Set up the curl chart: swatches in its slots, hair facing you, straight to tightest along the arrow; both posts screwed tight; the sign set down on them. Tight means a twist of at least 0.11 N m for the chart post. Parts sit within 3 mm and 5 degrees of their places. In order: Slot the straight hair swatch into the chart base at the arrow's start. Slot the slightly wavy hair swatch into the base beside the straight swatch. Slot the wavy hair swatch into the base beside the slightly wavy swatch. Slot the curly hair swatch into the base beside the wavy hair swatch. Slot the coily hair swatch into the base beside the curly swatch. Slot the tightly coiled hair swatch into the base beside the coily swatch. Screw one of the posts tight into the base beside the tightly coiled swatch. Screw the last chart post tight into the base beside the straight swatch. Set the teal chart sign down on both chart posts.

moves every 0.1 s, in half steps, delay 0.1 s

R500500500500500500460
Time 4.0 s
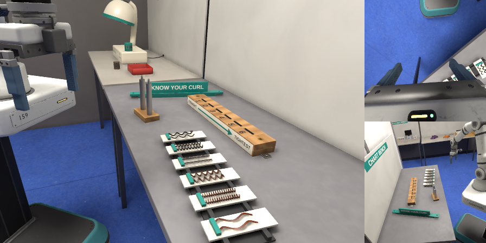C524 R440540356500600500531500595110e384429411

R507498503501506498460
R520496508502518494460
R543492517504540489500
R565488526509562482460
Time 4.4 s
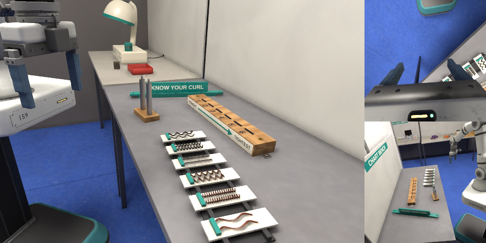C524 R443539357502600501539498592097e385429411

R578484531515580478466
R579484529522590478500
R575484528526592478500
R571484526530592478500
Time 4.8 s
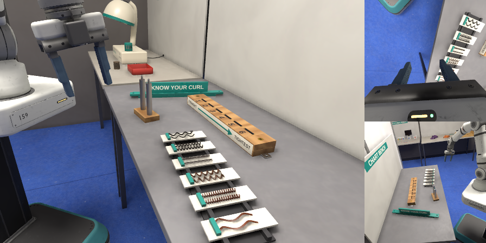C524 R458536363519598506582481554061e387430412

R567484527537592478500
R565484526542590480500
R564484523545588484500
R566484524549586485500
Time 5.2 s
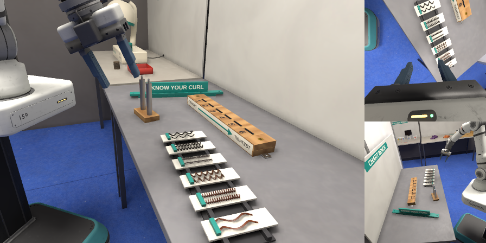C524 R473533369539591513592463486058e388430412

R568484525553584485500
R571482528557580486500
R576480530558574489500
R581478530560568489500
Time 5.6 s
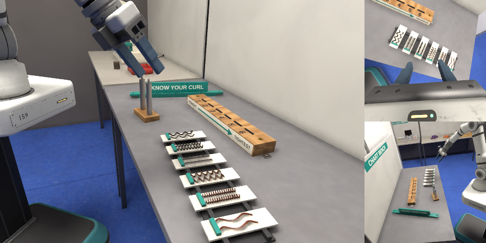C524 R487530374557580518561474425058e391431411

R569482525550554492500
R548488519535536494500
R525492512519518497500
R509496504
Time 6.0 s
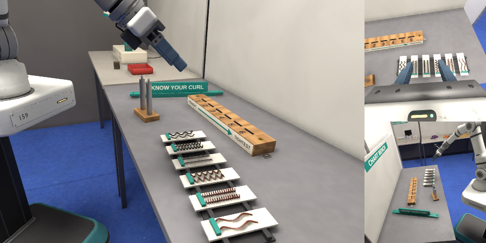C524 R500527379567571520530499405058e396433411

hold
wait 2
R500502500
R500510500e500510500
R500522500e499522502
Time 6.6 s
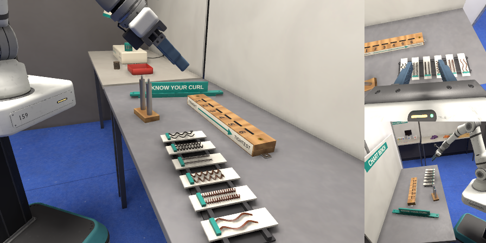C524 R501526379568571521529500404058e396433410

R499532502e497534501
R500540500e499540502
R500548500e503544499
R500554500e505546498
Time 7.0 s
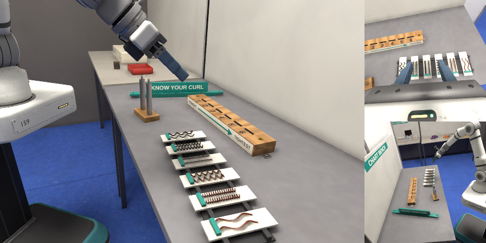C524 R501533380568571521529500404058e397440410

R500550500e503544499
R498544499e500542500
R498540499e500542500
R500540500e497542501
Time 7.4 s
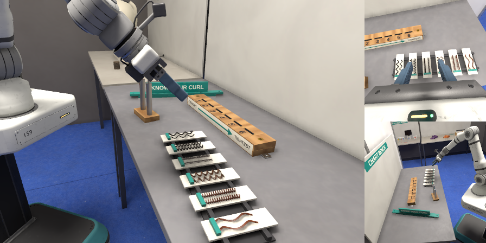C524 R501544379568571521529500404058e397449410

R500540500e499544502
R500542500e499544502
R500544500e500544500
R500546500e500544500
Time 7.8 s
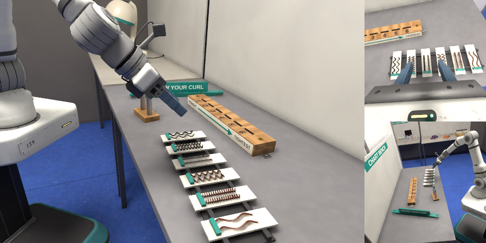C524 R501552379568571521529500404058e397458410

R500546500e500544500
R500544500e500544500
R500542500e500542500
R500538500e497540501
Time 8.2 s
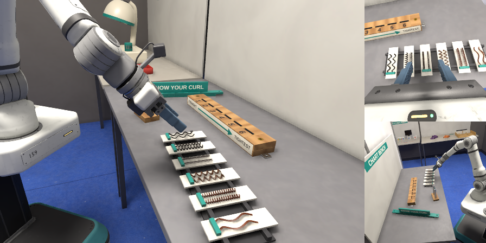C524 R501562379568571521529500404058e397467410

R500540500e499542502
R500542500e499544502
R500544500e499544502
R500544500e500544500
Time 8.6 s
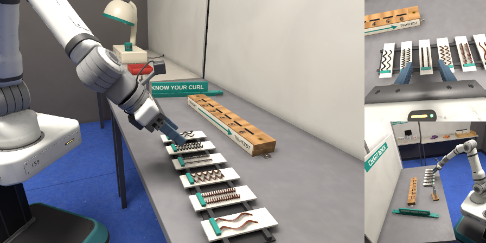C524 R501571379568571521529500404058e397476410

R498542499e499542502
R498536499e497540503
R500524500e494534504
R500512500e497520503
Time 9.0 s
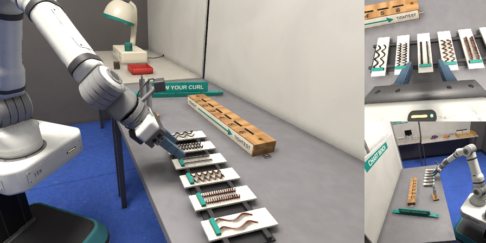C524 R501580379568571521529500404058e397485410

hold
hold
hold
hold
hold
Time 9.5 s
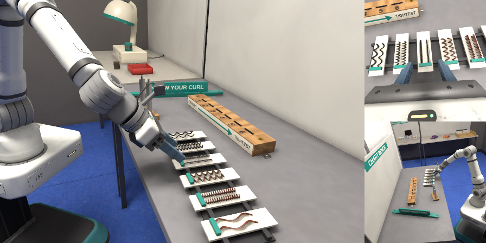C524 R501581379568571521529500404058e396488411

R511510504
R524522510
R536534512
R539540516
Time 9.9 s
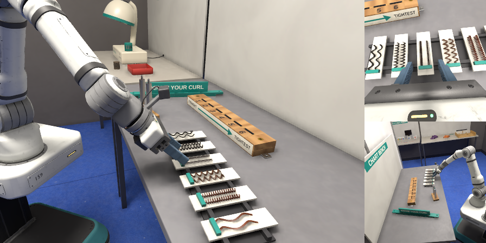C524 R504584381568571521529500404058e399489410

R538536513
R530528512
R517514507
R506504502498500499500
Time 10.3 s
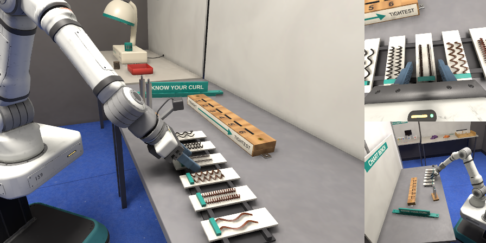C524 R511591383567571521529500404058e406493408

hold
R498500499500500500478
hold
R500500500
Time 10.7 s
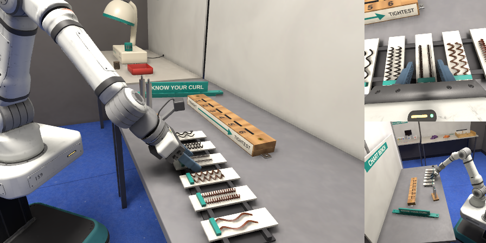C524 R511591383568571520529500404051e407493408

hold
hold
hold
R500500500500500500492
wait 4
R500484504498498499500
R501466513493490497500
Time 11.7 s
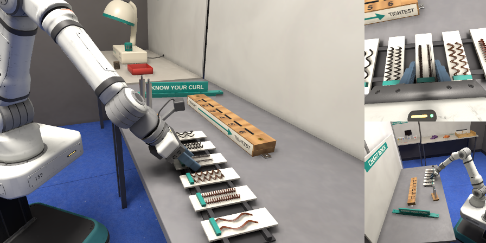C524 R512591383568571520529500404043e407493408

R505448543473470492500
R509444575454450486500
R512446604439434480500
R515450618432424477500
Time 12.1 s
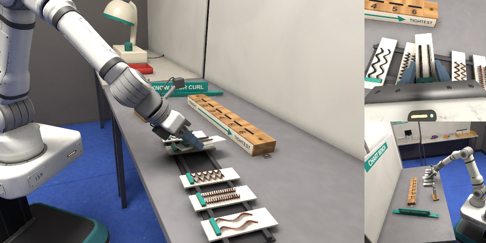C524 R513581394567571521551476418043e403490414

R517454625430420476500
R515458629430420476500
R515460631431420475500
R517464631429420474500
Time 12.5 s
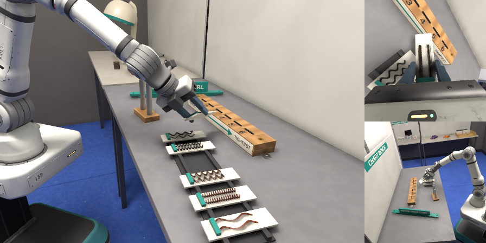C524 R517572421567571523574436480043e398486425

R517466631429420474500
R518468634431420475500
R518468634431420473500
R518472634431420473500
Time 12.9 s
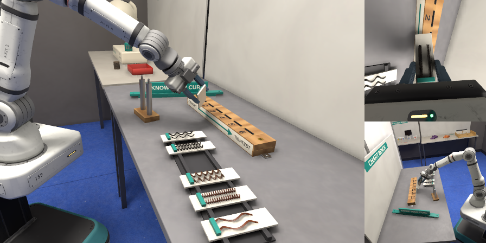C524 R520565449566571524551434555043e396485433

R516476633429420472500
R516478633431420473500
R516482627436424472500
R515490614441430474500
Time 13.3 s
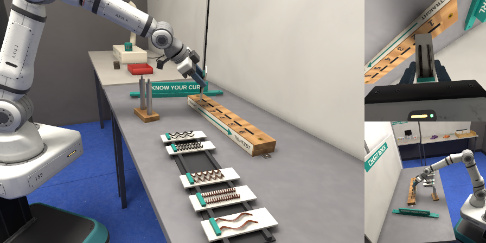C524 R524560477565571526495470595043e399486441

R510500584456448480500
R505508552473468487500
R502506522488486493500
hold
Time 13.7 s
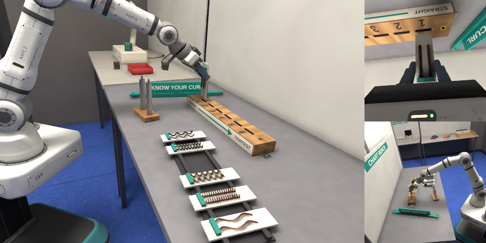C524 R526560492565571528461500592043e403489448

hold
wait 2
R500500500
R501506498
R503516499
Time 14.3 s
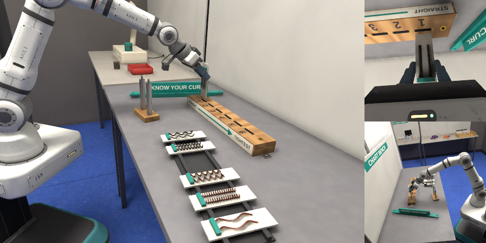C524 R526560493565570528461500592043e404489448

R503520499
R501520498
R500518500
R500520500
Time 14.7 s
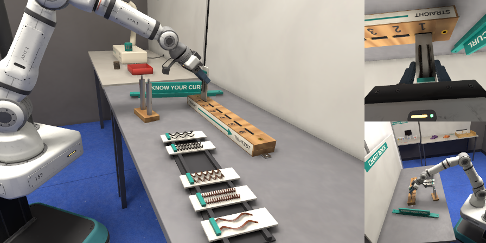C524 R527564492565570528461500592043e405490449

R500524500
R500524500
R500516500
R498508499
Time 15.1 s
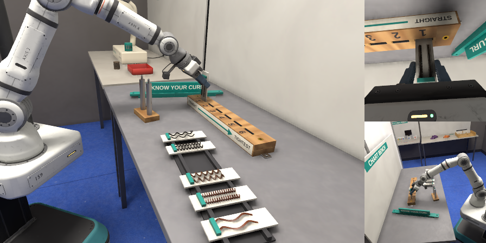C524 R527569492565570528461500592043e406491449

hold
hold
R500504500
R500504500499500502510
R500504500499500502509
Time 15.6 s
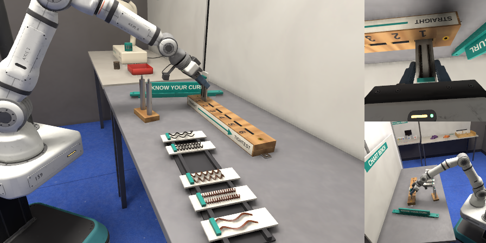C524 R527569492566570528461500592043e407491449

hold
hold
R493492497
R481480493
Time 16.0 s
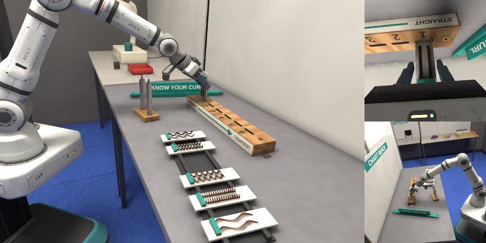C524 R527570492565570528461500592052e407491449

R472466474504504501500
R469458449511514504500
R475462417523526511500
R487470392535540516500
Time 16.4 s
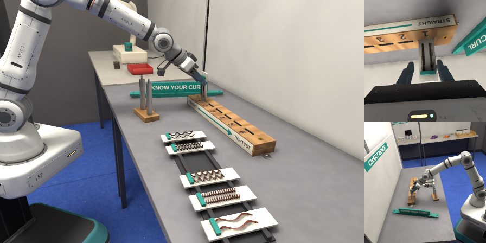C524 R522564487566570527465496594052e400487446

R499484373544550520506
R503494368548554521500
R506500367550556520500
R508504367550558520500
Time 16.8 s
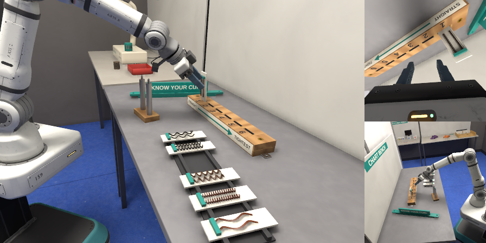C524 R520559462566571527499465594053e395485437

R506508367551560523500
R506512367551560523500
R503514368552560521500
R502516370552560521500
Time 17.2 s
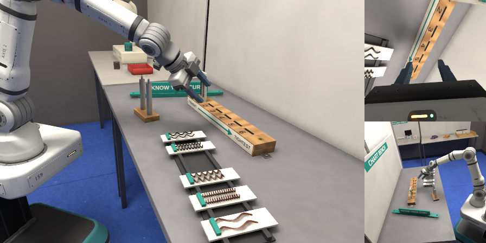C524 R521561434566571526542437566058e396485430

R500518369553560519500
R499520368553560519500
R499520368552560521500
R498522370552558521500
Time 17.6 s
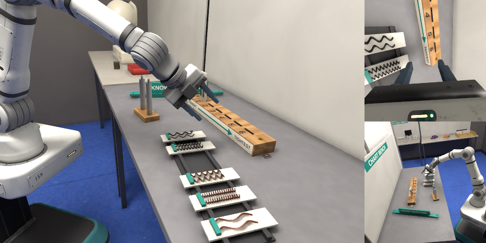C524 R521565406567570525569429514058e400488420

R496524369551558518500
R494524369549558517500
R493524370547556517500
R493526370547554517500
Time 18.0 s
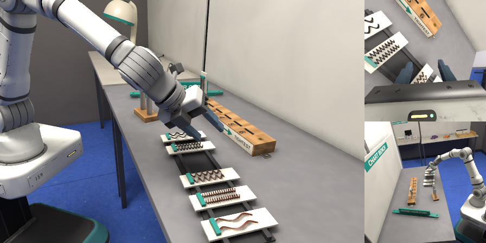C524 R520569379567571523573445459058e406493408

R492526370547552517500
R491528372546552514500
R492530374542548513500
R494530379538544513500
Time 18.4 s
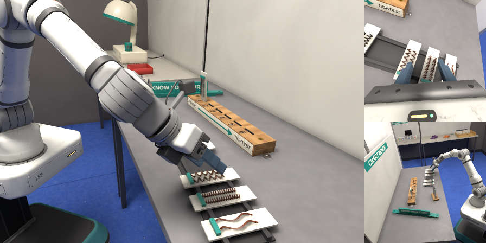C524 R518575351567571522554474420058e411501394

R498528398532536511500
R503524432521526506500
R505516465512514503500
R503506486
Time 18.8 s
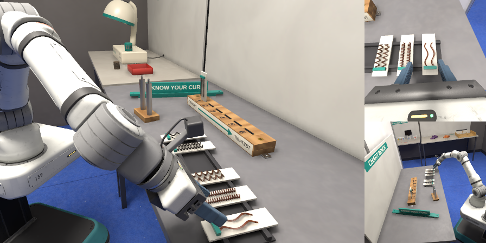C524 R517581330567571522532499405058e415512381

hold
hold
hold
hold
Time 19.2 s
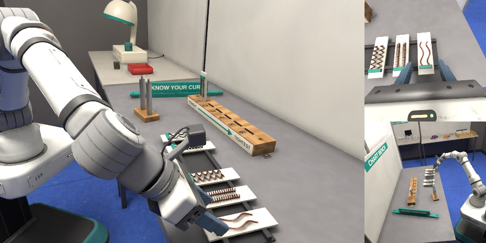C524 R518582329568571521530501404058e415514380

R509510504
R519520507
R530532510497500501500
R534534511
R532532511
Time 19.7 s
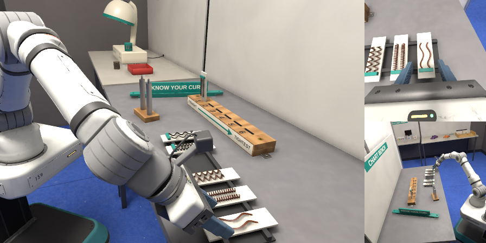C524 R521586330567571521530500404058e418516380

R525526508
R512514503
R504504501
hold
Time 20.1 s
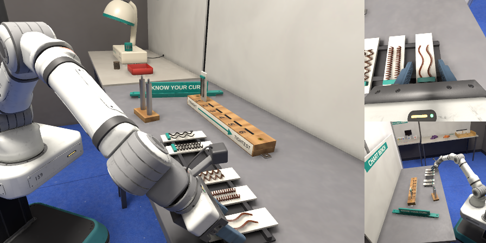C524 R527592331567571521530500404058e422520379

R499498502500502500478
hold
R500498500
hold
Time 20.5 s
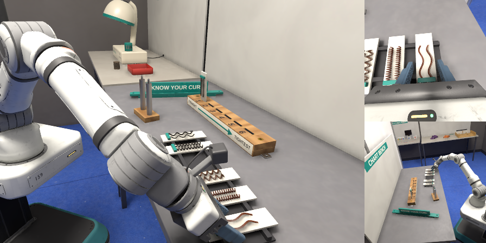C524 R526591332567571520529500404050e422520380

hold
hold
R500500500500500500492
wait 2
R499484504498498499500
R499466513496494499500
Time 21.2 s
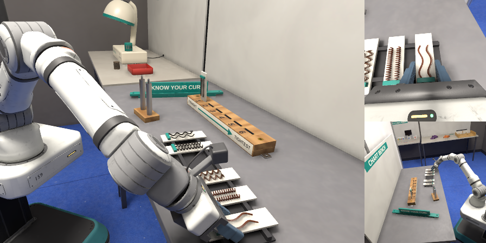C524 R527591331567571520529499404043e422520380

R502450544485484494500
R503448579473470492500
R505452607463458490500
R504460620458452487500
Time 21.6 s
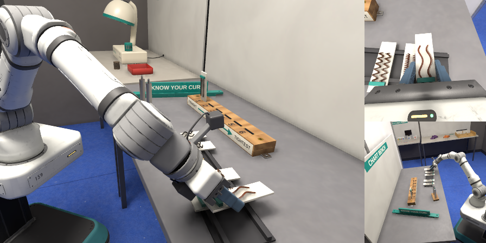C524 R527581343568571520543485411043e419513386

R504468624452446485500
R504468626448444484500
R504472626448440484500
R504474626446438483500
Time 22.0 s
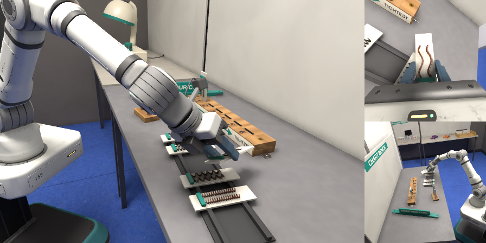C524 R529575369567571521568452444043e415501400

R504476626445438480500
R503476628445438480500
R503478628445436480500
R504478626444436480500
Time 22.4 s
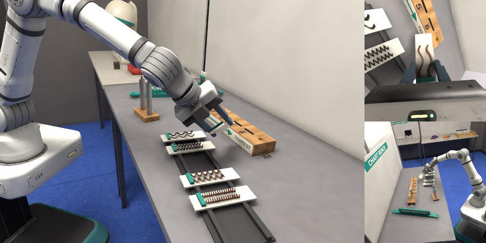C524 R530570396567571523573431502043e410494413

R504478626444436480500
R505478629444436480500
R505478627444436480500
R505478627444436478500
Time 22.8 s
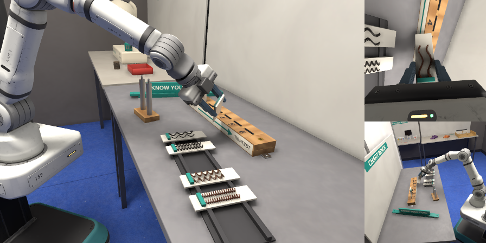C524 R531565423566571524548435559043e407490424

R504478626446438479500
R503480628448438479500
R505482629448440479500
R505484627451442478500
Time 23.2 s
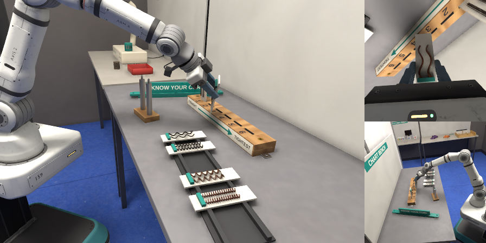C524 R532561450566571526504463593043e405489433

R505488623454448480500
R503494611459454484500
R502504582472466489500
R500512548486480492500
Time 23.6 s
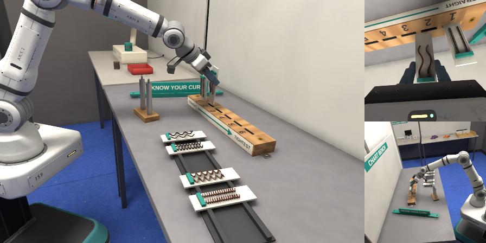C524 R533559474565571526467496594043e406490442

R501510520495492496500
R500504506498498499500
hold
hold
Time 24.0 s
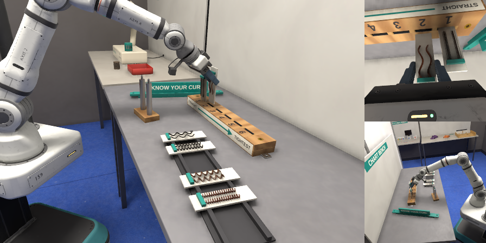C524 R533561478565571527461501592043e408491444

R498508499
R496516499
R498518499
R498516499
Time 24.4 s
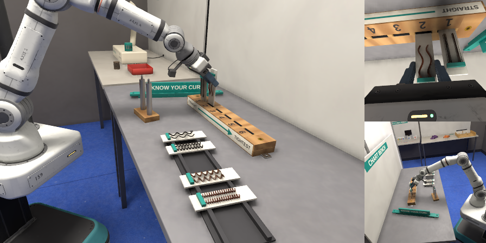C524 R533563478565571527461500592043e408491444

R500518500
R500520500
R500520500
R498518499
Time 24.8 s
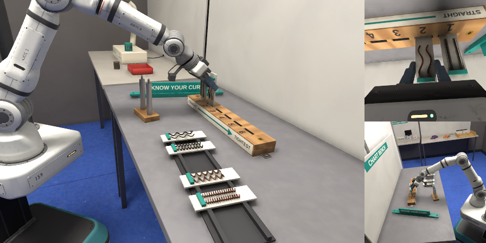C524 R533567478565571527461500592043e409492444

R500512500
hold
R500502500
hold
R500502500500500500510
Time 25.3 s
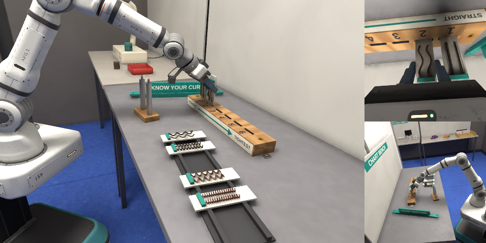C524 R533569478565570527461500592043e410492445

R500502500500500500509
hold
hold
R498498499
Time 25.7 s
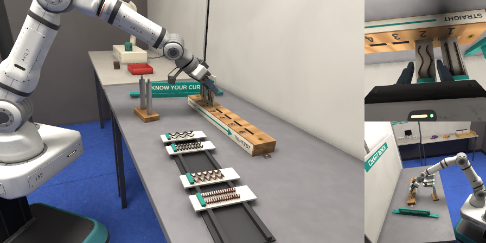C524 R533569478565570527461500592052e410492444

R489488496
R478476491500502500500
R471472486509510504500
R468476483520522508500
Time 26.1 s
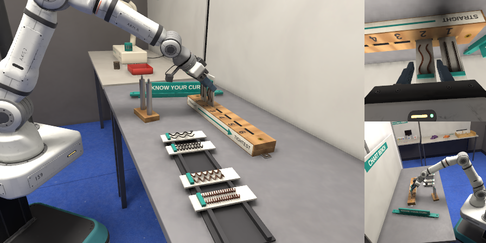C524 R530566477566570527462500593052e407490444

R465482473538542517500
R458484464553560523506
R454488454563572525500
R452496448565574526500
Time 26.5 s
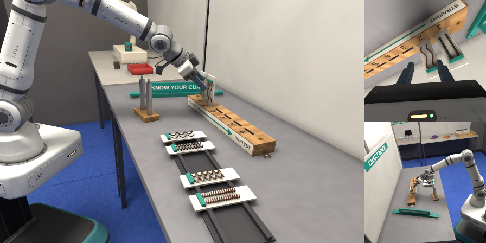C524 R522563471566571526497467595053e399486441

R452502438567574527500
R450508426567574527500
R449516413565574526500
R446524403565572526500
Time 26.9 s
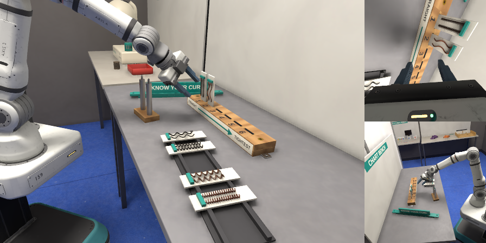C524 R511563457567570525549433556058e389483437

R446532397565572526500
R449536396566574524500
R453538402566574524500
R458538410566574524500
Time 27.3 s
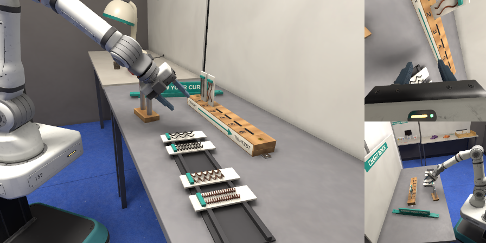C524 R500570436567570524574434488058e382481432

R464536423566574524500
R468534434564574523500
R472532446565572521500
R477530454561568520500
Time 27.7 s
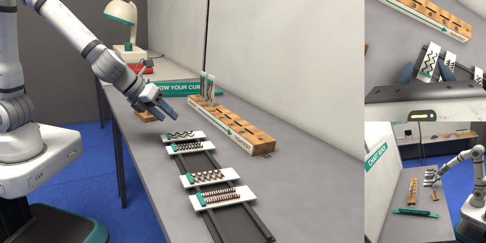C524 R493577420568570522558467425058e381481429

R488526471547554517500
R497518486532536511500
R500510496515518506500
R501504498
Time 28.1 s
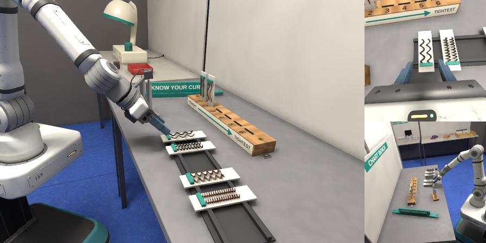C524 R491582415568570521530500405058e382481426

R500500500500500500500
hold
hold
R511506504
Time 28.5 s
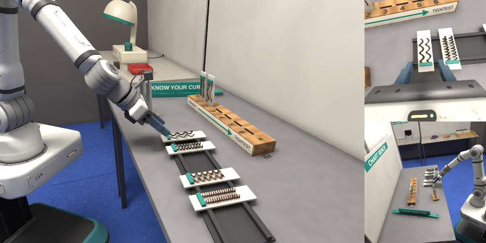C524 R491582415568571521529500404058e383481426

R525514508
R541528512498498499500
R546536514
R539536511
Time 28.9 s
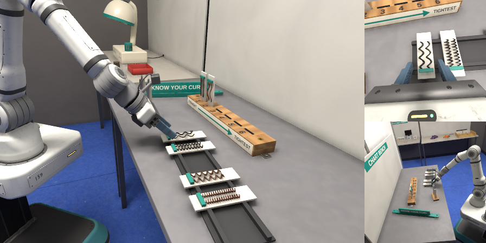C524 R497586416568571521530499405058e388483425

R525524508500500500500
R509512504
hold
hold
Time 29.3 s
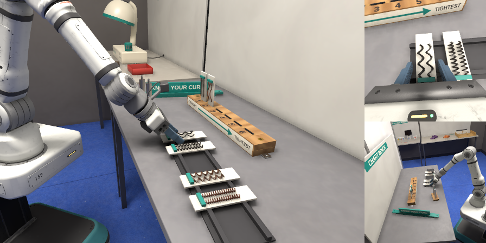C524 R501591418568571521530500405058e396485424

R500498500500500500478
hold
hold
hold
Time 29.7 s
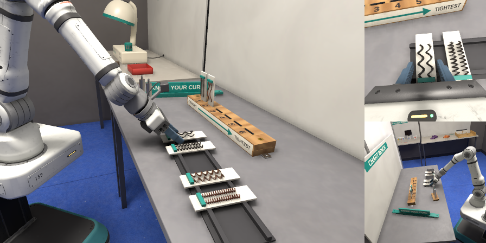C524 R501591418568571521530500405049e396485424

hold
hold
hold
R500500500500500500492
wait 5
R502486501498498499500
R505472504493490497500
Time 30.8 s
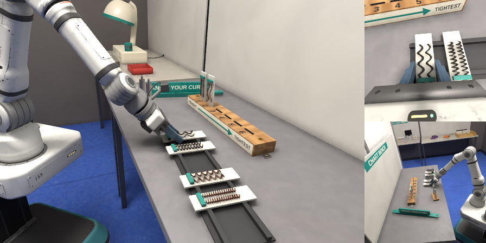C524 R501591418568571521530499405043e396485424

R513460516473470492500
R522458530454448486500
R531454540439432480500
R534454544433426478500
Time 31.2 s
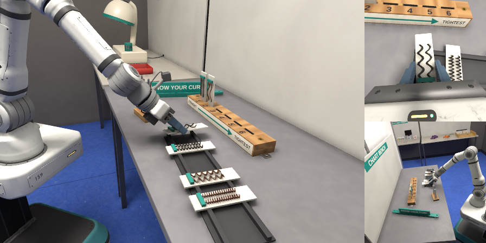C524 R504584421567571521548481414043e393484426

R536456549432422475500
R538458550431422475500
R540458550431422475500
R541458553431422475500
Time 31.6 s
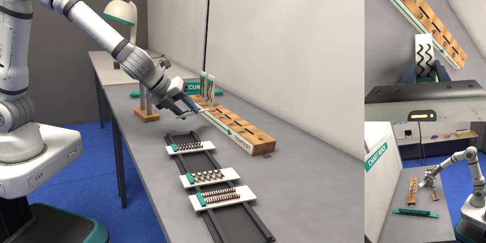C524 R511575431567571523574439471043e394484429

R542462556431422475500
R544462556431422473500
R546464557431422473500
R546466557431422473500
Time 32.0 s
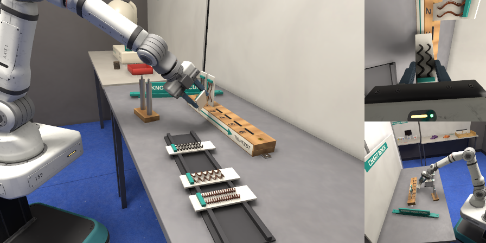C524 R520567442566571525557431546043e397485432

R547470560433422473500
R549474560434424472500
R550480559434424472500
R546486557436428472500
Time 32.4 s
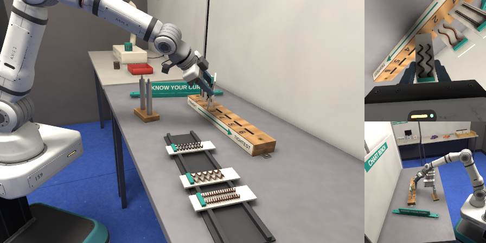C524 R531561454565571527505461592043e404488436

R534498544451444478500
R521508528469464486500
R510506513486484492500
hold
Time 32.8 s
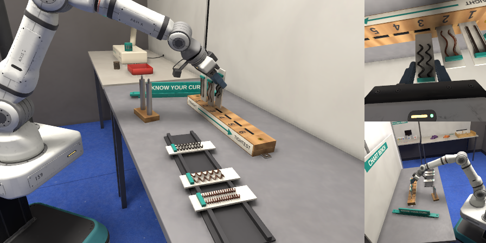C524 R538560464565571528462498593043e411492439

hold
hold
hold
hold
R499510497
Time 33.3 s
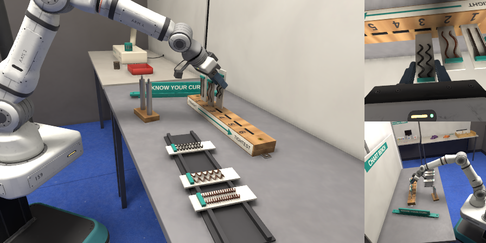C524 R539560464565570527461501592043e411492439

R499520497
R499522497
R498518499
R498518499
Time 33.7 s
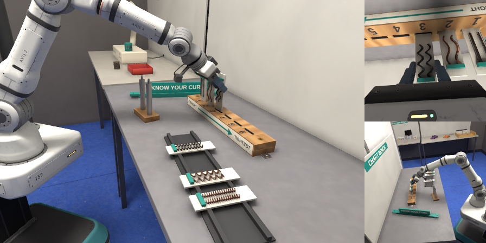C524 R538564464565570528461501592043e412493439

R500520500
R501522498
R500520500
R500514500
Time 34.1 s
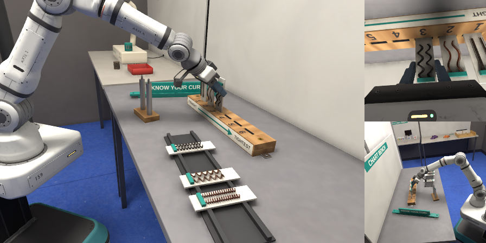C524 R539568464565570528461500592043e413493439

hold
hold
R500504500499498502510
R500504500499498502509
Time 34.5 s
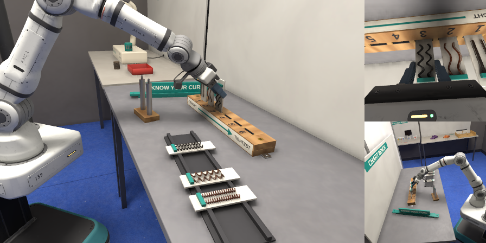C524 R539569464566570528461500592043e413494439

hold
R500498500
R496494499
R489486496
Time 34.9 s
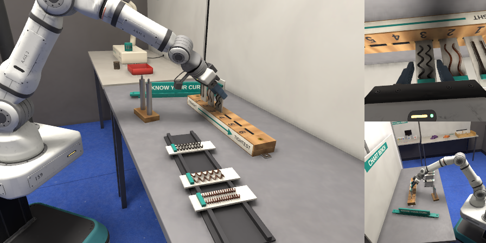C524 R538570464565571528460500592052e414494439

R477476489502502501500
R467470474509512504500
R465474458522526509500
R466484435540546518500
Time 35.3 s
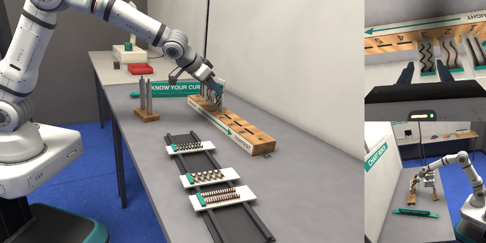C524 R533565460565570528466495594052e409491438

R468496412557564525506
R471504400564572528500
R471512394567574527500
R473516390565574526500
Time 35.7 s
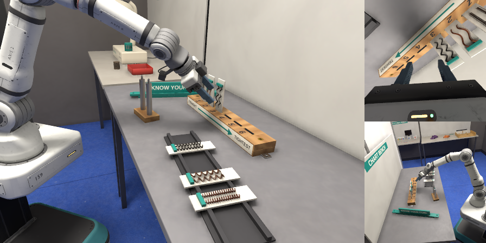C524 R527564442566570527513455588058e402487432

R472518386565574526500
R472518381564574528500
R471520379567574527500
R471522379567574527500
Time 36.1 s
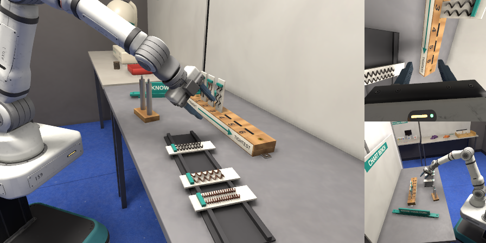C524 R521568417566571525560430538058e400487425

R471524379566574524500
R471524379566576524500
R469526382566576524500
R472526388566574524500
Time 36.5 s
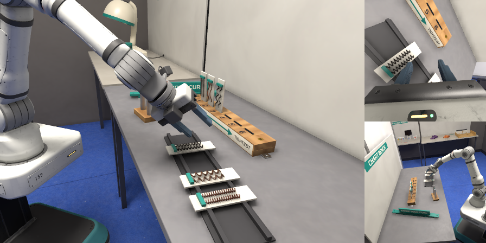C524 R514573392567570523574441466058e400488416

R472526392566574524500
R477526401565572521500
R481526413559566519500
R489524440543550515500
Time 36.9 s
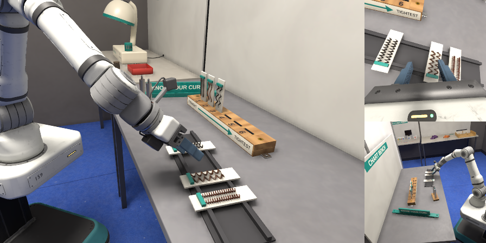C524 R509578370567570522548481414058e402492406

R499518465526532510500
R501510486513514505500
hold
hold
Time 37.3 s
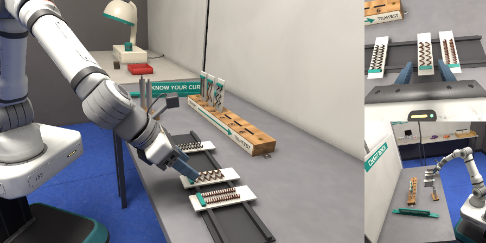C524 R508582363567571522530501405058e404494401

hold
hold
hold
R509510504500502500500
R519522507
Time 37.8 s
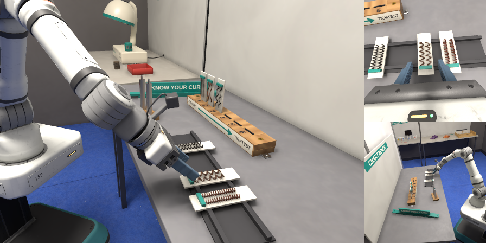C524 R508582363567571522530500405058e404495401

R530534510
R532536511
R530534512498500499500
R524526510
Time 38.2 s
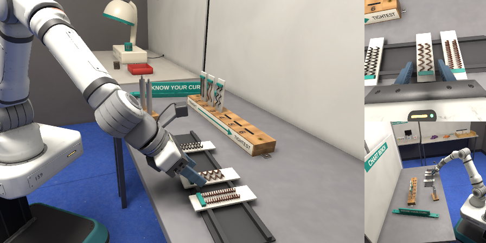C524 R513588365567571521530501404058e409498399

R513514505
hold
hold
R500498500500502500478
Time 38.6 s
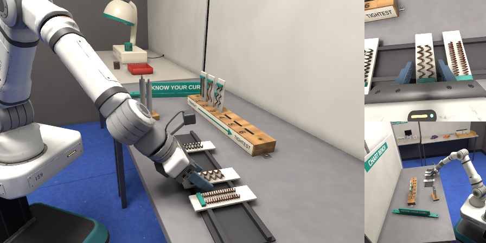C524 R517591366567571520529500404058e412500399

hold
hold
hold
hold
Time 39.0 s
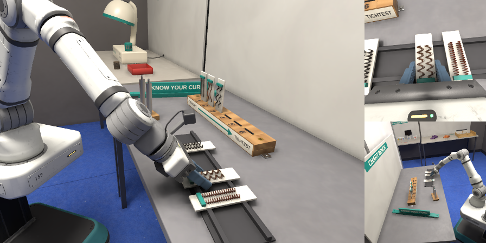C524 R517591366568571520529500404043e412500399

hold
R498500499501500498492
hold
R500500500
hold
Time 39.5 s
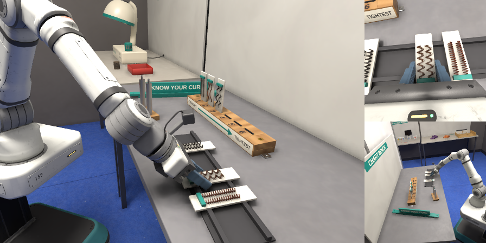C524 R516591366568570520529500404043e412500399

hold
hold
hold
R501484503498496499500
R503466510490490498500
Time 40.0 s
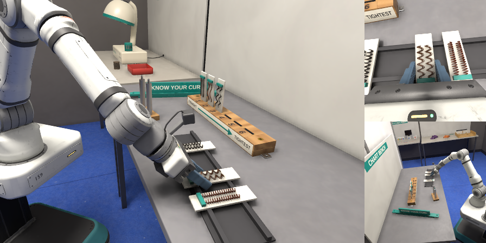C524 R517591366568570520529500404043e412500399

R510452534471468491500
R519448559452446485500
R526452575436432481500
R527456584432424477500
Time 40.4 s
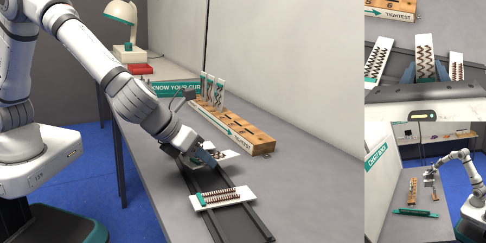C524 R520581374567571521553474419043e410496404

R529460589430420476500
R529464589428420476500
R530464592428420476500
R530466594431420475500
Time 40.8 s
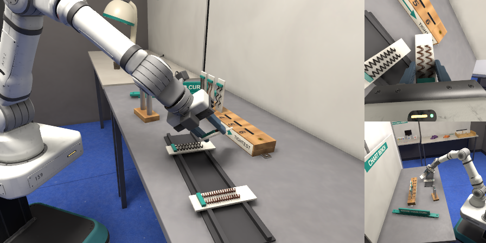C524 R526574393567571522574435483043e409493413

R531466594431420475500
R532466597429420474500
R533466601429422474500
R534466604431422473500
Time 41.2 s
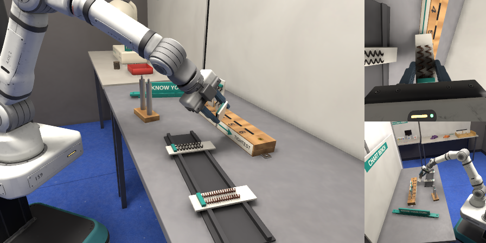C524 R533567413566571524550434557043e409492420

R536468605431420473500
R537470607431420473500
R536476609434424472500
R533482601439432474500
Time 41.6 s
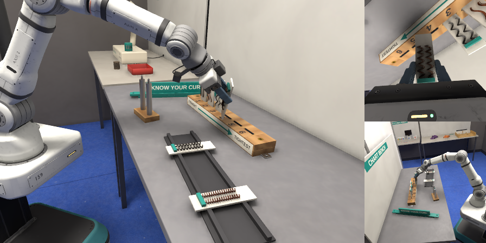C524 R541560436565571526494470595043e412493428

R524498574456450480500
R516510545475470488500
R506510517490486494500
hold
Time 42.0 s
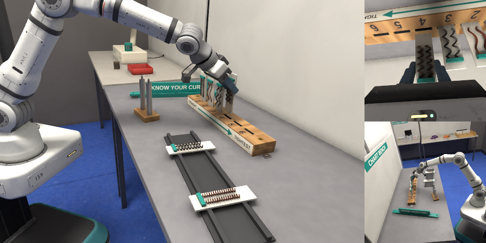C524 R545560449566570527462500592043e416495434

R498500499
hold
hold
R497510501
R497520501
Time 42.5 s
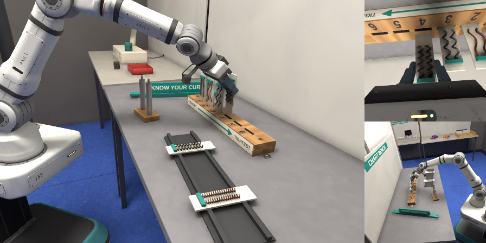C524 R545561450566570527461500592043e416495434

R497522501
R498518499
R498518499
R500520500499500502500
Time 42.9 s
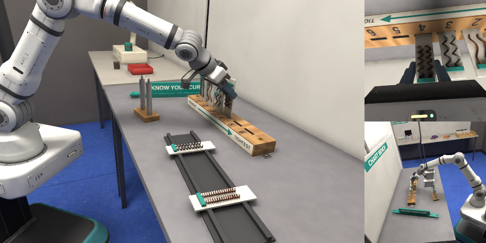C524 R545565450566570527461500592043e417496434

R500522500
R500520500
hold
R498504499
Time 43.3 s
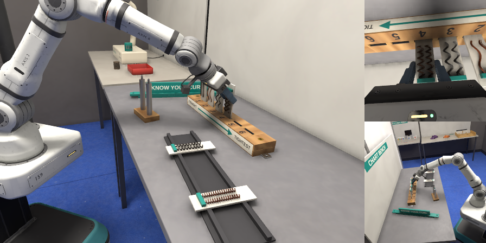C524 R545569450565571527461500592043e418497434

hold
hold
R500504500499500502510
R500504500499500502509
hold
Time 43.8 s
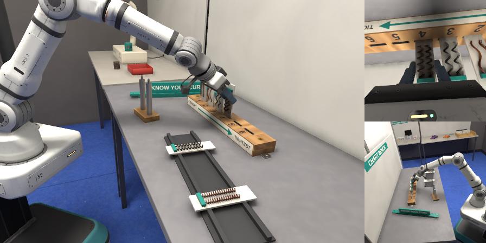C524 R545569450565570527461500592043e418497434

R500500500500500500500
R498496499
R489486496
R477476489502502501500
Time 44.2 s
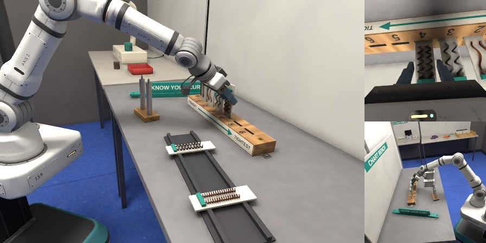C524 R545570450565571527461500592052e418497434

R469472481509510504500
R465478475520524508500
R459490462538546517500
R453496451555562524506
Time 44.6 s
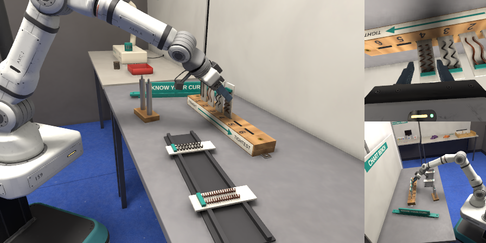C524 R539565446565571527469492595052e412493433

R453502445565572526500
R455506445567574527500
R454510447565574526500
R452512447565574526500
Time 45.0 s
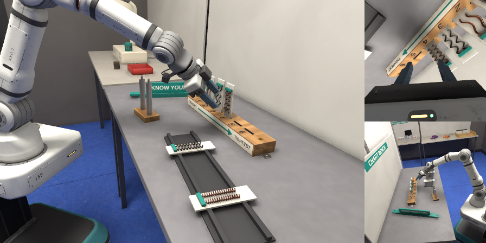C524 R529565435566570526520450584058e404489429

R452512447567574527500
R452514447567574527500
R452518447567576527500
R451520446566576524500
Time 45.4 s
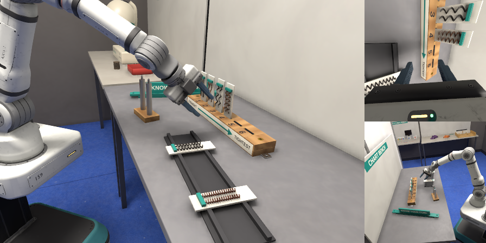C524 R519568424566571525564429530058e398486427

R449520443566574524500
R448522443566574524500
R448524443566576524500
R448526443567574522500
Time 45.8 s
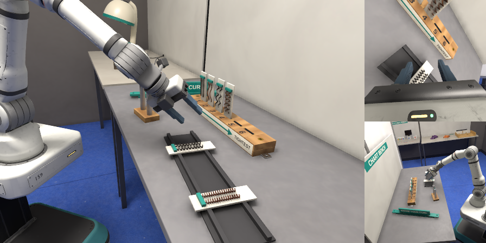C524 R509572413567571523573445459058e392484424

R449530443565572521500
R453532445561568520500
R468530461545550516500
R484524476529532509500
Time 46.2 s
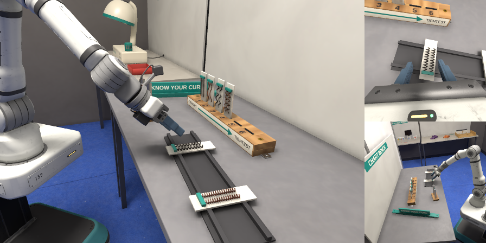C524 R498578401567571521542486410058e389483421

R496516490513516505500
hold
hold
hold
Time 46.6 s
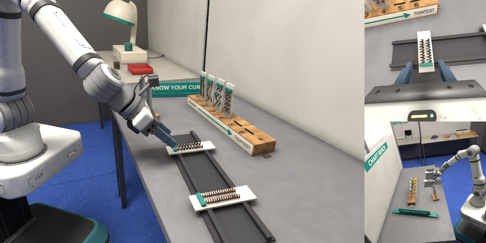C524 R496582397567571521529501404058e390484419

R511506504498498499500
R525516508
R539532511498498499500
R544540513
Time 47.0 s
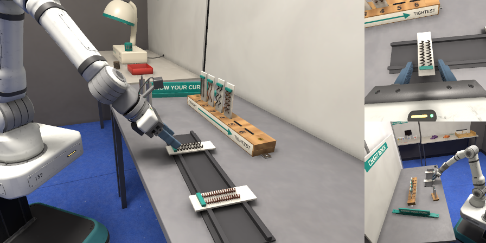C524 R499584398567571521529500404058e392485419

R539536511
R525526508
R512512503
hold
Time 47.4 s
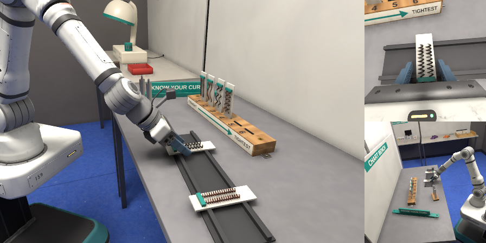C524 R506591401567571521530499405058e401488417

R500500500
R498500499500500500478
hold
R500500500
hold
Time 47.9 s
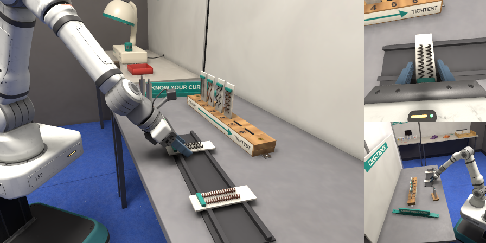C524 R506591400567571521530499405050e402489417

hold
hold
R500500500500500500492
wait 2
R502486501498498499500
R505470504493490497500
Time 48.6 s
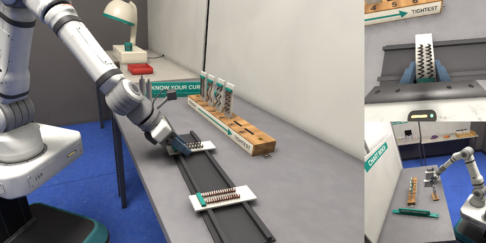C524 R507591401567571521530499405043e402489417

R518456514471470491500
R532450521452448485500
R542448530439430480500
R544452530432424477500
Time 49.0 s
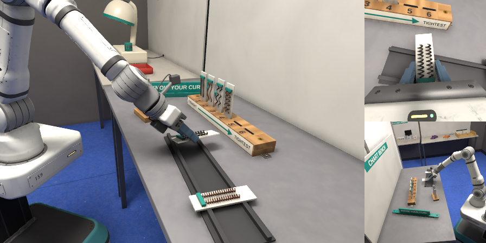C524 R511582404567571521553474419043e400488419

R546456531431422475500
R546458531431420475500
R546462531431420475500
R545464533429422474500
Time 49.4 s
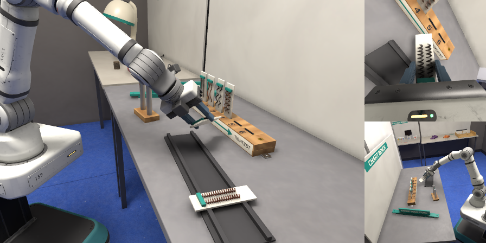C524 R521573410567571523575436482043e402488421

R546466536429422474500
R546466536431422475500
R550468537431420473500
R551470540429420472500
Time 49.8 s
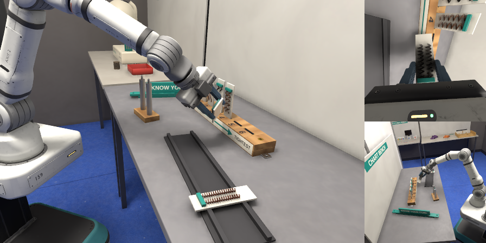C524 R531566417566571525550434555043e406490423

R553474545429422472500
R555474550432422471500
R558478555434424472500
R558486555438430473500
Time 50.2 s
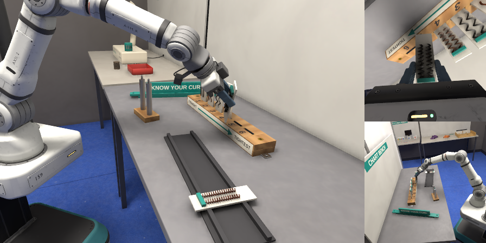C524 R542560427565571527494469595043e413494425

R546498546452448479500
R531506532471468486500
R514506514488484493500
hold
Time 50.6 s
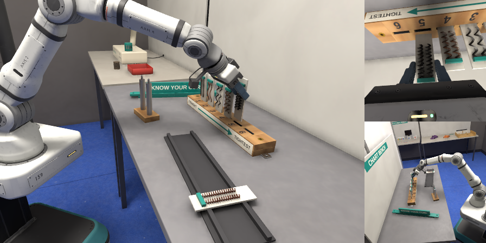C524 R551560436566570527461501592043e421499428

hold
hold
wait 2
R498510499
R496518499
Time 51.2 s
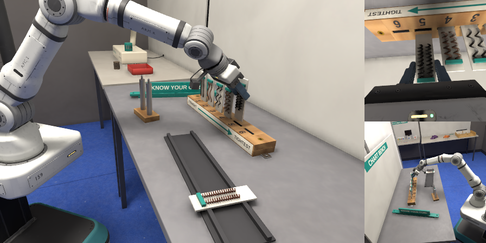C524 R551561436566570528460502592043e422499428

R499522497
R498518499
R500520500
R500520500
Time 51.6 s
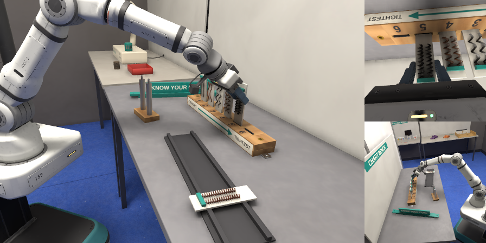C524 R551565435566570528460501592043e422500428

R500522500
R500520500
R500514500
hold
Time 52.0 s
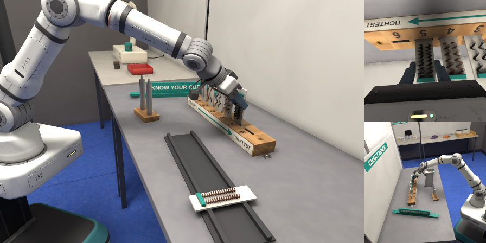C524 R551569435566570528460501592043e423500428

R500504500499500502500
hold
hold
R497504501500500500510
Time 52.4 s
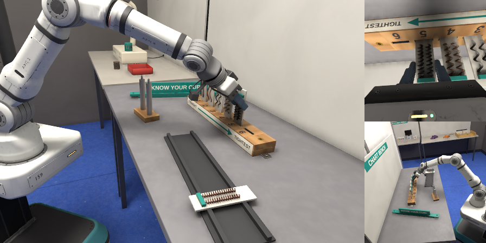C524 R551569435566570528460501592043e423501428

R497504501500500500509
hold
hold
R498496499
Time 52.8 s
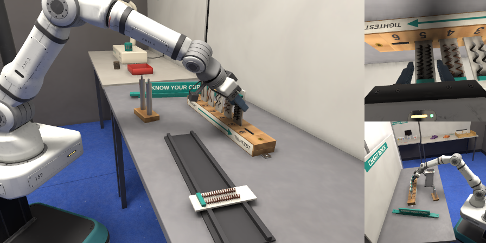C524 R550570435566570528460501592052e423500428

R490486494
R477476487502502501500
R468472477510512506500
R467476463522524511500
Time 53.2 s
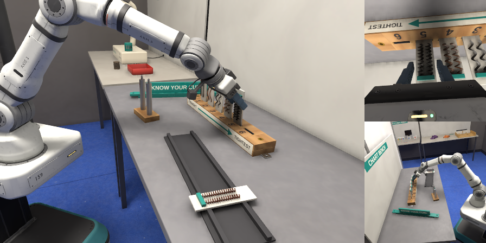C524 R548567434566570528460501592052e421499428

R467486442540546518500
R464496423555564524506
R464504412565572526500
R465508409567574527500
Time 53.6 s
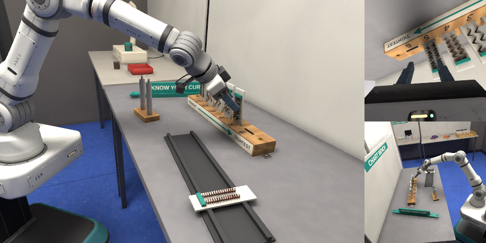C524 R541564423566571527491472596053e415495424

R466512407566576528500
R466512407566576528500
R465514404567576527500
R464516402568576525500
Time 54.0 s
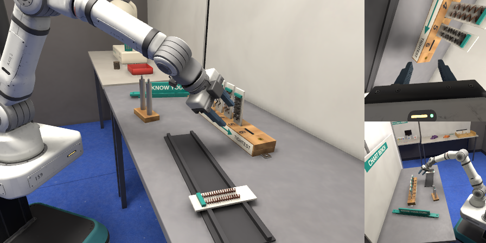C524 R534566404566571525546436561058e411494417

R462518401568576525500
R463520399568576525500
R462522396568576525500
R460524396568576525500
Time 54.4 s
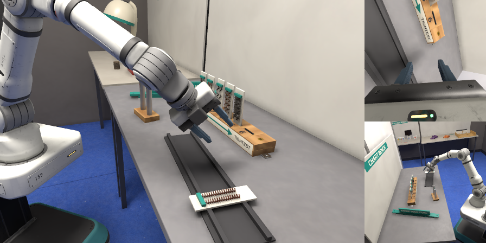C524 R526570383567571524574433493058e409494409

R460526396566576524500
R459526398567574522500
R462528401565572521500
R467530409559566519500
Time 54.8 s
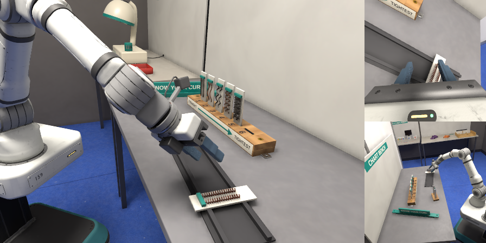C524 R517575361567571522560465428058e408497399

R482528437542548514500
R493522463527530508500
R500512485511514504500
hold
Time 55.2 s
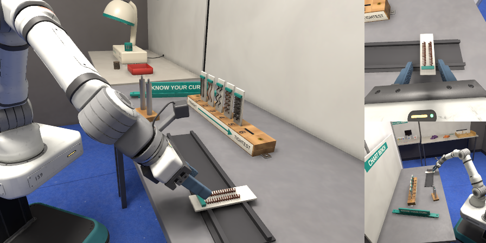C524 R512581347567571521531498405058e409502391

R499498502500500500500
hold
hold
R509510504
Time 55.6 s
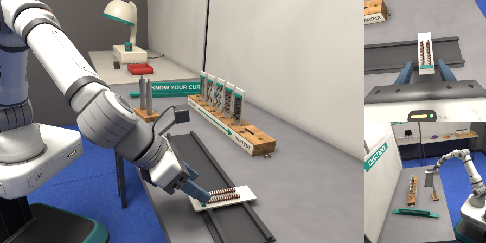C524 R512581346567571521529500404058e409502391

R521522506
R531534508
R535538510
R531532508499500497500
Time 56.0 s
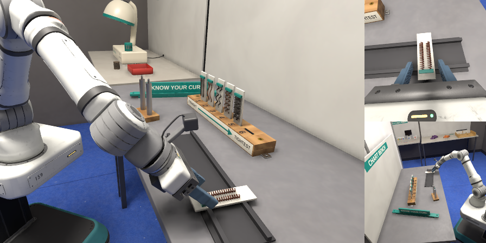C524 R517587347567571521529500404058e412505390

R526526506
R514514503
hold
hold
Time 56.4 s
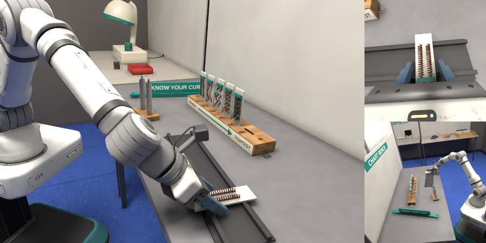C524 R522591348568570521530500404058e417508389

R498498499500500500478
R500500500
hold
hold
hold
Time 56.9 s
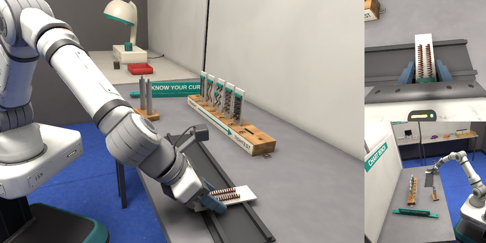C524 R522591349568570521530500404045e417508389

hold
hold
R500500500500500500492
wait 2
R499486502498498499500
R503472508492492499500
R512460529473472492500
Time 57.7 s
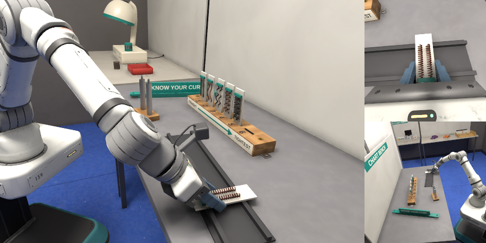C524 R522590349568571521531499405043e417508389

R522456547454450486500
R528454565439434480500
R534452572433426478500
R535456579430422476500
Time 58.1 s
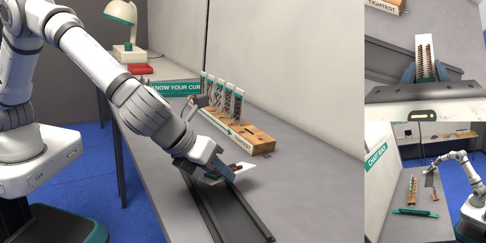C524 R527581359568571521560463429043e416504395

R537458579428420476500
R538460582428420476500
R540462585430420476500
R541462587431420475500
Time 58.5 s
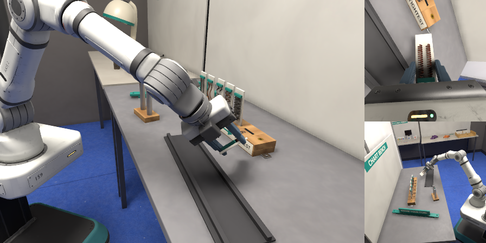C524 R535572376567571523573432499043e417501403

R541462587431420475500
R543466588429420474500
R544468591429420472500
R543470592431422473500
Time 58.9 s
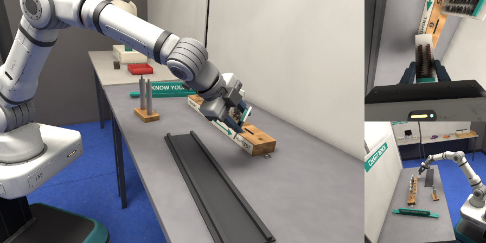C524 R544565395566571525540439569043e420501411

R543472592431422473500
R545478591434422472500
R544486584438428473500
R531498562454446480500
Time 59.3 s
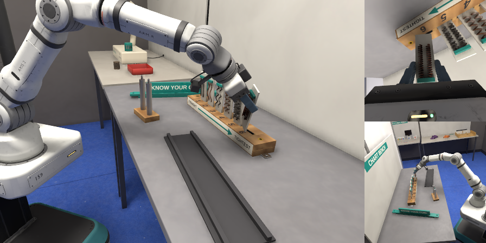C524 R553560414565571527482480596043e424503418

R519506540471466486500
R509506516486484492500
hold
R498500499
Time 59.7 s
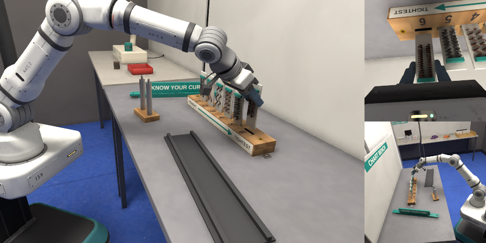C524 R557561421565571527461501592043e428505422

hold
hold
R497508501
R496518500
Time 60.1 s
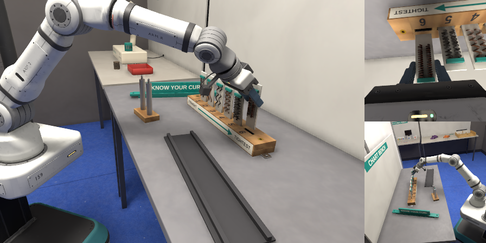C524 R557561421565571527461501592043e428505422

R497522501
R498520499
R498520499499500502500
R498520499
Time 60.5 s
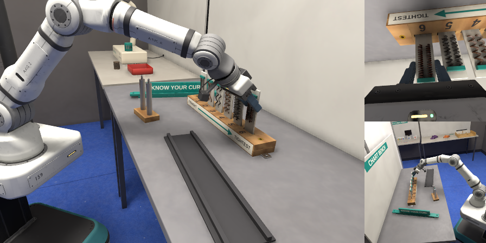C524 R556565421565571527461501592043e428505422

R500522500
R500520500
R498512499
hold
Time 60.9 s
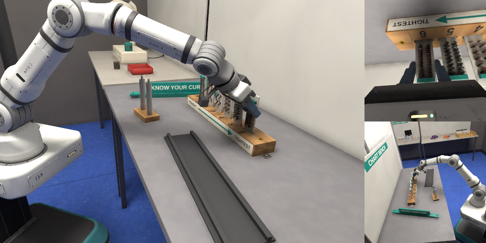C524 R557569421565571527461500592043e429506422

hold
R500504500
R500504500499500502510
R500504500499500502509
hold
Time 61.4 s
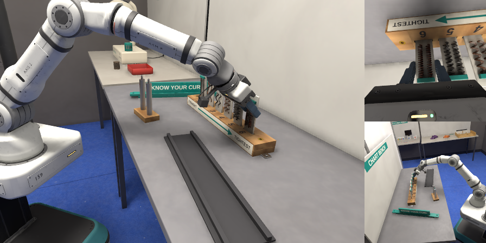C524 R556569421565571527461500592043e429506422

hold
hold
hold
hold
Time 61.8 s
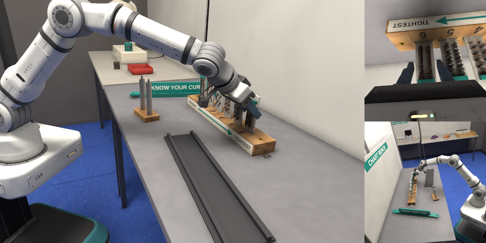C524 R556570421565571527461500592052e429506422

R500496500
R500484500e498484499
R499468502e498466499
R497454501e497454501
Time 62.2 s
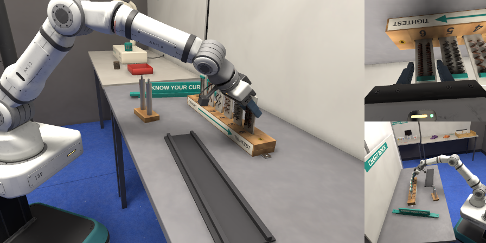C524 R557568421565571527461500592052e429505422

R498448499e497454501
R501448498e498456499
R500456500e500456500
R500474500e502462501
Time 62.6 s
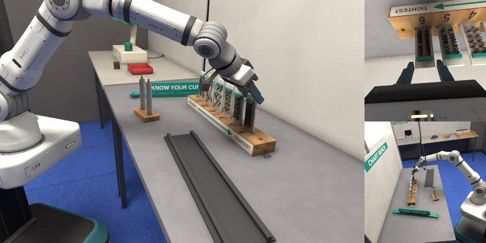C524 R556557421565571527461500592052e429496422

R500490500
hold
hold
hold
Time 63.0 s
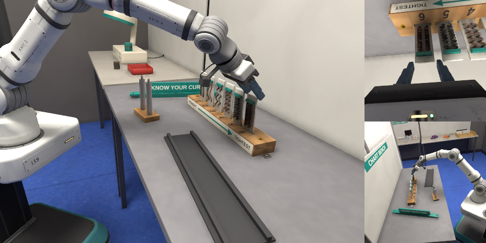C524 R556555421565571527461500592052e429491422

hold
R487486495
R473474492
R450470491495496502500
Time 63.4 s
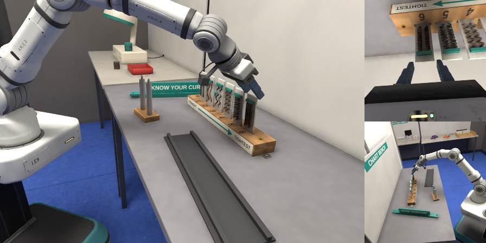C524 R555553420565571527461500592052e428490422

R431482496487492510500
R402492504480488518500
R376498509475482525484
R361498509471478529500
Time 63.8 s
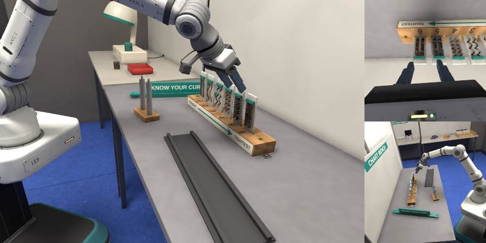C524 R538550420557579523455506589052e418482423

R359498508472476532500
R361496507475478531500
R360496507477478530500
R360494507480478529500
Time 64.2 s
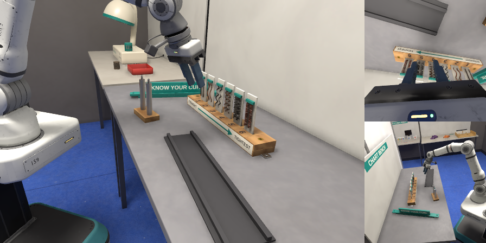C524 R509549422536592514439511579036e401472427

R362492505483480526500
R362490505486482525500
R361490507487484523500
R361492507489484522500
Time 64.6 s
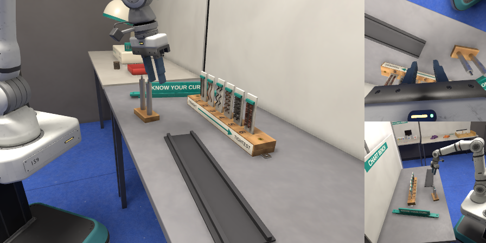C524 R480548423518598507428508568036e383466431

R364492506491486518500
R367494505491488516500
R374494508494490515500
R405496507495492513500
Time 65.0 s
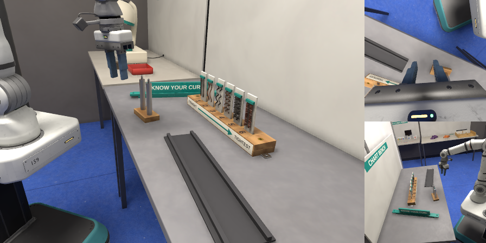C524 R452546425506600501421504561036e362463434

R438496503496494509500
R471498502
R488500502
hold
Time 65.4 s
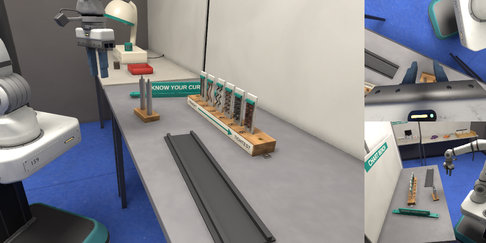C524 R441546425501600499419501558036e350464435

hold
B500500501
B505500508
B513500523
R504500500 B521501542
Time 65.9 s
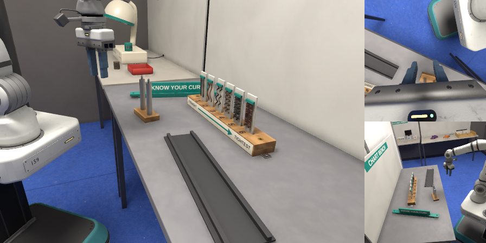C524 R441546426501600499419501558036e351464434

B528501561
R499500502 B535502578
B540503591
B542503597
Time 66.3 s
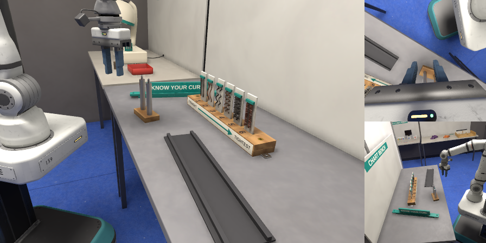C524 R453546434501600500413501549036e362464433

R498498499 B541504602
R501500503500498500500 B538505599
B530504589
B525507570
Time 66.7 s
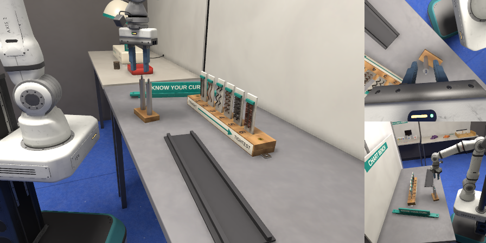C524 R468546451500600500405500530036e379464431

B517508545
hold
R496496494
R500498500500502500500
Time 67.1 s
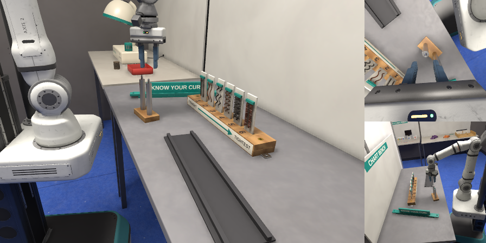C524 R473546462501600500401501517036e387464431

hold
R501500498
hold
hold
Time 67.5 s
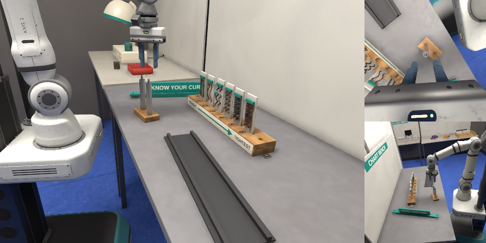C524 R473546462501600500402501517036e388464431

R499514497 B500500500
R499530497
R500552496
R496564494
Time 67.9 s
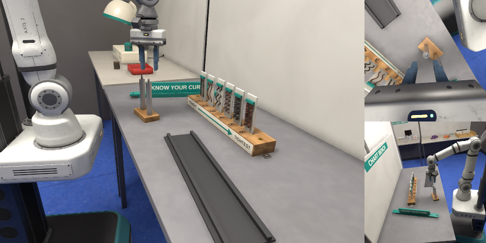C524 R474549462501600500402501517036e389464432

R495566496
R501560498
R500548500
R500536500
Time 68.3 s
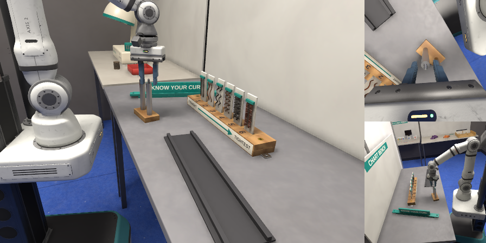C524 R473562461500600500402500517036e393464433

R500520500
hold
R498500499
R500500500499500502479
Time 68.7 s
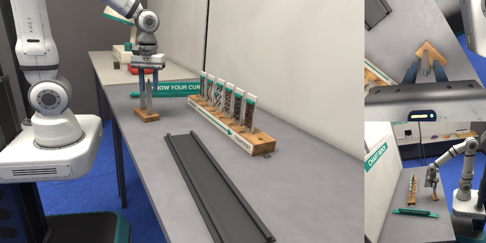C524 R473567461500600500402501517036e395463434

R500500500
hold
hold
hold
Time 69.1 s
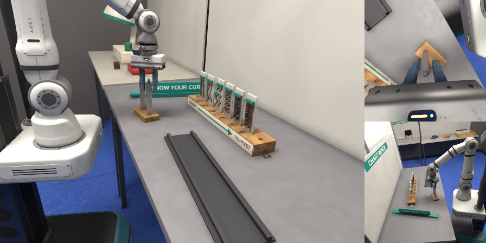C524 R473567461500600500402500517027e395463434

hold
hold
R500500500501500498493
R500500500501500498504
hold
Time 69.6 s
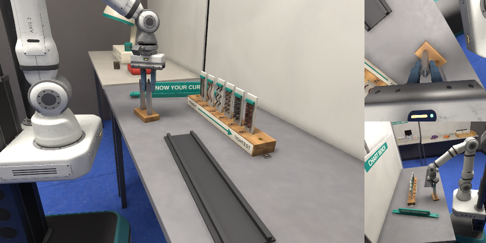C524 R472567461500600500402500517021e395463434

hold
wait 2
R502484501
R504468500
R521462491500494500500
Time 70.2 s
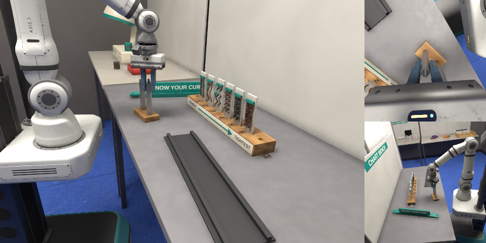C524 R473566461500600500402500517021e395463434

R545466479500486500500
R576470459499474502500
R598470442500464500500
R609472431500458500500
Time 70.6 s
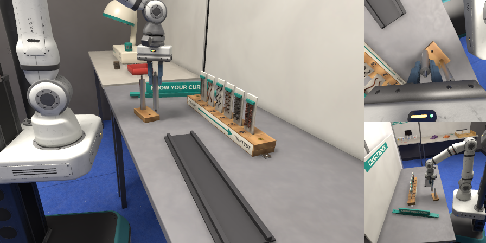C524 R481559457500600500400500507021e398463435

R611472426501454498500
R608470423499452497500
R605470419498450499500
R603472418498448499500
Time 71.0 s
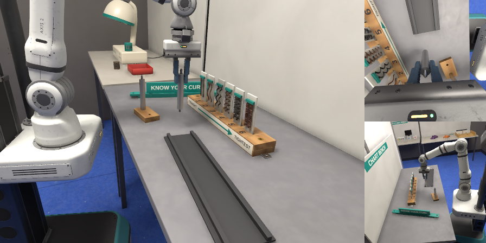C524 R504553441500600501403500475021e415465436

R605474419499448497500
R607476420499446497500
R610480423499444497500
R617488428500444500500
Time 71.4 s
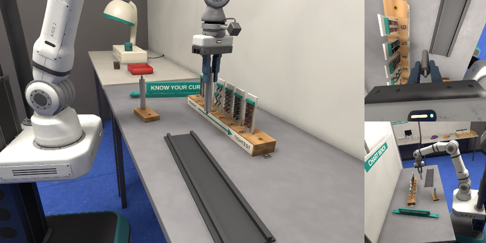C524 R525547424500600500419500441021e434471432

R618496435500446500500
R615510449501450498500
R607520463499456497500
R582526479499468497500
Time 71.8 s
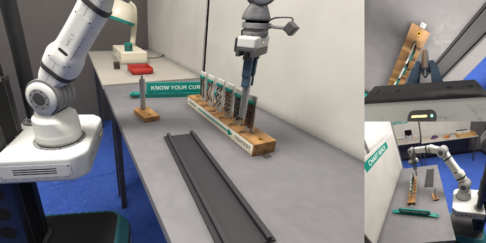C524 R549547410499600501448500415021e458484426

R551526490498482499500
R522514498
R506504502501498498500
hold
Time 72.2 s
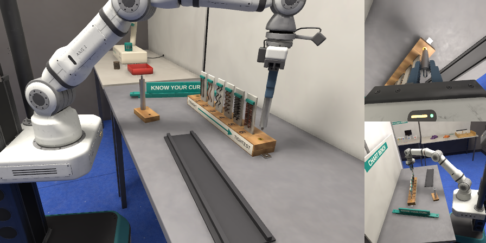C524 R562552407500600500462499408021e470495423

hold
R500498500
hold
R500504500
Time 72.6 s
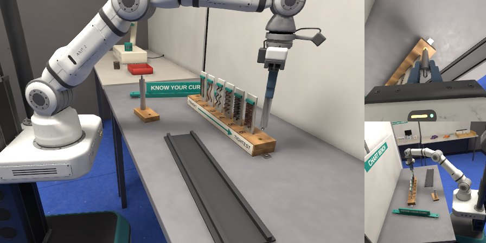C524 R562552407500600500462500408021e470495423

R500514500
R498522499
R498526499
R498524499
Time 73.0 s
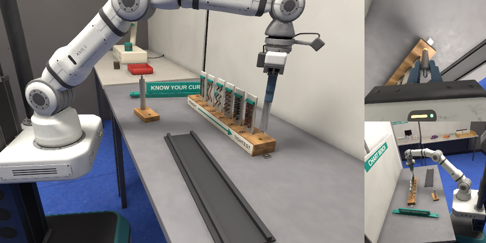C524 R562555407500600500462500408021e470495423

R500520500
R500514500
R500510500
R497508501
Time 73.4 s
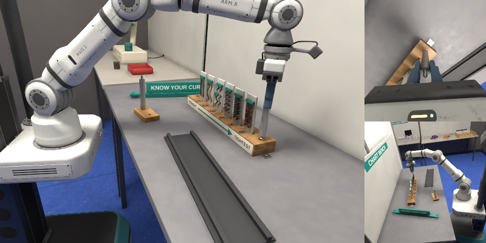C524 R562559407500600500462500408021e470495423

hold
hold
hold
R500496500
R500490500
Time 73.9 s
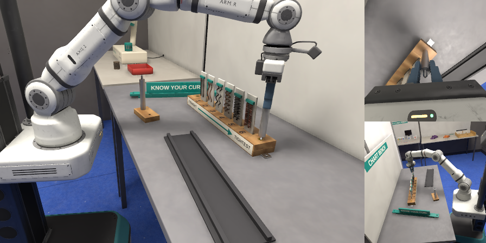C524 R561559407501600500462500408021e469495423

R500488500
hold
hold
hold
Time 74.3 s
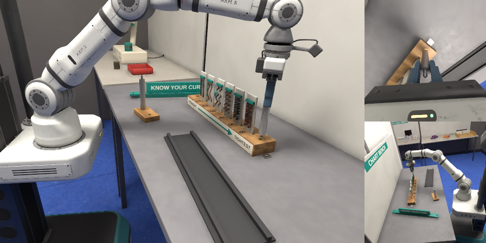C524 R561558407500600500462500408021e470495423

R500492500
R500488500
R500490500
hold
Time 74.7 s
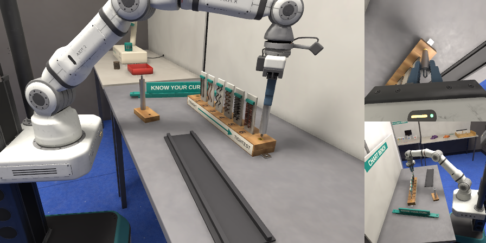C524 R562557407500600500462500408021e470495423

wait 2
R498504499
R498508499
R498510499
R500510500
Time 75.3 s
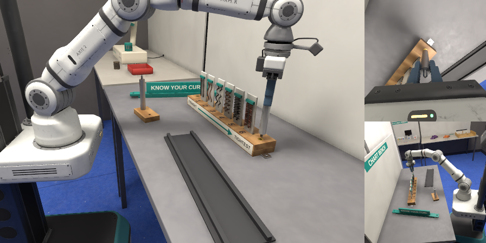C524 R561557407500600500462500408021e469495423

R500510500
R498510499
R497506501
R500504500
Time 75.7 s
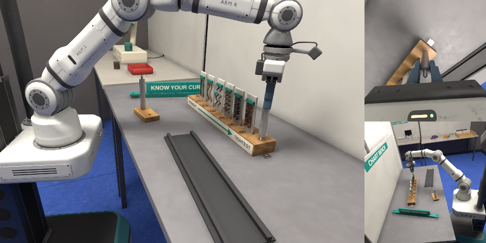C524 R561560407500600500462500408021e470495423

hold
hold
R498502499500546500500
R498504499500592500500
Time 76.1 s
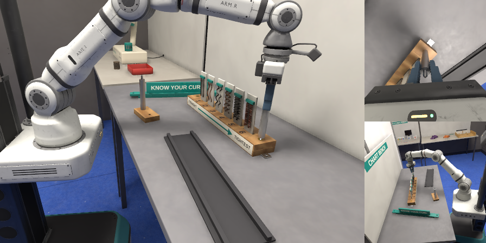C524 R561560407500600500462500408021e470495423

R500502500500614500500
R499500497500614500500
R501500498500616500500
R501500498500616500500
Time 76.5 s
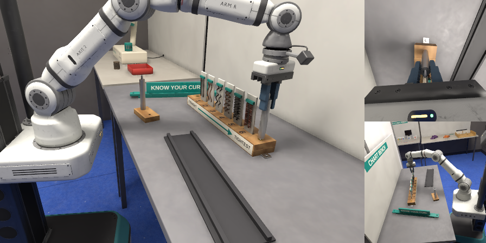C524 R561561407500600500410500457021e469495423

R501500498500616500500
R501500498500614500500
R501500498502614501500
R501500498502616501500
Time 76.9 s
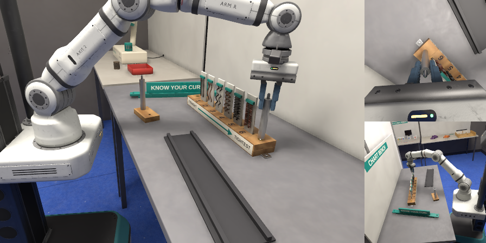C524 R561561407500600500407500538021e470495423

R501500498500616500500
R501500498500616500500
R501500498500616500500
R501498498500616500500
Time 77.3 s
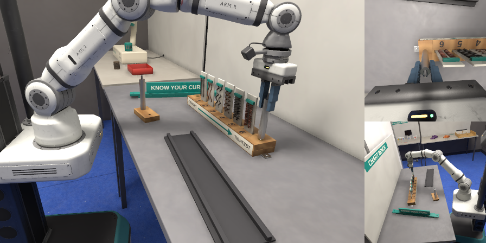C524 R561561407500600500466500594021e469495423

R501498498500614500500
R501498498500614500500
R501498496500616500500
R501498496500616500500
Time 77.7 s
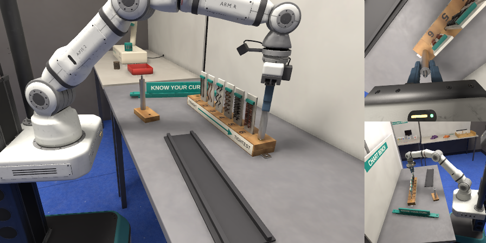C524 R561561408500600500546500589021e469495424

R501498496500616500500
R501498496500616500500
R501498496500616500500
R501498496500616500500
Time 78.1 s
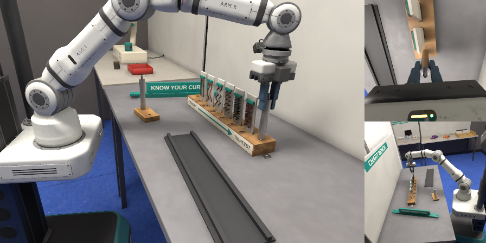C524 R561561408500600500597500525021e470495424

R501496496500614500500
R500494496500614500500
R500492496500616500500
R500490496500616500500
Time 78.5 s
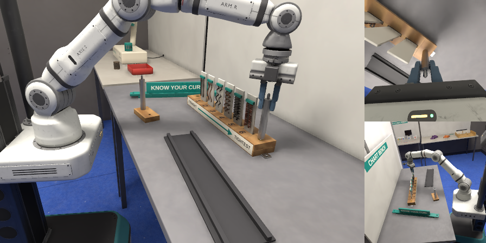C524 R561561408500600500584500446021e470495424

R499490497500616500500
R499488497500608500500
R499488497500570500500
hold
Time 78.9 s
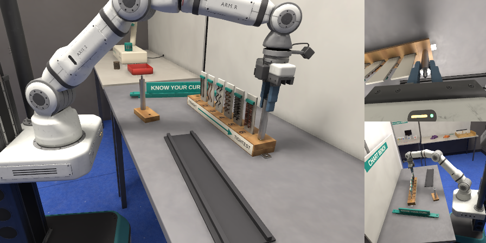C524 R561561408500600500518500402021e470495423

hold
hold
R499494497500498500510
R499498497501488498505
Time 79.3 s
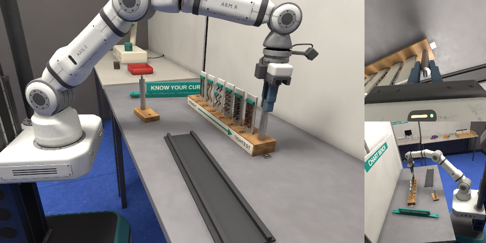C524 R561561408499600500506500400021e470495423

R499500497500448500500
R500502500500404500500
R501502503500382500500
R499500502500378500500
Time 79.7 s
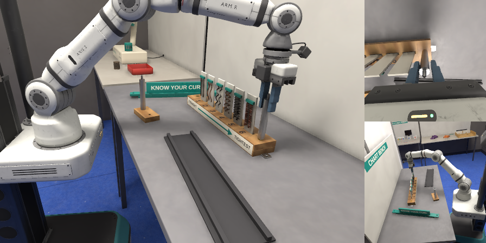C524 R561561407500600500550500413026e470495423

R498500499500378500500
R500500500500378500500
R500498500500378500500
R500498500500378500500
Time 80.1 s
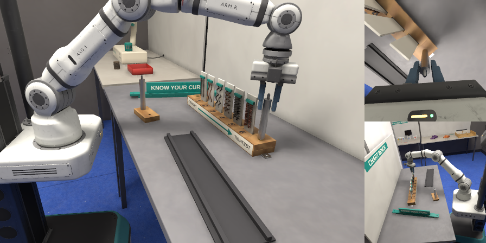C524 R561561407500600500599500483026e470495423

R500500500500378500500
R500500500500378500500
R500500500500378500500
R500500500500378500500
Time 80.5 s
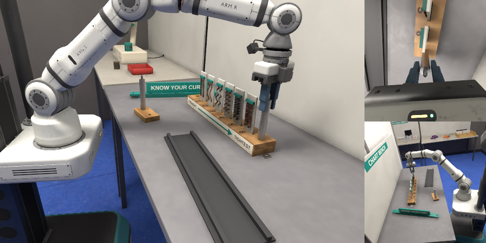C524 R561561407500600500576500565026e470495423

R498500499500378500500
R498498499500378500500
R500498500500378500500
R500500500500378500500
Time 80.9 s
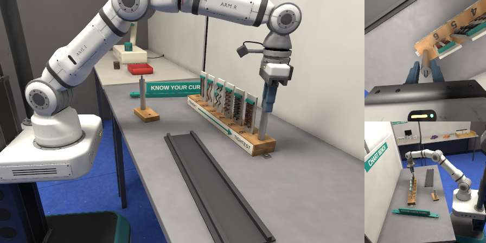C524 R561561407500600500498500600026e470495423

R500500500500378500500
R500498500500378500500
R500498500500378500500
R500500500500378500500
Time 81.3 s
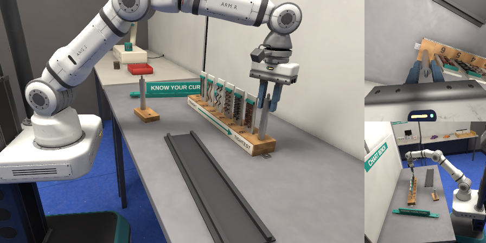C524 R561561407500600500421500562026e470495423

R498500499500380500500
R498500499500380500500
R500500500501378498500
R500500500501378498500
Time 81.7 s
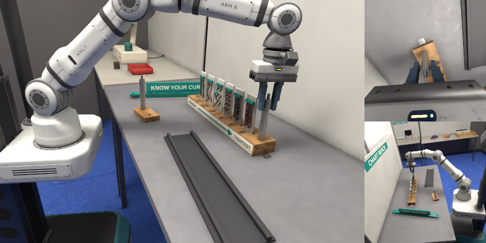C524 R561561407500600500402500479026e470495423

R500498500500378500500
R500498500500386500489
R500500500500424500500
R498500499500476500500
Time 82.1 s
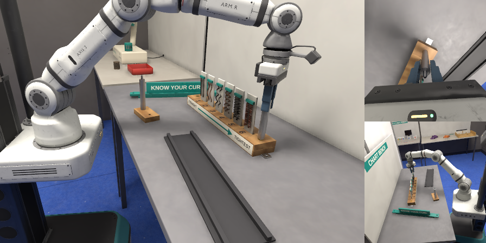C524 R562561407500600500449500414021e470495423

R498500499500542500500
R498500499500594500500
R498500499500618500493
R498500499500622500504
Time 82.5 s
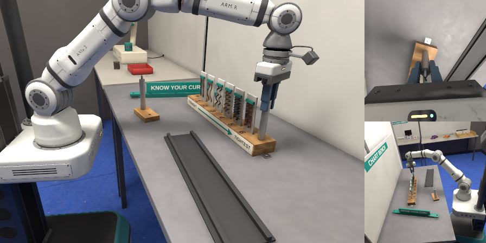C524 R561561407500600500421500439021e470495423

R500500500500622500500
R500500500500624500500
R500500500500624500500
R500500500500622500500
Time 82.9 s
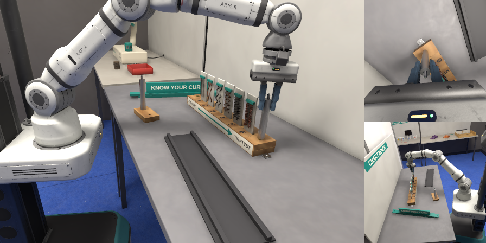C524 R561561407500600500403500523021e470495423

R500500500500622500500
R502500501500622500500
R502500501500624500500
R503500499502624501500
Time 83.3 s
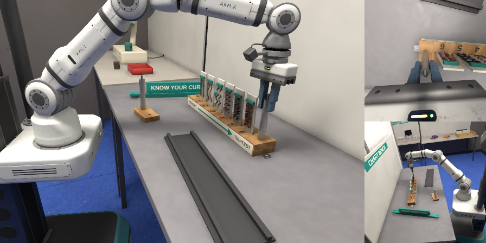C524 R561561407500600500455500590021e469495423

R503500499502622501500
R503500499500622500500
R503500499500622500500
R503500497500622500500
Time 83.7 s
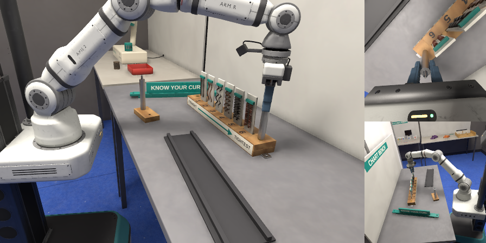C524 R561561408500600500541500591021e469495424

R503500497500624500500
R501500496500624500500
R501500496500622500500
R501500496500622500500
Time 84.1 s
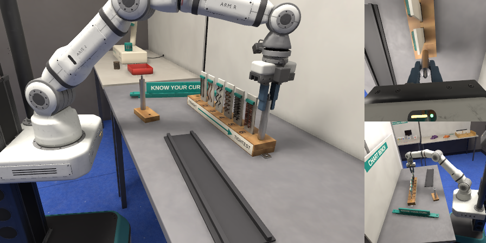C524 R561562408500600500597500526021e470495424

R500500496500624500500
R500500496500624500500
R500500496500622500500
R500500496500622500500
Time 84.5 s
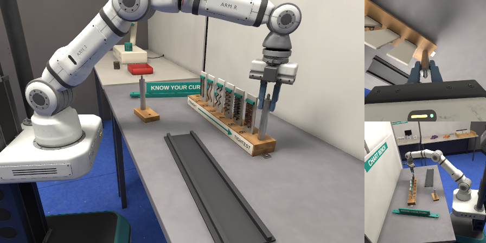C524 R561562408500600500581500441021e470495424

R500500496500622500500
R499500497500616500500
R497500497500574500500
R497500497500528500500
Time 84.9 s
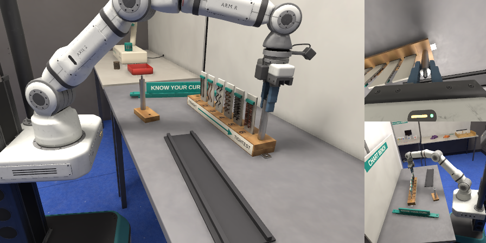C524 R562562408500600500511500401021e470495423

hold
hold
R499500497500498500510
R499500497500488500505
R498500499500448500500
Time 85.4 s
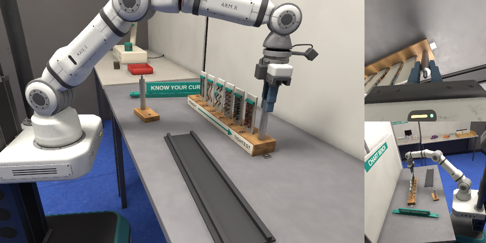C524 R562562408500600500506500400021e470495423

R498500499500404500500
R500498500500382500500
R500500500500378500500
R500500500500378500500
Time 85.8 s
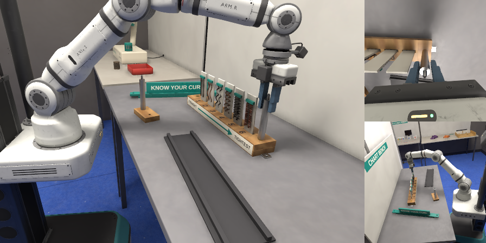C524 R561562407500600500559500419026e470495423

R498500499500378500500
R498498499500378500500
R500498500502378501500
R500500500502378501500
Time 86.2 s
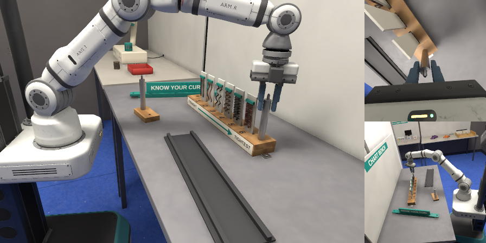C524 R561562407500600499600500494026e470495423

R500500500500378500500
R500500500501378498500
R499498502500378500500
R498500499500378500500
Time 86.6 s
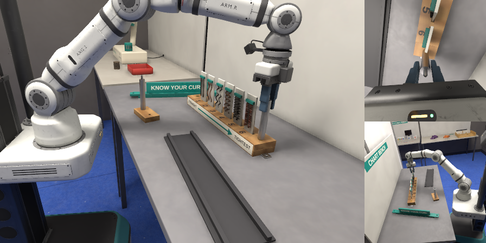C524 R561562407500600500568500574026e470495423

R500500500500378500500
R500500500500378500500
R500500500500378500500
R500500500500378500500
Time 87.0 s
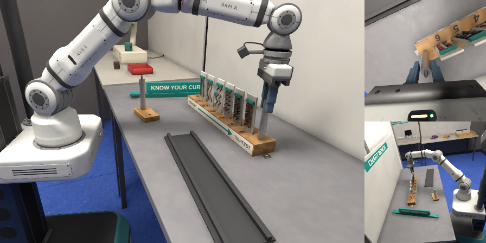C524 R561562407500600500486500599026e470495423

R500498500501380498500
R500500500501380498500
R498498499500378500500
R498500499498378499500
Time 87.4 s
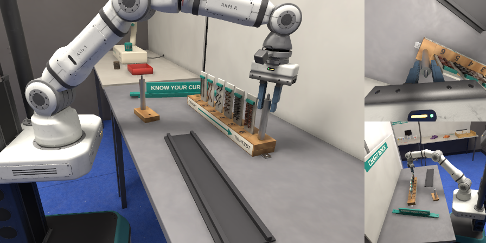C524 R561562407500600501415500553026e470495423

R500500500500378500500
R500498500500378500500
R500500500500378500500
R500500500501378498500
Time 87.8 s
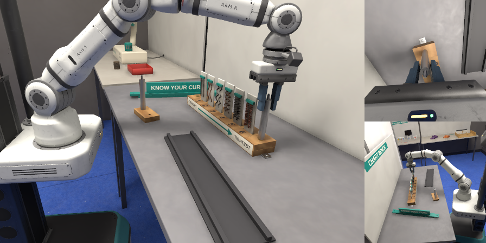C524 R561562407499600500405499468026e470496423

R500498500501386498489
R500498500500424500500
R500500500500476500500
R500500500500542500500
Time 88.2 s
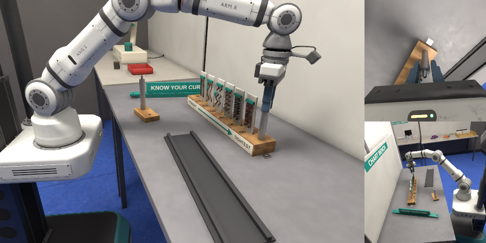C524 R561562407500600500453500412025e470495423

R499500497500594500500
R498500499500618500500
R498500499500622500493
R500500500500622500504
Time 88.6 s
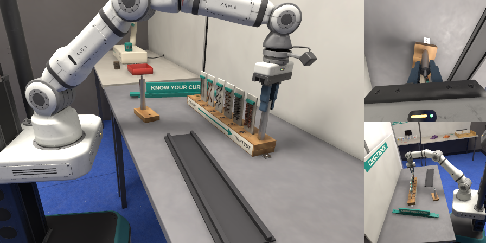C524 R561562407500600500415500448021e470495423

R500500500500622500500
R500500500500624500500
R500500500500624500500
R500500500500622500500
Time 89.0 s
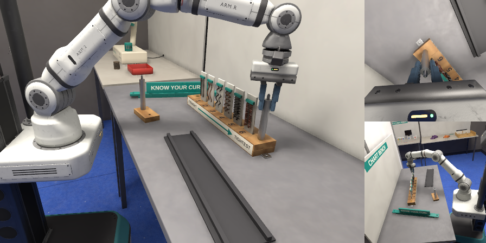C524 R561562407500600500406500533021e470495423

R501500498500622500500
R501500498500622500500
R501500498500624500500
R501500498500624500500
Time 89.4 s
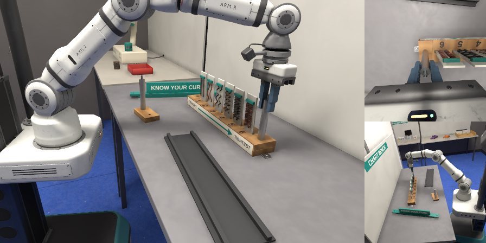C524 R561562407500600500465500594021e470495423

R501500498500622500500
R501500498500622500500
R501500498502624501500
R501500498502624501500
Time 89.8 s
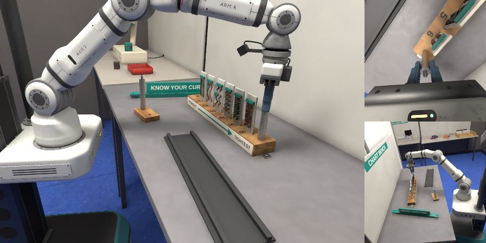C524 R561562408500600500551500586021e470495424

R501500498500622500500
R501500496500622500500
R501500496500624500500
R501500496500624500500
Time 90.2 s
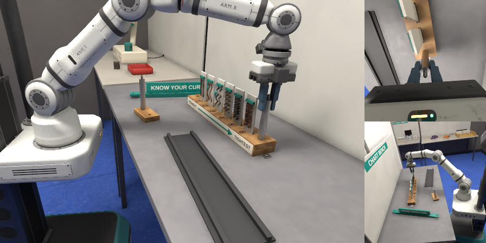C524 R561562408500600500599500515021e470495423

R500500496500622500500
R499500497500622500500
R499500497500624500500
R499500497500624500500
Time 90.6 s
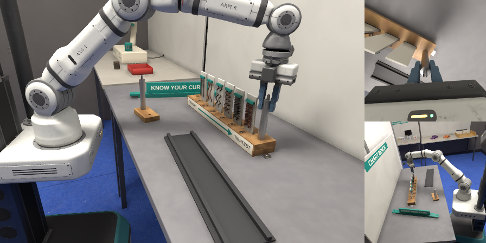C524 R561562408500600500574500433021e470495423

R499500497500614500500
R499500497500574500500
hold
hold
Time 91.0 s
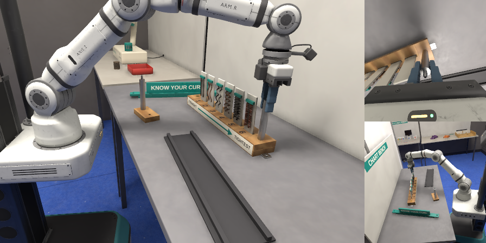C524 R561562408500600500508500400021e470495423

hold
R499500497500498500510
R499500497500488500505
R499500497500448500500
R500500500500404500500
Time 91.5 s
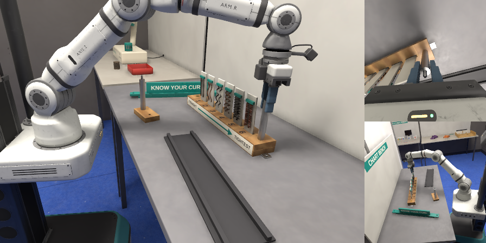C524 R561562407500600500509500400027e470495423

R499500502500382500500
R500500500500378500500
R500498500500378500500
R500500500500378500500
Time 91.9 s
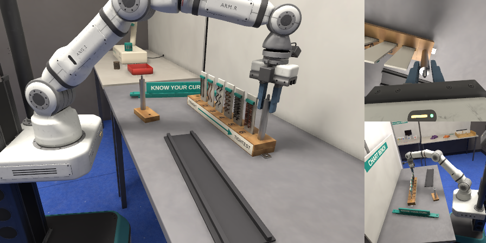C524 R561562407500600500575500434026e470495423

R500500500500378500500
R498500499500378500500
R498498499500378500500
R500498500500378500500
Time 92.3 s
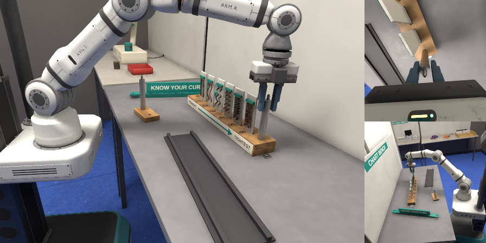C524 R561562407500600500599500516026e470495423

R500500500500378500500
R500500500500378500500
R500500500500378500500
R500500500500378500500
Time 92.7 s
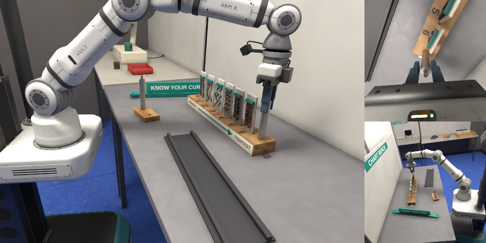C524 R561562407500600500550500586026e470495423

R500500500500378500500
R498498499500378500500
R498498499500378500500
R500500500500378500500
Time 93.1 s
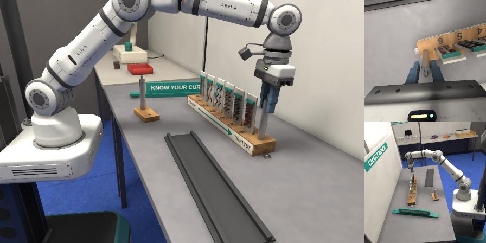C524 R561562407500600500465500594026e470495423

R500500500500378500500
R500500500500378500500
R500498500501378498500
R500500500501378498500
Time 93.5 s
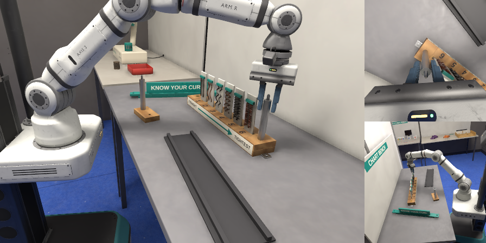C524 R561562407499600500406499533026e470496423

R500500500500380500500
R500500500498380499500
R500500500500378500500
R497498501500384500489
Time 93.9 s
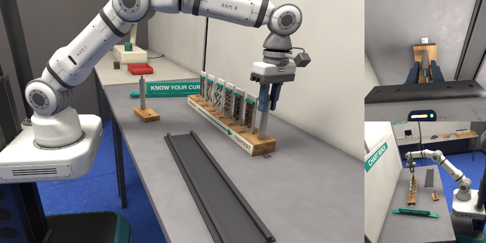C524 R561562407500600500414500449026e470496423

R500500500500424500500
R500500500501476498500
R500500500501542498500
R498500499500594500500
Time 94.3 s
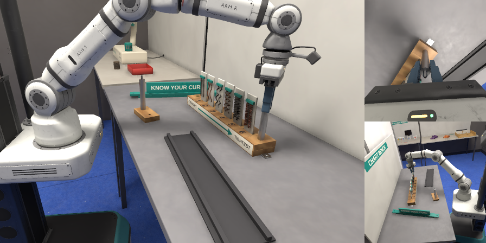C524 R561562407500600500453500412021e470495423

R498500499500618500500
R498500499500622500493
R500500500500624500504
R500500500500624500500
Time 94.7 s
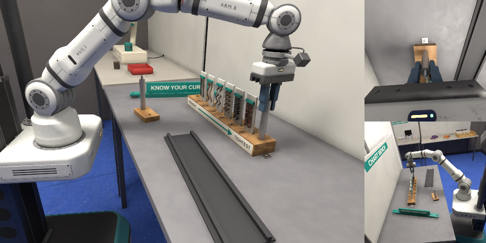C524 R561562407500600500405500467021e470495423

R500500500500622500500
R500500500500622500500
R500500500500622500500
R500500500500624500500
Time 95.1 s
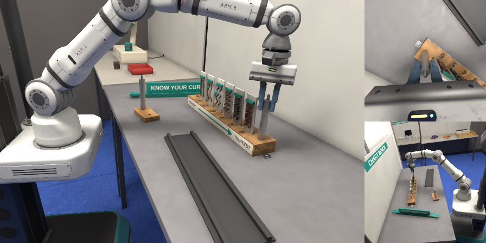C524 R561562407500600500415500553021e470495423

R501500498500624500500
R501500498500622500500
R501500498500622500500
R501500498500622500500
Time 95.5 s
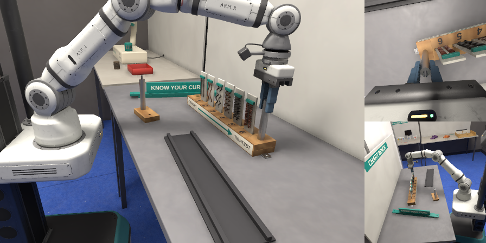C524 R561562408500600500487500599021e470495423

R501500498500624500500
R501500498500624500500
R501500498500622500500
R501500496500622500500
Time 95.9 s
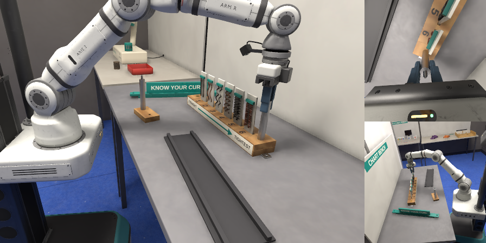C524 R561562408500600500569500572021e470495424

R501500496500624500500
R501500496500624500500
R501500496500622500500
R500500496500622500500
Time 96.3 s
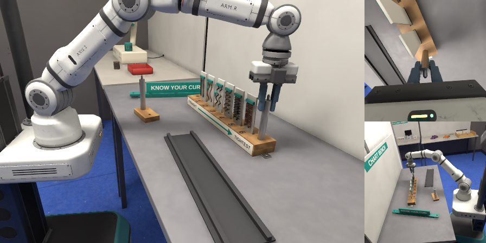C524 R561562408500600500600500492021e470495423

R500500496500622500500
R499500497500624500500
R499500497500624500500
R499500497500614500500
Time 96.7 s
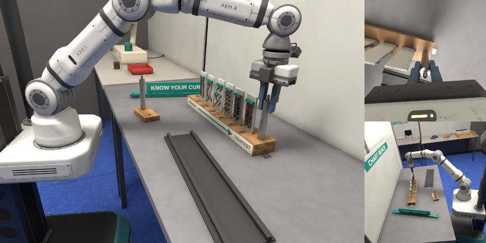C524 R561562408500600500557500418021e470495423

R499498497500574500500
hold
hold
R499498497500500500500
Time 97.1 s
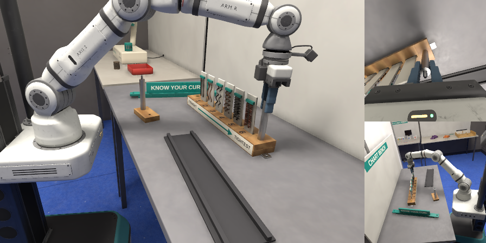C524 R561562408500600500506500400021e470495423

hold
R499498497500500500510
R499498497500496500505
R499498497500488500500
R499498497500450500500
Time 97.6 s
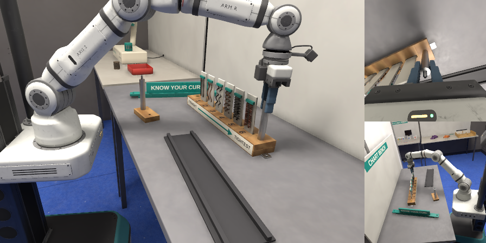C524 R561562407500600500507500400025e470495423

R500500500500410500500
R499500502500390500500
R500500500500386500500
R500500500500384500500
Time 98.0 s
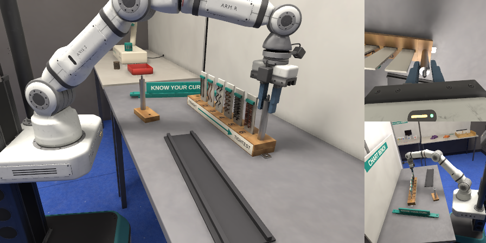C524 R561562407500600500565500424026e470495423

R500500500500384500500
R500500500500384500500
R500498500500386500500
R500500500500386500500
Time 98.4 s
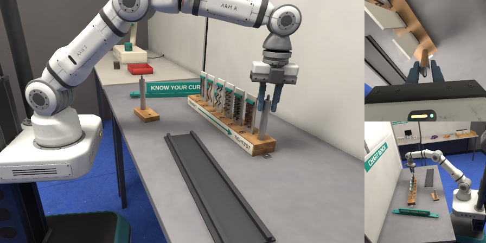C524 R561562407500600500600500497026e470495423

R498500499500386500500
R498500499500384500500
R500498500500384500500
R500498500500386500500
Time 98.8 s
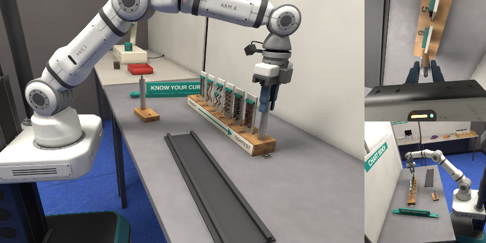C524 R561562407500600500570500572026e470495423

R499500502500386500500
R498500499500384500500
R500500500500384500500
R500498500500386500500
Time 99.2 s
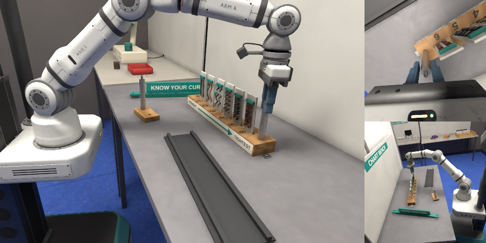C524 R561562407500600500494500600026e470495423

R500500500500386500500
R500500500500386500500
R500500500500392500487
R500498500500428500500
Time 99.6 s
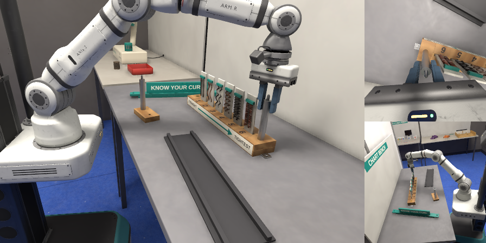C524 R561562407500600500423500564026e470495423

R498498499500476500500
R498500499500538500500
R501500498500586500500
R501500498500610500500
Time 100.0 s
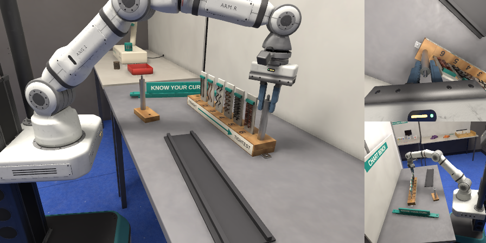C524 R561562407500600500421500562021e470495423

R501500498500614500500
R501500498500614500490
R501500498500614500500
R501500498500614500500
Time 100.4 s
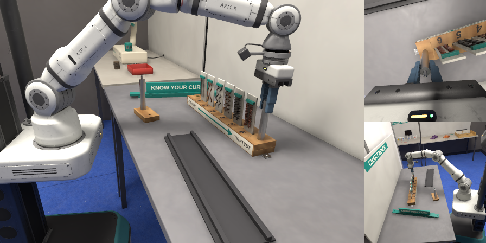C524 R561562408500600500490500600020e470495423

R501500498500614500500
R501500498500614500500
R501500498500614500500
R501500498500612500500
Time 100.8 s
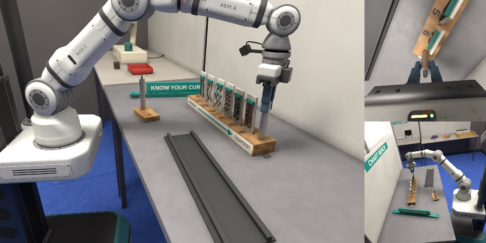C524 R561562408500600500566500575020e470495423

R501500498502612501500
R501500498502614501500
R501500498502616501500
R501500498500616500500
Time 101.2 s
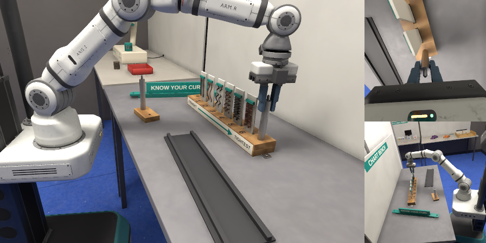C524 R561562407500600500600500505021e470495423

R500500500500606500500
R502500501500570500500
hold
hold
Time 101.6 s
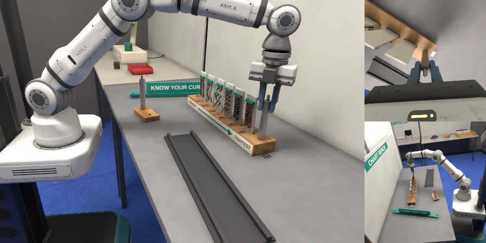C524 R561562407500600500585500447021e470495423

hold
R502500501500524500500
R502500501500544500500
R502500501500534500500
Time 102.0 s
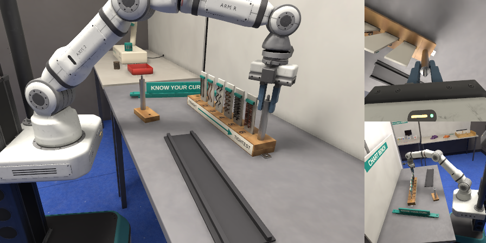C524 R561562407500600500579500438021e470495423

R501500498500514500500
hold
hold
R501500498500502500510
hold
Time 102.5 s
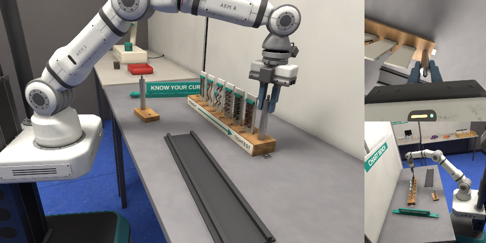C524 R561562407500600500572500431020e470495423

hold
hold
R499490502
R500472500
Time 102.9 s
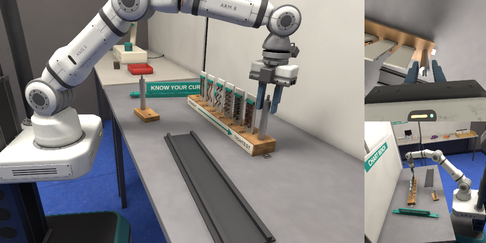C524 R561562407500600500571500430030e470495423

R500448500500496500500
R500428500500490500500
R491424505500468500500
R477432515500436500500
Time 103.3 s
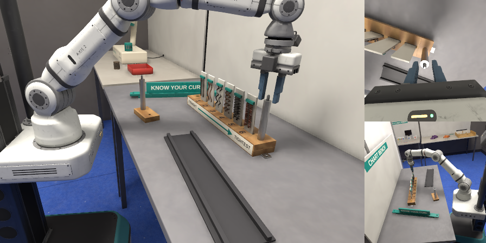C524 R561553407500600500574500432030e469495423

R458450529500410500506
R441472541500398500500
R427488548500396500500
R418494555500396500500
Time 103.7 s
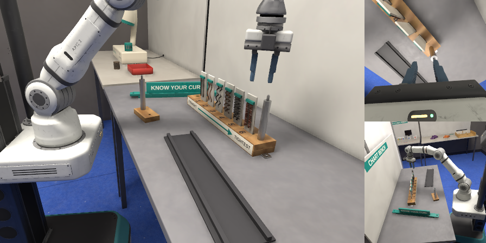C524 R554542413500600500599500483036e461487426

R409500561500394500500
R403504565500394500500
R398506567499394502500
R395506570499394502500
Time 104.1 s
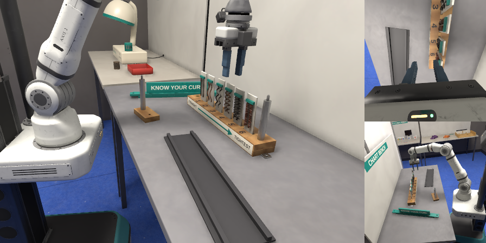C524 R535542425500600500583500556036e442474432

R394508572500394500500
R392508571502396501500
R391510573501396503500
R391510573499394502500
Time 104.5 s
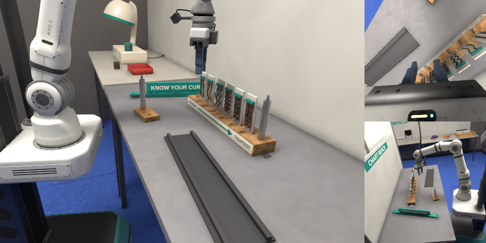C524 R513544440500600500521500598036e422466436

R394512572500394500500
R395512570502394501500
R397514569501396503500
R400514568501396503500
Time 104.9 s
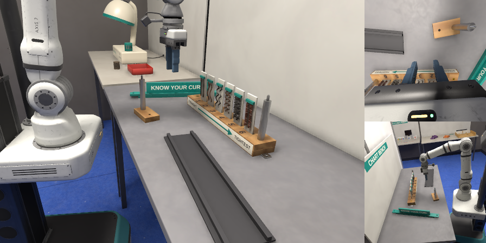C524 R491546456501600500447501585036e403464436

R406516564501398503500
R414518558502400501500
R431518548502418501500
R455518532499444502500
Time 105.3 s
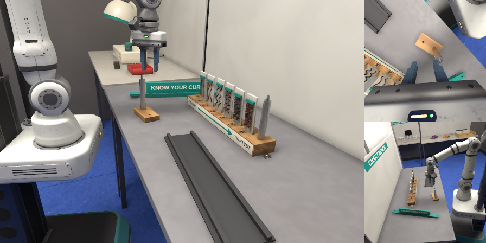C524 R471550469500600500404500527036e390464432

R478514517499470502500
R493506508502488501500
hold
hold
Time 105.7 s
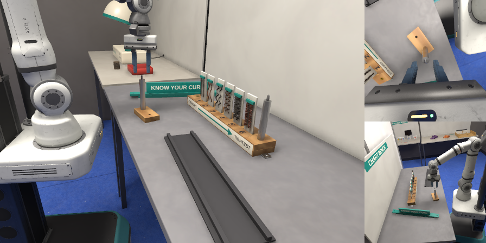C524 R465553474500600500400500499036e388464430

R502500501
hold
R500502500
R500514500
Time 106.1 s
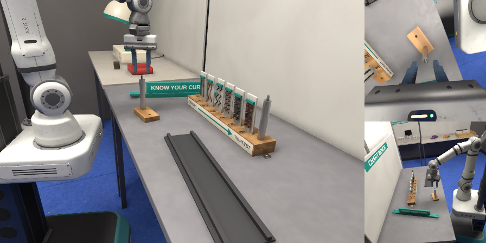C524 R465553474500600500400500499036e388464430

R500528500
R499544502
R499554502
R500550500
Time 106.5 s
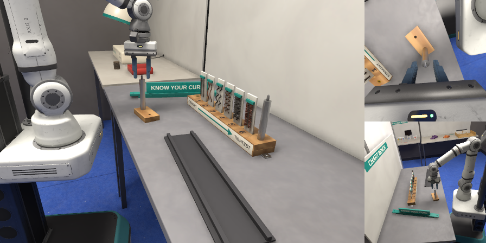C524 R465560474500600500400500499036e390464431

R500538500
R500518500
R500506500
hold
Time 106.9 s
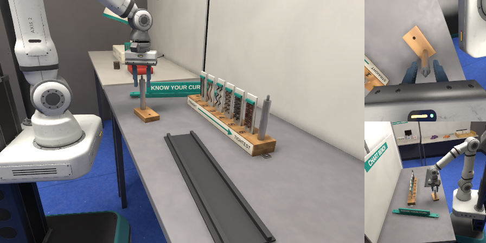C524 R465567474500600500400500499036e394463433

R500500500500500500478
hold
hold
hold
hold
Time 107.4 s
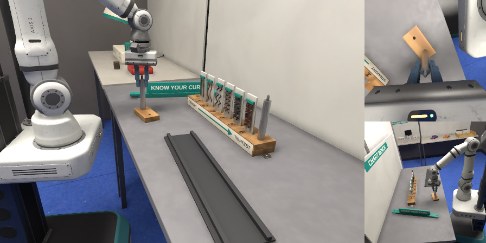C524 R465567474500600500400500499021e394463433

hold
R500498500500500500493
R500498500500500500504
hold
R500500500
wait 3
R500482500
R504466501500496500500
R519458512500480500500
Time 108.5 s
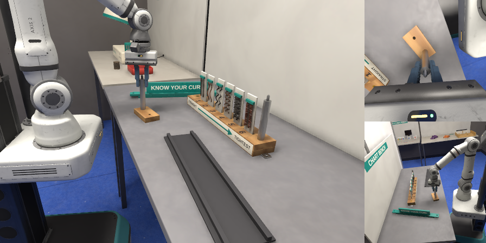C524 R465566474499600500400499499021e393464433

R540460524500458500500
R574464542500430500500
R598466556500406500500
R614470565500392500500
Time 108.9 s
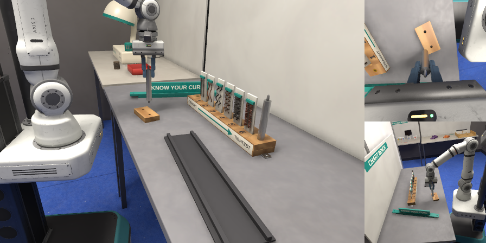C524 R473557479499600500404499470021e398463436

R617474568501388498500
R619476569503388499500
R619478569503388499500
R614484565501392498500
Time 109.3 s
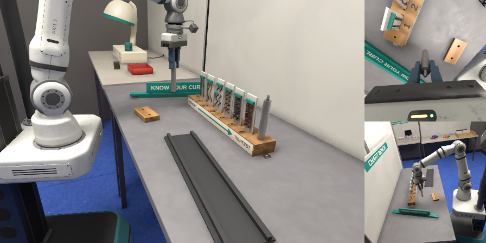C524 R497551492499600499454499411021e420467448

R602492558501402498500
R574502542501428498500
R546510525503456499500
R518508509503478499500
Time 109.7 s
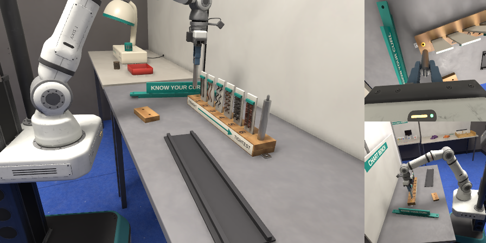C524 R518550504499600499520499402021e438475459

R505502504
hold
hold
R499510497
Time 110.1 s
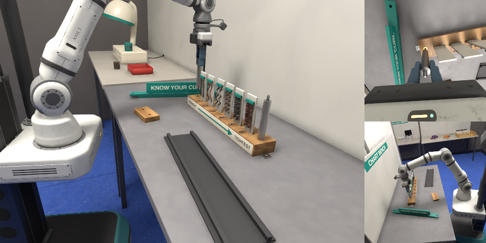C524 R521551506500600500530500404021e441477460

R499522497
R499530497
R500530500
R498524499
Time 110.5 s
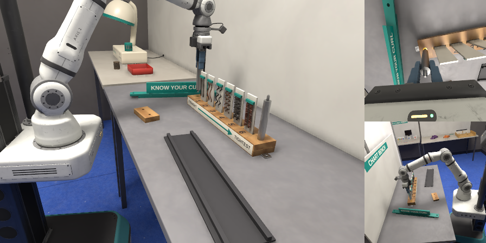C524 R521555505500600500529500404021e441477460

R498516499
R500510500
R500510500
R500508500
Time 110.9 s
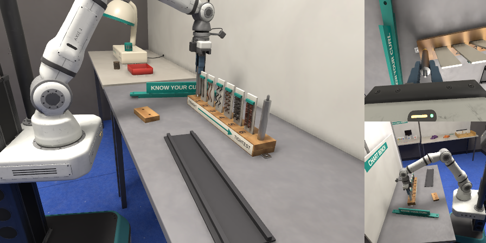C524 R520559505500600500529500404021e442478461

hold
hold
hold
hold
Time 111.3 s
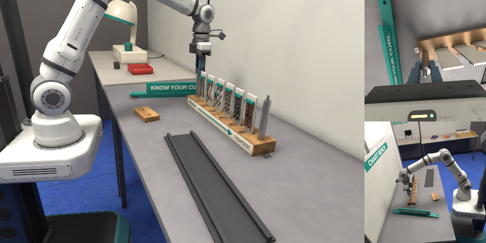C524 R521561506500600500529500404021e442478461

R499502497500546500500
R499504497500594500500
R499504497500614500500
R499504497499616502500
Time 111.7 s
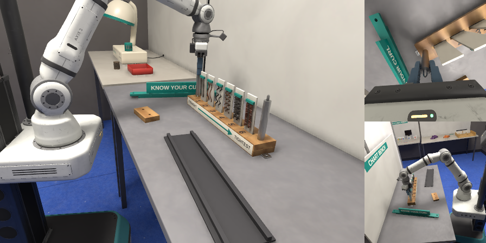C524 R521561506500600500488500401021e442478461

R499504497499616502500
R498504499499618502500
R498504499499618502500
R500504500499616502500
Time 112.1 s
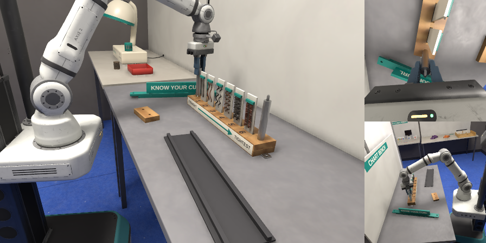C524 R520561505500600500418500442021e442478461

R500504500499616502500
R500504500499616502500
R500504500500618500500
R500504500500618500500
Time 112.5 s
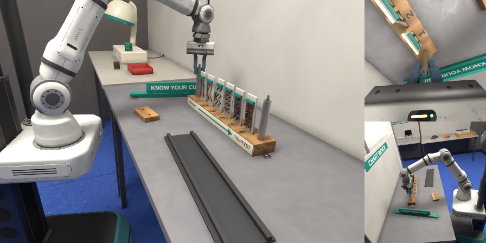C524 R520561505500600500402500521021e442478461

R500504500499616502500
R500504500499616502500
R501504498500618500500
R501504498500618500500
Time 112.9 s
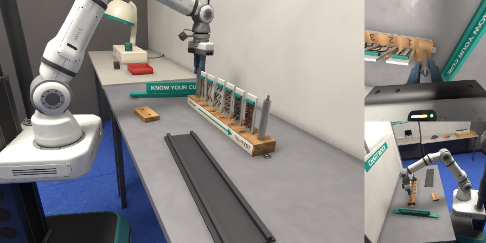C524 R520561505500600500450500587021e442478461

R503504499499616502500
R501504498499616502500
R501504498500618500500
R501504498500618500500
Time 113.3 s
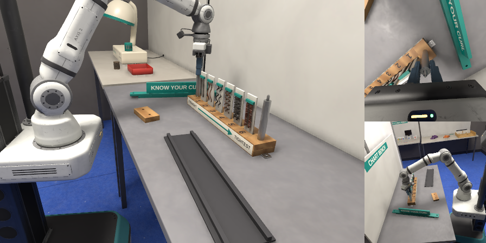C524 R520561506500600500531500595021e442478461

R501504498500616500500
R501502498500616500500
R501502498500616500500
R501500496500618500500
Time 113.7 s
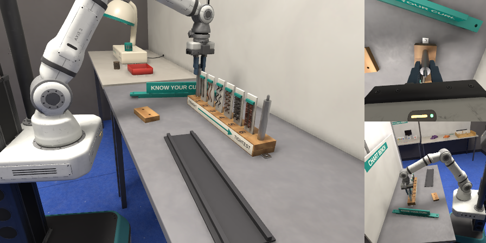C524 R520561506500600500591500541021e442478461

R501498496499618502500
R501496498499618502500
R501494498500616500500
R499492497500608500500
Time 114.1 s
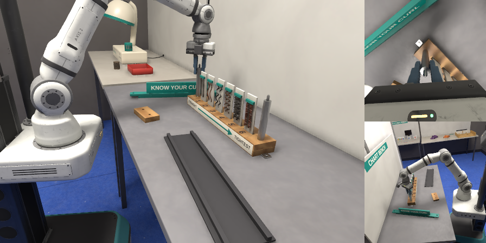C524 R520561506500600500592500460021e442478461

R499492497500570500500
R499492497500528500500
hold
hold
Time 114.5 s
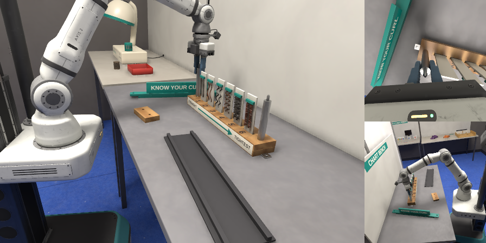C524 R520561506500600500567500426021e442478461

R499496497500498500510
R499500497500488500506
R499500497500448500500
R499500497500404500500
R500500500500382500500
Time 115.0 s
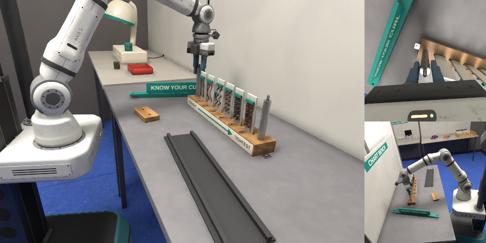C524 R520561505500600500578500437027e442478461

R500500500500378500500
R500500500500378500500
R500500500500378500500
R500500500500378500500
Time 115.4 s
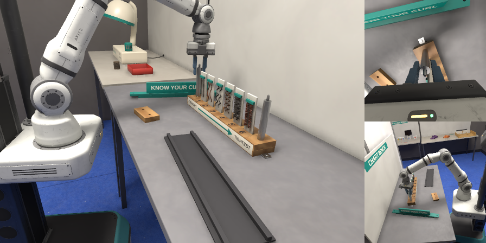C524 R520561505500600500598500518027e442478461

R500500500500378500500
R500498500500378500500
R500498500500378500500
R500500500500378500500
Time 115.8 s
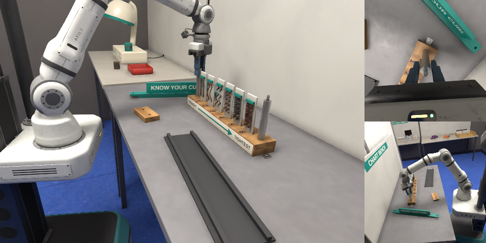C524 R520561505500600500549500587027e442478461

R500500500500378500500
R500500500500378500500
R500500500500378500500
R498500499500378500500
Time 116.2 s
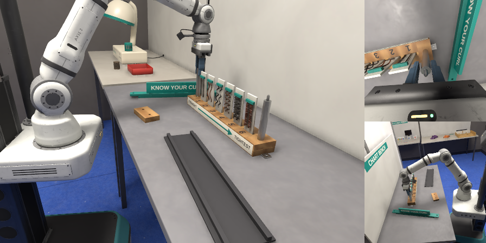C524 R521561505500600500463500593027e442478461

R498500499500378500500
R500498500500378500500
R500498500500378500500
R500500500500378500500
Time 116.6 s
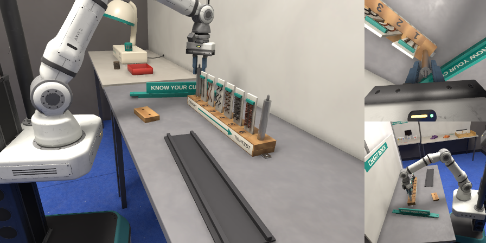C524 R520561505500600500405500531027e442478461

R500500500500378500500
R500500500500378500500
R500500500500378500500
R500500500500378500500
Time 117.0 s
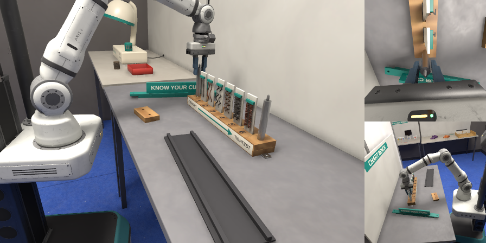C524 R521561505500600500416500446027e442478461

R500500500500378500500
R500500500500378500500
R498498499502386501488
R500498500502426501500
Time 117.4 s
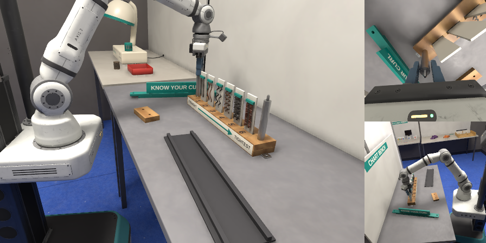C524 R521561505500600499488499401027e442478461

R500500500500476500500
R500500500500542500500
R501500498500594500500
R501500498500618500500
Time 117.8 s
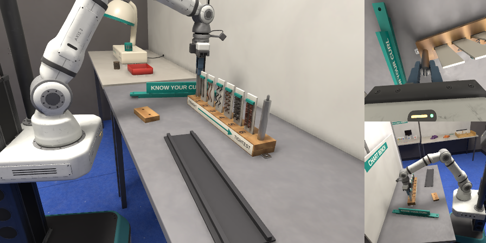C524 R520561506500600500508500400021e442478461

R501500498498622499493
R501500498498622499504
R501500498500624500500
R501500498500624500500
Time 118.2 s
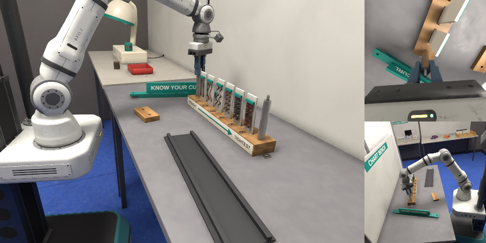C524 R520561506500600500430500429021e442478461

R500500500499622502500
R500500500499622502500
R501500498500622500500
R501500498500622500500
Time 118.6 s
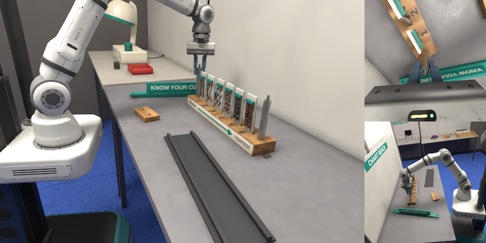C524 R520561506500600500400500509021e442478461

R501500498499622502500
R501500498499624502500
R501500498499624502500
R501500498500622500500
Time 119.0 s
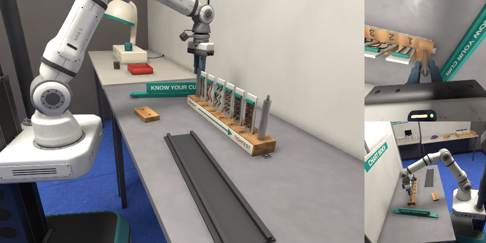C524 R520561506500600500444500583021e442478461

R501500498500622500500
R501500498500622500500
R501500498500622500500
R501500498500624500500
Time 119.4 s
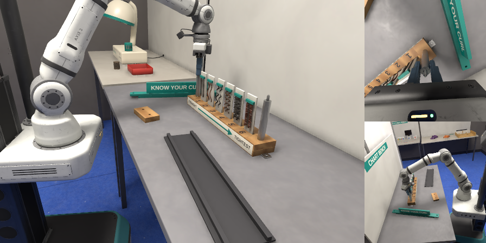C524 R520561506500600500529500596021e442478461

R501500498500624500500
R501500498499622502500
R501500498499622502500
R501500498500622500500
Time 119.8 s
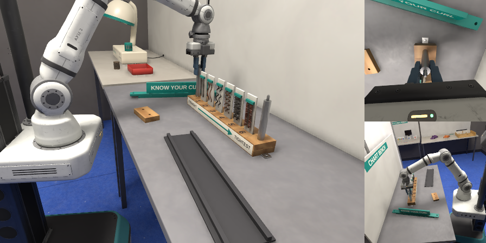C524 R520561506500600500592500538021e442478461

R501500498500622500500
R501500498500624500500
R501500498500616500500
R501500498500574500500
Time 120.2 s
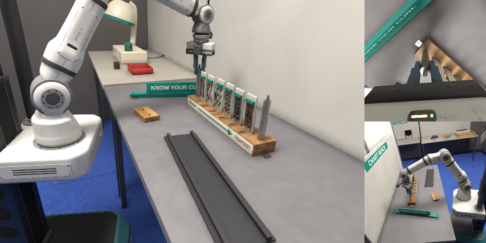C524 R520561506500600500588500453021e442478461

R499500497500528500500
hold
hold
R501500498500498500510
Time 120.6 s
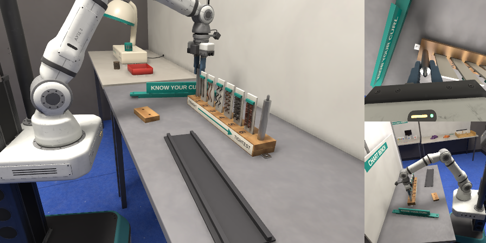C524 R520561506500600500568500426021e442478461

R501500498500488500505
R501500498500446500500
R499500497500404500500
R498500499500382500500
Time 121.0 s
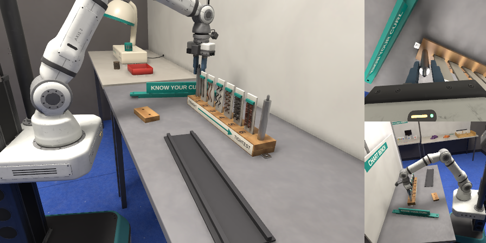C524 R521561505500600500584500446026e442478461

R499500502500378500500
R499500502500378500500
R500500500500378500500
R500498500500378500500
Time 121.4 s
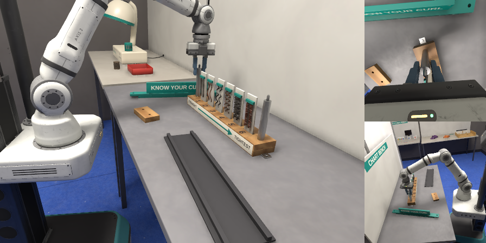C524 R520561505500600500596500529026e442478461

R500498500500378500500
R500500500500378500500
R500500500500378500500
R500500500500378500500
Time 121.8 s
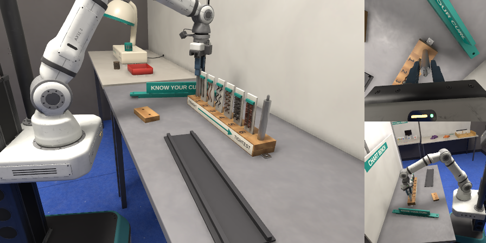C524 R520561505500600500538500592026e442478461

R500500500500378500500
R498500499500378500500
R500498500500378500500
R500498500500378500500
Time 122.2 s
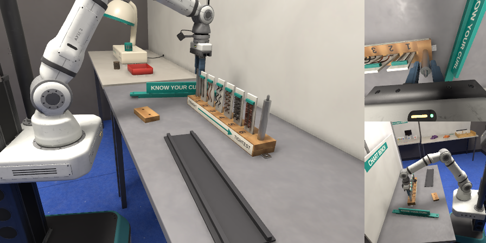C524 R520561505500600500453500588026e442478461

R500500500500378500500
R500500500500378500500
R500500500500378500500
R500500500500378500500
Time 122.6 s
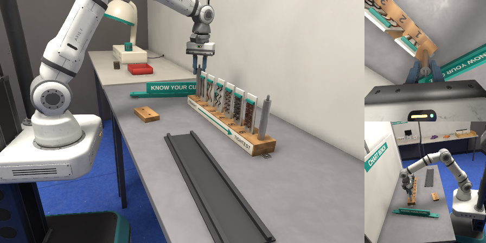C524 R520561505500600500402500520026e442478461

R498500499500378500500
R500500500500378500500
R500500500500378500500
R500500500500380500500
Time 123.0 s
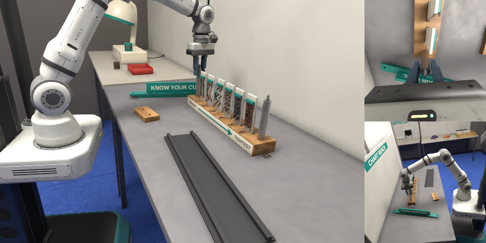C524 R520561505499600500423499437026e442478461

R500498500500380500500
R500498500500378500500
R500500500502384501489
R498500499502424501500
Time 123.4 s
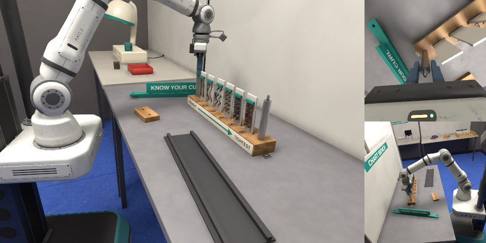C524 R520561505500600499499499400026e442478461

R499500497501476498500
R501500498500542500500
R499500497500594500500
R499500497500620500493
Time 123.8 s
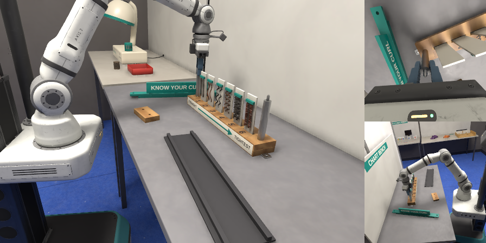C524 R520561506499600500500500400021e442478461

R501500498500624500504
R501500498500624500500
R500500500500624500500
R500500500498624499500
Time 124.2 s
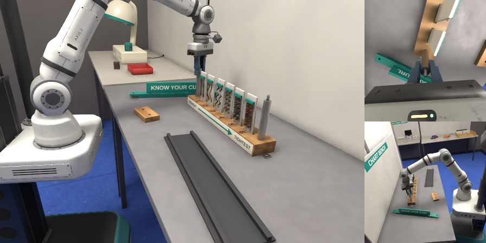C524 R520561505500600500423500437021e442478461

R500500500499622502500
R500500500499622502500
R500500500500622500500
R500500500500624500500
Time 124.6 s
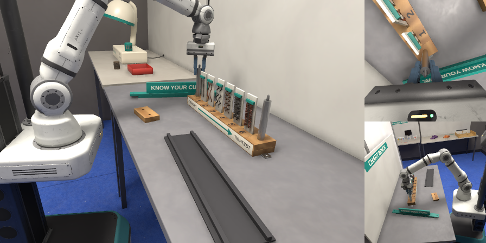C524 R520561505500600500402500520021e442478461

R500500500499624502500
R501500498499622502500
R501500498500622500500
R501500498500622500500
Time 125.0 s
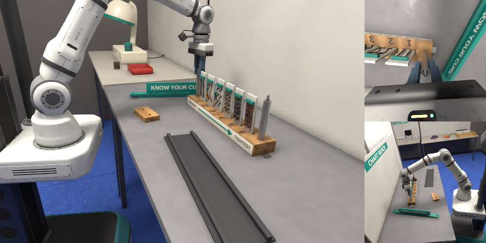C524 R520561505500600500453500588021e442478461

R501500498500624500500
R501500498500624500500
R501500498500622500500
R501500498500622500500
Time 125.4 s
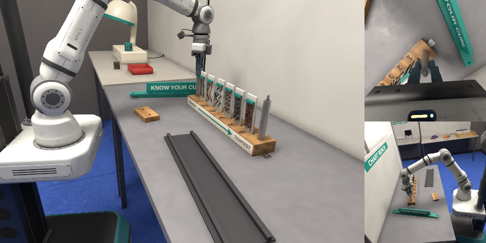C524 R520561506500600500539500592021e442478461

R501500498500624500500
R501500498500624500500
R501500498500622500500
R501500498500622500500
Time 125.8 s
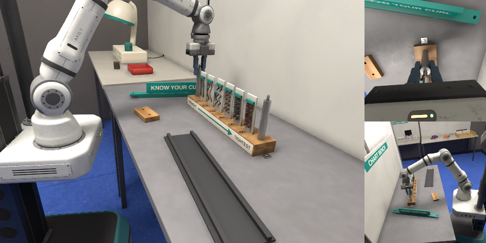C524 R520561506500600500596500528021e442478461

R501500498500622500500
R501500498500624500500
R499500497500616500500
R499500497500574500500
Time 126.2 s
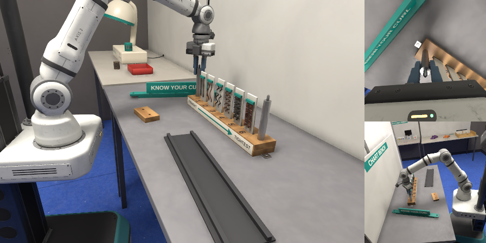C524 R520561506500600500582500443021e442478461

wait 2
R499500497500500500500
hold
R499500497500500500510
R499500497500498500505
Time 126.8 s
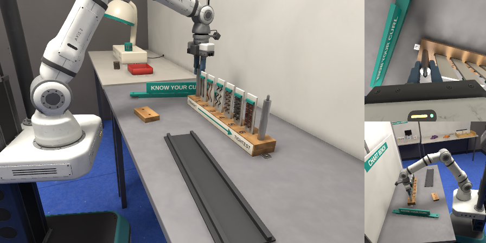C524 R520561506500600500568500427021e442478461

R499500497500488500500
R500500500500446500500
R500498500500404500500
R500498500500382500500
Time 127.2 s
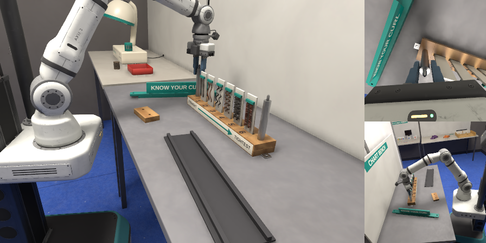C524 R520562505500600500578500438026e442478461

R500498500500378500500
R500500500500378500500
R500500500500378500500
R500500500500378500500
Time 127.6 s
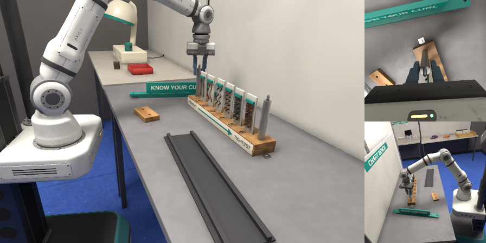C524 R520561505500600500598500519026e442478461

R500500500500378500500
R500500500500378500500
R498500499499378502500
R498500499499378502500
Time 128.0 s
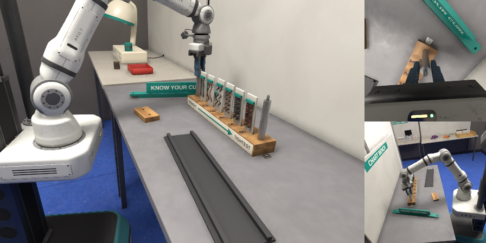C524 R521562505500600500548500588026e442478461

R500500500500378500500
R500498500502378501500
R500498500500378500500
R500500500500378500500
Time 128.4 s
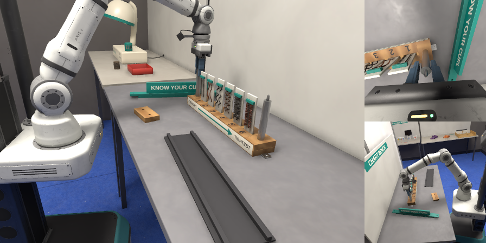C524 R520561505500600500462500593026e442478461

R500500500500378500500
R500500500500380500500
R500500500500380500500
R500500500500378500500
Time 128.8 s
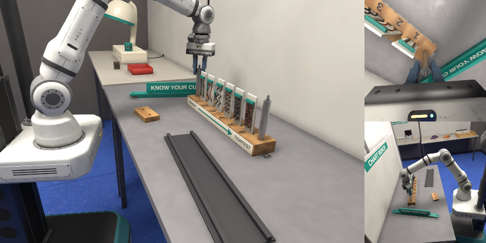C524 R520561505500600500405500530026e442478461

R500500500502378501500
R500500500502378501500
R500500500501378498500
R500498500501378498500
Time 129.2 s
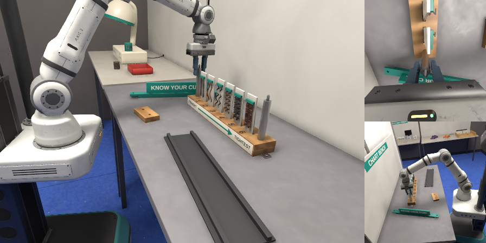C524 R520562505499600500416499446026e442478461

R498498499500378500500
R500500500500378500500
R500500500500386500489
R500500500500424500500
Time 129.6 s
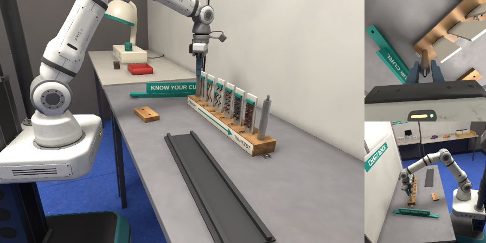C524 R520561505500600500488500401026e442478461

R500500500500476500500
R501500498500542500500
R501500498500594500500
R501500498500618500493
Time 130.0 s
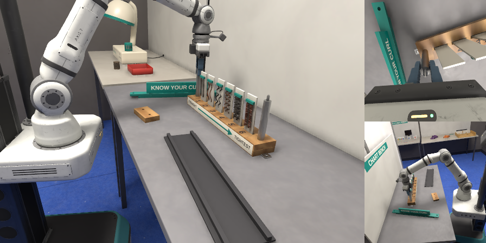C524 R520561506500600500509500400021e442478461

R501500498500622500504
R501500498500622500500
R500500500500624500500
R500500500500624500500
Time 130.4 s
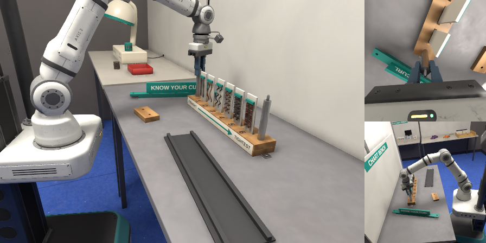C524 R520561506500600500430500428021e442478461

R501500498500622500500
R501500498500622500500
R500500500500624500500
R501500498499624502500
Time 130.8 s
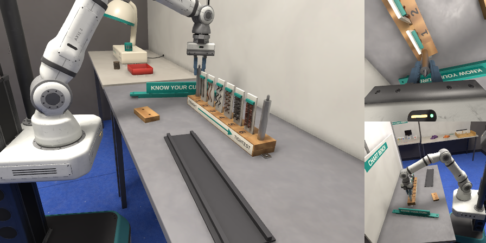C524 R520562505500600500400500509021e442478461

R501500498499622502500
R501500498500622500500
R501500498500622500500
R501500498499622502500
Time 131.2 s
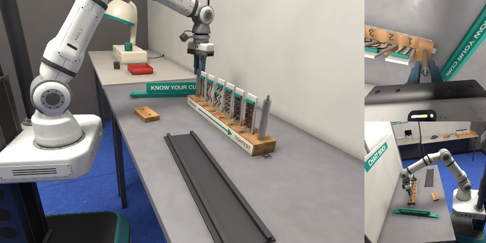C524 R520562506500600500444500583021e442478461

R501500498499624502500
R501500498500624500500
R501500498500622500500
R501500498500622500500
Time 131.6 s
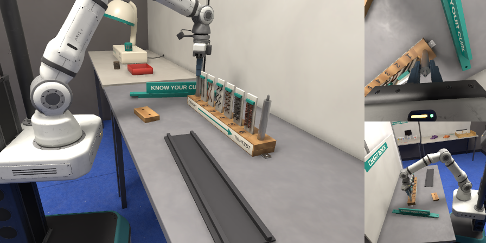C524 R520562506500600500529500596021e442478461

R501500498500624500500
R501500498500624500500
R501500498500622500500
R501500498499622502500
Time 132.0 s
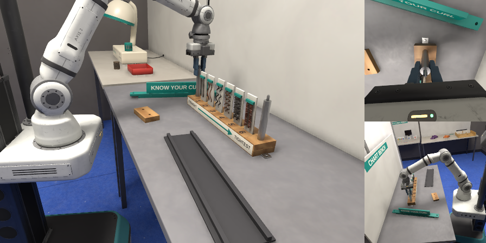C524 R520562506500600500592500538021e442478461

R501500498499622502500
R501500498500624500500
R501500498500616500500
R501500498500574500500
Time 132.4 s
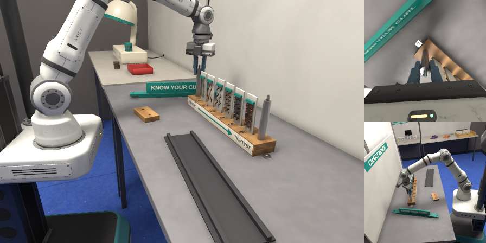C524 R520562506500600500588500453021e442478461

R499500497500528500500
hold
hold
R501500498500498500510
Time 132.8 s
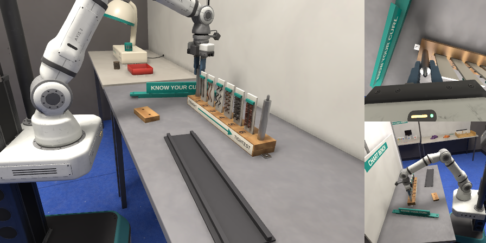C524 R520562506500600500568500427021e442478461

R501500498500488500505
R499500497500450500500
R498500499500410500500
R500498500500388500500
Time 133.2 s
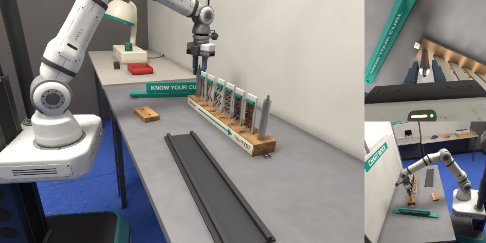C524 R520562505500600500583500444031e442478461

R500498500500384500500
R500500500500386500500
R500500500500386500500
R500500500500384500500
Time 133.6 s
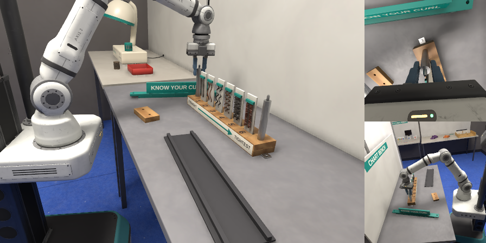C524 R520562505500600500597500523026e442478461

R500500500500384500500
R500500500500386500500
R500500500500386500500
R500500500500386500500
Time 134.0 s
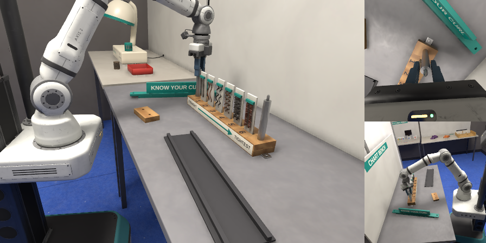C524 R521562505500600500548500588026e442478461

R498498499500384500500
R498498499500384500500
R500500500500386500500
R500500500500386500500
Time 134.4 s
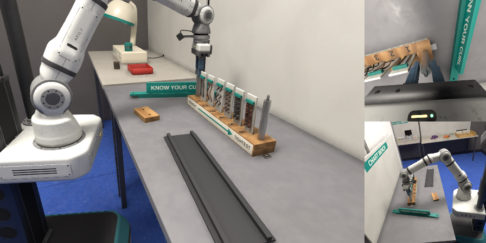C524 R520562505500600500468500595026e442478461

R500500500500384500500
R500498500500384500500
R500500500500386500500
R500500500500386500500
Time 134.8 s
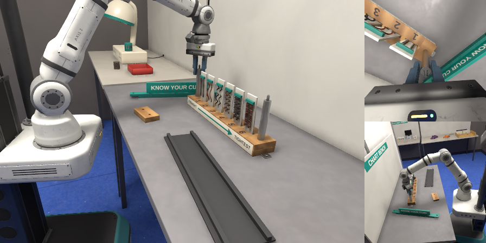C524 R520562505500600500408500540026e442478461

R500500500500392500487
R500500500500428500500
R500500500500478500500
R500500500500538500500
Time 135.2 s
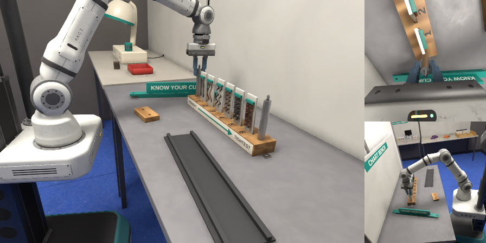C524 R520562505500600500402500479021e442478461

R500500500500586500500
R500500500500608500500
R500500500500612500500
R500500500500612500490
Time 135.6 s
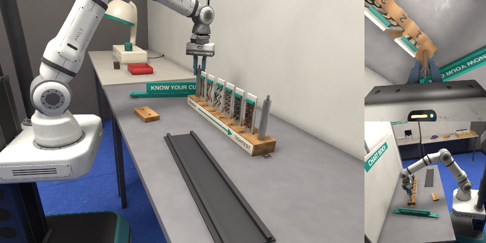C524 R520562505500600500407500538020e442478461

R500498500500612500500
R502498501500612500500
R503500499500612500500
R503500499500614500500
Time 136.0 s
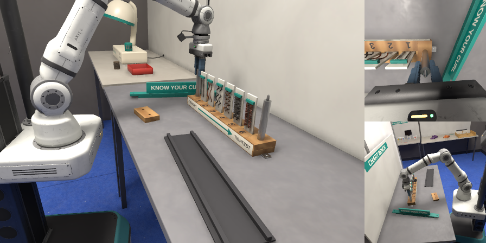C524 R520562506500600500463500593020e442478461

R503500499500614500500
R503500499499612502500
R501500498499612502500
R501500498500614500500
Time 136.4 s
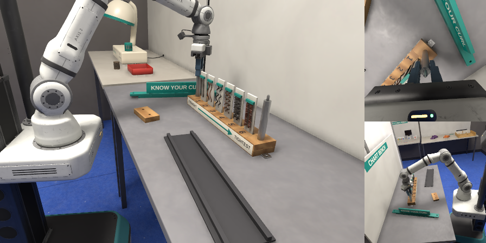C524 R520562506500600500542500591020e442478461

R501500498500614500500
R501500498500614500500
R501500498500606500500
R500500500500570500500
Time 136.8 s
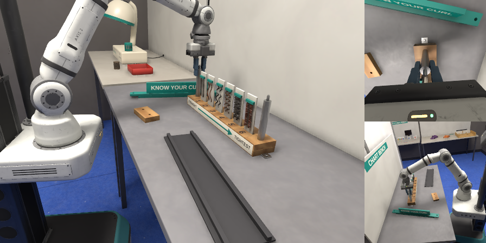C524 R520562505500600500595500533021e442478461

hold
hold
hold
R500500500500524500500
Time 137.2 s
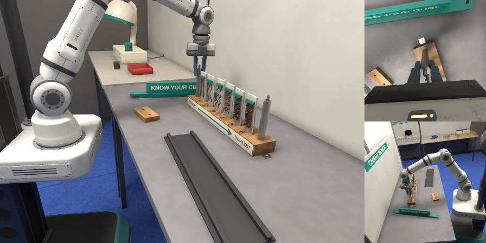C524 R520562505500600500599500513020e442478461

R500500500500544500500
R500500500500536500500
hold
hold
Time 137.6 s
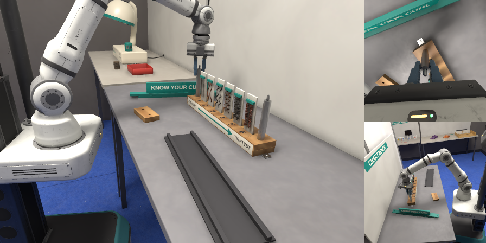C524 R520562505500600500600500492021e442478461

hold
R500500500500502500510
hold
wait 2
R500498500
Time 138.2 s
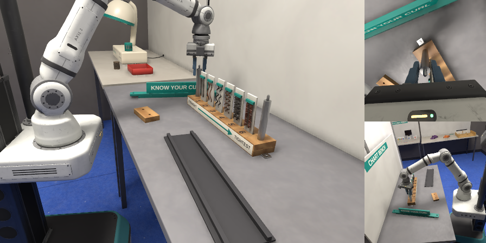C524 R520562505500600500600500492030e442478461

hold
R500488500
R500470500
R500448504500498500500
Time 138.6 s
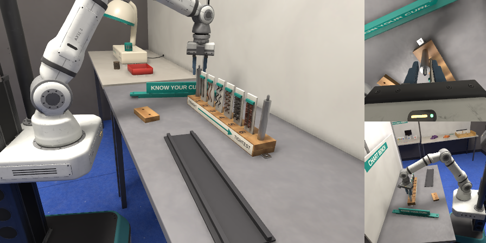C524 R520560505500600500600500491030e442478461

R502432512500494500500
R497448529500482500500
R486488552500464500500
R463530571497450501504
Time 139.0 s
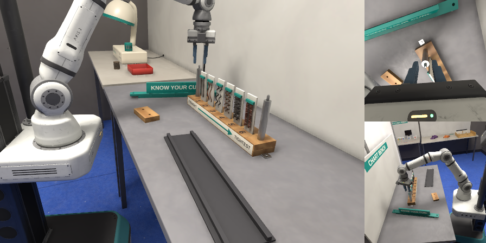C524 R520549509500600500600500500030e441477461

R437558578498440499500
R416568576500438500500
R408566573502444501500
R424558560502458501500
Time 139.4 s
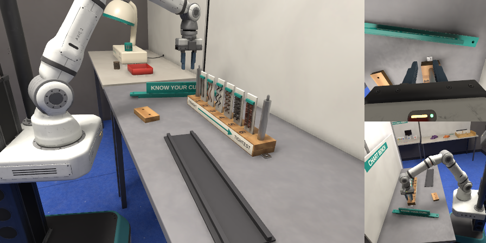C524 R506561526500600499591500542034e438478468

R451548541500474500500
R477532521500486500500
R493516508
R497502501
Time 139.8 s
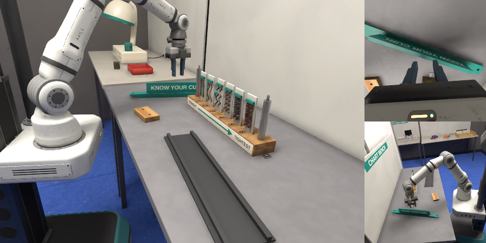C524 R497570533500600499582500557034e435479473

hold
hold
R500504500500480500500
R500508500500456500500
R501512503500428500500
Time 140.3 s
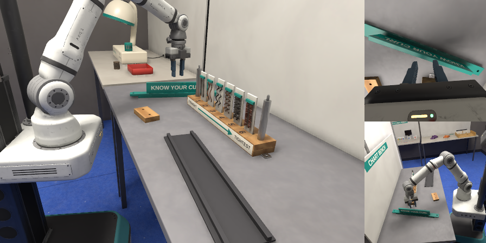C524 R497570533500600499579500561034e435479473

R500516504502406501500
R500518504502394501500
R501522503500396500500
R501540503500416500500
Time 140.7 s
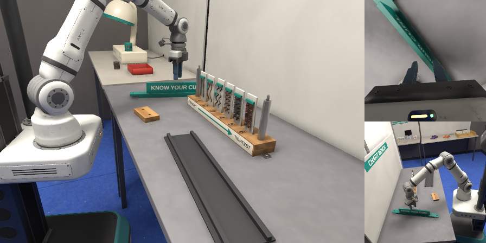C524 R497574534500600500529500596034e436479474

R499558502500442500500
R500560500500470500500
R500546500500490500466
R500526500
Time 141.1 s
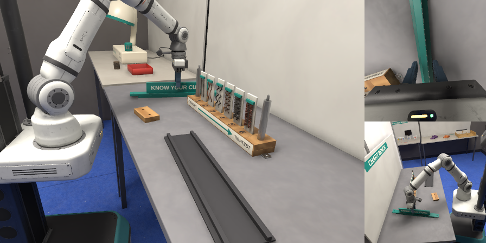C524 R497584535500600500484500599034e438482476

hold
hold
hold
R500500500
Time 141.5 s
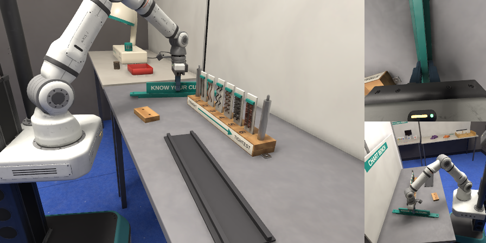C524 R497587535500600500483500599012e439483477

hold
hold
R500482500
R503458499
R510420496
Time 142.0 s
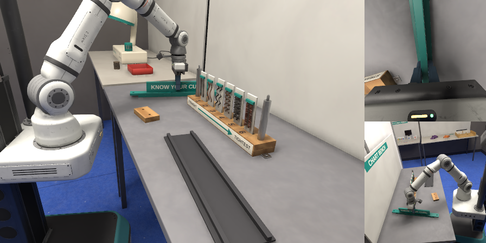C524 R498585535500600500483500599012e439483477

R519390490500502500500
R530374480500506500500
R541374467500508500500
R550382451499514502500
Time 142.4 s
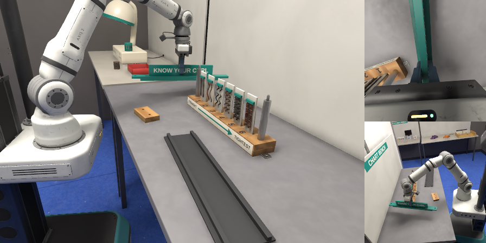C524 R502563531499600500486500599012e436479472

R554394433499522502500
R556408414497530501500
R556422402497538503500
R558442392496546505500
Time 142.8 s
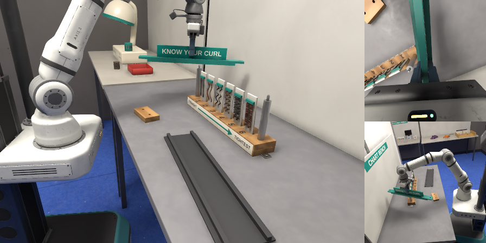C524 R513541516498600499504501600012e437477465

R559458384496552505500
R560472377494558504500
R558484377491564505500
R558498377490568504500
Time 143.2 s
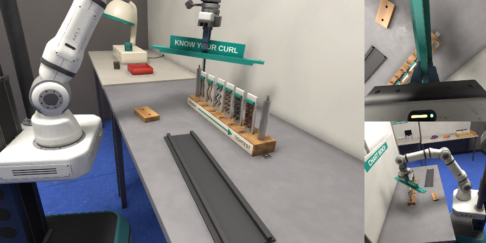C524 R525533491493600498543504590012e443477456

R558508377490570504500
R556518380490572504500
R554528392490568504500
R539530423490552503500
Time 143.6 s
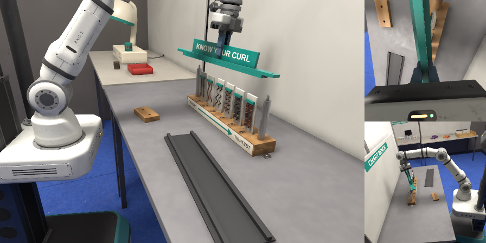C524 R537536466488599496582512557012e452481449

R522526455493532501500
R507514481496514500500
R502504494
hold
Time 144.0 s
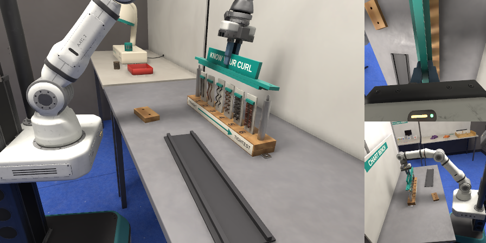C524 R542541457485599495591516538012e458484445

hold
hold
R500508500499500504500
R502516501497498507500
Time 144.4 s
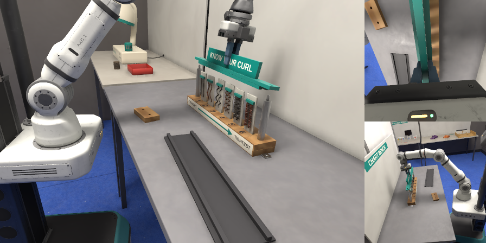C524 R542541457485599494591516538012e458484446

R502522501496498509500
R499522502496500509500
R498516499497500507500
R498512499
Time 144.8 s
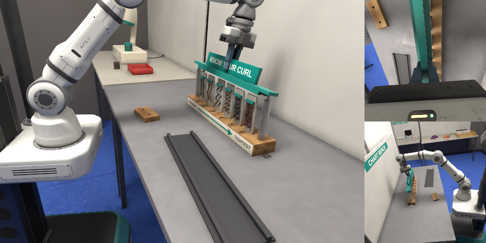C524 R542546457479597492590522538012e461487447

R498508499
R496506499
R498506499501500498500
R498506499502500494500
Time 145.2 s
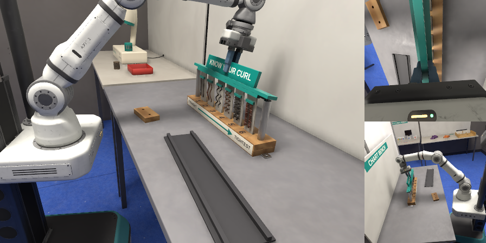C524 R542548457478597492590523538012e462488447

R496504499504500489500
R496504499509500484500
R494504498509500482500
R496502499509500482500
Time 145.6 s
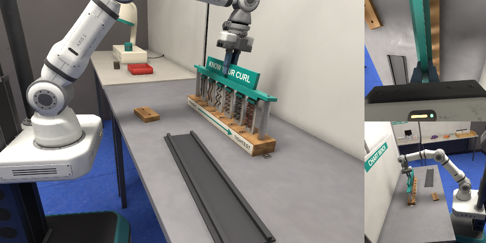C524 R541549457488599495591513539012e457484445

R496502499509500482500
R496502499508500486500
R497502501506500491500
hold
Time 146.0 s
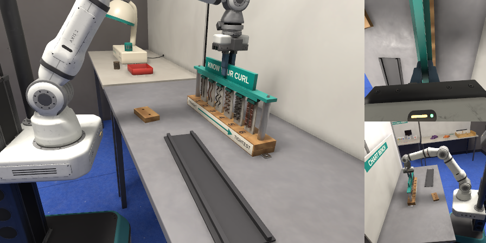C524 R541549457500600500592500539012e450478443

hold
R499502502500500500532
hold
hold
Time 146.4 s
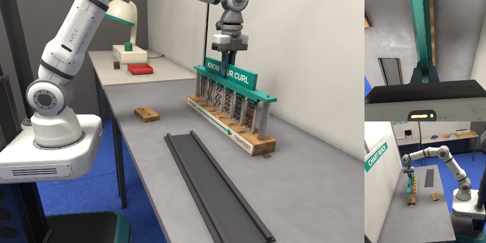C524 R540550457500600500592499539016e449478443

hold
hold
hold
R501496498
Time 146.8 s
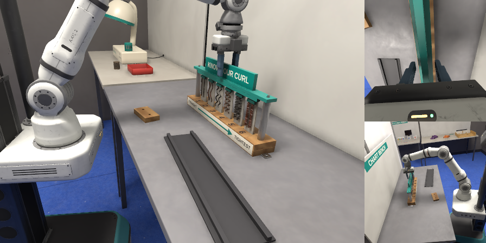C524 R540550457501600501592499539044e449478443

R501478498
R498456499
R496430499
R491416496
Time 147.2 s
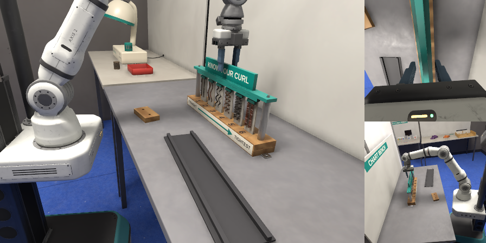C524 R540544457501600501592499539044e448478443

R465428484
R436450472
R410470462
R401484456
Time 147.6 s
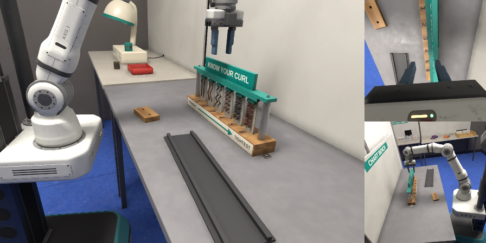C524 R531530453501600501592499539044e440473441

R415492464
R439494474
R470498488
R491500496
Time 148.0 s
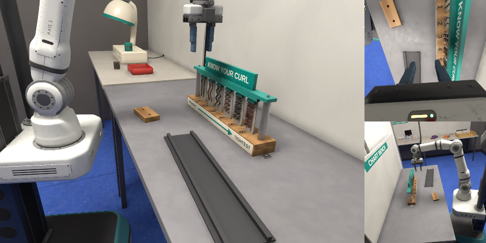C524 R515529446501600501592499539044e423467438

hold
hold
hold
hold
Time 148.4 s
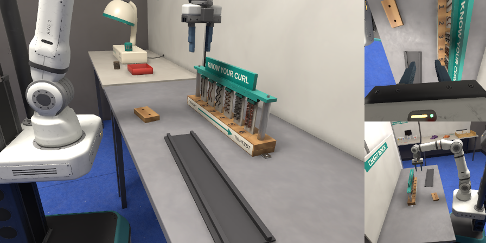C524 R515529446501600501592499539044e422466437

hold
hold
hold
hold
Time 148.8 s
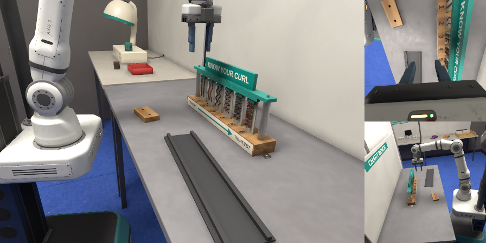C524 R515529446500600501592499539044e422466437

hold
hold
hold
hold
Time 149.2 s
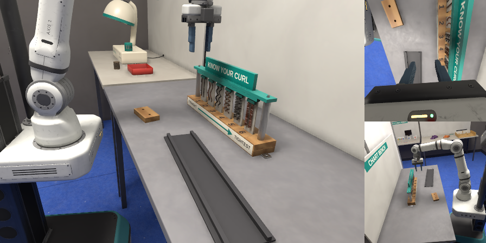C524 R515529446501600501592499539044e422466437

done
